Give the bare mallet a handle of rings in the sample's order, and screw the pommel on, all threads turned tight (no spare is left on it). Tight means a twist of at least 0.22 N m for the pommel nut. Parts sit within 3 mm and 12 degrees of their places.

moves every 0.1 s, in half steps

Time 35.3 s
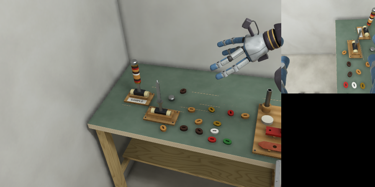C539 R549635448417549528535505594126t518426647i518574647m482574647r482426647e666596362

hold
E492500
E471499
E440497
E406495
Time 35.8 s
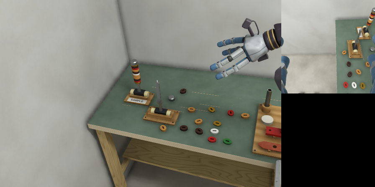C539 R549635448417549528535505594126t518426647i518574647m482574647r482426647e666596362

E376494
E353493
E341493
E340492
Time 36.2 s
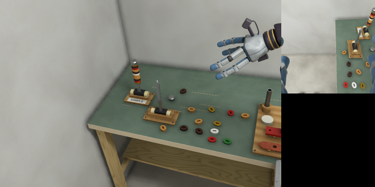C539 R549635448417549528535505594126t518426647i518574647m482574647r482426647e666596362

E350493
E370494
E400495
E436497
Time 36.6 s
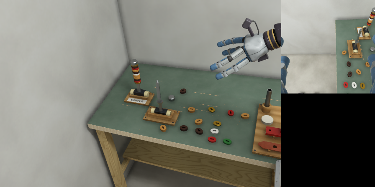C539 R549635448417549528535505594126t518426647i518574647m482574647r482426647e666596362

hold
hold
hold
hold
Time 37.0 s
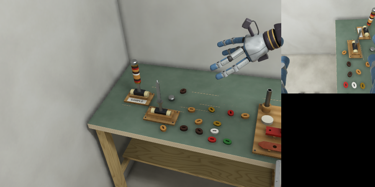C539 R549635448417549528535505594126t518426647i518574647m482574647r482426647e666596362

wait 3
B500500504
B500499513
B500497526
B500496538
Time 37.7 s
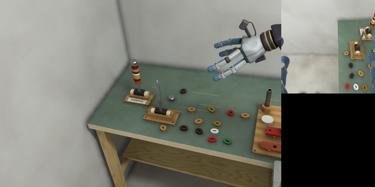C539 R547635447417549526533505594126t518426647i518574647m482574647r482426647e665596363

B500495549
B500494559
B499492567
B498492574
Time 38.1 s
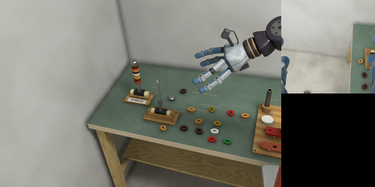C539 R531635435414549514519505598126t518426647i518574647m482574647r482426647e659596369

B498491580
B498491584
B498491585
B497491585
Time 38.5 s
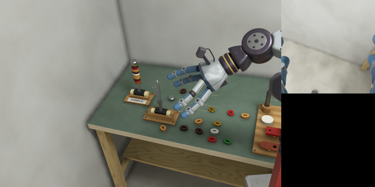C539 R510635410413549495497505600126t518426647i518574647m482574647r482426647e649596376

B496492583
B495492580
B496493574
B496494567
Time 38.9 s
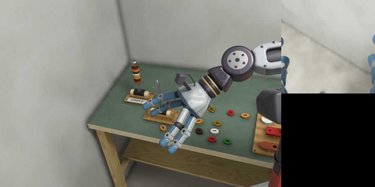C539 R494635377417549473472505596126t518426647i518574647m482574647r482426647e638596378

B497495558
B497496549
B497497538
B498498526
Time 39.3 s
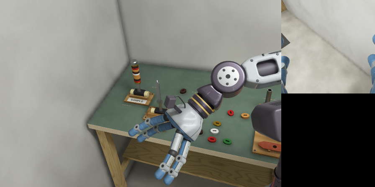C539 R488635357422549461458505591126t518426647i518574647m482574647r482426647e631596379

B499499514
hold
hold
hold
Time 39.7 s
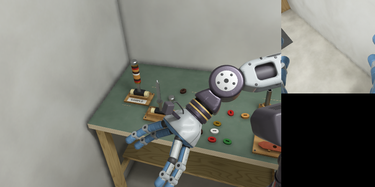C539 R487635353423549459456505590126t518426647i518574647m482574647r482426647e629596379

hold
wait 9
R490512518506500499500t500502500i500498500m500498500r500502500
R480526539515502499500t500505500i500495500m500495500r500505500
R471542563523502497500t500508500i500492500m500492500r500508500
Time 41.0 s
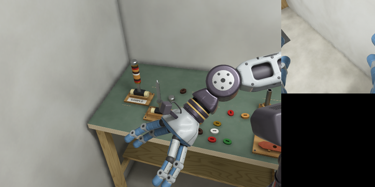C539 R485638357423551462456501590126t518429647i518571647m482571647r482429647e627596378

R468550577529502496500t500510500i500490500m500490500r500510500
R465556589532502494500t500510500i500490500m500490500r500510500
R468558594534502495500t500508500i500490500m500490500r500510500
R476558597532502492500t500506500i500490500m500490500r500510500
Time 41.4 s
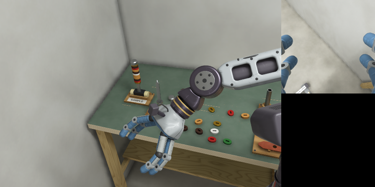C539 R480647371424559472457487589103t518440647i518560647m482560647r482440647e618593376

R480558598533500490500t500505500i500489500m500489500r500511500
R486558597531500490500t500506500i500489500m500489500r500511500
R490560598529498490500t500507500i500489496m500489496r500511496
R498560600527498487500t500508499i500489491m500489491r500511491
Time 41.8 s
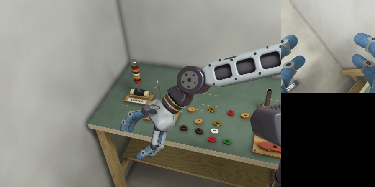C539 R476659391428568485455471584083t518448647i518547647m482547647r482453647e608592376

R500560600528496485500t500508498i500490487m500490487r500510487
R506558597528496485500t500508495i500491488m500491488r500510488
R510560598526496485500t500508491i500496493m500496493r500504493
R517560597524494484500t500509488i500496496m500496496r500504496
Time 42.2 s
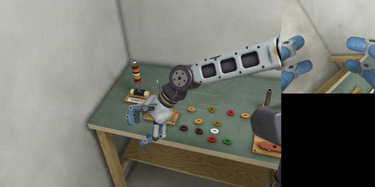C539 R477672414436577497448459575056t518460641i518532632m482532632r482469632e598592379

R521560596522494484500t500510490
R527558596522494484500t500508497i500497499m500497499r500503499
R532558594520492482500t500507501i500486495m500486495r500514495
R536560593518492481500t500497500i500499500m500499500r500501500
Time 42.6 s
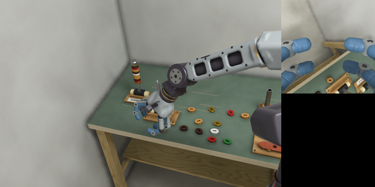C539 R482684433445583505439456566039t518471634i518526629m482526629r482474629e589592385

R541560590518492481500t500498497i500503501m500503501r500497501
R545560589516490481500t500500496
R550558586516490481500t500502498
R554560585514490480500
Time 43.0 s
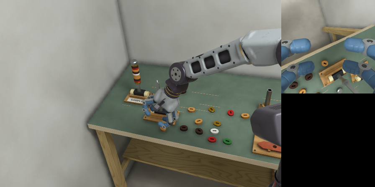C539 R491697452455589511429457556042t518471630i518529630m482529630r482471630e583594393

R559558580512488480500
R561560578510488480500
R564558575510488480500
R569560573508488479500
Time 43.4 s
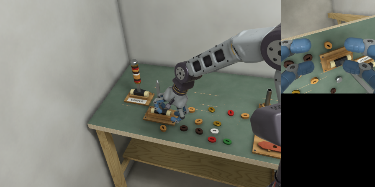C539 R504708467466593514419463547042t518471631i518529630m482529630r482471630e578597402

R573558570506486479500
R576558565504486478500
R577558561504486480500
R582558558504486480500
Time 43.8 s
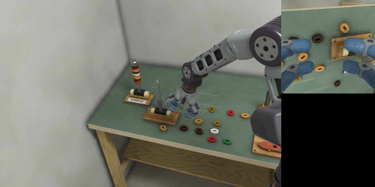C539 R519720481478596514411474537042t518471631i518529630m482529630r482471630e575600412

R585558554502484480500
R588558549500484482500
R589558545498484481500
R592558539497484483500
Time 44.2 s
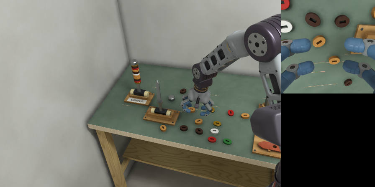C539 R537732491488599512405485526042t518471631i518529630m482529630r482471630e576605423

R593558536497482483500
R594556532495482485500
R587550526495484485500
R572542519497488487500
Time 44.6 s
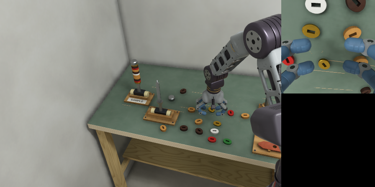C539 R555743497497600508401496515042t518471631i518529630m482529630r482471630e579610434

R551530511498492491500
R527516506
R510504502498498498500
hold
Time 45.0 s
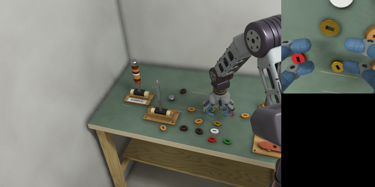C539 R562747499500600506401499511042t518471631i518529630m482529630r482471630e580612438

hold
hold
R496520499
R496542499
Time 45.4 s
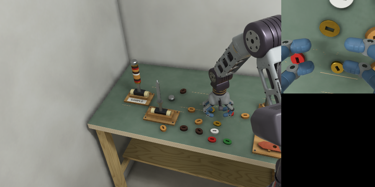C539 R562749499501600506401500510042t518471631i518529630m482529630r482471630e580612438

R495558497500502500500
R496558497
R496550499
R500536502
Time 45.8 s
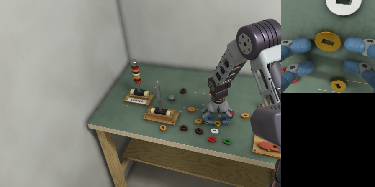C539 R561760498501600506401500511042t518471631i518529630m482529630r482471630e577618445

R500518500
hold
hold
Rt500505501i500497501m500497500r500503500
Rt500506501i500496501m500495500r500505500
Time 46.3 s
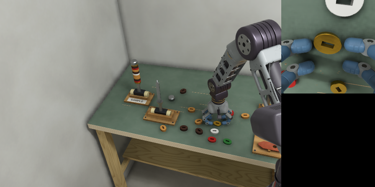C539 R561761498501600506401500511041t518472630i518529630m482529630r482472630e577619446

hold
Ri500496500m500495500r500505500
Rt500497500i500500501m500495500r500505500
Rm500495500r500505500
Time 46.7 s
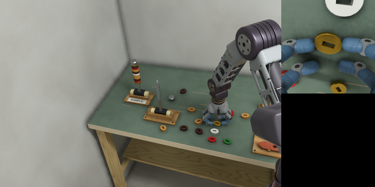C539 R561761498501600506401500511035t518475630i518526630m482522630r482479630e577619446

Rm500495500r500505500
Rm500495501r500505501
Rm500495501r500505501
Rm500495500r500505500
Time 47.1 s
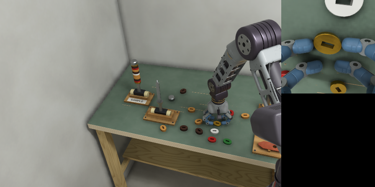C539 R561761498501600506401500511036t518474630i518526630m482516631r482484631e577619446

Rm500494500r500506500
Rm500494500r500506500
Rm500495500r500505500
Rm500494500r500506500
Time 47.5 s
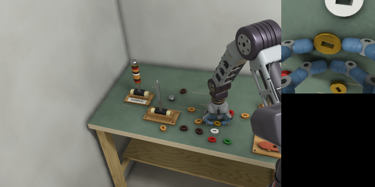C539 R561761498500600506401500511036t518474630i518526630m482509631r482491631e577619446

Rm500494500r500506500
Rt500505500i500498500m500498498r500502498
Rt500508499i500494499m500495496r500505496
Rt500509499i500492498m500494495r500506495
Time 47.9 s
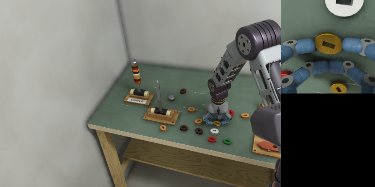C539 R561761498501600506401500511032t518478630i518526630m482506630r482494630e577619446

R500496500t500506499m500494497r500506497
R500486500
R496466501i500491498
R489442504
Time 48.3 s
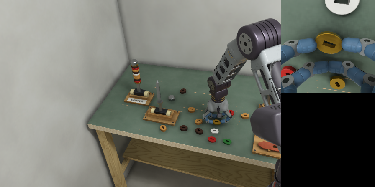C539 R561757499501600506401500511031t518478631i518525631m482506630r482494630e577618444

R474422509
R458410516500498500500
R443406521
R435408525500498500500
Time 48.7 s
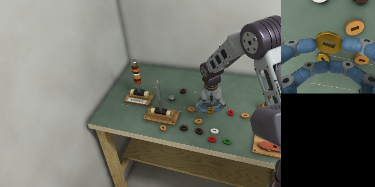C539 R552739502501600506401500510031t518478631i518525631m482506630r482494630e577611436

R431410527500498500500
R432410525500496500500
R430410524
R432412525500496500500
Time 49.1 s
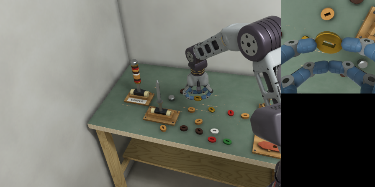C539 R538721507501600507400500509031t518478631i518525631m482506630r482494630e574609431

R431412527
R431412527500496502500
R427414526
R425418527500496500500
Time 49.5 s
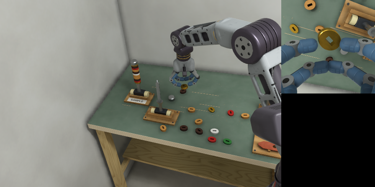C539 R524703512500600507400500506023t518481629i518520629m482506630r482494630e570610431

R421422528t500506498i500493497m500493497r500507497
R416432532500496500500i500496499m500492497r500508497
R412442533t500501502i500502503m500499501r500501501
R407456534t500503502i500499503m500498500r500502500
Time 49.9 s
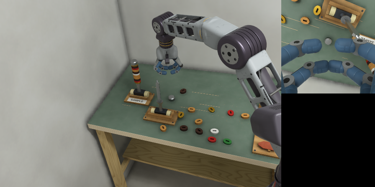C539 R507690518501600507400500504016t518485630i518517630m482506631r482494631e561617436

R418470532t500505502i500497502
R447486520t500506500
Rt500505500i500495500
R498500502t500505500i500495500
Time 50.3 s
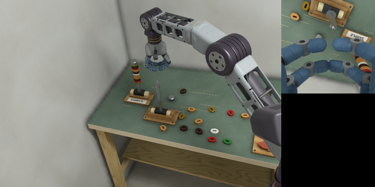C539 R498687522501600507400500504005t518492630i518513631m482507632r482494632e553626442

Rt500504500i500495500
Rt500504500i500495500
Rt500502500i500495500
R512502500t500495500i500501500m500504499r500496499
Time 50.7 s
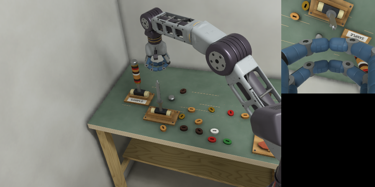C539 R498687522500600507400500504000t518495631i518508631m482507632r482494632e553626442

R536506501500502500500t500491500i500505499m500507499r500492499
R565516501500508500500t500488501i500509499m500510499r500490499
R585534501500516500500t500489500i500511500m500511500r500488500
R596554501500522500500t500489500i500512500m500512500r500488500
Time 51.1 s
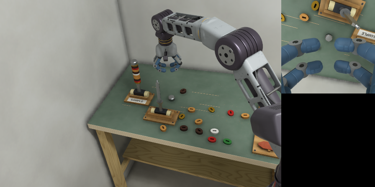C539 R511692522501600507401500511021t518481631i518518630m482518631r482482631e560620439

R594568501498526500500t500489500i500512500m500512500r500488500
R588578500498528500500t500491501i500509500m500509500r500491500
R582586501500530500500t500495501
R578592500500530500500t500498500
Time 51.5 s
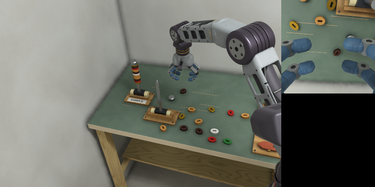C539 R529708522502600506405500531041t518471632i518528631m482528631r482472631e568616439

R573594501500530500500t500500499
R571594500500528500500
R571594500500528500500
R571596500500530500500
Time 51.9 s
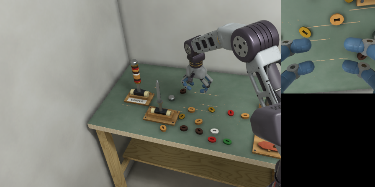C539 R543727522503600505413500549042t518471631i518529631m482528631r482471631e572617442

R572596499498530500500
R570594498500526500500
R567592500500522500500
R557580500500514500500
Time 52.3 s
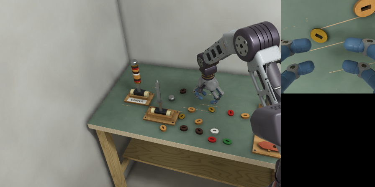C539 R557746522503600504423500564042t518471631i518529631m482528631r482471631e576622449

R545562501
R527536499500502500500
R512518500
hold
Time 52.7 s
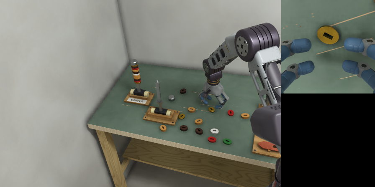C539 R562753522503600504424500565042t518471631i518529631m482528631r482471631e578626453

R500500500
hold
R500502500
R500520502
R502538502
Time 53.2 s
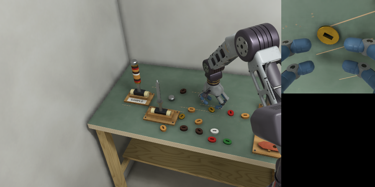C539 R562754522503600504424500565042t518471631i518529631m482528631r482471631e578626454

R502544502
R502536502
R502522502
hold
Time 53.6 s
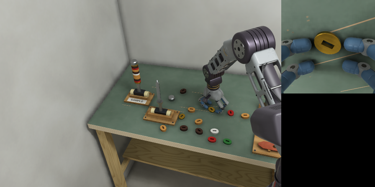C539 R562761523503600503424500565041t518471630i518528630m482528631r482471631e577630457

hold
hold
Rt500504500i500497500m500496500r500504500
Rt500505500i500495500m500495500r500505500
Rt500505500m500495500r500505500
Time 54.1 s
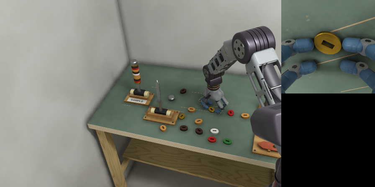C539 R562761523503600504424500565034t518475630i518526630m482525631r482475631e577630458

Ri500496500m500495500r500505500
Rt500497500i500501500m500495500r500505500
Rm500495500r500505500
Rm500495500r500505500
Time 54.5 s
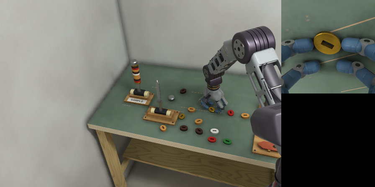C539 R562761523503600504424500565035t518474630i518525630m482520631r482480631e577630458

Rm500495500r500505500
Rm500495500r500505500
Rm500495500r500505500
Rm500495500r500505500
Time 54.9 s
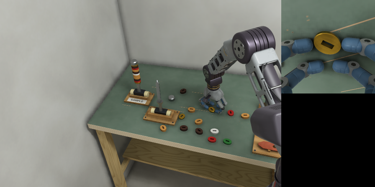C539 R562761523503600504424500565036t518473630i518526630m482513631r482486631e577630458

Rm500495500r500505500
Rm500495500r500505500
Rm500495500r500505500
Rm500495500r500505500
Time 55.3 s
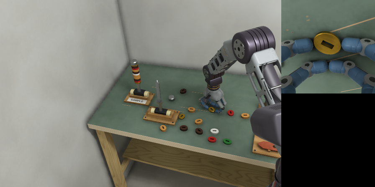C539 R562761523503600504424500565036t518473630i518526630m482507631r482492631e577630458

Rt500506500i500499500m500499499r500501499
Rt500508499i500495499m500496497r500504497
Rt500509499i500492498m500494496r500506496
R500498500
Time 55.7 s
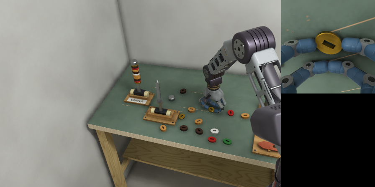C539 R562761523503600504424500565031t518478630i518525630m482506630r482494630e577630458

R500492500i500492498m500494497r500506497
R500486500
R500480500
R498478500
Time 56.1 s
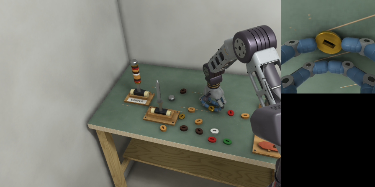C539 R562758523503600504424500565030t518478631i518525631m482506630r482494630e578629456

R498476500
R500480500
R500488500
hold
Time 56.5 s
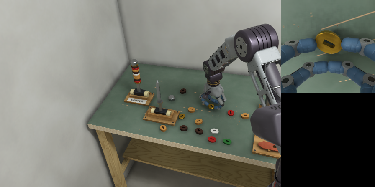C539 R562755523503600504424500565030t518478631i518525631m482506630r482494630e578627455

R500500500
hold
R500498500
R492488500
R482476500500498500500
R469458502500494500500
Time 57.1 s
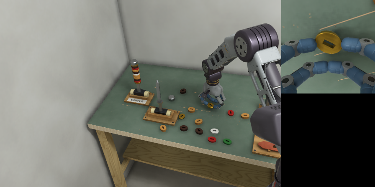C539 R561753523503600504424500565030t518478631i518525631m482506630r482494630e578626454

R459446502500488500500
R448430504500482500500
R440424502500476500500
R436418503500472500500
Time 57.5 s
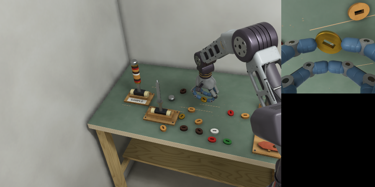C539 R551740523503600504417500555030t518478631i518525631m482506630r482494630e574622448

R438420502500470500500
R438420502500470500500
R438418502500470500500
R436420503500470500500
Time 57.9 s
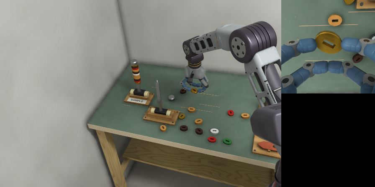C539 R540726523502600505408500539030t518478631i518525631m482506630r482494630e571619443

R436420503500470500500
R436420503500470500500
R436422501500470500500
R433426500500470500500
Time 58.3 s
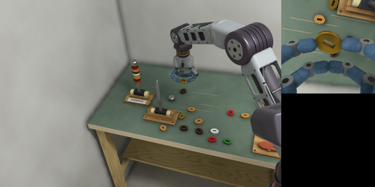C539 R527709524501600506402500519030t518478631i518525631m482506630r482494630e567618441

R429430500500470500500
R422434500500472500500
R418440501500472502500
R414450501498476502500
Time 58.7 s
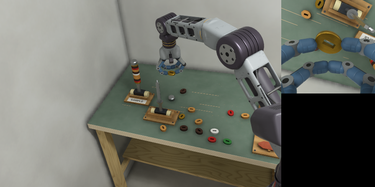C539 R512695524500600506400500499030t518478631i518525631m482506630r482494630e560622441

R416462501500482500500
R426478501
R445488501
R471496502
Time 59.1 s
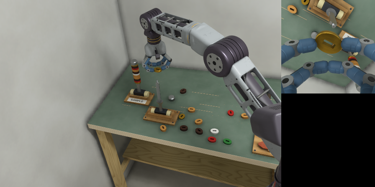C539 R496688524500600506401500489030t518478631i518525631m482506630r482494630e551630445

Rt500506497
R500500500
hold
hold
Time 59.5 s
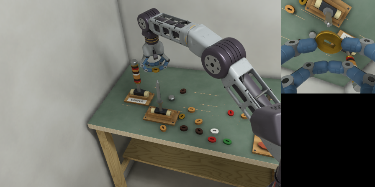C539 R494688524500600506401500489030t518479631i518525631m482506630r482494630e550631445

R500518498500498500500
R501538494500496500500
R502548492
R502542492500496500500
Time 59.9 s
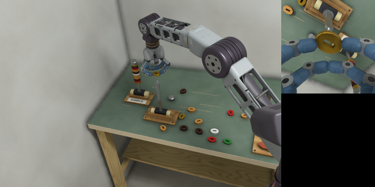C539 R494694523499600506401500487030t518479631i518525631m482506630r482494630e551630444

R501534496
R500528498
R500524500
R500524500
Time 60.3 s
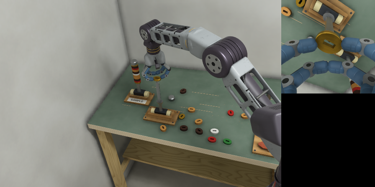C539 R495701523499600505401500486030t518479631i518525631m482506630r482494630e551630444

R500524500
R500526500
R500536500
R500544500502500500500
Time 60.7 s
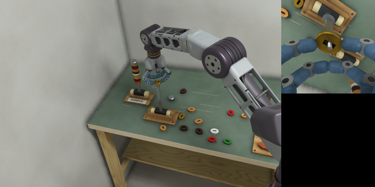C539 R495705523499600505401500486030t518479631i518525631m482506630r482494630e550630444

R500544500512500502500
R500538498522500504500
R501526496532500505500
R501520496536500505500
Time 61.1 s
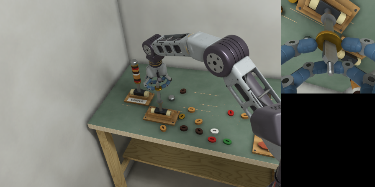C539 R495714523498599515401500486030t518479631i518525631m482506630r482494630e552626440

R499514494540500506500
R501516494540500506500
R502516492540500504500
R501518494540500504500
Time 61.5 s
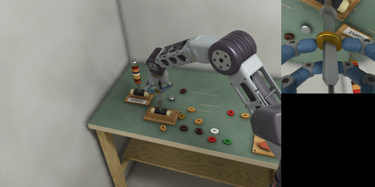C539 R495717523494591541401500486030t518479631i518525631m482506630r482494630e553618432

R500518492538500506500
R500520492536500505500
R500528492528500504500
R499544494520500504500
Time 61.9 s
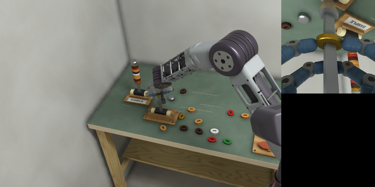C539 R495720523491578562401500486030t518479630i518525631m482506630r482494630e552616428

R498552498512500502500
R498548500
R500532500
R500512500
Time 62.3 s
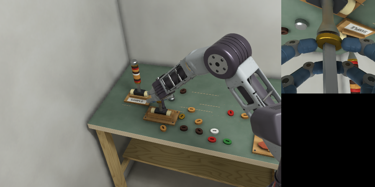C539 R495729522490573567401500486030t518479631i518525631m482506630r482494630e549620430

hold
hold
R500504500t500504498r500505498
R500506500t500502499i500496499m500498499r500502499
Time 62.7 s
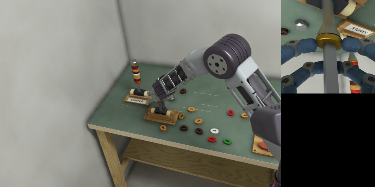C539 R495730522490573567401500486030t518479631i518525631m482506630r482494630e549620430

Rt500501500i500500501m500500501r500500499
Rt500499500i500501500m500501500r500499500
hold
Rt500499499i500501499m500501499r500499499
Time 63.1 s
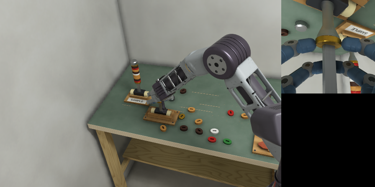C539 R495731522490573567401500486032t518477631i518526631m482507630r482492630e549620430

Rt500499500i500503500m500502500r500498500
Rt500495500i500506500m500507500r500494500
R500492500t500492500i500509504m500514501r500487501
R500484500t500492500i500510508m500519501r500481501
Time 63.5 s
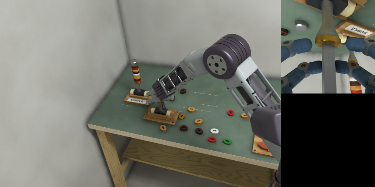C539 R495730522490573567401500486047t518470631i518533633m482517631r482483630e549620430

R500468500t500497499i500506505m500515500
R500456500t500501500i500501501
R500430500t500503500i500498498
R500408500i500498497
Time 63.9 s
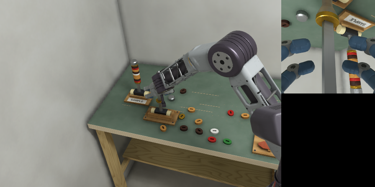C539 R495719522490573567401500486049t518470631i518536636m482528630r482471631e552616427

R500392500i500498497
R502388500i500497496
R508388500i500497496
R518392500500498500500
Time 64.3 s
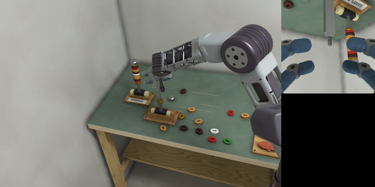C539 R495699522490573567401500486045t518471631i518532632m482528630r482471631e559609420

R550422496496492499500i500498499
R585458493490486498500i500498500
R606502491484480497500i500497500
R606530491483474494500i500498500
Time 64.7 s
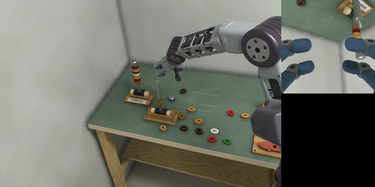C539 R509690520485577562403500477043t518471631i518530631m482529630r482471631e571602414

R599554494481472492500
R593564493481470492500
R589574494479470492500
R586576491482470490500
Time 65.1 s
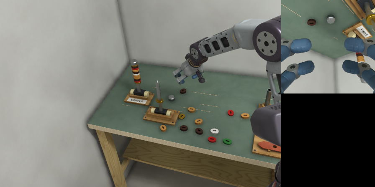C539 R530704518477586545410499456042t518471631i518529631m482529630r482471631e580601417

R581580492482470488500
R582582490482470488500
R581582492482472488500
R580582490484472487500
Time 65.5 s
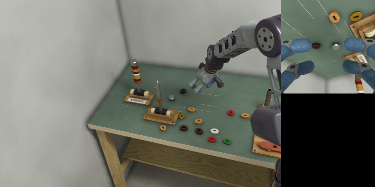C539 R546720516476593530421499439042t518471631i518529631m482529630r482471631e584604425

R580582490485470485500
R580582490485470485500
R580582490485472485500
R578580490487474485500
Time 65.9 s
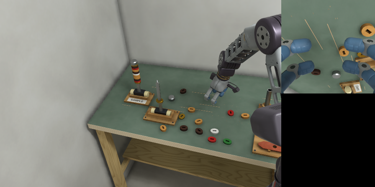C539 R562737513481597516435500424042t518471631i518529631m482529630r482471631e587609436

R578578490490478488500
R573572491494484491500
R561558492497492493500
R544542495
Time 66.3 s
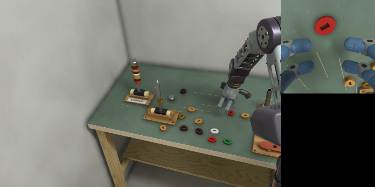C539 R576750511485598510442500418042t518471631i518529631m482529630r482471631e592615445

R525524497
hold
hold
hold
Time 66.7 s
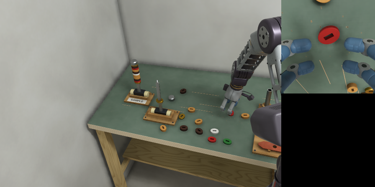C539 R578752511485598510442500418042t518471631i518529631m482529630r482471631e593617446

R495518503
R491538504
R489546506
R493536503500502500500
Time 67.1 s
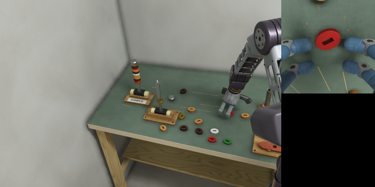C539 R576759512486598510442500418042t518471631i518529631m482529630r482471631e592620450

R498520502
R500508500
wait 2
Rt500502500i500499501m500499500r500502500
Rt500505500i500496501m500495500r500505500
Rr500505500
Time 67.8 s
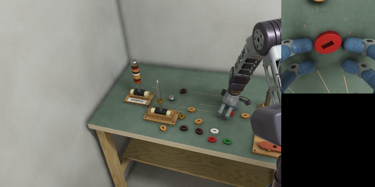C539 R576760512486598510442500419038t518473631i518528630m482527630r482473631e591621452

Ri500495501m500495500r500505500
Rt500502500i500495501m500495501r500505500
Rt500497500i500500501r500505500
Ri500501500m500495500r500505500
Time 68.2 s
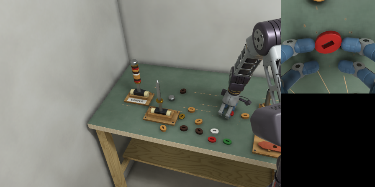C539 R576760512486598510442500419033t518475631i518525631m482521631r482479631e591621452

Rm500494500r500505500
Rm500494500r500505500
Rm500495500r500505500
Rm500494500r500505500
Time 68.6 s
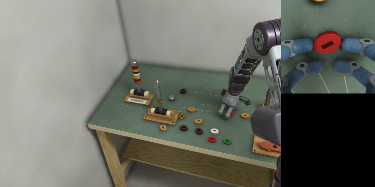C539 R576760512486598510442500419036t518473630i518525630m482515631r482485631e591621452

Rm500494500r500505500
Rm500494500r500505500
Rm500494500r500505500
Rm500495500r500505500
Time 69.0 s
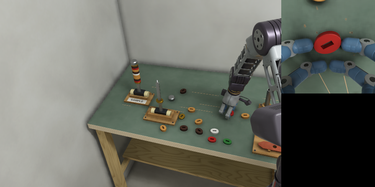C539 R576760512486598510442500419036t518473630i518525630m482508631r482491631e591621452

Rt500505500i500499500m500499499r500501499
Rt500508499i500495499m500496497r500504497
Rt500509498i500492498m500493495r500507495
R498500500r500506497
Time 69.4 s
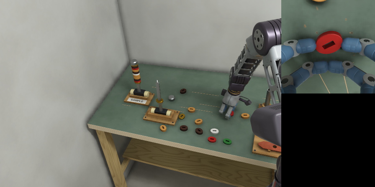C539 R576760512486598510442500419031t518478630i518525630m482505630r482493630e591621452

R498490500m500494497r500506497
R498474502t500505499i500493499m500495498r500505498
R491450504500502500500t500504499i500495499m500497499r500503499
R478432506500508500500t500503499
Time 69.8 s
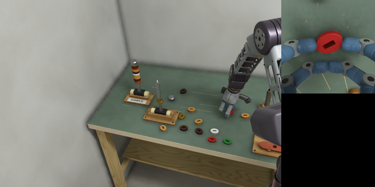C539 R576757512486598510442500419031t518478631i518525631m482505630r482493630e591619449

R456420507500524500500
R438414512500540500500
R430416514500554500500
R429422516500560502500
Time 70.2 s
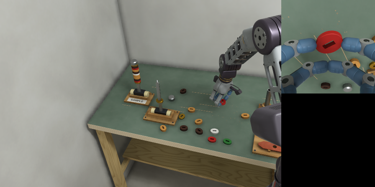C539 R565739514489598514423500436031t518478631i518525631m482505630r482493630e586612439

R430426514500564502500t500504499i500493498m500496498r500504498
R430426512498564502500t500505498i500492497m500495497r500505497
R430426512500564502500r500506497
R430426512500564502500t500506498i500491497m500494497
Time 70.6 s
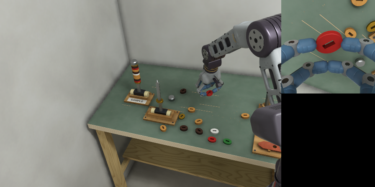C539 R551724517496598517403500474031t518478631i518525631m482505630r482493630e580609433

R431426510500564500500
R431426508500564500500i500492497
R431430508500564502500
R429432508500564502500
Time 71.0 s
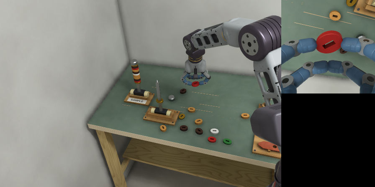C539 R538709519503598517402500518030t518478631i518525631m482505630r482493630e574609431

R425436507498564502500
R419438506500564500500
R415446505500564500500
R409454504500562500500
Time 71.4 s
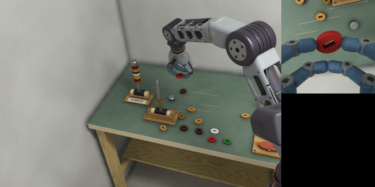C539 R522696520511598514419500559030t518478631i518525631m482505630r482493630e565614434

R405464507500552502500
R403472506500540502500
R417484507500522500500
R440494506500508500500
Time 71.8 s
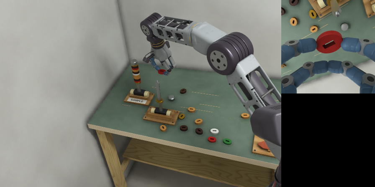C539 R506691521514599510439500579030t518478631i518525631m482505630r482493630e552625440

R469498504
Rt500504498i500494498m500496498r500504498
Rt500503498i500495498m500497498r500503498
hold
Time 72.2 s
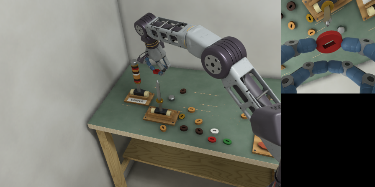C539 R500690522514598510440500580031t518478631i518525631m482505630r482493630e550628441

hold
R498518498500502500500
R497536495498504498500
R495544495498504498500
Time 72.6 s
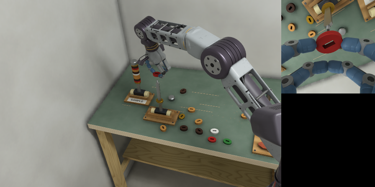C539 R499695521515598510441501581031t518478631i518525631m482505630r482493630e549628441

R497536495
R498530498500502500500
R498526500
R500524500
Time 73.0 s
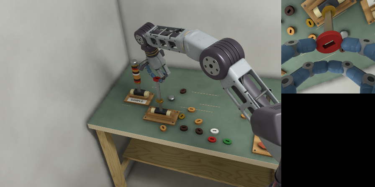C539 R499700521515598509442501582031t518478631i518525631m482505630r482493630e548630442

R500524500
R500526500
R500532500500500498500
R498536500506500493500
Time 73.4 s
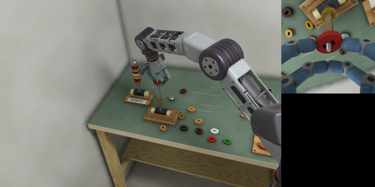C539 R499706521516598510442502582031t518478631i518525631m482505630r482493630e548630442

R498540498509500486500
R496536497517500477500
R496532497520500472500
R495530497523500468500
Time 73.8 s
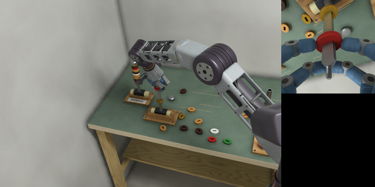C539 R499712521529594519442501582031t518478631i518525631m482505630r482493630e543633441

R495530497523500468500
R493530494523500466500
R495532495523500468500t500505498i500493498m500496498r500504498
R495540497520500472500m500495497r500505497
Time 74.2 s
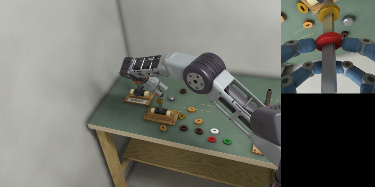C539 R499718520549581533443502582031t518478631i518525631m482505630r482493630e534639439

R496546497517500479500i500492497
R496548497509500488500t500506498i500491497m500494497r500506497
R498540498
R500524500t500504498i500493497m500495497
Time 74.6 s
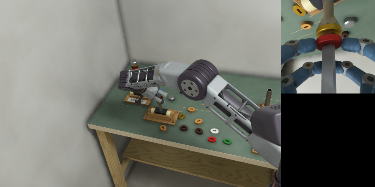C539 R498727520556573538443501582030t518479631i518524631m482505630r482493630e529646439

Rt500503499i500496499m500497499r500503499
hold
hold
R500504500t500501499i500497499m500498499r500502499
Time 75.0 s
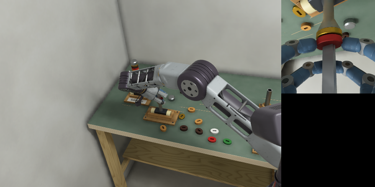C539 R499728520556573538443501582030t518478631i518525631m482506631r482493631e529646439

R500506500t500499500i500499500m500500499r500500499
Ri500500499
Rt500499500i500501500m500501500r500499500
Rt500499500m500501500r500499500
Rt500498500i500501500m500501500r500499500
Rt500495500i500505500m500505500r500495500
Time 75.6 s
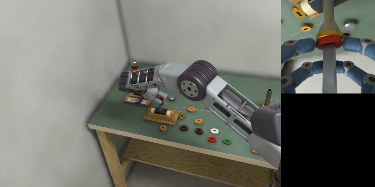C539 R498729520556573538443501582034t518477631i518526631m482507631r482492630e529646439

Rt500494500i500508502m500512500r500488500
R500492500t500493500i500510507m500518500r500482500
R500482500t500494500i500508507m500518500r500483500
R500468500t500498500i500504504r500489500
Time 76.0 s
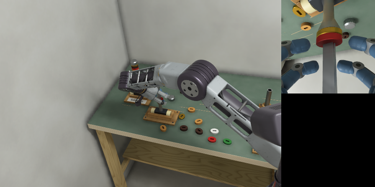C539 R498728520556573538443501582050t518469631i518536636m482521631r482478630e529646439

R500454500t500501500i500499500
R500430500t500503500i500498498
R500406500i500497497
R500392500i500497496
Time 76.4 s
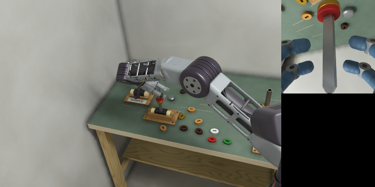C539 R498714520556573538443501582050t518470631i518536636m482529631r482470630e532641437

R502388502i500497496
R511394515500496500500i500498496
R526404530500490500500i500498497
R542436552497474504500i500498498
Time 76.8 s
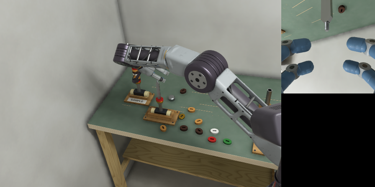C539 R501693523555574540440501580046t518470631i518532631m482530631r482470630e536635435

R555466571495456505500i500498499
R561490578493444507500i500498500
R558502577493438507500
R554516573491438506500
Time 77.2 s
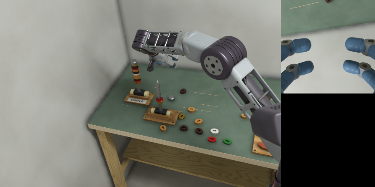C539 R511689538535578552416502555043t518470631i518530631m482530631r482470630e550623435

R552528572491438506500
R546544565491438506500
R541556558491436504500
R533570550489436502500
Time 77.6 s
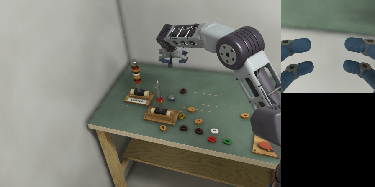C539 R520697551509583556401501515043t518470631i518530631m482530631r482470630e562619439

R528578543487438501500
R522586533488438500500
R517588526490438498500
R512592521491438496500
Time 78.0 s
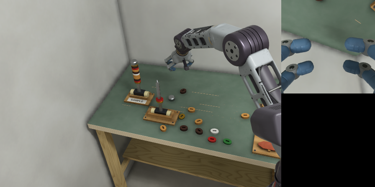C539 R523711557489587549403501477043t518470631i518530631m482530631r482470630e568624448

R509592516491438496500
R507594514489436494500
R508594512491438494500
R507598514493446494500
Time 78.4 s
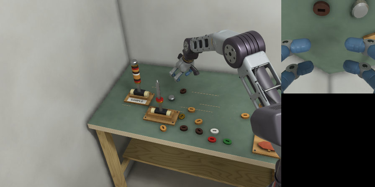C539 R525732561473591532424500435043t518470631i518530631m482530631r482470630e570636460

R510598512495456495500
R510584512497472495500
R508560510
R503532505500498500500
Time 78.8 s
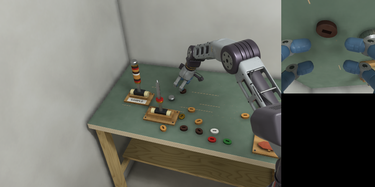C539 R526749563469592524440500420043t518470631i518530631m482530631r482470630e571648468

R502514500
hold
hold
hold
R493520507
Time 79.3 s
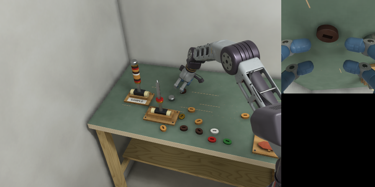C539 R527751563469592524439500420043t518470631i518530631m482530631r482470630e571649468

R487538512500502500500
R485546513
R488532510
R493520507
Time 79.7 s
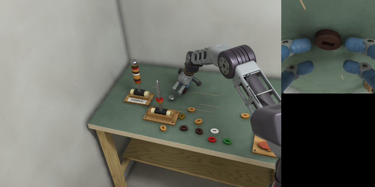C539 R524758565469592524439500421043t518470631i518530631m482530631r482470630e569655471

hold
hold
hold
Rt500502499i500498500m500498500r500502500
Rt500505499i500495500m500495500r500505500
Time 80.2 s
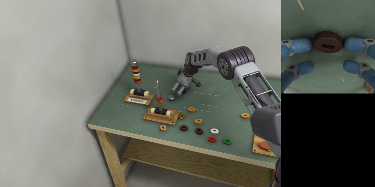C539 R524759565469592524439500421042t518471631i518529631m482529631r482470630e569656472

Rt500505500i500495500m500495500
Ri500495500m500495500r500505500
Rt500499500i500498500m500495500r500505500
Rt500498500m500499500r500501500
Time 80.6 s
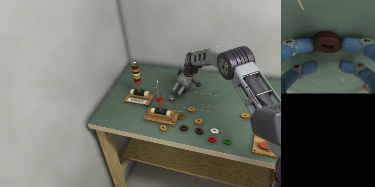C539 R524759565469592524439500421035t518474631i518525631m482523631r482477630e569656471

Rt500501499i500495498m500497499r500503499
Rt500505498i500491496m500493497r500506497
R500496500t500506497i500489495m500491495r500509495
R498478500m500493497r500507497
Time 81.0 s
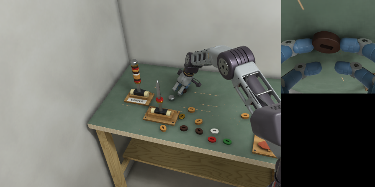C539 R524758565469592524439500421031t518475630i518522630m482515627r482484627e569656471

R496454497500502500500t500509497i500489496m500494498r500506498
R490426488500508500500t500509498i500488497r500504500
R483412476500516500500m500497500
R474406466500526500500i500488496m500499501r500501501
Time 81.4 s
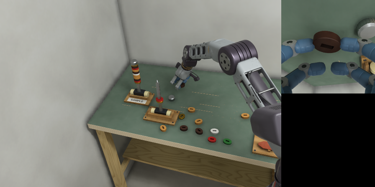C539 R522743562471592526433500426031t518476631i518523631m482511626r482488626e568647467

R471412461498534500500t500506498i500490496m500502502r500498502
R468416459498538500500t500504498i500492497m500504502r500496502
R470418459500540500500i500494498m500505502r500495502
R468418457500540500500t500503498i500495498m500505502r500495502
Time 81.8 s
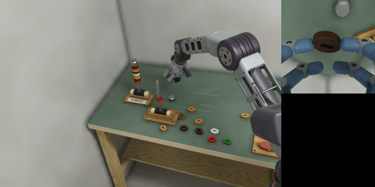C539 R516727554479592533416500446031t518475631i518523631m482515628r482484629e565634456

R468418457500538502500t500503499
R468420457500538502500i500496498m500503501r500497501
R470420457498538500500i500496499
R467422452498540500500t500503499m500502501
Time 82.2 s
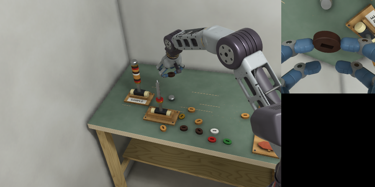C539 R510710546488592537405500470032t518475631i518523631m482518630r482481630e562624446

R467424452498540500500i500495498m500499500r500501500
R464428448500538500500t500505498i500492497m500497499r500503499
R460432445500538500500t500506498i500490496m500495498r500505498
R454440435500532500500
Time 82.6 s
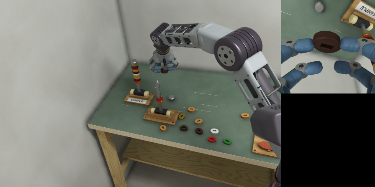C539 R503696535498592539400500497031t518476631i518523631m482515629r482485629e559619437

R453452433498526500500i500491496m500498499r500502499
R459468442498516500500t500504498i500493497m500501500r500499500
R468484459t500504499i500494498m500503501r500497501
R482498478t500503498i500495498r500496501
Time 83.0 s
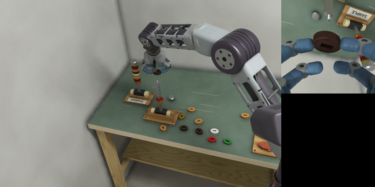C539 R495690524502592539400500506031t518475631i518523631m482516629r482484629e555617430

Rt500503499i500496498m500503501r500497501
R500500500m500503501r500497501
hold
Ri500494498m500499500r500501500
R498510498500498500500t500505498i500491497m500496499r500504499
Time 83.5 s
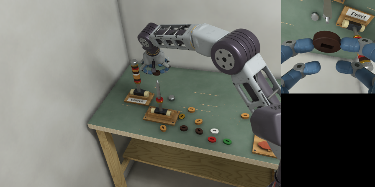C539 R495690524502592538400500506032t518475631i518523631m482519630r482481629e555616430

R499524496500494498500t500507497i500490496m500495498r500506498
R497534495500492498500i500490496m500496498
R499534496500494498500t500506498i500491496m500499499r500501499
R498528498502496500500t500505498i500492497m500501500r500498500
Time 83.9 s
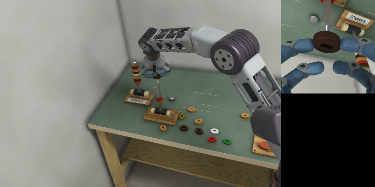C539 R495696523502592539400501502031t518476631i518523631m482514628r482486628e554617430

R500526498t500504499i500494498m500503502r500497502
R500524500t500503499m500503502r500497502
R500524500i500495499m500503502r500497502
R500526500t500502499i500496499m500503501r500497501
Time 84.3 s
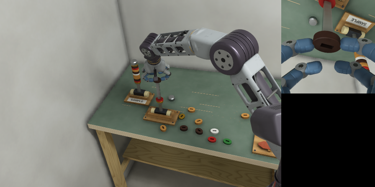C539 R495701523501592539400501501032t518475631i518523631m482517630r482483630e554617430

R500534500
R500544500506500499500i500496498
R500548498516500499500
R499550496527500499500t500504498i500493497m500498499r500502499
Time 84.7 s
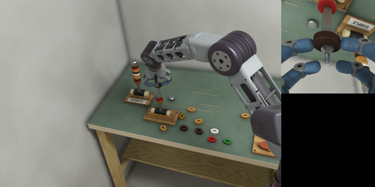C539 R495709523502590544400501501032t518475631i518523631m482519630r482481630e553618430

R501550494535500499500t500506498i500491496m500496498r500504498
R500552492537500499500i500490496m500494498r500505498
R500550492535500499500t500506498i500489496m500495498r500504498
R497550493524500501500i500490496m500498499
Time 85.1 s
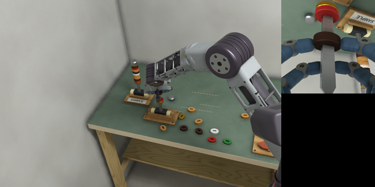C539 R495719523502577564400501501031t518476631i518523631m482514628r482485628e550618428

R499544496514500501500t500505498i500492497m500501500r500499500
R500532498t500504498i500493497m500503501r500497501
Rt500503499i500494498m500504502r500496502
Ri500495499m500504502
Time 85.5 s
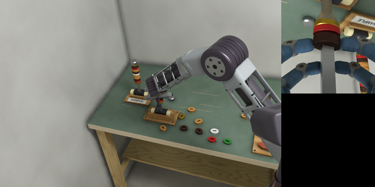C539 R495725523502573568400501501031t518475631i518523631m482515628r482484628e547620429

Rt500502499r500497501
Ri500496499r500498501
Rt500502499i500497498m500501500
R500504500t500501500i500499500m500500499r500501500
R500506500t500500501i500501500m500499500
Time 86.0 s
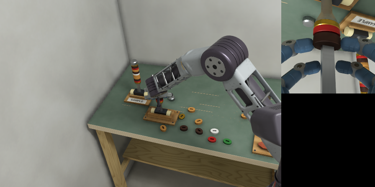C539 R495725522502573568400501501033t518475631i518524631m482518630r482481630e547620429

Rt500499500m500501500r500500499
Ri500501500
Rt500499499i500501500m500502500r500498500
Rt500497499i500503500m500503500r500496500
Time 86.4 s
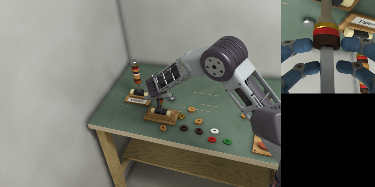C539 R495726522502573568400501501036t518473631i518525632m482519630r482481629e547621429

Rt500494499i500506500m500509501r500492501
R500498500t500496499i500506499m500510501r500491501
R500492500t500499500i500503499r500493501
R500484498t500501500
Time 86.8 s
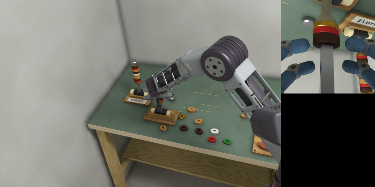C539 R495725522502573568400501502045t518469631i518530631m482529631r482472630e547620429

R500474490
R499472475t500501500
R499478445
R501488418498500500500
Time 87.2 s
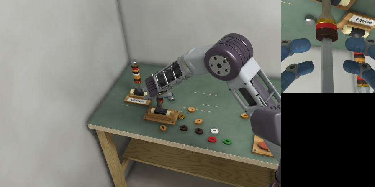C539 R495720517502573568400501501044t518470631i518530631m482529631r482471630e549617424

R517502410492504500500
R537518422482508500500
R558532447473512503500
R571540472467514503500
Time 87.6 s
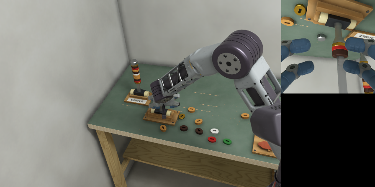C539 R503724501504581558400500507044t518470631i518530631m482529631r482471630e553611418

R579546492464516505500
R579548502464516505500
R578552520471514504500
R575556540479510504500
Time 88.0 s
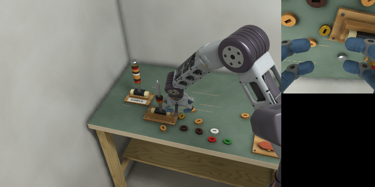C539 R518734502506592539401500517044t518470631i518530631m482529631r482471630e558611424

R571560560487506501500
R563558570
R552556576
R543548576
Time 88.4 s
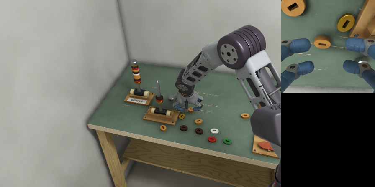C539 R530746516507594535402500519044t518470631i518530631m482529631r482471630e561618437

R532538564
R521526545
R509512524
R504504509
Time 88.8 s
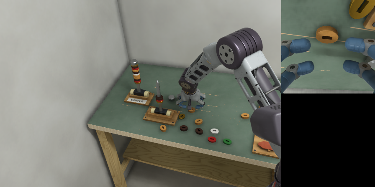C539 R534750524507594535402500519044t518470631i518530631m482529631r482471630e562624445

hold
hold
R502520509
R505538517
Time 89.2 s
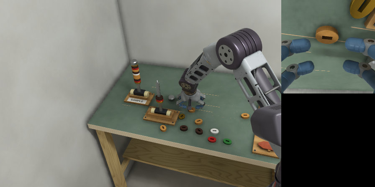C539 R534753525507593535402500519044t518470631i518530631m482529631r482471630e562624445

R506546520
R503534515
R502520509
R501508504
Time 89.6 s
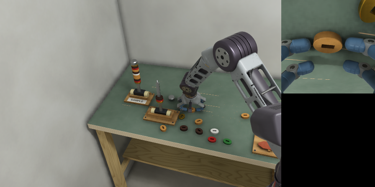C539 R535759527507593535402500519044t518470631i518530631m482529631r482471630e561630450

hold
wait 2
Rt500504500i500496500m500497500r500503500
Rt500506500i500495500m500495500r500505500
Ri500495500m500495500
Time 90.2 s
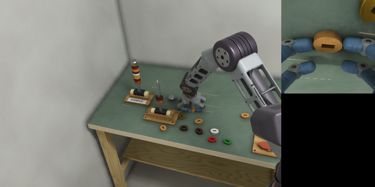C539 R535759527507593535402500519036t518474631i518527631m482526631r482474630e561630450

Rt500503500i500495500m500495500r500505500
Rt500498500i500499500m500499500r500501500
Rt500500499i500495498m500497499r500503499
Rt500504498i500492496m500493497r500507497
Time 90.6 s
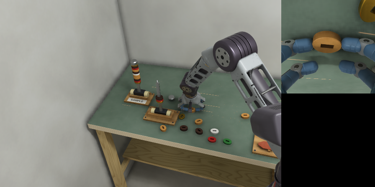C539 R535759527507593535402500519035t518474631i518525631m482523630r482477630e561630450

Rt500506497i500490495m500491496r500509496
R500488500
R498466500t500509497i500489497m500494498r500506498
R494438499m500495499
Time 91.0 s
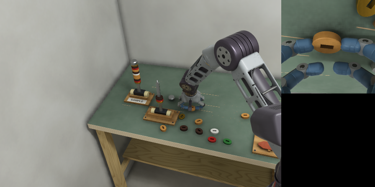C539 R535755527507593535402500519032t518475630i518523630m482514626r482487626e561628449

R488414498i500488497r500503500
R480398498m500499500
R474392499500502500500t500506498i500490497m500503502r500498502
R470392498t500504498i500492497m500505502r500496502
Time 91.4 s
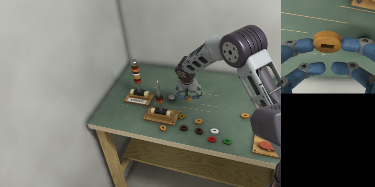C539 R531735527507593535402500520032t518476631i518524631m482513627r482487627e564620441

R468392497500502500500t500503499i500494498m500505503r500495503
R466392497500502500500i500495498m500504502r500495502
R466394497t500503499i500496499m500504502
R464394497500502500500r500497501
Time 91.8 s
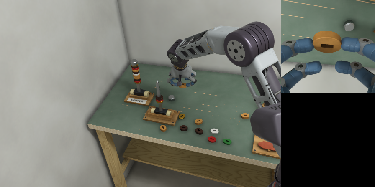C539 R524713526507593535402500520033t518475631i518524631m482518630r482482629e565614433

R458398495500502500500t500502499i500496499
R446404495500504500500
R434412494t500504498i500494497m500498499r500502499
R420432494t500506498i500491497m500496498r500504498
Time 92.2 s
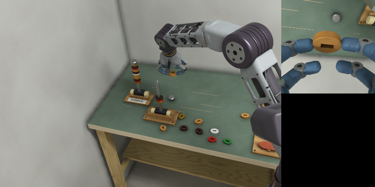C539 R513694525508593535403500522033t518475631i518524631m482518630r482482629e563612430

R412454492t500507498i500490496m500495498r500505498
R416480493t500507497i500489496m500495498r500505498
R434494494500502500500t500506498i500490496m500498499r500502499
R460504496t500505498i500491497m500501500r500499500
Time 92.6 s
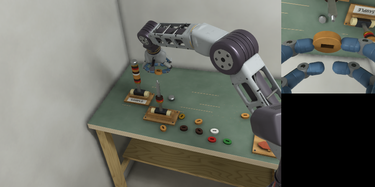C539 R498690524508593535403500523032t518476631i518524631m482514628r482486627e554617431

R482502498t500504498i500493497m500503501r500497501
Rt500503499i500494498m500504502r500496502
Ri500495499m500504502r500496502
Rt500503499i500496499
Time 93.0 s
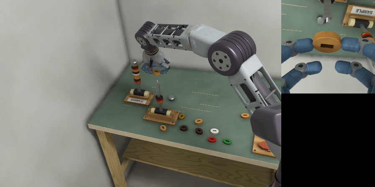C539 R496690524508593535403500523033t518475631i518524631m482518629r482482629e553619432

R500504500t500502499m500503501r500497501
R498518498500498500500
R496532497t500504499i500495498m500499500r500501500
R496536497t500506498i500492497m500496498r500504498
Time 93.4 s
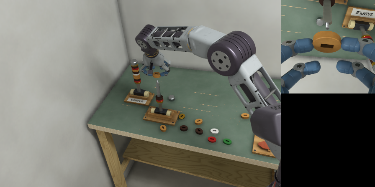C539 R496694523508593535403500522033t518475631i518524631m482519630r482481630e552619432

R498532498498500498500t500508497i500490495m500494497r500506497
R500526498t500507497
R500524500t500506497i500490496r500502499
R500522500t500505498i500491497m500500501
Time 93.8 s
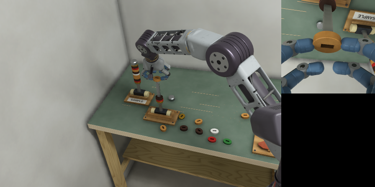C539 R496699523509593534403501522032t518475631i518524631m482514627r482486627e551620433

R500524500i500492497m500502501r500499501
R500526500t500504499i500493498m500503502r500497502
R500530500502500500500t500503499i500495499m500503502r500496502
R498540498506500499500m500503501
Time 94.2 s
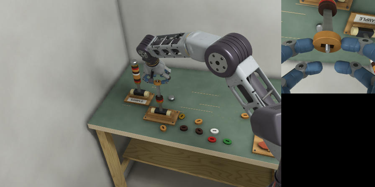C539 R496705523509593535403501523033t518475631i518524631m482517629r482483629e551621433

R498546498515500497500t500502499i500496499m500503501r500497501
R499552496524500495500
R499550496532500492500r500498501
R497546493534500493500t500504498i500494497m500499499r500501499
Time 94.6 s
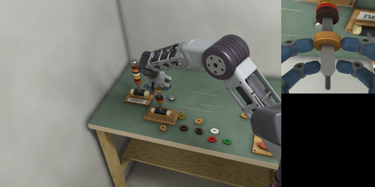C539 R496714523512587548403501523033t518475631i518524632m482519630r482481630e548621431

R497542493532500494500t500505498i500492497m500497499r500503499
R499536494524500495500t500506497i500491496m500495498r500505498
R499532496515500497500t500508497i500489496m500494498r500506498
R498520498t500507497m500496498r500504498
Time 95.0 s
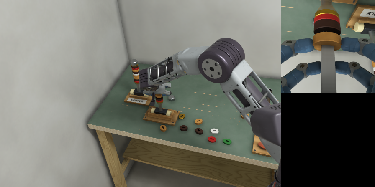C539 R496721523515577562403500523032t518475631i518524631m482515628r482485628e545622429

R500508500502500498500t500506498i500491497m500499500r500501500
Rt500505498i500493497m500503501r500497501
R500500500t500504499i500494498m500504502r500496502
Rt500503499i500495498m500504502r500496502
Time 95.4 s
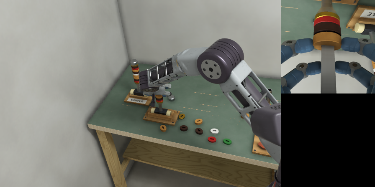C539 R496722523515576563403501523032t518475631i518524631m482516629r482484629e544623430

Rt500502499i500497499m500501500r500499500
R500504500t500500499i500499500m500497499r500503499
R500506500i500501500m500498499r500502499
Rt500499500m500499499r500501499
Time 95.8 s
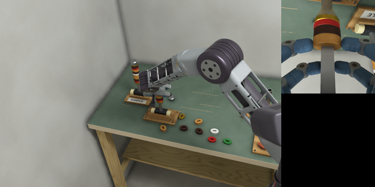C539 R496723523515576563403501523035t518474631i518525632m482515629r482485628e544623430

Rm500501500r500499500
Rt500499500i500501500m500502500r500498500
Rt500495500i500505500m500506500r500494500
Ri500505499m500510501r500490501
R500494500t500499500i500503499m500509502r500491502
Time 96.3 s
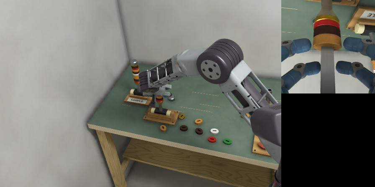C539 R496723522515576563403501523043t518470631i518529631m482520629r482480628e544623430

R500486500t500502500i500499500m500506502r500494502
R497478493t500503500i500498500m500503501r500497501
R495472483i500498500
R489474457m500501500
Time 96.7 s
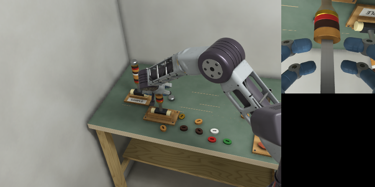C539 R495719521515576563403501523040t518472631i518528631m482526630r482474630e545621428

R483482425
R481506406498498502500r500499500
R488538412491492502500
R498572432483486503500
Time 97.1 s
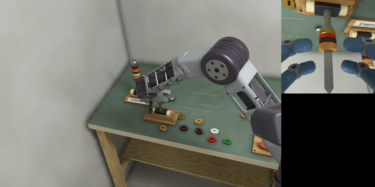C539 R492720505513578562402500521039t518472631i518528631m482527630r482473630e545617420

R507596455477482503500
R512606472474482505500
R515608479474482505500
R512592482479486504500
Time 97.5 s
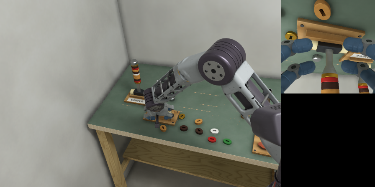C539 R494737498506586551401500510039t518472631i518528631m482527630r482473630e543620424

R513570486487492501500
R508542491
R503520495
hold
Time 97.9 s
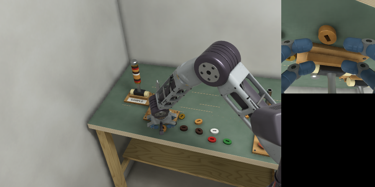C539 R495750495502589545400500505039t518472631i518528631m482527630r482473630e541623427

hold
hold
R503518515
R505534527
R504542531
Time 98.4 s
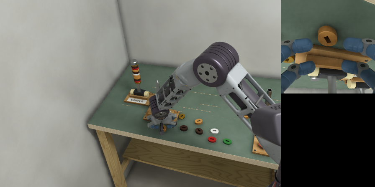C539 R496754498502589545400500505039t518472631i518528631m482527630r482473630e540626430

R501532523
R500522512
hold
hold
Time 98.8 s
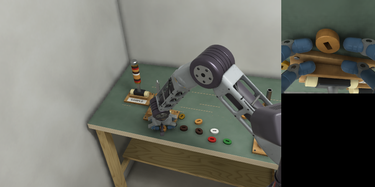C539 R496758501502589545400500505039t518472631i518528631m482527630r482473630e539629433

hold
Rt500504499i500496499m500497500r500503500
Rt500505499i500493499m500495500r500507500
Rt500505500i500495500
Ri500495500m500495500
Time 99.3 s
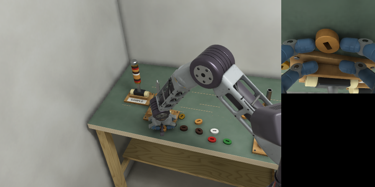C539 R496758501502589545400500505031t518476630i518523630m482523630r482477630e539629433

Rt500502500i500495500m500495500r500505500
Rt500498500i500499500m500499500r500500501
Rt500500499i500496498m500497499r500503499
Rt500504497i500492496m500494496r500506496
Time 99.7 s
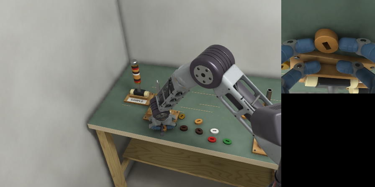C539 R496758501502589545400500505029t518476631i518521631m482519630r482481630e539629433

Rt500506496i500491495m500492495r500509495
Rt500506497i500492496m500494497
R500488500t500508498i500489497m500494499r500506499
R500464500
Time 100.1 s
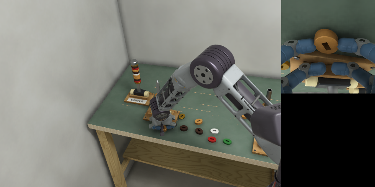C539 R496758501502589545400500505025t518478629i518520629m482512626r482489626e539629432

R500434500500496500500t500508498r500503500
R498410500500486500500i500488495
R498398500500476500500t500506498i500490496m500502502r500498502
R498396502500468500500t500504498i500493497m500504502r500496502
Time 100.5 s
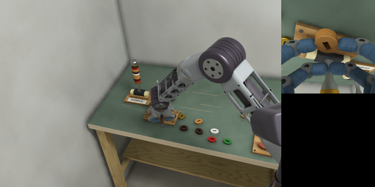C539 R495742500498589545400500496025t518478631i518520631m482509626r482492626e546620427

R496396501500464500500i500494498m500505503r500495503
R496396501500460500500t500503499i500495498m500505502r500495502
R494396499502460500500t500502499i500496499
R496398501502460500500m500503501r500497501
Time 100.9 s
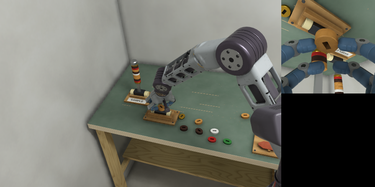C539 R494724500488589543404500474026t518478631i518520631m482514629r482487629e557610420

R496398501500460498500i500497499
R497398505500460498500t500504499i500495498m500499500r500501500
R494406519500460500500t500506498i500492496m500496498r500504498
R493418543500460500500t500507497i500489495m500494497r500506497
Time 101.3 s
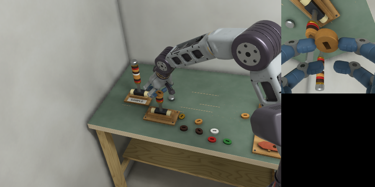C539 R493701502475589538416500446026t518478631i518520631m482514629r482486629e566604415

R492438568500462500500
R492458586500468498500t500506497i500490495m500498499r500502499
R495478585500476500500t500505498i500491496m500501501r500499501
R496490569t500504498i500492496m500502501r500498501
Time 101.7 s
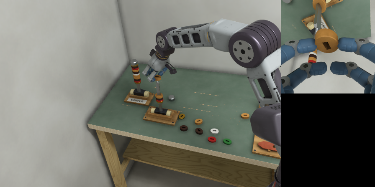C539 R491691516468589531430500428025t518478631i518520631m482511627r482490627e565608424

R499496543502496500500t500503499i500494498m500503502r500497502
R498500520i500495498m500504502r500496502
Rt500502499i500496498
Rm500503501r500497501
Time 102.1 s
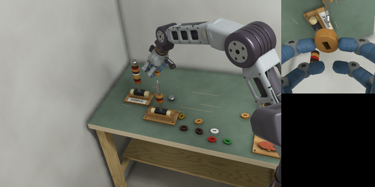C539 R491691522467589531432500427026t518478631i518520631m482514629r482486629e564611428

Ri500496498
R500502500t500504499i500495498m500499500r500501500
R500516498500496500500t500506497i500492496m500496498r500504498
R501530494500492500500t500507497i500489495m500494497r500506497
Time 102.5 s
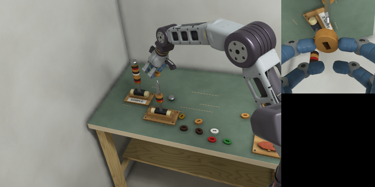C539 R491693522466589530433500426026t518478631i518520631m482513629r482487629e564611428

R501536494
R501530496500496500500i500490496m500498499r500502499
R500526500t500505498i500491496
R500524500i500492497m500502501r500498501
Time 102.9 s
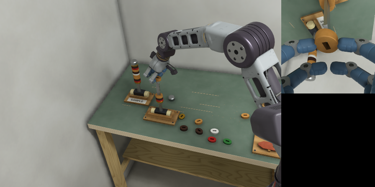C539 R491699521466589529435500424025t518478631i518520631m482510627r482491627e564612429

R500524500t500504499i500494498m500503502r500497502
R500526500t500503499i500495498m500504502r500496502
R500536500i500496499m500504502r500496502
R500550500t500502499
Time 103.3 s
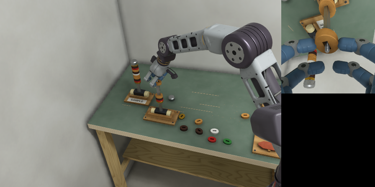C539 R491705521466589530435500424026t518478631i518520631m482514629r482486629e563613431

R500564500i500496499m500503501r500497501
R500568500i500496498
R500560500t500503498i500495497m500499499r500501499
R500548500t500505498i500492496m500496498r500504498
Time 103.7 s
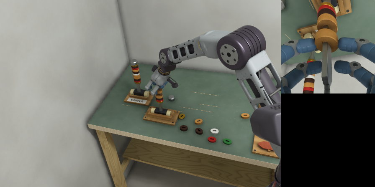C539 R491718521466589529435500424026t518478631i518520631m482516629r482485629e560617434

R500526500t500507497i500489495m500493497r500507497
Rt500508497i500488495m500493497r500507497
hold
Rt500506498i500490496m500499500r500501500
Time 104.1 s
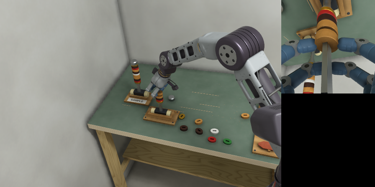C539 R491720521466589530435500424025t518478631i518520631m482509626r482492626e559618435

Rt500505498i500492497m500503502r500497502
R500502500t500502499i500496499m500502501r500498501
R500504500t500500499i500499500m500499500r500501500
R500506500i500500499m500499499r500501499
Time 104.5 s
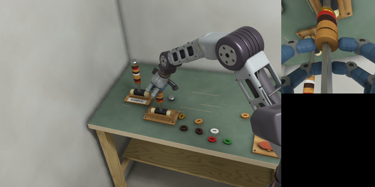C539 R491720521466589529435500424027t518477631i518521631m482510627r482491627e559618436

Rt500499500i500500499m500500499r500500499
Rt500499500i500501499m500501499r500499499
Rt500499500m500502500r500498500
Rt500495500i500505500m500506501r500494501
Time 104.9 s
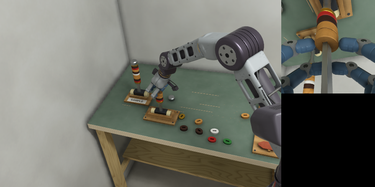C539 R491721521466589529435500424030t518476631i518522631m482511627r482490627e559618436

Rt500493501i500508500m500514503r500486503
R500496500t500493501i500508500m500516503r500483503
R500486500t500497500i500504500m500513502
R505478495t500500499m500507501r500492501
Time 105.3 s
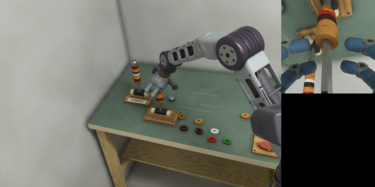C539 R491719521466589530435500424044t518469632i518530631m482527630r482474630e559618435

R517472485t500502499r500496501
R537474471m500502501
R560480449
R578498437500508500500
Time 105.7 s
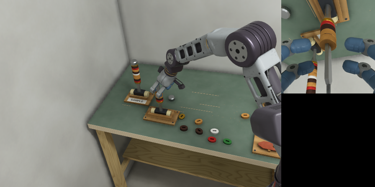C539 R499715514466589530435500424043t518471631i518530631m482529631r482471631e565611429

R587516436496524497500
R582534448493540494500
R574542460491554494500
R568546467489560494500
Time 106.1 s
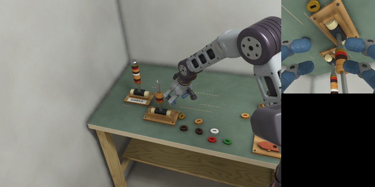C539 R516721504478591535415499447043t518471631i518530631m482529631r482471631e571605421

R565548471489564494500
R565550473489564496500
R565552471488564498500
R567552471486566497500
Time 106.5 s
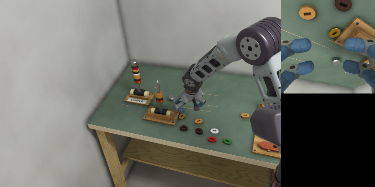C539 R528730499493594534402499482043t518471631i518530631m482529631r482471631e570605422

R566550469486566499500
R566552469487566501500
R568550467489564502500
R570552466489562502500
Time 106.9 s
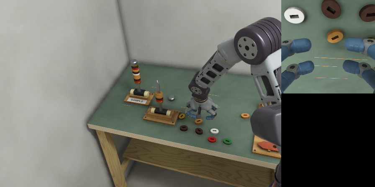C539 R544741491508597525405500532043t518471631i518530631m482529631r482471631e570607425

R571554464489558504500
R565552464491546504500
R551542472495526503500
R535528481
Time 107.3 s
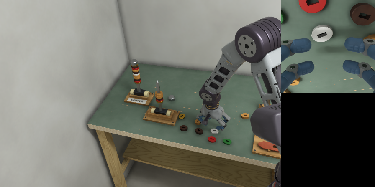C539 R556751485511598517417499556043t518471631i518530631m482529631r482471631e572609430

hold
R505504497
hold
hold
R503520505
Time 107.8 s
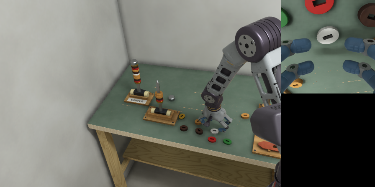C539 R557752484511598517417499556043t518471631i518530631m482529631r482471631e572609430

R506538509500498500500
R508546512
R505534507500498500500
R501522504
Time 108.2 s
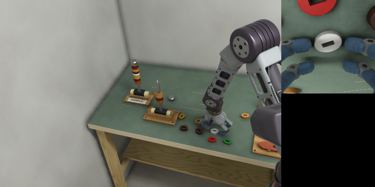C539 R558760486511598517417500555042t518471631i518530631m482529631r482471631e570614437

hold
hold
Rt500502500i500498500m500498500r500502500
Rt500505500i500495500m500495500r500505500
hold
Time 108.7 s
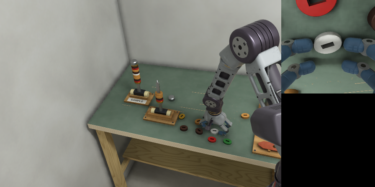C539 R558760486511598517417499555037t518474630i518527630m482526631r482474631e570614437

Ri500495501m500495500r500505500
Rt500502501i500496501m500495500r500505500
Rt500497501i500501501m500495500r500505500
Rm500495500r500505500
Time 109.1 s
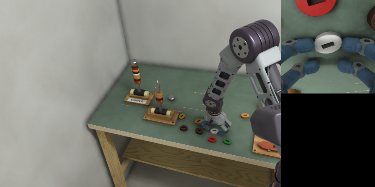C539 R558760486511598517417499555035t518475630i518525630m482521631r482480630e570614437

Rt500497500i500501500m500495500r500505500
Rm500495500r500505500
Rm500495500r500505500
Rm500495500r500505500
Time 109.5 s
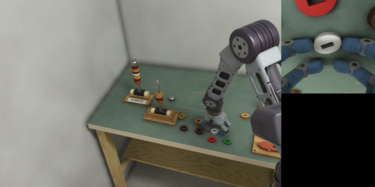C539 R558760486511598517417499555036t518473630i518525630m482515631r482485631e570615437

Rm500495500r500505500
Rm500495500r500505500
Rm500495500r500505500
Rm500495500r500505500
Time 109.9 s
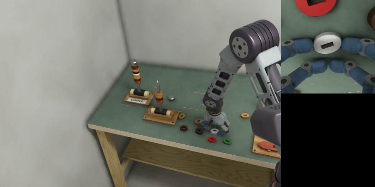C539 R558760486511598517417499555036t518474630i518525630m482509631r482491631e570615437

Rm500495500r500505500
Rt500506501i500498500m500498499r500502499
Rt500508500i500494499m500495497r500504497
R500500500t500509499i500492498m500494496r500506496
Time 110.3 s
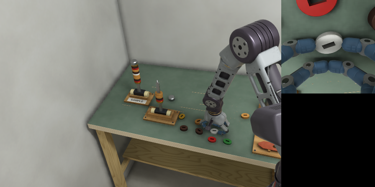C539 R558760486511598517417500555032t518477630i518526630m482507630r482493630e570614437

R500490500i500491498
R500478502m500494497
R495456505i500492498m500495498r500505498
R486438509t500504499i500495499m500497499r500503499
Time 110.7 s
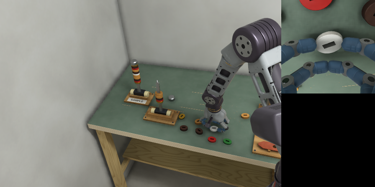C539 R558756486511598517417500555031t518478631i518525631m482506630r482494630e571612435

R470420518500502498500m500498499
R455412528500504498500i500494498
R446410534500506500500
R441414537500506500500
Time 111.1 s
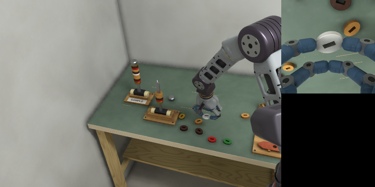C539 R549737492512598517418500558032t518478631i518526631m482506631r482494630e573607426

R439416540500506500500
R437416540500508500500
R439416538500508500500
R439416538500506500500
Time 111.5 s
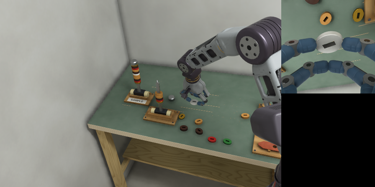C539 R536720500513598517421500562032t518478631i518526631m482506631r482494630e571606424

R439416540500506500500
R437416540500506500500
R434420542500508500500
R432424541500508502500
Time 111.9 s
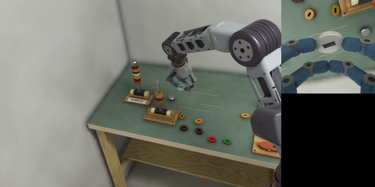C539 R523703508514598516424500565032t518478631i518526631m482506631r482494630e566609425

R429430547500506500500t500505498i500492498m500496498r500504498
R425438548500506500500i500492497m500495497r500505497
R420454551t500505497i500491497
R422468549500504500500t500506497m500494496r500506496
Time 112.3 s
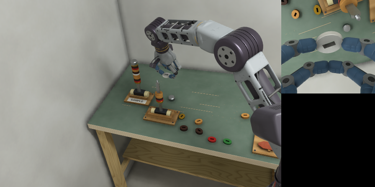C539 R508692518514598515427500568031t518478631i518525631m482506630r482494630e558617433

R434486542r500506497
R453498529m500494497
R476504516
Rt500504498i500493498m500496498r500504498
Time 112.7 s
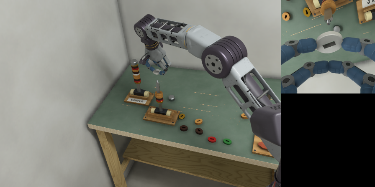C539 R500691523515598515427501569031t518478631i518525631m482506630r482494630e550627440

Ri500495499m500497499r500502499
hold
Ri500494498
R498508498502502502500
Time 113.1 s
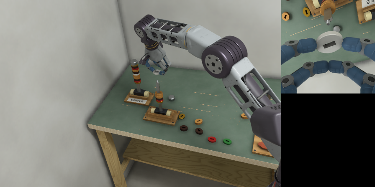C539 R500691523514598515427500569032t518478631i518526632m482506631r482494630e550627440

R497526495502506502500
R496536491502508502500
R495538493500506502500
R495530493
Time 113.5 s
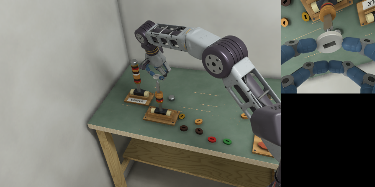C539 R499697521513598515430499572032t518478631i518526632m482506631r482494630e550626439

R498528498
R500524498
R500522500
R498528502
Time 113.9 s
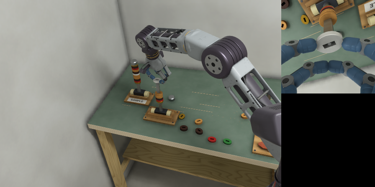C539 R499702521513598515430499572032t518478631i518526632m482506631r482494630e549627439

R500534502
R500544500
R500556500
R500562500
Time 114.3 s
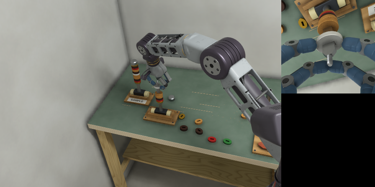C539 R499712521513598515430499572031t518478631i518526632m482506631r482494630e548628441

R500554500
R500536500
hold
hold
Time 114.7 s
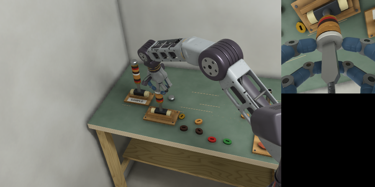C539 R499718521513598515430499572031t518478631i518526632m482506631r482494630e547630442

hold
Rt500503499
R500500500t500502499i500495498m500498499r500502499
R500502500t500501500i500498500m500499500r500501500
R500506500t500500499i500501500m500501500r500499500
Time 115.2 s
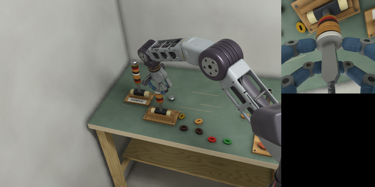C539 R499718521513598515430499572032t518477631i518526632m482506631r482493631e547630442

Rt500500499
Rt500499500i500501500m500501500
Rt500499500i500501500m500501500r500499500
Rt500497500i500503500m500503500r500497500
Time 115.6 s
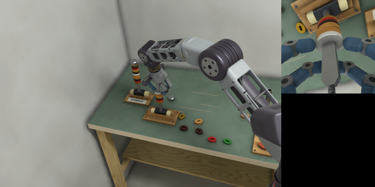C539 R499719521513598515430499572035t518476631i518528632m482508631r482492631e547630442

Rt500495500i500506500m500508500r500491500
Rt500493501i500508504m500515500r500485500
R500492500t500494500i500508507m500518500r500482500
R498482498t500498500i500504505
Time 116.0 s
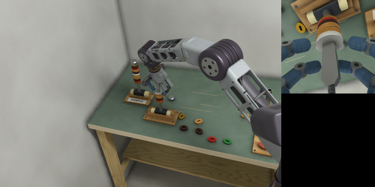C539 R499719521513598515430499572048t518470631i518535634m482518631r482482631e547630442

R490472490i500500501
R476470477500502500500t500502500i500498497
R452478455i500497496
R436490434500500500500i500497496
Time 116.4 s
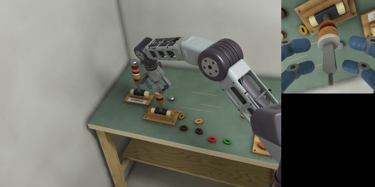C539 R494713517513598515431498572049t518470631i518535635m482528631r482471631e546629439

R452512415500494498500i500498497
R489530404502490498500i500498497
R528546406503484496500i500498498
R551554412503478496500i500497499
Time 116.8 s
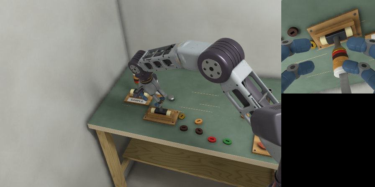C539 R490718499514597518426498567045t518471631i518532631m482529631r482471631e545621429

R569562424503476495500i500497499
R580562437505474495500
R587564453505474495500
R595564467505474495500
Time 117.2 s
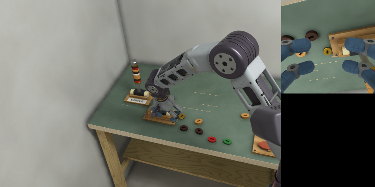C539 R503729487513596523417499555043t518471631i518529631m482529631r482471631e552613421

R600566480505476495500
R602562492505476495500
R600560502505478497500
R596556508505482497500
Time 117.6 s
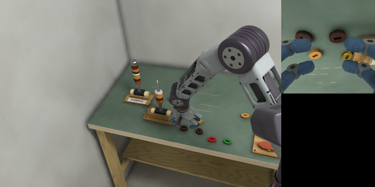C539 R525743484511595529408499538042t518471631i518529630m482529631r482471631e558610423

R580546508502490498500
R558532508
R532516505
R512506502
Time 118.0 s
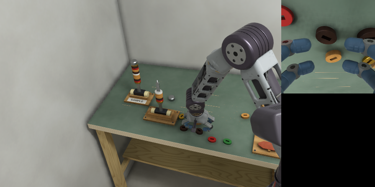C539 R538750485510595530406499534042t518471631i518529630m482529631r482471631e562611427

hold
hold
R504520509
R507538518
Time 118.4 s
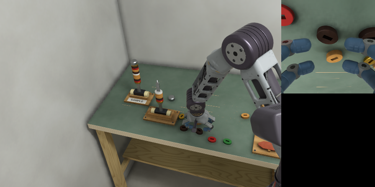C539 R538751486511595531406500534042t518471631i518529630m482529631r482471631e562612428

R508546520
R505534515
R502520509
hold
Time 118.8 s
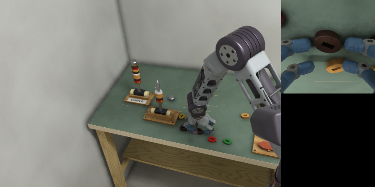C539 R540759489511595530406500534042t518471631i518529630m482529631r482471631e559617434

R500500500
hold
hold
Rt500504500i500497500m500496500r500504500
Rt500505500i500495500m500495500r500505500
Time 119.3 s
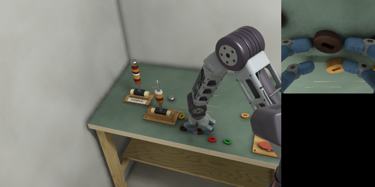C539 R540759489511595531406500534041t518472631i518529630m482528631r482472631e559617434

Rt500505500i500495500m500495500r500505500
Ri500495500m500495500r500505500
Rt500500499i500498500m500496500r500505500
Ri500497498m500497498r500503498
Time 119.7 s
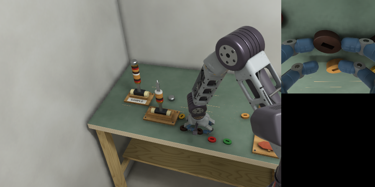C539 R540759489511595531406500534033t518476631i518524631m482522631r482478631e559617434

Rt500503498i500493497m500494497r500506497
Rt500506497i500490496m500492495r500508496
R500486500m500493497r500506497
R498462502t500508498i500489497m500493498r500506498
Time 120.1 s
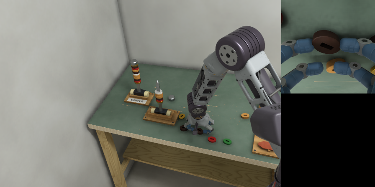C539 R540758489511595530406500534030t518476630i518522629m482514627r482486627e559616433

R490432508502498498500t500508498
R478412518500492498500t500509497i500488496m500496500r500504500
R464398527500488500500t500507497i500489496m500500501r500501501
R454396535500482500500t500505498i500492497m500503502r500498502
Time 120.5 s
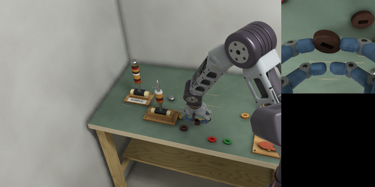C539 R536742492510594531405500530029t518477631i518522630m482510626r482490626e564609425

R449398540500480500500t500504499i500493498m500505502r500495502
R448400542500478500500t500503499i500495498m500505502r500495502
R449400540500478500500t500503499i500495499m500504502r500496502
R447400540500478500500i500496499m500503502r500497502
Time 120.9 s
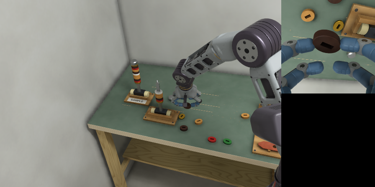C539 R525722500505594532401500516031t518476631i518523631m482515629r482485629e568606420

R444402542500478500500t500502499r500497501
R444404544500478500500i500496499m500502501
R440408545502478500500
R435416550502480500500r500499500
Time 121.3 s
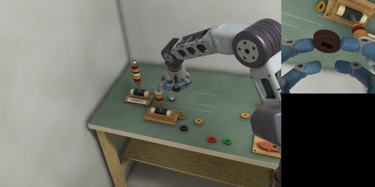C539 R513702509500595533400500500031t518476631i518523631m482517630r482482630e567606420

R429428555500482500500i500496498
R426444560500484500500t500504499i500494498m500498499r500502500
R429464555500488500500t500505498i500492497m500497498r500504499
R442484545t500506498i500491497m500495498r500505498
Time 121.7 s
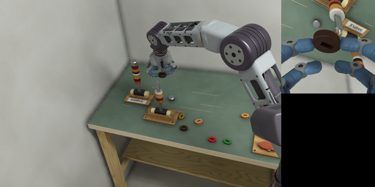C539 R499690520496595532401500489030t518476631i518523631m482516629r482483630e559613428

R463498529502498500500t500505498m500497498r500503498
R485502513i500493497m500499500r500500499
Rt500503499i500494498m500502501r500498501
R500500500i500495498m500503501r500497501
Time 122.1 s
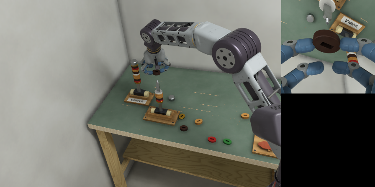C539 R494690524496594533401500488030t518476631i518522631m482514629r482485628e556617431

Rt500502499i500496498m500503501r500497501
R500502500m500503501r500497501
R498516500500496500500i500497499
R498532498500494500500
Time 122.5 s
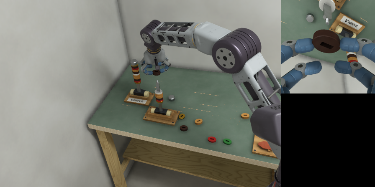C539 R494691524496594533401500487031t518475631i518523631m482517630r482482629e556617431

R498538498500494500500t500504499i500495498m500499500r500501500
R500532498500496500500t500505498i500493497m500497499r500503499
R500528500t500506498i500492497m500496499r500504499
R500524500t500505498
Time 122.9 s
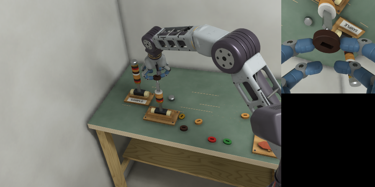C539 R494697523495594533401500484030t518476631i518523631m482516629r482484629e555617432

R498522500m500499499
R500522498t500503499i500494498m500501500r500499500
R500526500i500495498m500502501r500498501
R500530500t500502499m500503501r500497501
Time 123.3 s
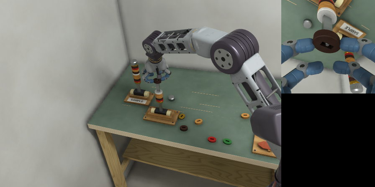C539 R494702523495594533401500484030t518476631i518523631m482514629r482485629e555618433

R500544500i500496499
R500554500m500502501r500498501
R500552500t500502499i500497499
R500542500
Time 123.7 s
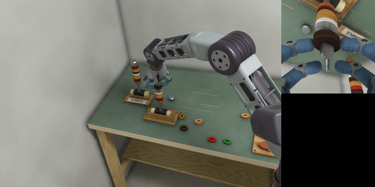C539 R494712523495594532401500485031t518476631i518523631m482517630r482482630e553620435

R500522500t500503499i500496498
Rt500504499i500494498m500499499r500501499
Rm500498499r500502499
Rt500504498i500493497
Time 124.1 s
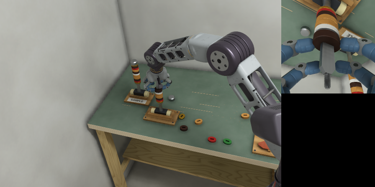C539 R494715523495594533401500484031t518476631i518523631m482516630r482483630e553621435

Rm500498499r500502499
R500502500t500502499i500496499m500499500r500501500
R500504500t500500501i500500501m500501500r500499500
R500506500t500499500i500501500
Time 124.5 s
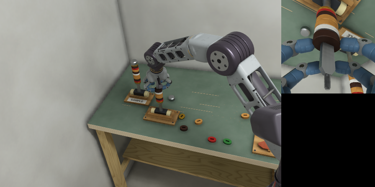C539 R494715523495594533401500484031t518476631i518523631m482515629r482484629e553621435

Rt500499500m500503501r500497501
Ri500501499m500503500r500497500
Rt500499500i500501500
Rt500495500i500505500m500506500r500494500
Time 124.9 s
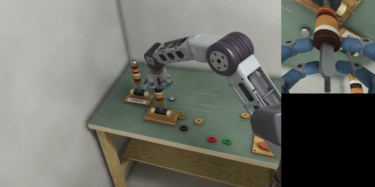C539 R494716523495594533401500484034t518474632i518525631m482518629r482481629e553621435

Ri500506500m500510501r500491501
R500496500t500498499i500504500r500492501
R500488500i500501500
R501478494
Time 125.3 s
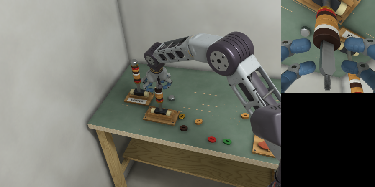C539 R494715523495594533401500484043t518470631i518529631m482527630r482473630e553621435

R502470480t500501500i500499499
R505472454r500499500
R512482423
R525502411498494500500
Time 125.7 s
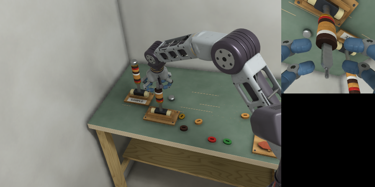C539 R494710517495594533401500484041t518471631i518528630m482528630r482472630e556615429

R543528419496480499500
R562554446492464498500
R571570472489450496500
R573578491487442493500
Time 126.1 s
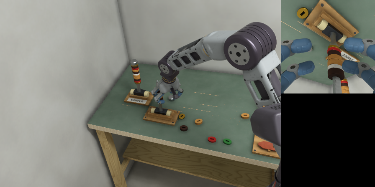C539 R506719503489596527407500463041t518471631i518528630m482528630r482472630e563609424

R574582497489438492500
R576580497489436492500
R576580497490436490500
R576580497492440490500
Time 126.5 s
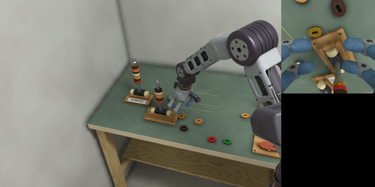C539 R521735501486598514431500427041t518471631i518528630m482528630r482472630e567612432

R574578497494446491500
R568570498495458493500
R553554499497476495500
R537536499
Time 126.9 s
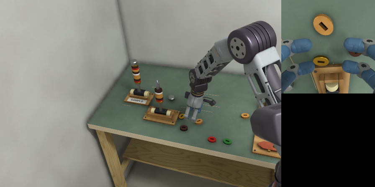C539 R534749501487599506455499411041t518471631i518528630m482528630r482472630e569617440

R516516501500498498500
R504504501
hold
hold
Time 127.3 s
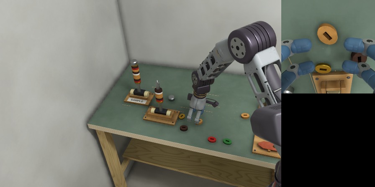C539 R536751501488599506456500410041t518471631i518528630m482528630r482472630e570618441

R498520502
R495540503
R493548505500502500500
R495536503
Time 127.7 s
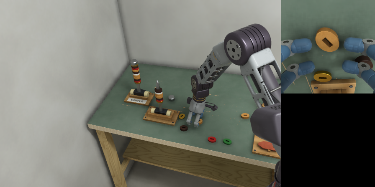C539 R535758501488599506455500410041t518471631i518528630m482528630r482472630e568621445

R498522502
hold
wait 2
Rt500504500i500497500m500497500r500503500
Rt500505500i500493500m500495500r500507500
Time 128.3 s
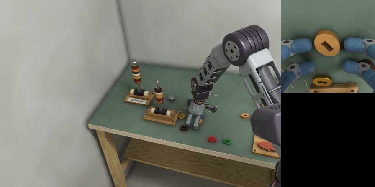C539 R535760502488599506455500411039t518472631i518528630m482528630r482472630e567623446

Ri500495500r500505500
Rt500503500i500495500m500495500r500505500
Ri500495500m500495500r500505500
Rt500498499i500499500m500498500r500501500
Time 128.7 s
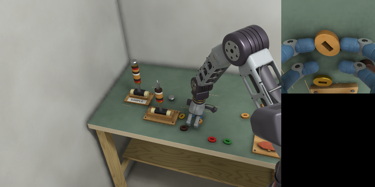C539 R535760502488599506455500411030t518477631i518522631m482521630r482479630e567623446

Rt500500499i500496499m500498499r500503499
Rt500504497i500493496m500495497r500506497
Rt500507497i500490495m500492496r500509496
Ri500492496
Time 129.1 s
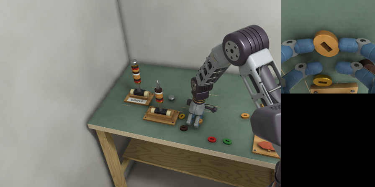C539 R535760502488599506455500411028t518476630i518520629m482516628r482485628e567623446

R500488502t500508498i500489496m500493498r500506498
R498464502t500509498r500504499
R493434505500504500500i500488496r500503500
R484410507500508500500m500499501
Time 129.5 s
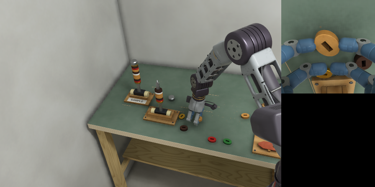C539 R535755502488599506455500411027t518478630i518521630m482510626r482490626e568619443

R475394513500516500500t500506498i500490497m500502502r500498502
R468390518500524500500t500504498i500492497m500504502r500496502
R463390521500528500500t500503498i500493497m500505502r500495502
R461390522498530500500t500503499i500494498m500505502r500495502
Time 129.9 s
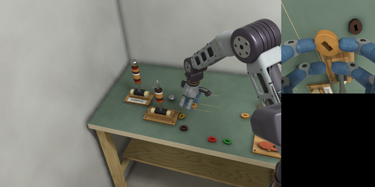C539 R529732505489599508442500418028t518477631i518521631m482513628r482488628e570612434

R461390522498530500500t500503499i500495499
R459394522500530500500t500502499i500496499m500503501r500497501
R452396523500530502500m500502501
R447400528500530502500r500498501
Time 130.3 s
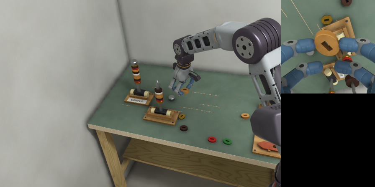C539 R520710510491599510426500433028t518477631i518521631m482517629r482484629e570609429

R436410534500530500500t500504499i500494498m500499500r500501500
R425422538500530500500t500506498i500492496m500496498r500504498
R416438542500526500500i500490496m500495498r500505498
R409456543500522502500
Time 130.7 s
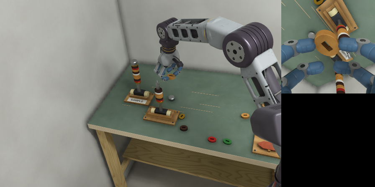C539 R506694517493599512414500449027t518477631i518521631m482514628r482487628e562615433

R417474538500516500500i500491497m500499500r500501500
R435488529t500504498i500493497m500501500r500499500
R458496518i500494497m500503501r500497501
R480500508t500503499i500495498
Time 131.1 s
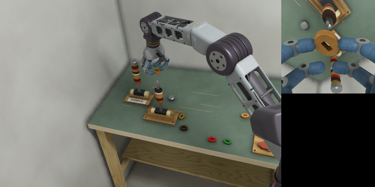C539 R493690523495599512411501455027t518477631i518521631m482514628r482487628e553625440

Ri500496498m500503501r500497501
Rt500502499m500503501
Rr500498501
R502504500t500503499i500494498m500499500r500500501
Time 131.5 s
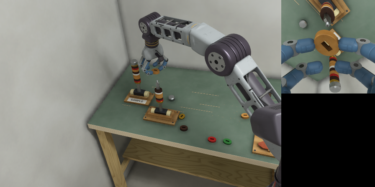C539 R492690523494599512411500455028t518476631i518521631m482517629r482484629e552626441

R501518496502496500500t500505498i500492497m500497499r500503499
R502536492502492500500t500507497i500491496m500495498r500505498
R502540490502490498500
R502536492502492498500t500505498m500498499r500501499
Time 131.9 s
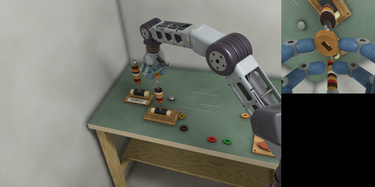C539 R492696522494599513413501451027t518477631i518520631m482513628r482488628e553624440

R501530496i500493497m500501501
R500528498t500503499i500494497m500502501r500497501
R500526500i500495498m500503502
R500526500t500503499i500496498m500503501r500497502
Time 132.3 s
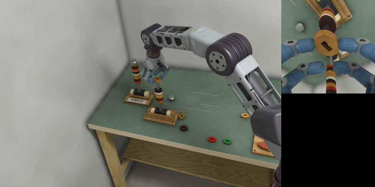C539 R492701522494599514414502450028t518477631i518520631m482514629r482486628e553624439

R500534500t500502499m500503501r500497501
R500542500i500496499
R500546500
R500542500t500505498i500494497m500498499r500502499
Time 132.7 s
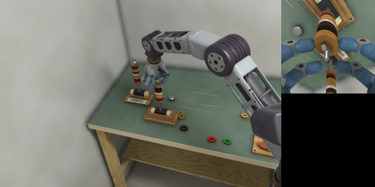C539 R492709522494599514414502450028t518476631i518521631m482517630r482483630e552626440

R500528500t500506497i500491496m500496498r500504498
Rt500507497i500490496m500495498r500505498
hold
Rt500505498i500492497m500499500r500501500
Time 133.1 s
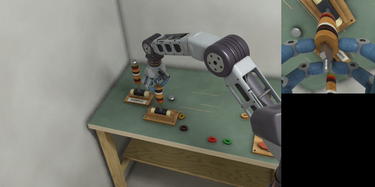C539 R492713522494599514413502450027t518477631i518520631m482512628r482488628e552626441

Rt500503499i500495498m500503501r500497501
R500502500t500501500i500497499m500502501r500498501
R500504500t500500499i500499500m500499500r500501500
R500506500t500500499i500501500m500499499r500501499
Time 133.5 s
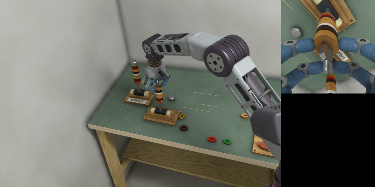C539 R492713522494599514413502450029t518476631i518521631m482514628r482486628e551627441

Rt500500499m500500499r500500499
Rt500499500i500501500m500501500r500499500
Rm500502500r500498500
Rt500495501i500505500m500506501r500494501
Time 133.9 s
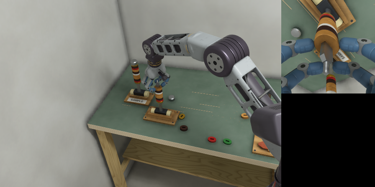C539 R492713522494599514413502450032t518475631i518523631m482514628r482486628e551627441

Rt500493501i500507500m500513502r500487502
R500496500t500496500m500512502r500488502
R500488500t500500499i500502499
R503478495t500502499m500504501r500496501
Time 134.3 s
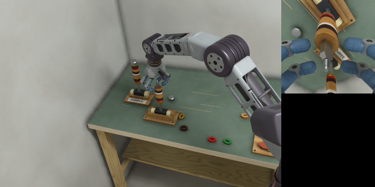C539 R492712522494599514413502450042t518470631i518528631m482526630r482474630e552626441

R510472482r500498501
R523472460t500501500
R539480432
R554498415r500499500
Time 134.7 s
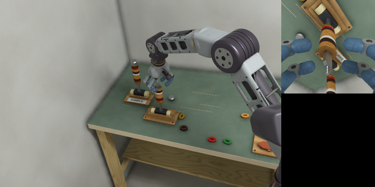C539 R498707512494599514413502450040t518472631i518528630m482527630r482472631e556619434

R565520413498502500500m500501500
R573542423496506499500
R577560436494508499500
R577570444494510499500
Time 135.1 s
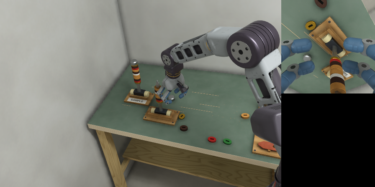C539 R512717497494599512412501453040t518472631i518528630m482528630r482472631e565609424

R576576448494510499500
R576574448496512497500
R576576448496512497500
R576576450496510499500
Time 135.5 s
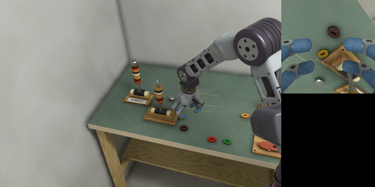C539 R528732487496599510408500461040t518472631i518528630m482528630r482472631e569606423

R578576451494510499500
R576574450494510499500
R574572450496510499500
R564564456498506500500
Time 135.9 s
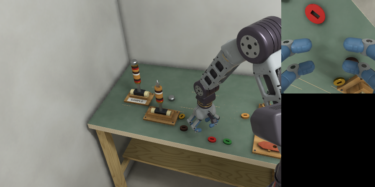C539 R543747477497600507406499467040t518472631i518528630m482528630r482472631e572607425

R550550467
R531532478
R515516489
hold
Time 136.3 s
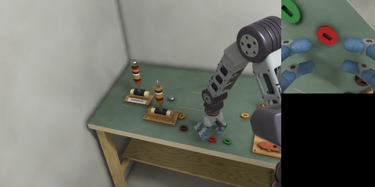C539 R548752473497600507406499467040t518472631i518528630m482528630r482472631e573608428

hold
hold
R499520504
R499540506
R499548506498498500500
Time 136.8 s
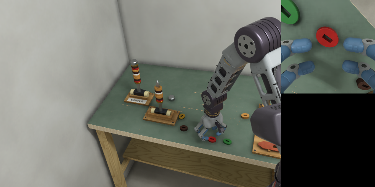C539 R548756474497600507406500467040t518472631i518528630m482528630r482472631e571610431

R499536504
R499520504
R500508502
R500502500
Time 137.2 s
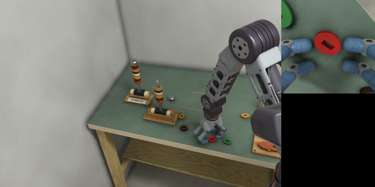C539 R548761474497600506406499466040t518472630i518528630m482528630r482472631e569613435

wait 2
Rt500504500i500497500m500497500r500503500
Rt500505500i500496500m500495500r500505500
hold
Ri500496500m500495500r500505500
Rt500502500i500496501m500495500r500505500
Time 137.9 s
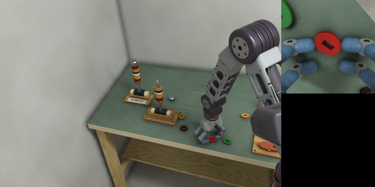C539 R548761474497600506406499466032t518476630i518524630m482523630r482477631e569613435

Rt500497500i500501500m500495500r500505500
Ri500501500m500495500r500505500
Rm500495500r500505500
Rt500499501i500501501m500495500r500505500
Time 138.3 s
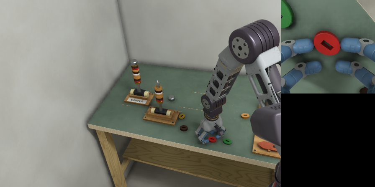C539 R548761474497600506406499466034t518474630i518524630m482517630r482483631e569613435

Rm500495500r500505500
Rm500495500r500505500
Rm500495500r500505500
Rm500495500r500505500
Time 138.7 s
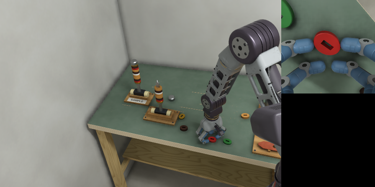C539 R548761474497600506406499466034t518474630i518524630m482511630r482489631e569613435

Rm500495500r500505500
Rm500495500r500505500
Rt500504501i500500501m500499500r500501500
Rt500507500i500496499m500497498r500503498
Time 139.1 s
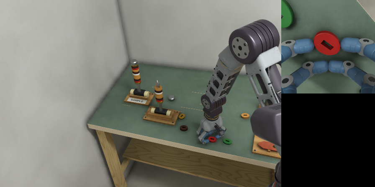C539 R548761474497600506406500466033t518475630i518524630m482507631r482493631e569613435

Rt500509498i500492498m500494496r500506496
R500496500i500492497
R500484500i500491497m500494497r500506497
R495464503
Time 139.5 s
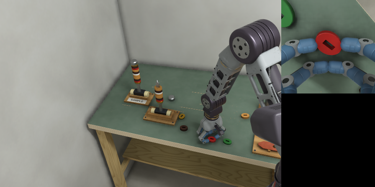C539 R548760474497600506406499466029t518479630i518524630m482506630r482494630e569612434

R490442510
R478424520
R464412533
R450408543500502500500
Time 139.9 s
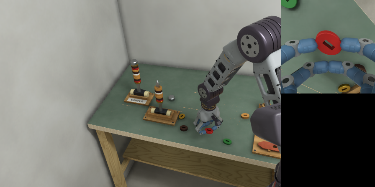C539 R544746478497600506406499466028t518479631i518524630m482506630r482494630e573607426

R445410550
R442412551500502500500
R442414553500502500500
R442414553500502500500
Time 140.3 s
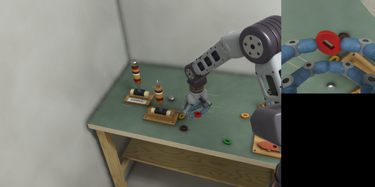C539 R533728488497600506405500467028t518479631i518524630m482506630r482494630e572605422

R444414554500502500500
R442414553500502500500
R442414553500502500500
R440418555500502500500
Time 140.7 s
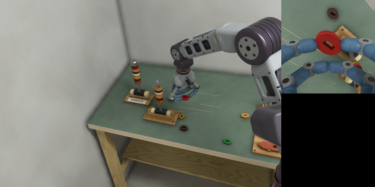C539 R523713497498600506405500469028t518479631i518524630m482506630r482494630e569607424

R439420557500502500500
R434428560500502500500
R430436563
R427446567500502500500
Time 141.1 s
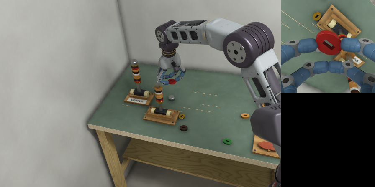C539 R508695511498600506405500470028t518479631i518524630m482506630r482494630e562613431

R425458568
R432474562502502502500
R447488548
R467496530
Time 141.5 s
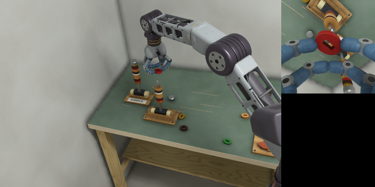C539 R495689523498600506404500471028t518479631i518524630m482506630r482494630e552627442

R485502515500500500500
hold
R500500500
hold
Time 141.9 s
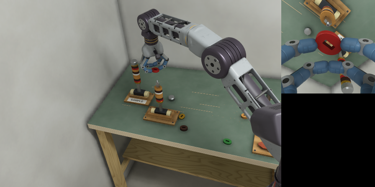C539 R493689524498600506404500471028t518479631i518524630m482506630r482494630e550631445

R500500500
hold
R500510498500498500500
R501530494500494500500
R502544492500492500500
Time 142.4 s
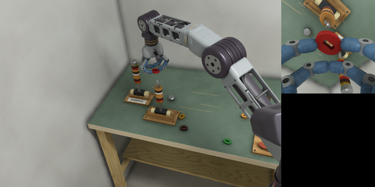C539 R493690524498600506404500470028t518479631i518524630m482506630r482494630e551630444

R504546493502492500500
R503540495502494500500
R501532496
R500528498
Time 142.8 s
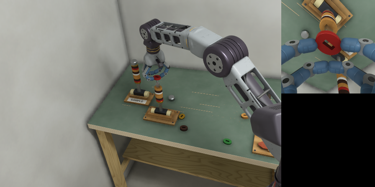C539 R494699523497600507406500466028t518479631i518524630m482506630r482494630e551628443

R500524500
R500526500
R500528500
R500532500
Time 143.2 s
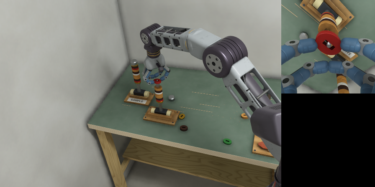C539 R493704523497600507406500466028t518479631i518524630m482506630r482494630e551629443

R500538500
R500532502
R500518500
hold
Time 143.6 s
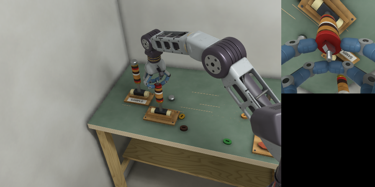C539 R493711523497600507406500466028t518479631i518524630m482506630r482494630e550630444

hold
hold
R500502500t500503499i500496499m500497499r500503499
R500504500t500501500i500499500m500499500r500501500
Rt500499500i500501500m500501500r500499500
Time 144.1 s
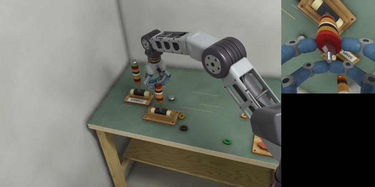C539 R493711523497600507406500466029t518479631i518525631m482506630r482494631e550630444

hold
Rt500499499i500500499m500501499r500499499
Rt500499499i500501499m500501499r500499499
Rt500495500i500505500m500505500r500495500
Rt500493500i500509502m500512500r500488500
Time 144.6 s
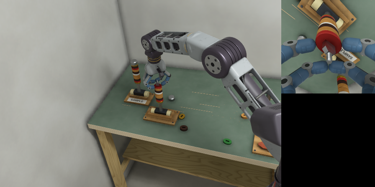C539 R493711523497600507406500466035t518476630i518527630m482509630r482491630e550630444

R500492500t500492501i500510507m500518501r500482501
R500482498t500494502i500508508m500517501r500483501
R505472487t500498501i500503504
R510472471t500501500i500499500m500506500r500494500
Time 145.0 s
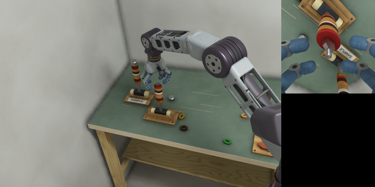C539 R494709522497600507406500466053t518468632i518537638m482526631r482474631e551629443

R522478441t500502499i500498497
R532492417t500502499i500498497
R541516410504508501500i500498496
R544546425508518502500i500498497
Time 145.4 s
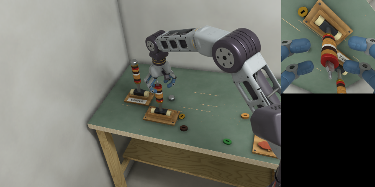C539 R499707508497600508405500467048t518470631i518534634m482530631r482470631e557616432

R544568446512528502500i500497497
R540580463514532503500
R538586473516536503500i500497499
R537586477516536501500i500498499
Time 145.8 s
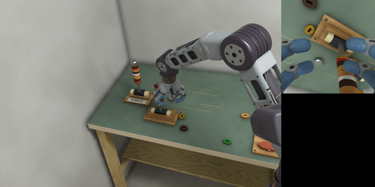C539 R508722499498598518401500488045t518470631i518531631m482530631r482470631e561611426

R537588479516536501500
R537588479516536499500
R537588479516534499500
R535584479515530499500
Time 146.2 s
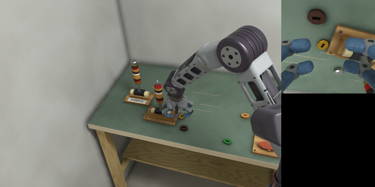C539 R516739496504595530401500513044t518470631i518530631m482530631r482470631e557613427

R528572481508520500500
R519554486504510499500
R511528494
R504512499
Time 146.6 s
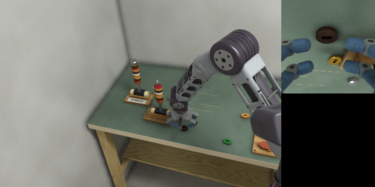C539 R520750493507594533402500522044t518470631i518530631m482530631r482470631e554617429

R502500500
hold
hold
R502518511
R506536520
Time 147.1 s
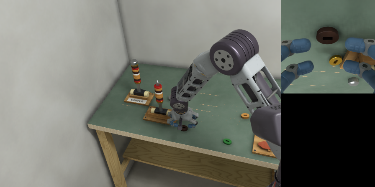C539 R521751493508594533402500522044t518470631i518530631m482530631r482470631e553617430

R508546522
R503534515
R500520508
hold
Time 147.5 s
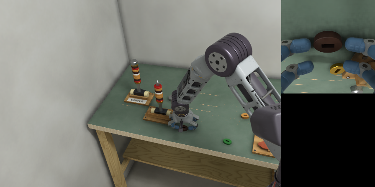C539 R522759497508594533402500522044t518470631i518530631m482530631r482470631e551622435

hold
R500500500500498500500t500502500i500498500m500498500r500502500
Rt500506500i500495500m500495500r500505500
Rt500505500r500505500
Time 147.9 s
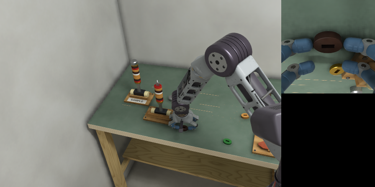C539 R522759497507594533402500521037t518474631i518527631m482527631r482473631e551622435

Ri500495500m500495500r500505500
Rt500497500i500500499m500495500r500505500
Rt500499499i500497499m500498499r500502499
Rt500503498i500493497m500495497r500505497
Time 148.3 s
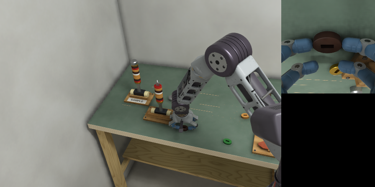C539 R522759497507594533402500521036t518473630i518525630m482522630r482478630e551622435

Rt500508497i500488496m500490496r500510495
R502496500i500489496
R502476500t500508497i500488496m500493498r500507498
R505452497t500509497
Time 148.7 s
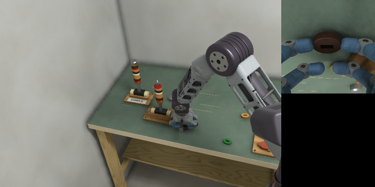C539 R522757497507594533402500521033t518475630i518524630m482513627r482487626e552621435

R513424488500502502500
R523406478500504500500t500507498m500500501r500500501
R521392480500506500500t500505498i500491497m500503502r500497502
R511390488500508500500t500504498i500493498m500505502r500496502
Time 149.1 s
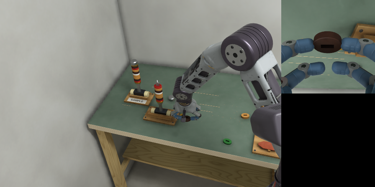C539 R525740494508594533403500523033t518475631i518524630m482513627r482487627e561610425

R494390509500510500500t500503499i500494499m500505502r500495502
R478392526500510500500i500495499m500505502r500495502
R463398539498510498500t500502499i500496498
R458402544498510498500i500496499m500503501r500497501
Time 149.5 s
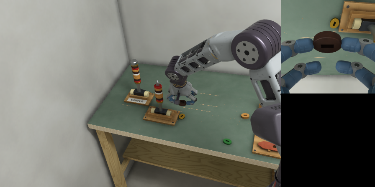C539 R521716499510594532405500530034t518474631i518524631m482519630r482482629e566605418

R453406549500508500500
R452408553500508500500t500504498i500493497m500498499r500502499
R447414557500508500500t500507498i500490496m500494498r500505498
R442424562500510500500t500508497i500487494m500492496r500508496
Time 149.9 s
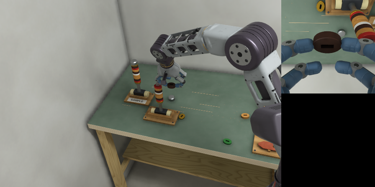C539 R511697509512594531407500536033t518475631i518524631m482516628r482484628e562608421

R437438567502508500500t500508497r500506497
R437458569502506500500t500509497i500487495m500496499r500504499
R445478556t500508498i500488496m500500501r500500501
R460494543t500506498i500490497m500502502r500498502
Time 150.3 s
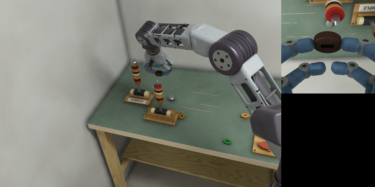C539 R499690521513594531408500540032t518475631i518524631m482512627r482488627e553618431

R479502522t500505498i500492498m500504502r500496502
R492502511i500493498m500505502r500496502
Rt500504499i500494498r500496502
R500500500m500503501
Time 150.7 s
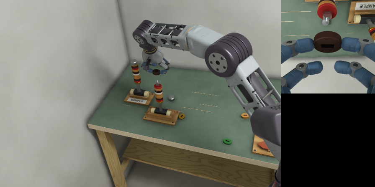C539 R497690524513594531408500539033t518475632i518524631m482517629r482484629e551621433

Rt500503499i500495498m500502501r500497501
R498510498m500502501
R496526497500496498500i500495499
R497538495498494498500
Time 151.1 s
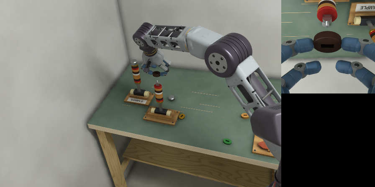C539 R497692523513594532408500539034t518475632i518524631m482518630r482482630e551621433

R499536496t500504498i500494498m500499500r500501500
R498530498500498500500t500505498i500492497m500498499r500502499
R498526498i500491497r500503499
R500526500m500498499
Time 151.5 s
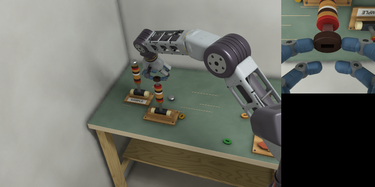C539 R497699522513594532407501537033t518475631i518524631m482517629r482484629e550622434

R500524500t500505498
R500528500i500492497
R500530500i500493497m500501500r500499500
R500526500t500504499i500494498
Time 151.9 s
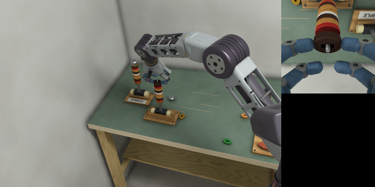C539 R497705523513594532407501536033t518475631i518524631m482517629r482484629e549623434

R500514500m500502501r500498501
Rt500503499i500494498m500502501r500498501
Ri500495498r500498501
hold
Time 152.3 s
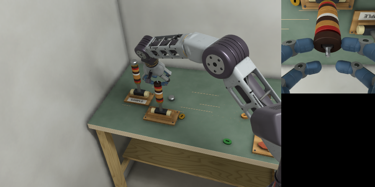C539 R497706523513594532407501537033t518475632i518524632m482518630r482482630e549623435

R500500500t500502499i500496499
R500502500t500501500i500499500
R500506500t500499500i500501500
hold
Rt500499500m500501500r500499500
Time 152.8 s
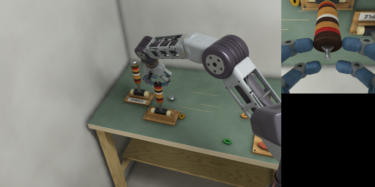C539 R497707523513594532407501537036t518473632i518526632m482519630r482482630e549623435

Rt500499500i500501500m500502500r500498500
Rt500497500i500503500m500504500r500496500
Rt500496499i500505499m500508500r500492500
Rt500498499i500503499
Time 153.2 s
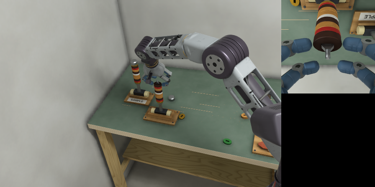C539 R497707523513594532407501537042t518471632i518528632m482523630r482477630e549623435

R500496500t500502499i500500499m500503500r500496500
R500488500t500500499i500501499m500504500r500496500
R500474500i500501500
R500458500t500499500i500501500
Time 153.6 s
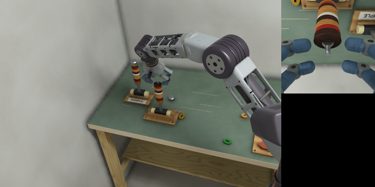C539 R497704523513594532407501536043t518470630i518530631m482528630r482472630e549623434

R513442497500502500500i500499500
R536432493498506500500i500499500
R564438485496514501500
R592466480493526503500
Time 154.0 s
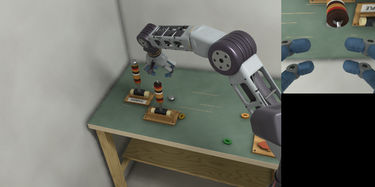C539 R503692521514594530409501541043t518470631i518529631m482529630r482471630e554617431

R603504478493534505500
R594548481493538505500
R573580482493538505500
R550604486493540507500
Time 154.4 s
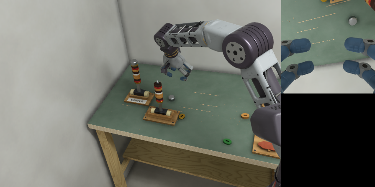C539 R522699517517596522421500562043t518470631i518529631m482529630r482471630e563612429

R531614490493540507500
R518620493493540507500
R509622496493540507500
R505620495494540509500
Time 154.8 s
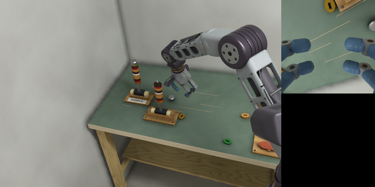C539 R526723515518598512442501581043t518470631i518529631m482529630r482471630e561618437

R503620495496536509500
R503614495498530508500
R503604496497522505500
R500580498499512504500
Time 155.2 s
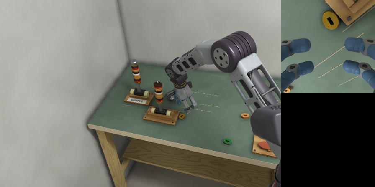C539 R527746514515599506461500592043t518470631i518529631m482529630r482471630e557627446

R500552500
hold
R500506500500500500500
hold
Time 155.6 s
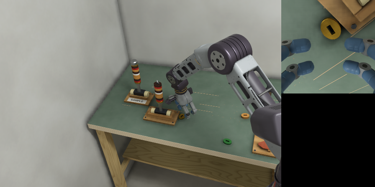C539 R527752514514599506462500593043t518470631i518529631m482529630r482471630e556630448

hold
Rt500502500i500499500m500499500r500501500
Rt500506500i500495500m500496500r500505500
Rt500509500i500492500m500492500r500508500
Rt500510500i500489500m500490500r500510500
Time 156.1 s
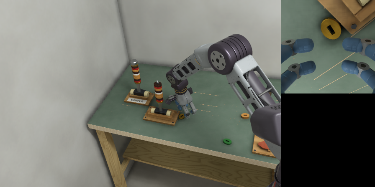C539 R527752514514599506462500593033t518476631i518525631m482526630r482475630e556630448

Rt500508500i500489500m500489500r500511500
Rt500506500i500495500m500495500r500505500
Rt500504500i500496500m500495500r500505500
Rt500496499i500497499m500498499r500502499
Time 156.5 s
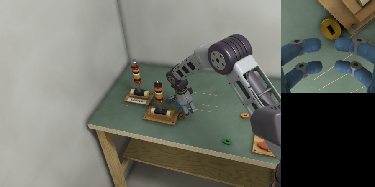C539 R527752514514599506462500593015t518485631i518516631m482517630r482484630e556630448

Rt500498498i500492497m500493498r500507498
Rt500501500i500499500m500498500r500501500
Rt500502500i500499500
Rt500504499i500497499m500497499r500504499
R500502500t500502501i500502501m500501501r500499501
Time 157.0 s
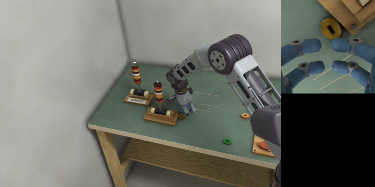C539 R527752514514599506462500593011t518485630i518512630m482513630r482487630e556630448

R495514503
R491528504t500500501
R491532502
R496526501
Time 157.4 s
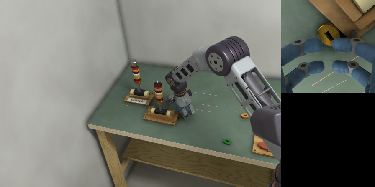C539 R525757514514599506462500593012t518486631i518514631m482514630r482486631e554633450

R502516500
R509510498
R515504497
R517504495
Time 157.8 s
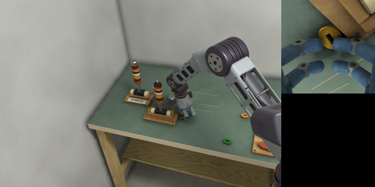C539 R527759514514599506462500593011t518486630i518514630m482514630r482486631e555634450

R519504496
R519502496t500499501
R521502496
R521502496
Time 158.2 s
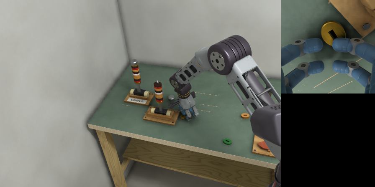C539 R530759513514599506462500593012t518486631i518514630m482514630r482486631e557632450

R519502496
R517502495i500501502
R519502496
R519502496
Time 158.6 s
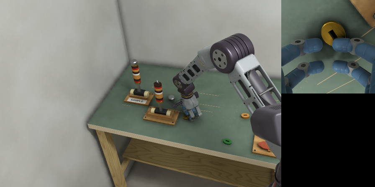C539 R534759512514599506462500593012t518486631i518514630m482514630r482486631e558631450

R519500496
R517498497
R511490498
R504484501i500501501
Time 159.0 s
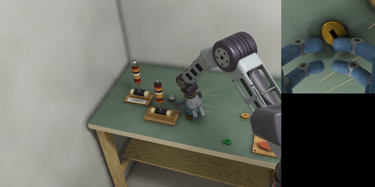C539 R537758512514599506463500593012t518486631i518514631m482514630r482486631e560629450

R500472500
R500468502i500500499
R500474500
hold
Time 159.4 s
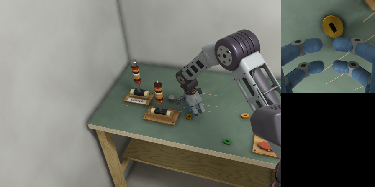C539 R537753512514599506462500593013t518486631i518514631m482514630r482486631e561626447

hold
hold
R498500502500492500500t500497500i500503500m500504500r500497500
R495500503500484502500t500494500i500506500m500507500r500493500
R493500505497476504500t500491500i500509500m500510500r500490500
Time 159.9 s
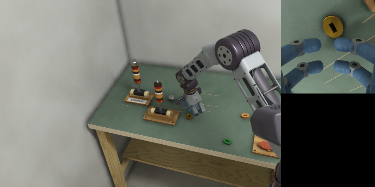C539 R537752512514599506458500591018t518483631i518517631m482517631r482483631e561626447

R493500505497470504500t500491501i500509500m500509500r500491500
R493500505497468504500t500494500r500494500
R493500505497468504500
R487498505497478504500
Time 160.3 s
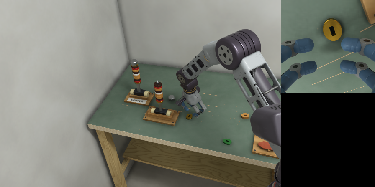C539 R535752513510599507440500580035t518474631i518525631m482525631r482475631e562626448

R481496504500486502500
hold
R494500501
hold
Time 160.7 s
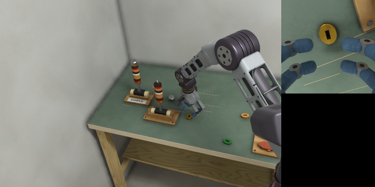C539 R532752514508599507435500576036t518474631i518526631m482526631r482474631e561627448

hold
hold
R502520500
R504540501
R504548503
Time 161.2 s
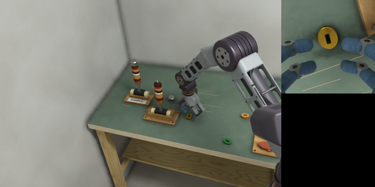C539 R533757514508599507435500576036t518474631i518526631m482526631r482474631e561629449

R504536503500500502500
R502522502
hold
hold
Rt500504500i500498500m500498500r500502500
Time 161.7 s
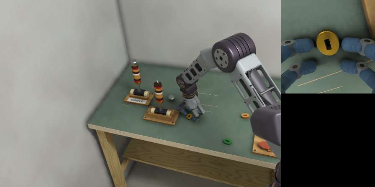C539 R533761514507600507435500576036t518474630i518526631m482526631r482474631e560631451

Rt500507500i500495500m500495500r500505500
hold
Ri500495500m500495500r500505500
Rt500497500i500501500m500495500r500505500
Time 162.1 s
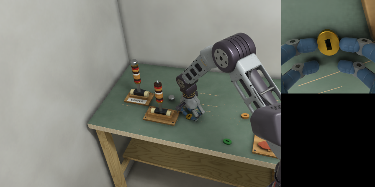C539 R533761514507600507435500576027t518479631i518523631m482521631r482479631e560631451

Ri500501500m500495500r500505500
Rm500495500r500505500
Rm500495500r500505500
Rm500495500r500505500
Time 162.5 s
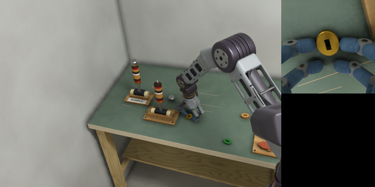C539 R533761514507600507435500576030t518477630i518523630m482515631r482485631e560631451

R500502500m500495500r500505500
Rm500495500r500505500
Rm500495500r500505500
Rm500495500r500505500
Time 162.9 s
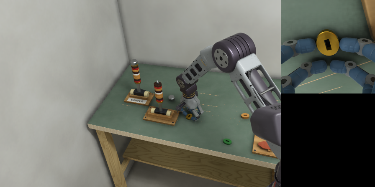C539 R533761514507600507435500576030t518477630i518523630m482509631r482491631e560631451

Rm500495500r500505500
Rt500505500i500496499m500497498r500503498
Rt500508499i500492498m500495496r500506496
R500500500m500494496
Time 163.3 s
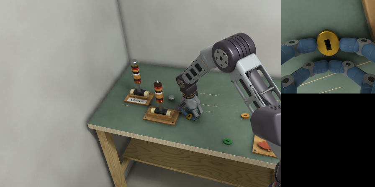C539 R533761514507600507435500576026t518480630i518522630m482506630r482494630e560631451

R500490500t500506499i500492498r500506497
R500476500i500492497
R498452502500496500500t500505498
R495432503500490500500
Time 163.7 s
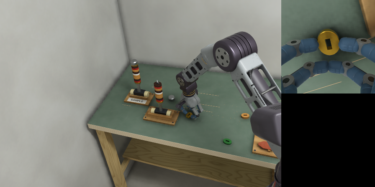C539 R533756514507600507434500575025t518481631i518522631m482506630r482494630e561629450

R493424505500480498500
R489426506500468498500
R487434505500462500500
R489442504500460500500
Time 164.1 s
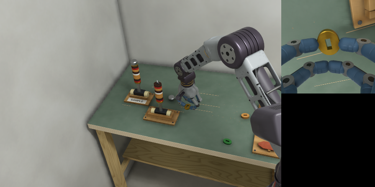C539 R531742515506599508421500561025t518481631i518522631m482506630r482494630e563622444

R489446506500460500500
R487448505500460500500
R487446505500460500500
R487446503500460500500
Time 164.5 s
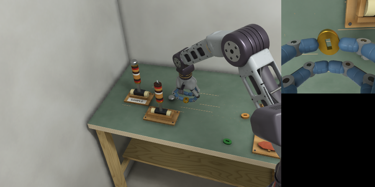C539 R528731516504599510407500537025t518481631i518522631m482506630r482494630e565619440

R487446503500462500500
R487446503500462500500
R485448503500460500500
R485446503500460500500
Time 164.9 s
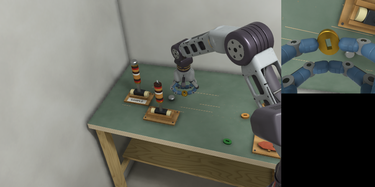C539 R526720517501599510401500510025t518481631i518522631m482506630r482494630e567615437

R483448503500460500500
R483448503500462500500
R479448502500462500500
R477448501500460498500
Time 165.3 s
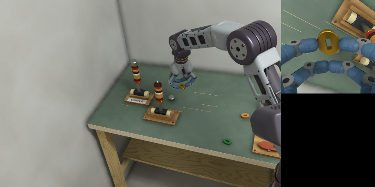C539 R522710517498599510401499483025t518481631i518522631m482506630r482494630e567614434

R473452503500460500500
R471452504500460500500
R466456505500462500500
R462460504500460500500
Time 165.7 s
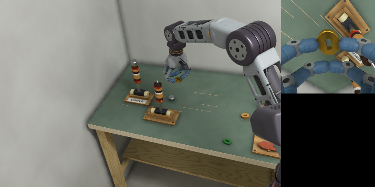C539 R516700518495599509410500456025t518481631i518522631m482506630r482494630e566614434

R458464506500460500500
R454466505500460500500
R450470506500462500500
R447474507500462500500
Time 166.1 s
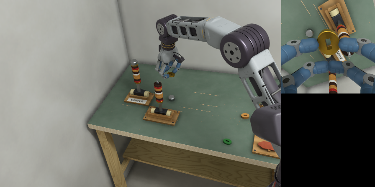C539 R507693519493599507425500433025t518481631i518522631m482506630r482494630e562617436

R437478509500464500500
R428482512500468500500
R430490512500480500500
R447494511502490500500
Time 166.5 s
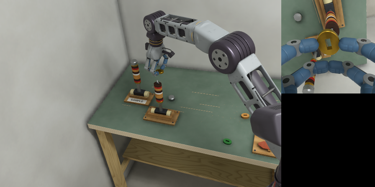C539 R494689521492600506441500419025t518481631i518522631m482506630r482494630e554625441

R470498506
hold
hold
hold
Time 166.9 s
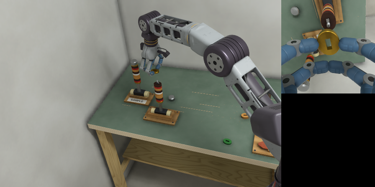C539 R490689522491599506442500418025t518481631i518522631m482506630r482494630e552627442

R500500500
R500510500
R502526498
R505538497500498500500t500506497i500493498
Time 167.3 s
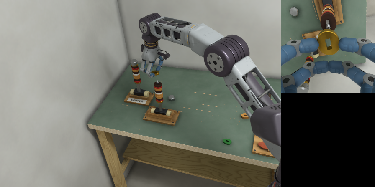C539 R490691522491599506442500418025t518481631i518522631m482506630r482494630e552627442

R507540495
R505536497500498498500
R502530498
R500526500
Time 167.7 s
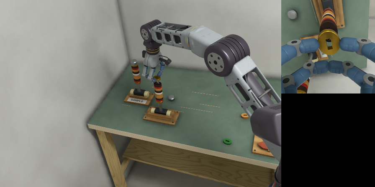C539 R491699521492599506443501418025t518481631i518522632m482506630r482494630e552627442

R500522500
R500522500
R500520500
R500516500i500491496
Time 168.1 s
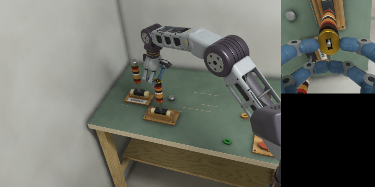C539 R491704521492599506443501418025t518481631i518522632m482506630r482494630e552627442

hold
R500502500
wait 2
R500504500t500502499i500496499m500497499r500503499
R500506500t500499500i500499500m500499500r500501500
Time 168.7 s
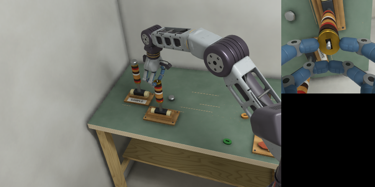C539 R491705521492599506443501418025t518481631i518522632m482506630r482494630e552628442

Ri500501500m500501500r500499500
hold
Rt500500499i500501499m500501499r500499499
Rt500499499i500501499m500501499r500499499
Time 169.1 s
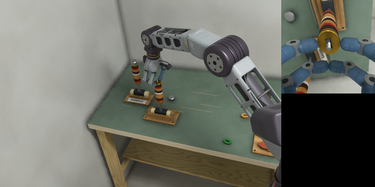C539 R491705521492599506443501418028t518480631i518524632m482508630r482493630e552628442

Rt500495500i500505500m500505500r500495500
Rt500493500i500507499m500512500r500488500
R500492500t500493502i500508501m500517501r500483501
R500482500t500497500i500505499r500486500
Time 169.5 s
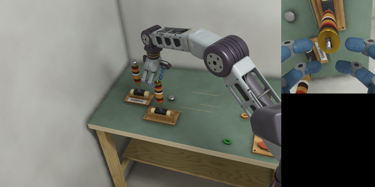C539 R491704521492599506443501418043t518472631i518531631m482521631r482479631e552628442

R500466500t500500499i500501499
R504456503t500502499i500499499
R516446522i500498500r500499500
R533446546i500497500
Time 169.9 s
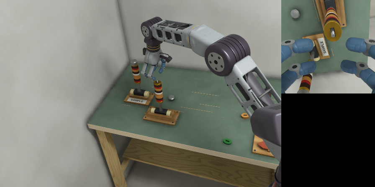C539 R493695524492599507443501418041t518474630i518531631m482526631r482474630e553627442

R549470571i500497500
R557500581500498500500i500497500
R554546576500496498500i500497500
R543576560498492498500
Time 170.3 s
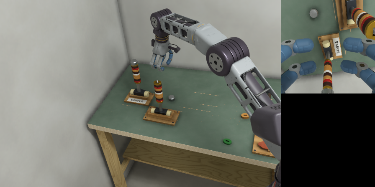C539 R503697538492600506445501416037t518474630i518527630m482526631r482474630e555635452

R530600543497490495500
R522608533497488495500
R516610522497486495500
R511612517497486495500
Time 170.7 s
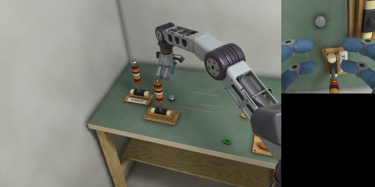C539 R508719545495600502453500412036t518474630i518526630m482526631r482474630e555645460

R509612514497488493500
R509614514497488493500
R510610512497488495500
R508602512499490496500
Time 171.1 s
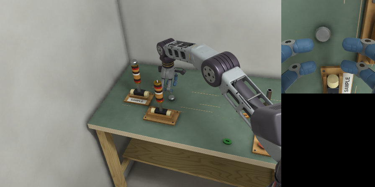C539 R510741547499600500460499408036t518474630i518526630m482526631r482474630e553656465

R506582509
R505558507
R504528503500500500500
hold
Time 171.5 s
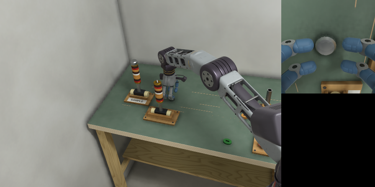C539 R510751548500600500462500408036t518474630i518526630m482526631r482474630e553663468

hold
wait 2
R499522504
R501542506
R501552506
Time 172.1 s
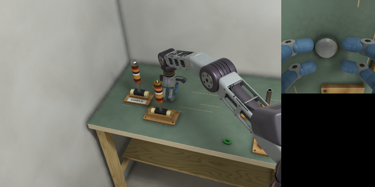C539 R510756549500600499462500408036t518474630i518526630m482526631r482474630e552666469

R501538504
R500526502
hold
hold
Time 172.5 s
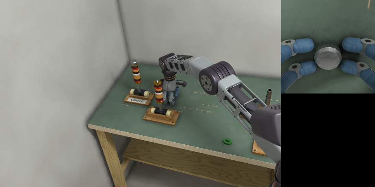C539 R510761549500600500462500408036t518474630i518526630m482526631r482474630e552670470

hold
Rt500503500i500497500m500496499r500503500
Rt500506500i500493500m500493499r500507500
Rt500509500i500490500m500490500r500510500
Rt500507500m500496500r500507500
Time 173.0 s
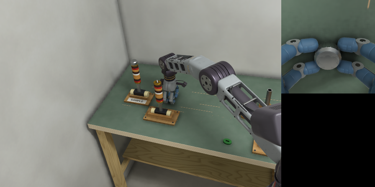C539 R510761549500600500462500408021t518481631i518519631m482518631r482482630e552670470

Rt500500499i500497499m500497499r500503499
Rt500501498i500495497m500494497r500505497
Rt500502498i500494497m500493497r500506497
Ri500495498r500505498
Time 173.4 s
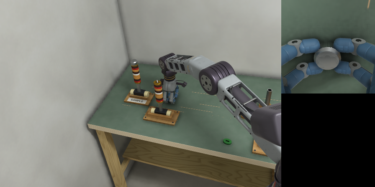C539 R510761549500600500462500408016t518482629i518515629m482515629r482485629e552670470

hold
Rt500503499i500495498m500494498r500505498
R500488500t500504498m500493497
R500466500
R498436498i500494497r500506497
R497408495
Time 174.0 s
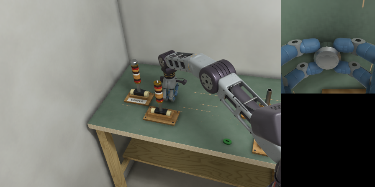C539 R510755549500600500462500408016t519482630i518515629m482515630r482485629e552666469

R496394491t500505497i500493496m500492495r500507496
R494388489500498500500t500506497i500492496m500491495r500509496
R495390487500490500500i500491496m500490495
R493394486500478500500
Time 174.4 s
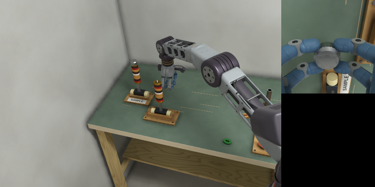C539 R509733547500600500464500407016t519483630i518515629m482515629r482486629e553656465

R493402486500468500500r500509495
R493412484498464500500
R491414482500462500500
R488418477500460500500
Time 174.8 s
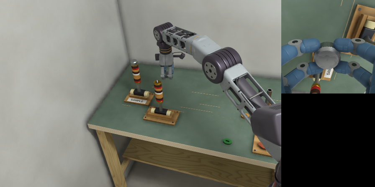C539 R508715544499600500487500401016t519483630i518515629m482515630r482485629e554649461

R484418470500460500500
R481426461498460498500
R475434452500462498500
R471442443500462500500
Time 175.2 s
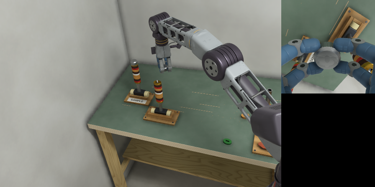C539 R504700537500600500515500401016t519483630i518515629m482515630r482485629e553642456

R467454434500464500500
R464466427500466500500
R464478429500474500500
R471488443
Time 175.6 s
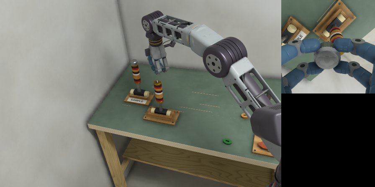C539 R497692523500600500537500407016t519483630i518515629m482515630r482485629e552631446

R481496463498496500500
hold
hold
R500498500
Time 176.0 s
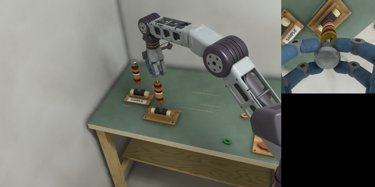C539 R495692518500600500539500408016t519483630i518515629m482515630r482485629e551628443

hold
R500502500
R500516500500494500500
R500530498500488500500
R498534498500488500500
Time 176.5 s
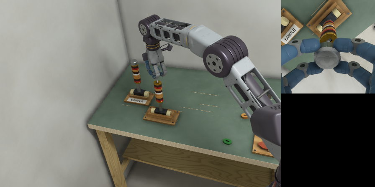C539 R495694518500600499541500409016t519483630i518515629m482515630r482485629e551628443

R500530498502492500500
R500526500
R500520500
R500518500
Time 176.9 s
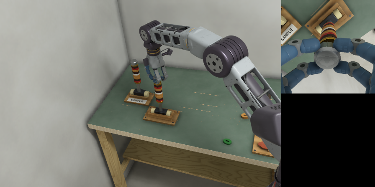C539 R495701518500600500545500411016t519483630i518515630m482515630r482485629e551628443

R500516498
R500510500
hold
hold
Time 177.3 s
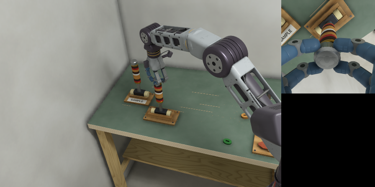C539 R495703518500600500545500411016t519483630i518515629m482514630r482485629e551629443

R500500500500512500500
R500500500500530500500
R500500500498568502500
R498500500498604502500
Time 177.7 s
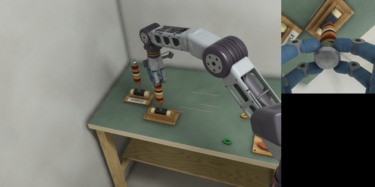C539 R495703518500600500525500403016t519483630i518515629m482514630r482485629e551629443

R498500500500626502500
R498500500500630500500
R500500500498630502500
R500500500498628502500
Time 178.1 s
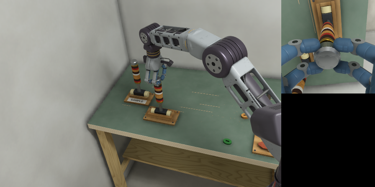C539 R494703518500600500441500419016t519483630i518515630m482514630r482486629e551629443

R500500500500630502500
R498500500500630500500
R500500500498630502500
R500500500498630502500
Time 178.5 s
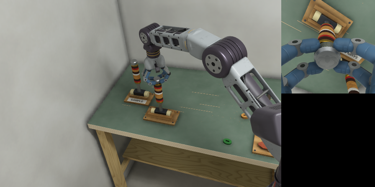C539 R494703518500600500400500495016t519483630i518515630m482515630r482486629e551629443

R500500500500630502500
R500500500500630500500
R500500500500630502500
R500500502498630502500
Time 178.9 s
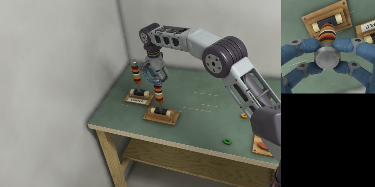C539 R494703518500600500426500567016t519483630i518515630m482515630r482486629e551629443

R500500500498628502500
R500500502498628502500
R500500500500630500500
R500500500500630500500
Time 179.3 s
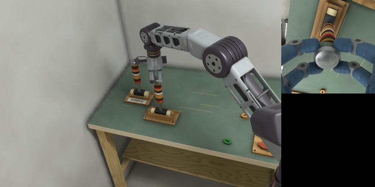C539 R495703518500600500517500598016t519483630i518515630m482515630r482485629e551629443

R500500498500630502500
R500500500500630502500
R500500500498630502500t500507496m500490494r500509496
R500500500498630502500
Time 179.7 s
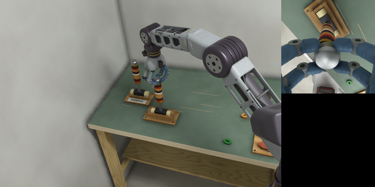C539 R495703518500600500588500548016t519483630i518515630m482514630r482485629e551629443

R500500500500630500500
R500500500500630500500
R498500500500630500500
R500500498498622502500
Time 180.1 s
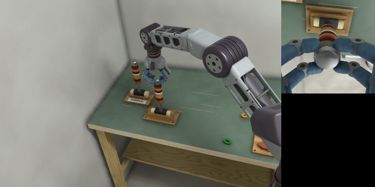C539 R495703518500600500592500461016t519483630i518515630m482514630r482486629e551629443

R498500498498580502500
R500500500500534500500
hold
R500500500500500500500
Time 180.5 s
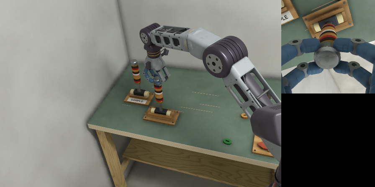C539 R495703518500600500573500431016t519483630i518515630m482514630r482486630e551629443

hold
R500500500500498500500t500503498i500495498m500495497r500504498
R500500500500494500500t500500501i500499500m500499500r500501500
R500500500500488500500t500499500i500501500m500501500r500499500
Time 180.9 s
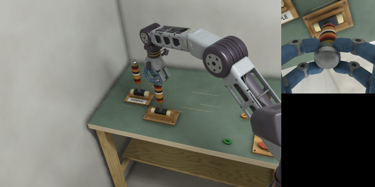C539 R495703518500600500573500432016t519483630i518515630m482514630r482486630e551628443

R500500500500482500500
R500502502500458500500t500498500i500501500m500502500r500498500
R500502502500416500500t500498500i500502500m500502500
R500500502500384500500t500497500i500503500m500503500r500497500
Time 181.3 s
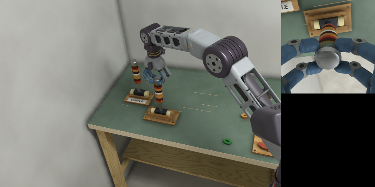C539 R495703518500600500591500458020t519481630i518517630m482516630r482484630e551629443

R500498500500372498500
R500500500502372498500t500499500
R500502500502370500500i500501500m500502500r500499500
R500500500500370500500r500499500
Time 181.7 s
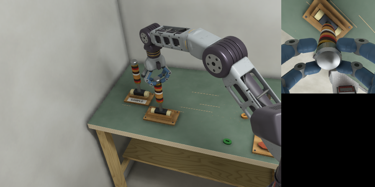C539 R495703518500600500590500544024t519479630i518519630m482518630r482481630e551629443

R500500502500370498500t500501500
R498500500500370498500r500499500
R498500500500370500500m500501501r500499501
R498500500500370500500
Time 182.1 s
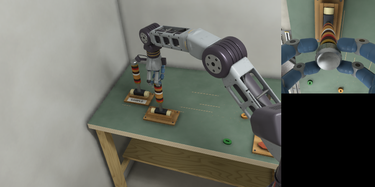C539 R494703518500600500532500595024t519480630i518519630m482520630r482481630e551629443

R500500500502370500500
R500500500502370500500i500501501
R500500500500370500500
R500500500500370498500
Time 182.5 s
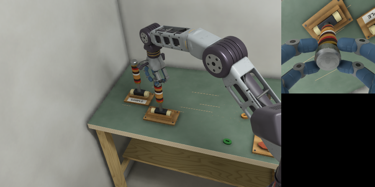C539 R494703518500600500437500577024t519480630i518520631m482520631r482480631e551629443

R500500500500372498500
R500500498502372500500
R500500500500370500500
R500498498500370498500
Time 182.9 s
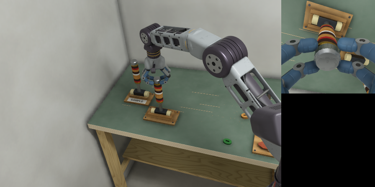C539 R494703518499600500401499510024t519480630i518520631m482520631r482480631e551629443

R500502500502370498500
R500500498502370500500
R500500500500370500500
R500500500500370498500
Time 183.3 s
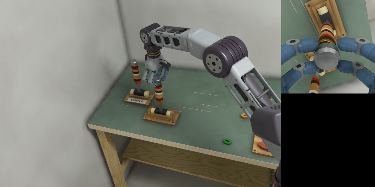C539 R494703518499600500439499421024t519480630i518520631m482520631r482480631e551629443

R500500500502370498500
R502500500502370500500
R502500500500370500500
R502500500500398498500
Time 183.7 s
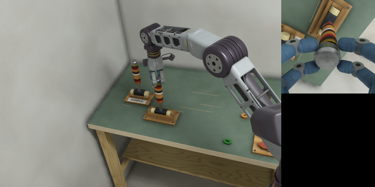C539 R495703518499600500524500403024t519480630i518520631m482520631r482480631e551629443

R500500500500446498500
R500500500500484500500
hold
hold
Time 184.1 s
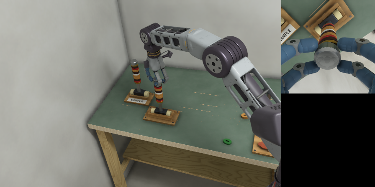C539 R495703518500600499546500411024t519480630i518520631m482520631r482480631e551629443

R500500500500502500500t500502501i500498500m500498500r500502500
R500500500500504500500t500505501i500495500m500495500r500505500
Ri500495500m500495500r500505500
R500500502500504500500t500504500i500495500m500495500r500505500
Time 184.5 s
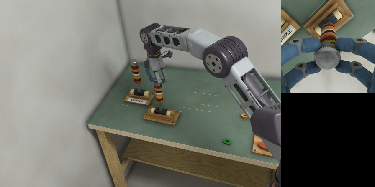C539 R495703518500600499545500411018t519483631i518517631m482517631r482483631e551629443

R500500500500506500500t500499499i500499499m500499499r500501499
R500500500500508500500t499501498i500494497m500495497r500506497
R500500500500514500500t499505496i500489493m500491494r500511493
R500500500500526500500t500505497i500491495m500492496r500510495
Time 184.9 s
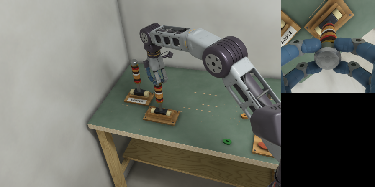C539 R495703518500600499539500408015t518484630i518515631m482514629r482484631e551629443

R500500500500564500500m500493497
R500500500500602500500
R500500500500624500500t500503498
R500500500500628502500t500504498i500490495m500492496r500511494
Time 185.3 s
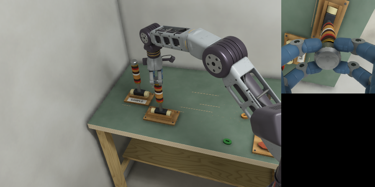C539 R495703518500600500481500402014t519485630i518515630m482514629r482484631e551629443

R500500500500630502500t500505497i500488493m500491495r500512493
R500500500498630502500t500506497i500487493m500489494r500514492
R498500500498630500500
R500500500498630500500
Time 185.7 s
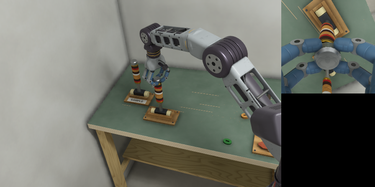C539 R495703518500600500417499444014t519485629i518515630m482514629r482484631e551629443

R498500500500630500500
R500500500500630502500
R500500500500628502500
R500500502500628502500
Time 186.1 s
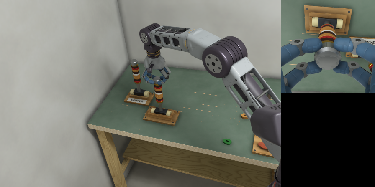C539 R495703518500600500405500530014t519485630i518515631m482514629r482484631e551629443

R500500502498630502500
R500500500498630502500
R500500500500630502500
R500500500500628500500
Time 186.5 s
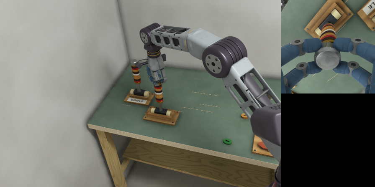C539 R495703518500600500474500597014t519485630i518515631m482513629r482484631e551629443

R500500500500630500500
R500500500500630502500
R500500500500630502500
R500500500500628502500
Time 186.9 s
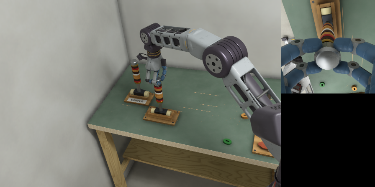C539 R495703518500600500559500580014t519485630i518515631m482513629r482484631e551629443

R500500500500630500500
R500500500500630500500
R500500500500630502500
R500500500500628502500t499505498i500487492
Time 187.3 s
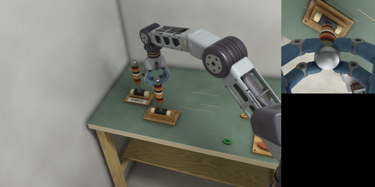C539 R495703518500600500600500504014t519485630i518515631m482513629r482484631e551629443

R500500500500630502500
R498500500498622500500
R500500500498580500500
R500500500500534500500
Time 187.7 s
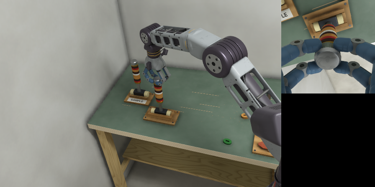C539 R495703518500600500576500435014t518485630i518515631m482514630r482484631e551629443

hold
R500500500500500500500t500502498i500491494m500493496r500510494
hold
R500500500500498500500t500501499i500495497m500496498r500505497
R500500500500494500500t500500501i500500501m500500501r500501500
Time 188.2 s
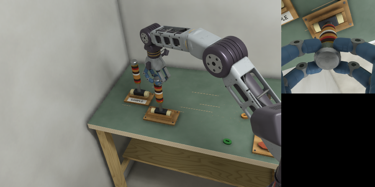C539 R495703518500600500572500431014t518484630i518515631m482514629r482484631e551629443

R500500500500488500500i500501500m500501500r500500501
R500500500500482500500t500499500r500499500
R500500500500460500500i500502500m500502500r500499500
R500500500500422500500t500498500m500502500r500498500
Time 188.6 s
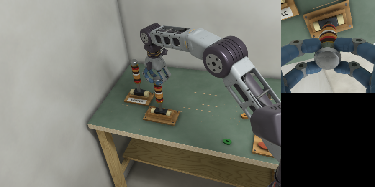C539 R495703518500600500582500442017t518483630i518516631m482515630r482483631e551629443

R500500502500392498500t500495500i500504500m500505500r500496500
R500500502502380498500r500496499
R500500500502380500500r500498499
R500498500500380500500t500500499
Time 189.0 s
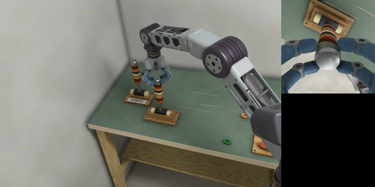C539 R495703518500600500600500506024t518479630i518520631m482519630r482479631e551629443

R500500502500380498500t500501500m500501501r500501500
R498502502500378498500
R500500500500378500500
R500500500500380500500
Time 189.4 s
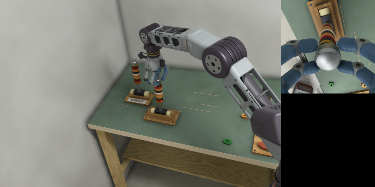C539 R495703518500600500554500584024t518480630i518520631m482520631r482480630e551629443

R500500500502380500500
R498500500502380500500
R498500500500380500500
R500500500500380498500
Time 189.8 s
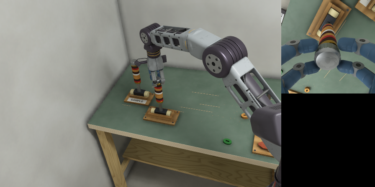C539 R494703518500600500474500597024t518480630i518520631m482521631r482480630e551629443

R500500500500380498500
R500498498500378500500
R498500500500378500500
R500500498502380500500
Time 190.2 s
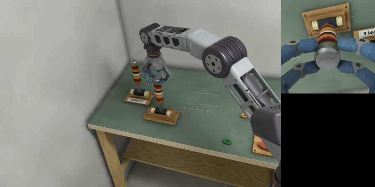C539 R494703518500600499416500554024t518480630i518520631m482521631r482480630e551629443

R500500500502380498500
R500500498500380498500
R500502500500380498500
R500500498500380500500
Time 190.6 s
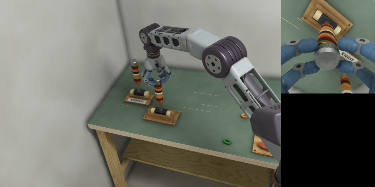C539 R494703518500600500407500464024t518480630i518520631m482521631r482480630e551629443

R502500500500380500500
R500500500500380500500
R500500500502378500500
R500500500502378500500
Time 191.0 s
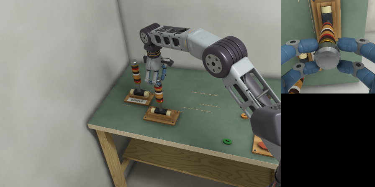C539 R494703518499600499464499407024t518480630i518520631m482521631r482480630e551629443

R502500500502380498500
R502500500502380498500
R500500500500404498500
R500500500500448500500
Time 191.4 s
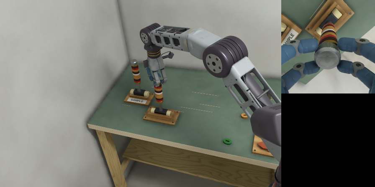C539 R495703518500600500540500409024t518480630i518520631m482521631r482480630e551629443

hold
hold
hold
R500500500500502500500t500502500i500498499m500498500r500502500
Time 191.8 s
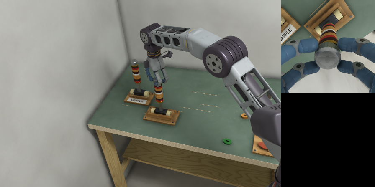C539 R495703518500600500547500412024t518480630i518520631m482520631r482480630e551629443

R500500500500504500500t500505500i500494499m500495500r500505500
R500500500500504500500i500495500
R500500500500504500500t500499500i500495500m500495500r500505500
R500500500500506500500t500500499i500498499m500498499r500503499
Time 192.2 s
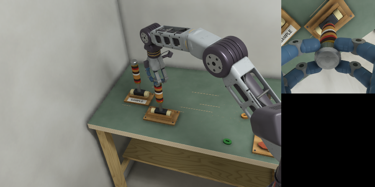C539 R495703518500600500544500410017t518482631i518515631m482516631r482484631e551629443

R500502500500508500500t500504497i500494496m500493496r500507496
R500500500500514500500t500506497i500493495m500492495r500508495
R500500500500528500500m500493496
R500500500500564500500t500506498i500491496m500491496r500510496
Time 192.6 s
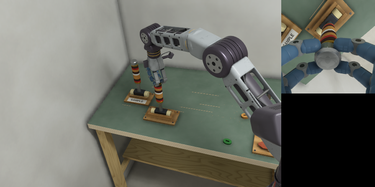C539 R495704518500600500530500405015t518484630i518515630m482515630r482485630e551629443

R500500500500602500500
R498500500498624502500
R498500500498628502500t500507497i500489495m500489495r500511495
R498500500498630502500t500508496i500487494m500488494r500513493
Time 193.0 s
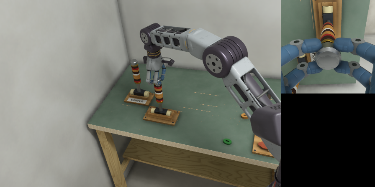C539 R495703518500600500449500414014t519484630i518515630m482515630r482485631e551629443

R498500500500630500500t500509496i500486493m500486493r500514493
R500500500500630500500r500515492
R500500500500628502500i500486492
R500500502498630502500t500509495
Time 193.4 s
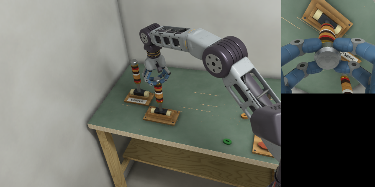C539 R495703518500600500401500485013t519485630i518515631m482514631r482485631e551629443

R498500502498630502500
R498500502498630502500
R500500500500628500500
R500500500500628500500t499508496i500487493m500487493r500514493
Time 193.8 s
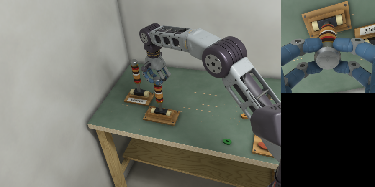C539 R495703518500600500427500568013t519486630i518515631m482514631r482485631e551629443

R500500500500630502500
R500502502500630502500t500507496m500488493r500513493
R500502502498630502500m500488494r500513494
R500502500498630502500i500488494m500489494
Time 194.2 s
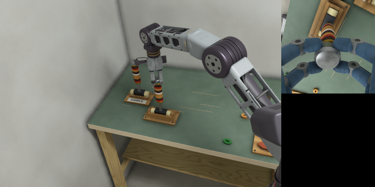C539 R494703518500600499508501600012t519486630i518514631m482514630r482485631e551629443

R500502500500630502500r500512494
R500502500500630500500t499506497m500490495
R500502500500628500500i500489495r500512495
R500502500500628502500t499505497r500511495
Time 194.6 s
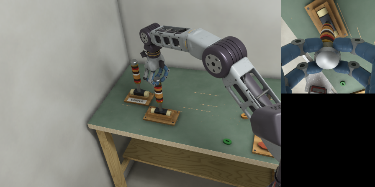C539 R495703518500600500582500557012t519486631i518514631m482514631r482485631e551629443

R500502500500630502500i500490495
R500502500500630502500m500491496r500510495
R500502500498630500500i500491495
R500502500498630500500i500491496m500492497r500509496
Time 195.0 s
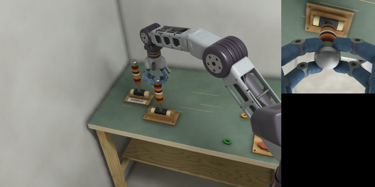C539 R495703518500600500596500471012t519486631i518514631m482514631r482485631e551629443

R500502500500622500500t499504498i500492496
R500502500500580500500
hold
Ri500493497m500494497r500508497
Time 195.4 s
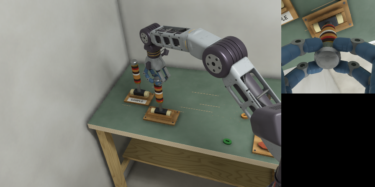C539 R495703518500600500572500431012t519486631i518515631m482514631r482485631e551629443

Ri500492496m500493496r500508496
hold
Rt500503498i500493497m500494497r500507497
R500502500500496500500t500499499i500498498m500499498r500502498
R500502500500488500500t500495500i500504499m500504500r500497499
R500502500500482500500t500494500i500506499m500506500r500495499
R500500502500456500500t500495500i500506500m500506500r500495500
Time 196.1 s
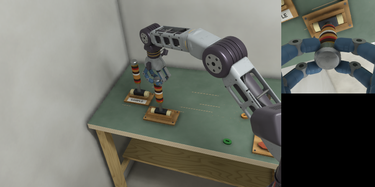C539 R495704518500600500577500436020t519482631i518517630m482517630r482483630e551629443

R500500502500416500500t499497500m500504500r500495500
R500500502502384500500t499499500i500501500m500501500r500498500
R500500500502372500500r500500501
R500498500500370500500t500501500r500501500
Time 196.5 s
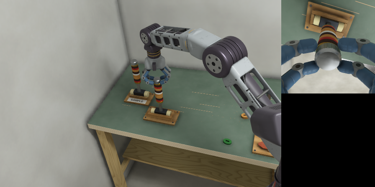C539 R495704518500600500600500500026t518479631i518521630m482520630r482479631e551629443

R500500500500370498500
R500500502502370498500
R500500500502370500500
R500500500500370500500
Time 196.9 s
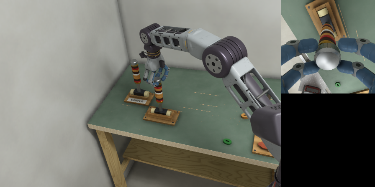C539 R495704518500600500562500578025t518480631i518521630m482520630r482479630e551629443

R500500500500370500500
R498500500500370498500
R498500500500370498500
R498500500500370498500
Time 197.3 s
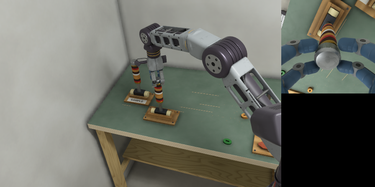C539 R494704518500600500477500597025t518480631i518521630m482520630r482479630e551629443

R500500500500370500500
R500500500500370500500
R500500500502370500500
R500500498502372500500
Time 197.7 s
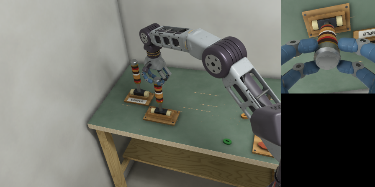C539 R494704518500600500409500542025t518480631i518521630m482520630r482479630e551629443

R500500498500372500500
R500500500500370498500
R500500500502370498500
R500500498502370498500
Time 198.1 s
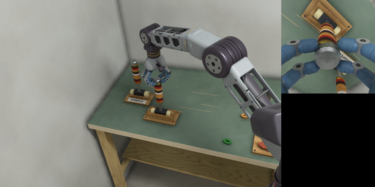C539 R494704518500600500406500466025t518480631i518521630m482520630r482479630e551629443

R500500498500370498500
R500500500500370498500
R502500500500370500500
R502500500500370500500
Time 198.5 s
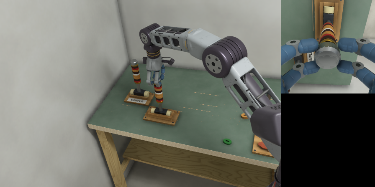C539 R495704518500600500479500402025t518480631i518521630m482520630r482479630e551629443

R502500500500370500500
R500500500502398500500
R500500500502446500500
R500500500
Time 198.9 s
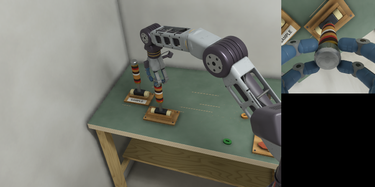C539 R495704518499600500544500410025t518480631i518521630m482520630r482479630e551629443

R500500500500498500500
hold
R500500500
Rt500501500i500499500m500498500r500502500
R500500500500502500500t500505500i500495500m500495500r500505500
R500500500500504500500
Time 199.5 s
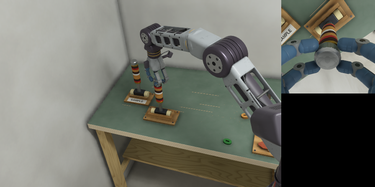C539 R495704518499600500546500411023t518481631i518520630m482519630r482480630e551629443

Rt500504500i500495500m500495500r500505500
R500500500500504500500t500499500i500496500
R500500500500506500500t500500498i500497498m500497498r500503498
R500500500500508500500t500503497i500495496m500494496r500506496
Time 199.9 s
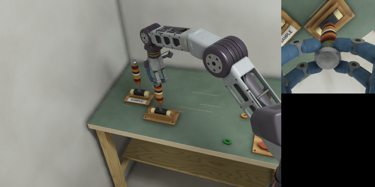C539 R495704518499600500543500410015t518484630i518515630m482514630r482485631e551629443

R500500500500514500500t500505497i500493495m500492495r500509495
R500500500500526500500t500504498i500493496
R500500500500564500500
R500500500498602500500
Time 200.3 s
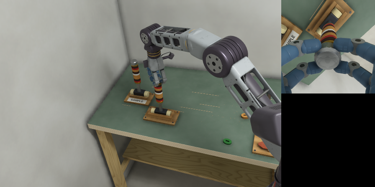C539 R495704518500600500522500403014t518484629i518515630m482514630r482485630e551629443

R500500500498624500500i500492496
R498500500498628502500t500505498i500491495m500490495r500510495
R498500500500630502500t500506497i500490494m500489494r500511494
R498500500500630500500i500489494m500488493r500512493
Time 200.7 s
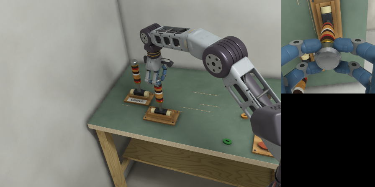C539 R495704518499600500440500420014t518484629i518515630m482514630r482485630e551629443

R500500500498630500500
R500500500498630502500
R500500502500630502500
R498500502500628502500
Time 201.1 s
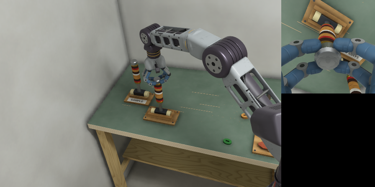C539 R495704518500600500400500497014t518484629i518515630m482514630r482485630e551629443

R498500502500628502500
R500500500498630502500
R500500500498630500500
R500500502500630500500
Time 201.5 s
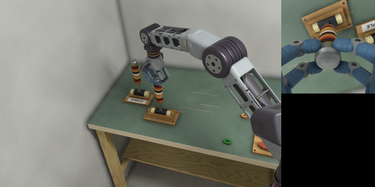C539 R495704518500600499435500576014t518484629i518515630m482514630r482485630e551629444

R500500502500628500500
R500500500500628502500
R500500500500630502500
R500500500500630502500
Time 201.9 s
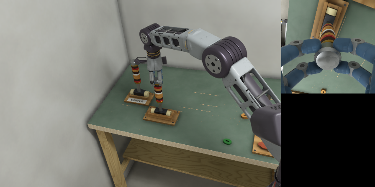C539 R495704518500600500519500598014t518484630i518515630m482514630r482485630e551629443

R500500500500630502500
R502500500500630500500
R500500500500630500500
R500500500500628502500
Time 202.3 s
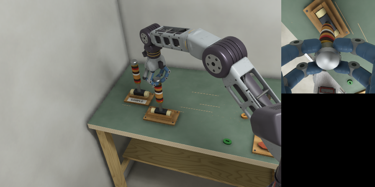C539 R495704518500600500588500547014t518484630i518515630m482514630r482485630e551629443

R500500500500628502500
R500500500498630500500
R500500500498630500500
R500500500500622500500
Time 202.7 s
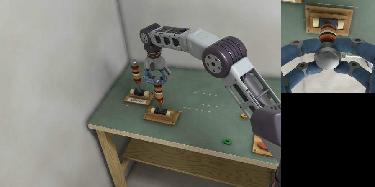C539 R495704518500600499592500460014t518484630i518515630m482514630r482485630e551629443

R500500500500580500500
R500500500500534500500
hold
hold
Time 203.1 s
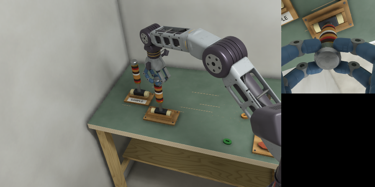C539 R495704518500600500572500431014t518484630i518515630m482514630r482485630e551629443

R500500500500496500500t500505497i500491495m500491495r500509495
R500500500500492500500t500502500i500497499m500497499r500503499
R500500500500486500500t500499500i500501500m500501500r500499500
R500500500500474500500
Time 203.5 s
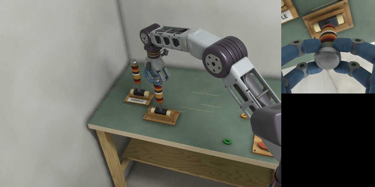C539 R495704518500600500575500434014t518484630i518515630m482514630r482484630e551629443

R500500500500440500500t500498500i500501500r500499500
R500500500500404500500t500498500i500501500m500502500r500499500
R500500502500384500500t500497500i500503500m500504500r500497500
R500500502502380500500t500497500i500503500m500504500r500497500
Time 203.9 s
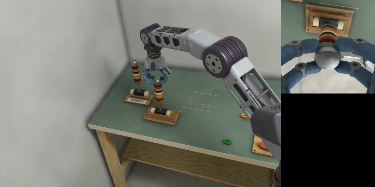C539 R495704518500600500599500485019t518482630i518517630m482517630r482482630e551629443

R500500502502380500500m500503500
R500498500502380498500r500499500
R500500500500378498500i500501500
R498500500500378498500t500500501
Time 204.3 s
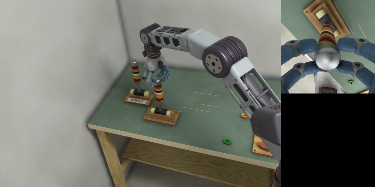C539 R495704518500600500584500555024t518479630i518519630m482520630r482480631e551629443

R500502500500380500500
R498500500500380500500
R500500500500380500500
R498500500500380500500m500500501
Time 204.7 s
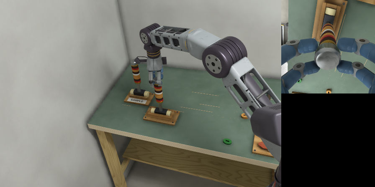C539 R494704518500600500505500600024t518480631i518520630m482520630r482480631e551629443

R500500500502380500500
R500500500502380498500
R500500500502378498500
R498500500500378498500
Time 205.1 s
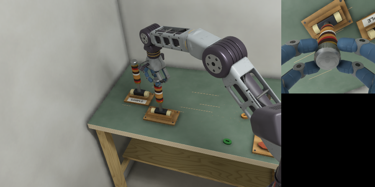C539 R494704518500600500429500571024t518479631i518520630m482520631r482480631e551629443

R500500500500380500500
R500500498500380500500
R500500498500380498500
R500500498500380498500
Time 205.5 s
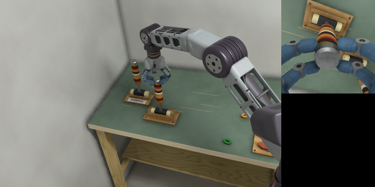C539 R494704518499600500400499505024t518479631i518520630m482520631r482480631e551629443

R500500500500380498500
R502500500500380500500
R500500500502380500500
R502500500502380500500
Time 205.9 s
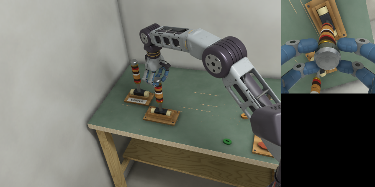C539 R495704518500600500437500423024t518479631i518520630m482520631r482480631e551629443

R500498500502378498500
R500502500500378498500
R500500500500380498500
R502500500500388500500
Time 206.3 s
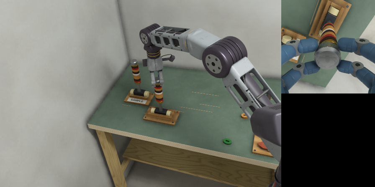C539 R495704518500600500515500401024t518479631i518520630m482520631r482480631e551629443

R502500500500426500500
R500500500500468500500
hold
hold
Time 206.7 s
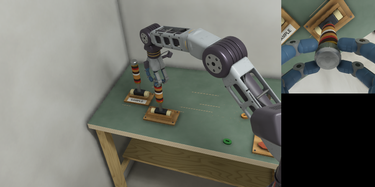C539 R495704518500600500547500412024t518479631i518520630m482520631r482480631e551629443

hold
R500500500500502500500t500504500i500497500m500496500r500503500
R500500500500504500500t500505500i500495500m500495500r500505500
R500500500500506500500t500505500m500495500r500505500
Rt500499500i500495500m500495500r500505500
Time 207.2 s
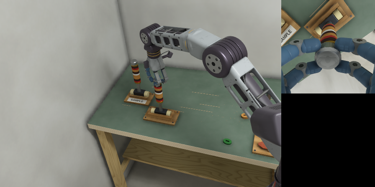C539 R495704518500600500545500410017t518484631i518517631m482516631r482483631e551629443

R500500500500506500500t500501498i500496498m500495497r500504498
R500502500500508500500t500507495i500488493m500488492r500512493
R500502500500514500500t500512492i500481487m500481487r500520487
R500500500500526500500t500513493i500479486m500480486r500522486
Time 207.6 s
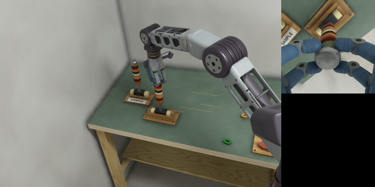C539 R495704518500600500537500407015t518484629i518516630m482514630r482484630e551629443

R500500500500562500500t500514493i500478486m500478486r500523486
R500500500500598500500
R500500500500618502500i500477486
R500500500500624502500t500514492r500523485
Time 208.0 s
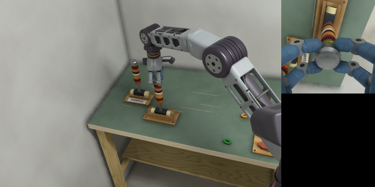C539 R495704518500600500472500404015t519485630i518516631m482514631r482485631e551629443

R500500500498624502500
R498500500498624502500
R498500500500624502500
R498500500500624500500
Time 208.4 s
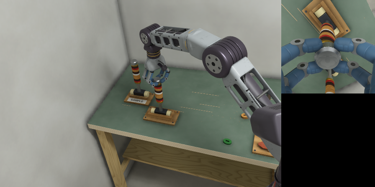C539 R494704518500600500409500458014t519486630i518516631m482513631r482485631e551629443

R500500500500624500500m500479486r500522486
R500500502500624502500
R500500500500624502500t499513493i500478487m500480487r500521487
R500500502500624502500t499512493i500479487
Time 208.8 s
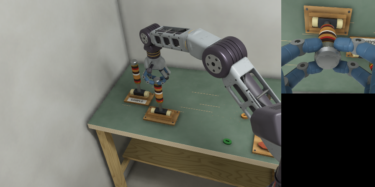C539 R494704518500600500409500541014t519486630i518516631m482513631r482485631e551629443

R500500500500626502500m500480488r500520488
R500502502500626502500i500480488m500481488
R500502500500624502500t499511493
R500502500498624500500m500482489r500519489
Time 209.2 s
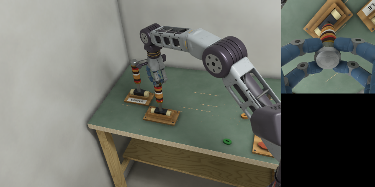C539 R495704518500600500472500596014t519485630i518515631m482513631r482485631e551629443

R500502500498624500500t500511494i500481489r500518489
R500502502500626502500
R500502500500626502500r500518490
R500502500500626502500t499510494i500482489m500483490
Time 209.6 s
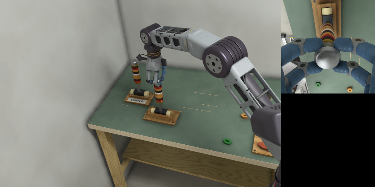C539 R495704518500600500544500590013t519486630i518515631m482513631r482485631e551629443

R500502500500626500500i500482490r500517490
R500502500500628500500t499509495i500483491m500484491r500517491
R500502500498628502500m500485491r500516491
R500502500498620502500t499508495i500484491m500485492r500516492
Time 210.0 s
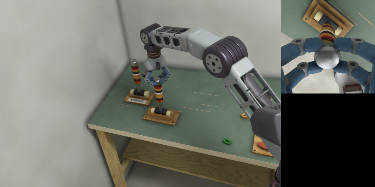C539 R495704518499600500599501515013t519486631i518515631m482513631r482485631e551629443

R500502500500580500500i500485492m500486492r500515492
R498502500500536500500
Rt499507496m500487493r500514493
Ri500486493
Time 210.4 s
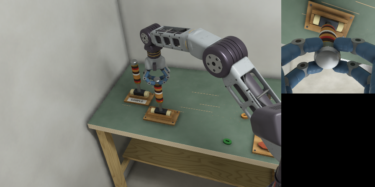C539 R495704518500600500600500491013t519486631i518515632m482513631r482485631e551629443

Rm500488493r500513493
R500502500500520500500i500487493
R500502500500556500500
R500502500498584500500t499506496
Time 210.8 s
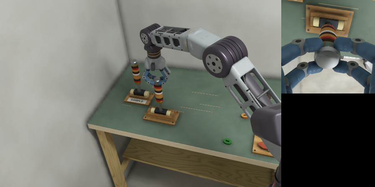C539 R495704518500600500595500468013t519486631i518515632m482513631r482485631e551629443

R500502500498596502500
R500502500500578502500
R500502500500544500500
hold
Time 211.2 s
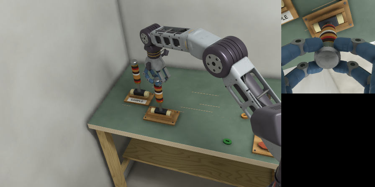C539 R495704518500600500573500432013t519486631i518515631m482513631r482485631e551629443

hold
hold
R500502500500498500500m500489493r500512493
R500502500500494500500t499501498i500494496m500496496r500505496
R500502500500488500500t500496500i500502499m500504499r500498499
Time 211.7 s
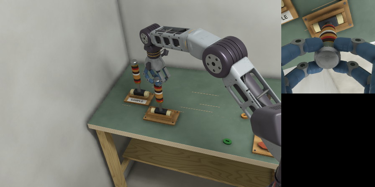C539 R495704518500600500574500433013t519486631i518515631m482513631r482485631e551629443

R500502500500474500500t500494500i500505499m500507499r500495499
R500500502500436500500t500494501i500506500m500508500r500494500
R500500502500400500500t499495500m500507500r500495500
R500500502500378500500t499498500i500502500m500503500r500498500
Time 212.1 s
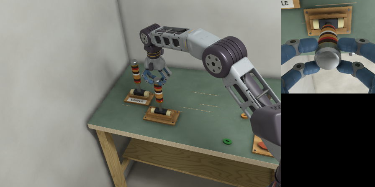C539 R495704518500600500594500467025t519479631i518521631m482521630r482479630e551629443

R500500500500374500500t499500500i500499500m500500501
R500500500502372500500t500501500i500499500r500501500
R500500500502372500500m500499500
R500498500502372498500
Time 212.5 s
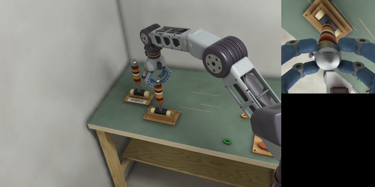C539 R495704518499600500586500552025t518479631i518520631m482521631r482479630e551629443

R500500502500382498500
R500500500500422500500
hold
R500498500500494500500
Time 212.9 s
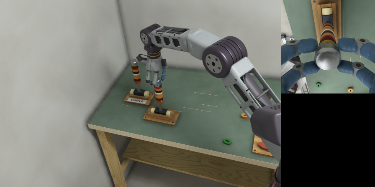C539 R495704518500600500545500589025t518479631i518520631m482520630r482480630e551629443

hold
hold
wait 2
R498500500500502500500t500501500i500499500m500499500r500501500
R498500500500504500500t500505500i500495500m500495500r500505500
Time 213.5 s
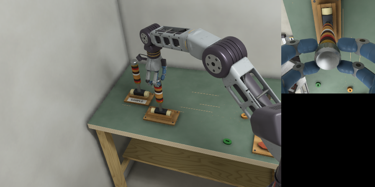C539 R495704518500600500545500590025t518479631i518520631m482520630r482480630e551629443

R498500500500504500500
R500500500500504500500t500504500i500495500m500495500r500505500
R500500500500506500500t500503500i500496500m500498500r500502500
R500500500500508500500i500497500m500501500r500499500
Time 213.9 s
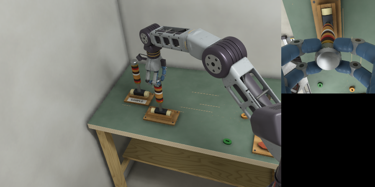C539 R494704518500600500548500588014t518484631i518515631m482517631r482484631e551629443

R500500500500514500500t500501499i500496498m500495498r500505498
R500500500500522500500t500506495i500489493m500486492r500513493
R500500500500538500500t500509494i500486491m500482490r500516491
R500500500500548500500t500510494i500484490m500481489r500518490
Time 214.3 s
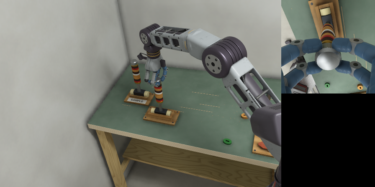C539 R494704518500600500560500580011t518485630i518513630m482517631r482484630e551629443

R500500500500536500500t500511493i500482488m500479487r500520488
R500500500500520502500t500512492i500480486m500478486r500522486
hold
Rt500514492i500478486m500477486r500524486
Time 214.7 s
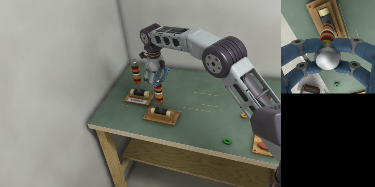C539 R495704518500600500569501573011t519486630i518513630m482515630r482484630e551629443

hold
Rt500511493i500481488m500479488r500521488
Rt500502498i500492494m500491494r500510494
Rt500491500i500507499m500504499r500496499
Rt499487501i500512500m500510500r500491500
Rt499487502i500513501m500511501r500489501
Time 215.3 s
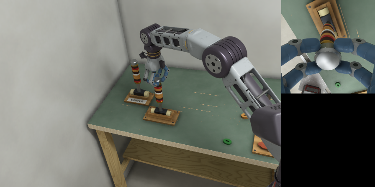C539 R495704518500600499571501571022t519480630i518518630m482519630r482481630e551629444

Rt499494501i500510501m500509501
Rt500499500i500503500m500503500r500497500
hold
Rm500499500r500501500
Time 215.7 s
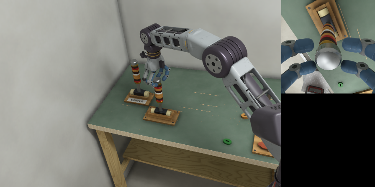C539 R494704518499600500573501569035t518475631i518526630m482526631r482474631e551629443

Ri500499500r500501500
R500488500
R500468500
R503440495502500500500
R511420484505500503500
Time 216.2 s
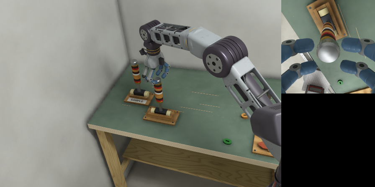C539 R495698518499600500573500569034t518475631i518525630m482525631r482475631e551628443

R523416468512500509500
R539434451521500515500
R548456436527500520500
R554470427528500520500
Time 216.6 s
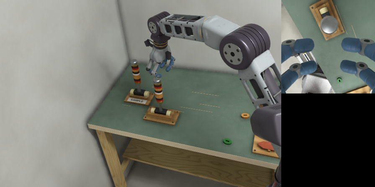C539 R501685510490599513573498568034t518475631i518525630m482525631r482475631e563610427

R549480432523500517500
R540486445514500511500
R526492464507500506500
R513496484
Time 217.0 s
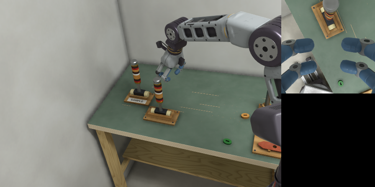C539 R509682499481595525573497568034t518475631i518525630m482525631r482475631e576599410

hold
hold
hold
hold
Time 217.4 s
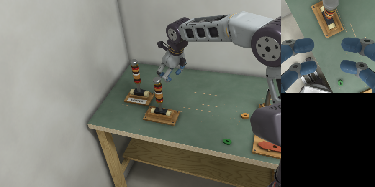C539 R509682498481595525573496568034t518475631i518525630m482525631r482475631e576599409

hold
hold
hold
hold
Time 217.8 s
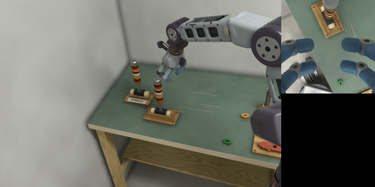C539 R509682498481595525573496568034t518475631i518525630m482525631r482475631e576599410

hold
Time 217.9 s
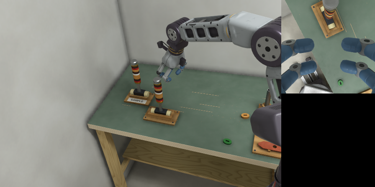C539 R509682498482595525573496568034t518475631i518525630m482525631r482475631e576599410

hold
hold
hold
hold
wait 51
done
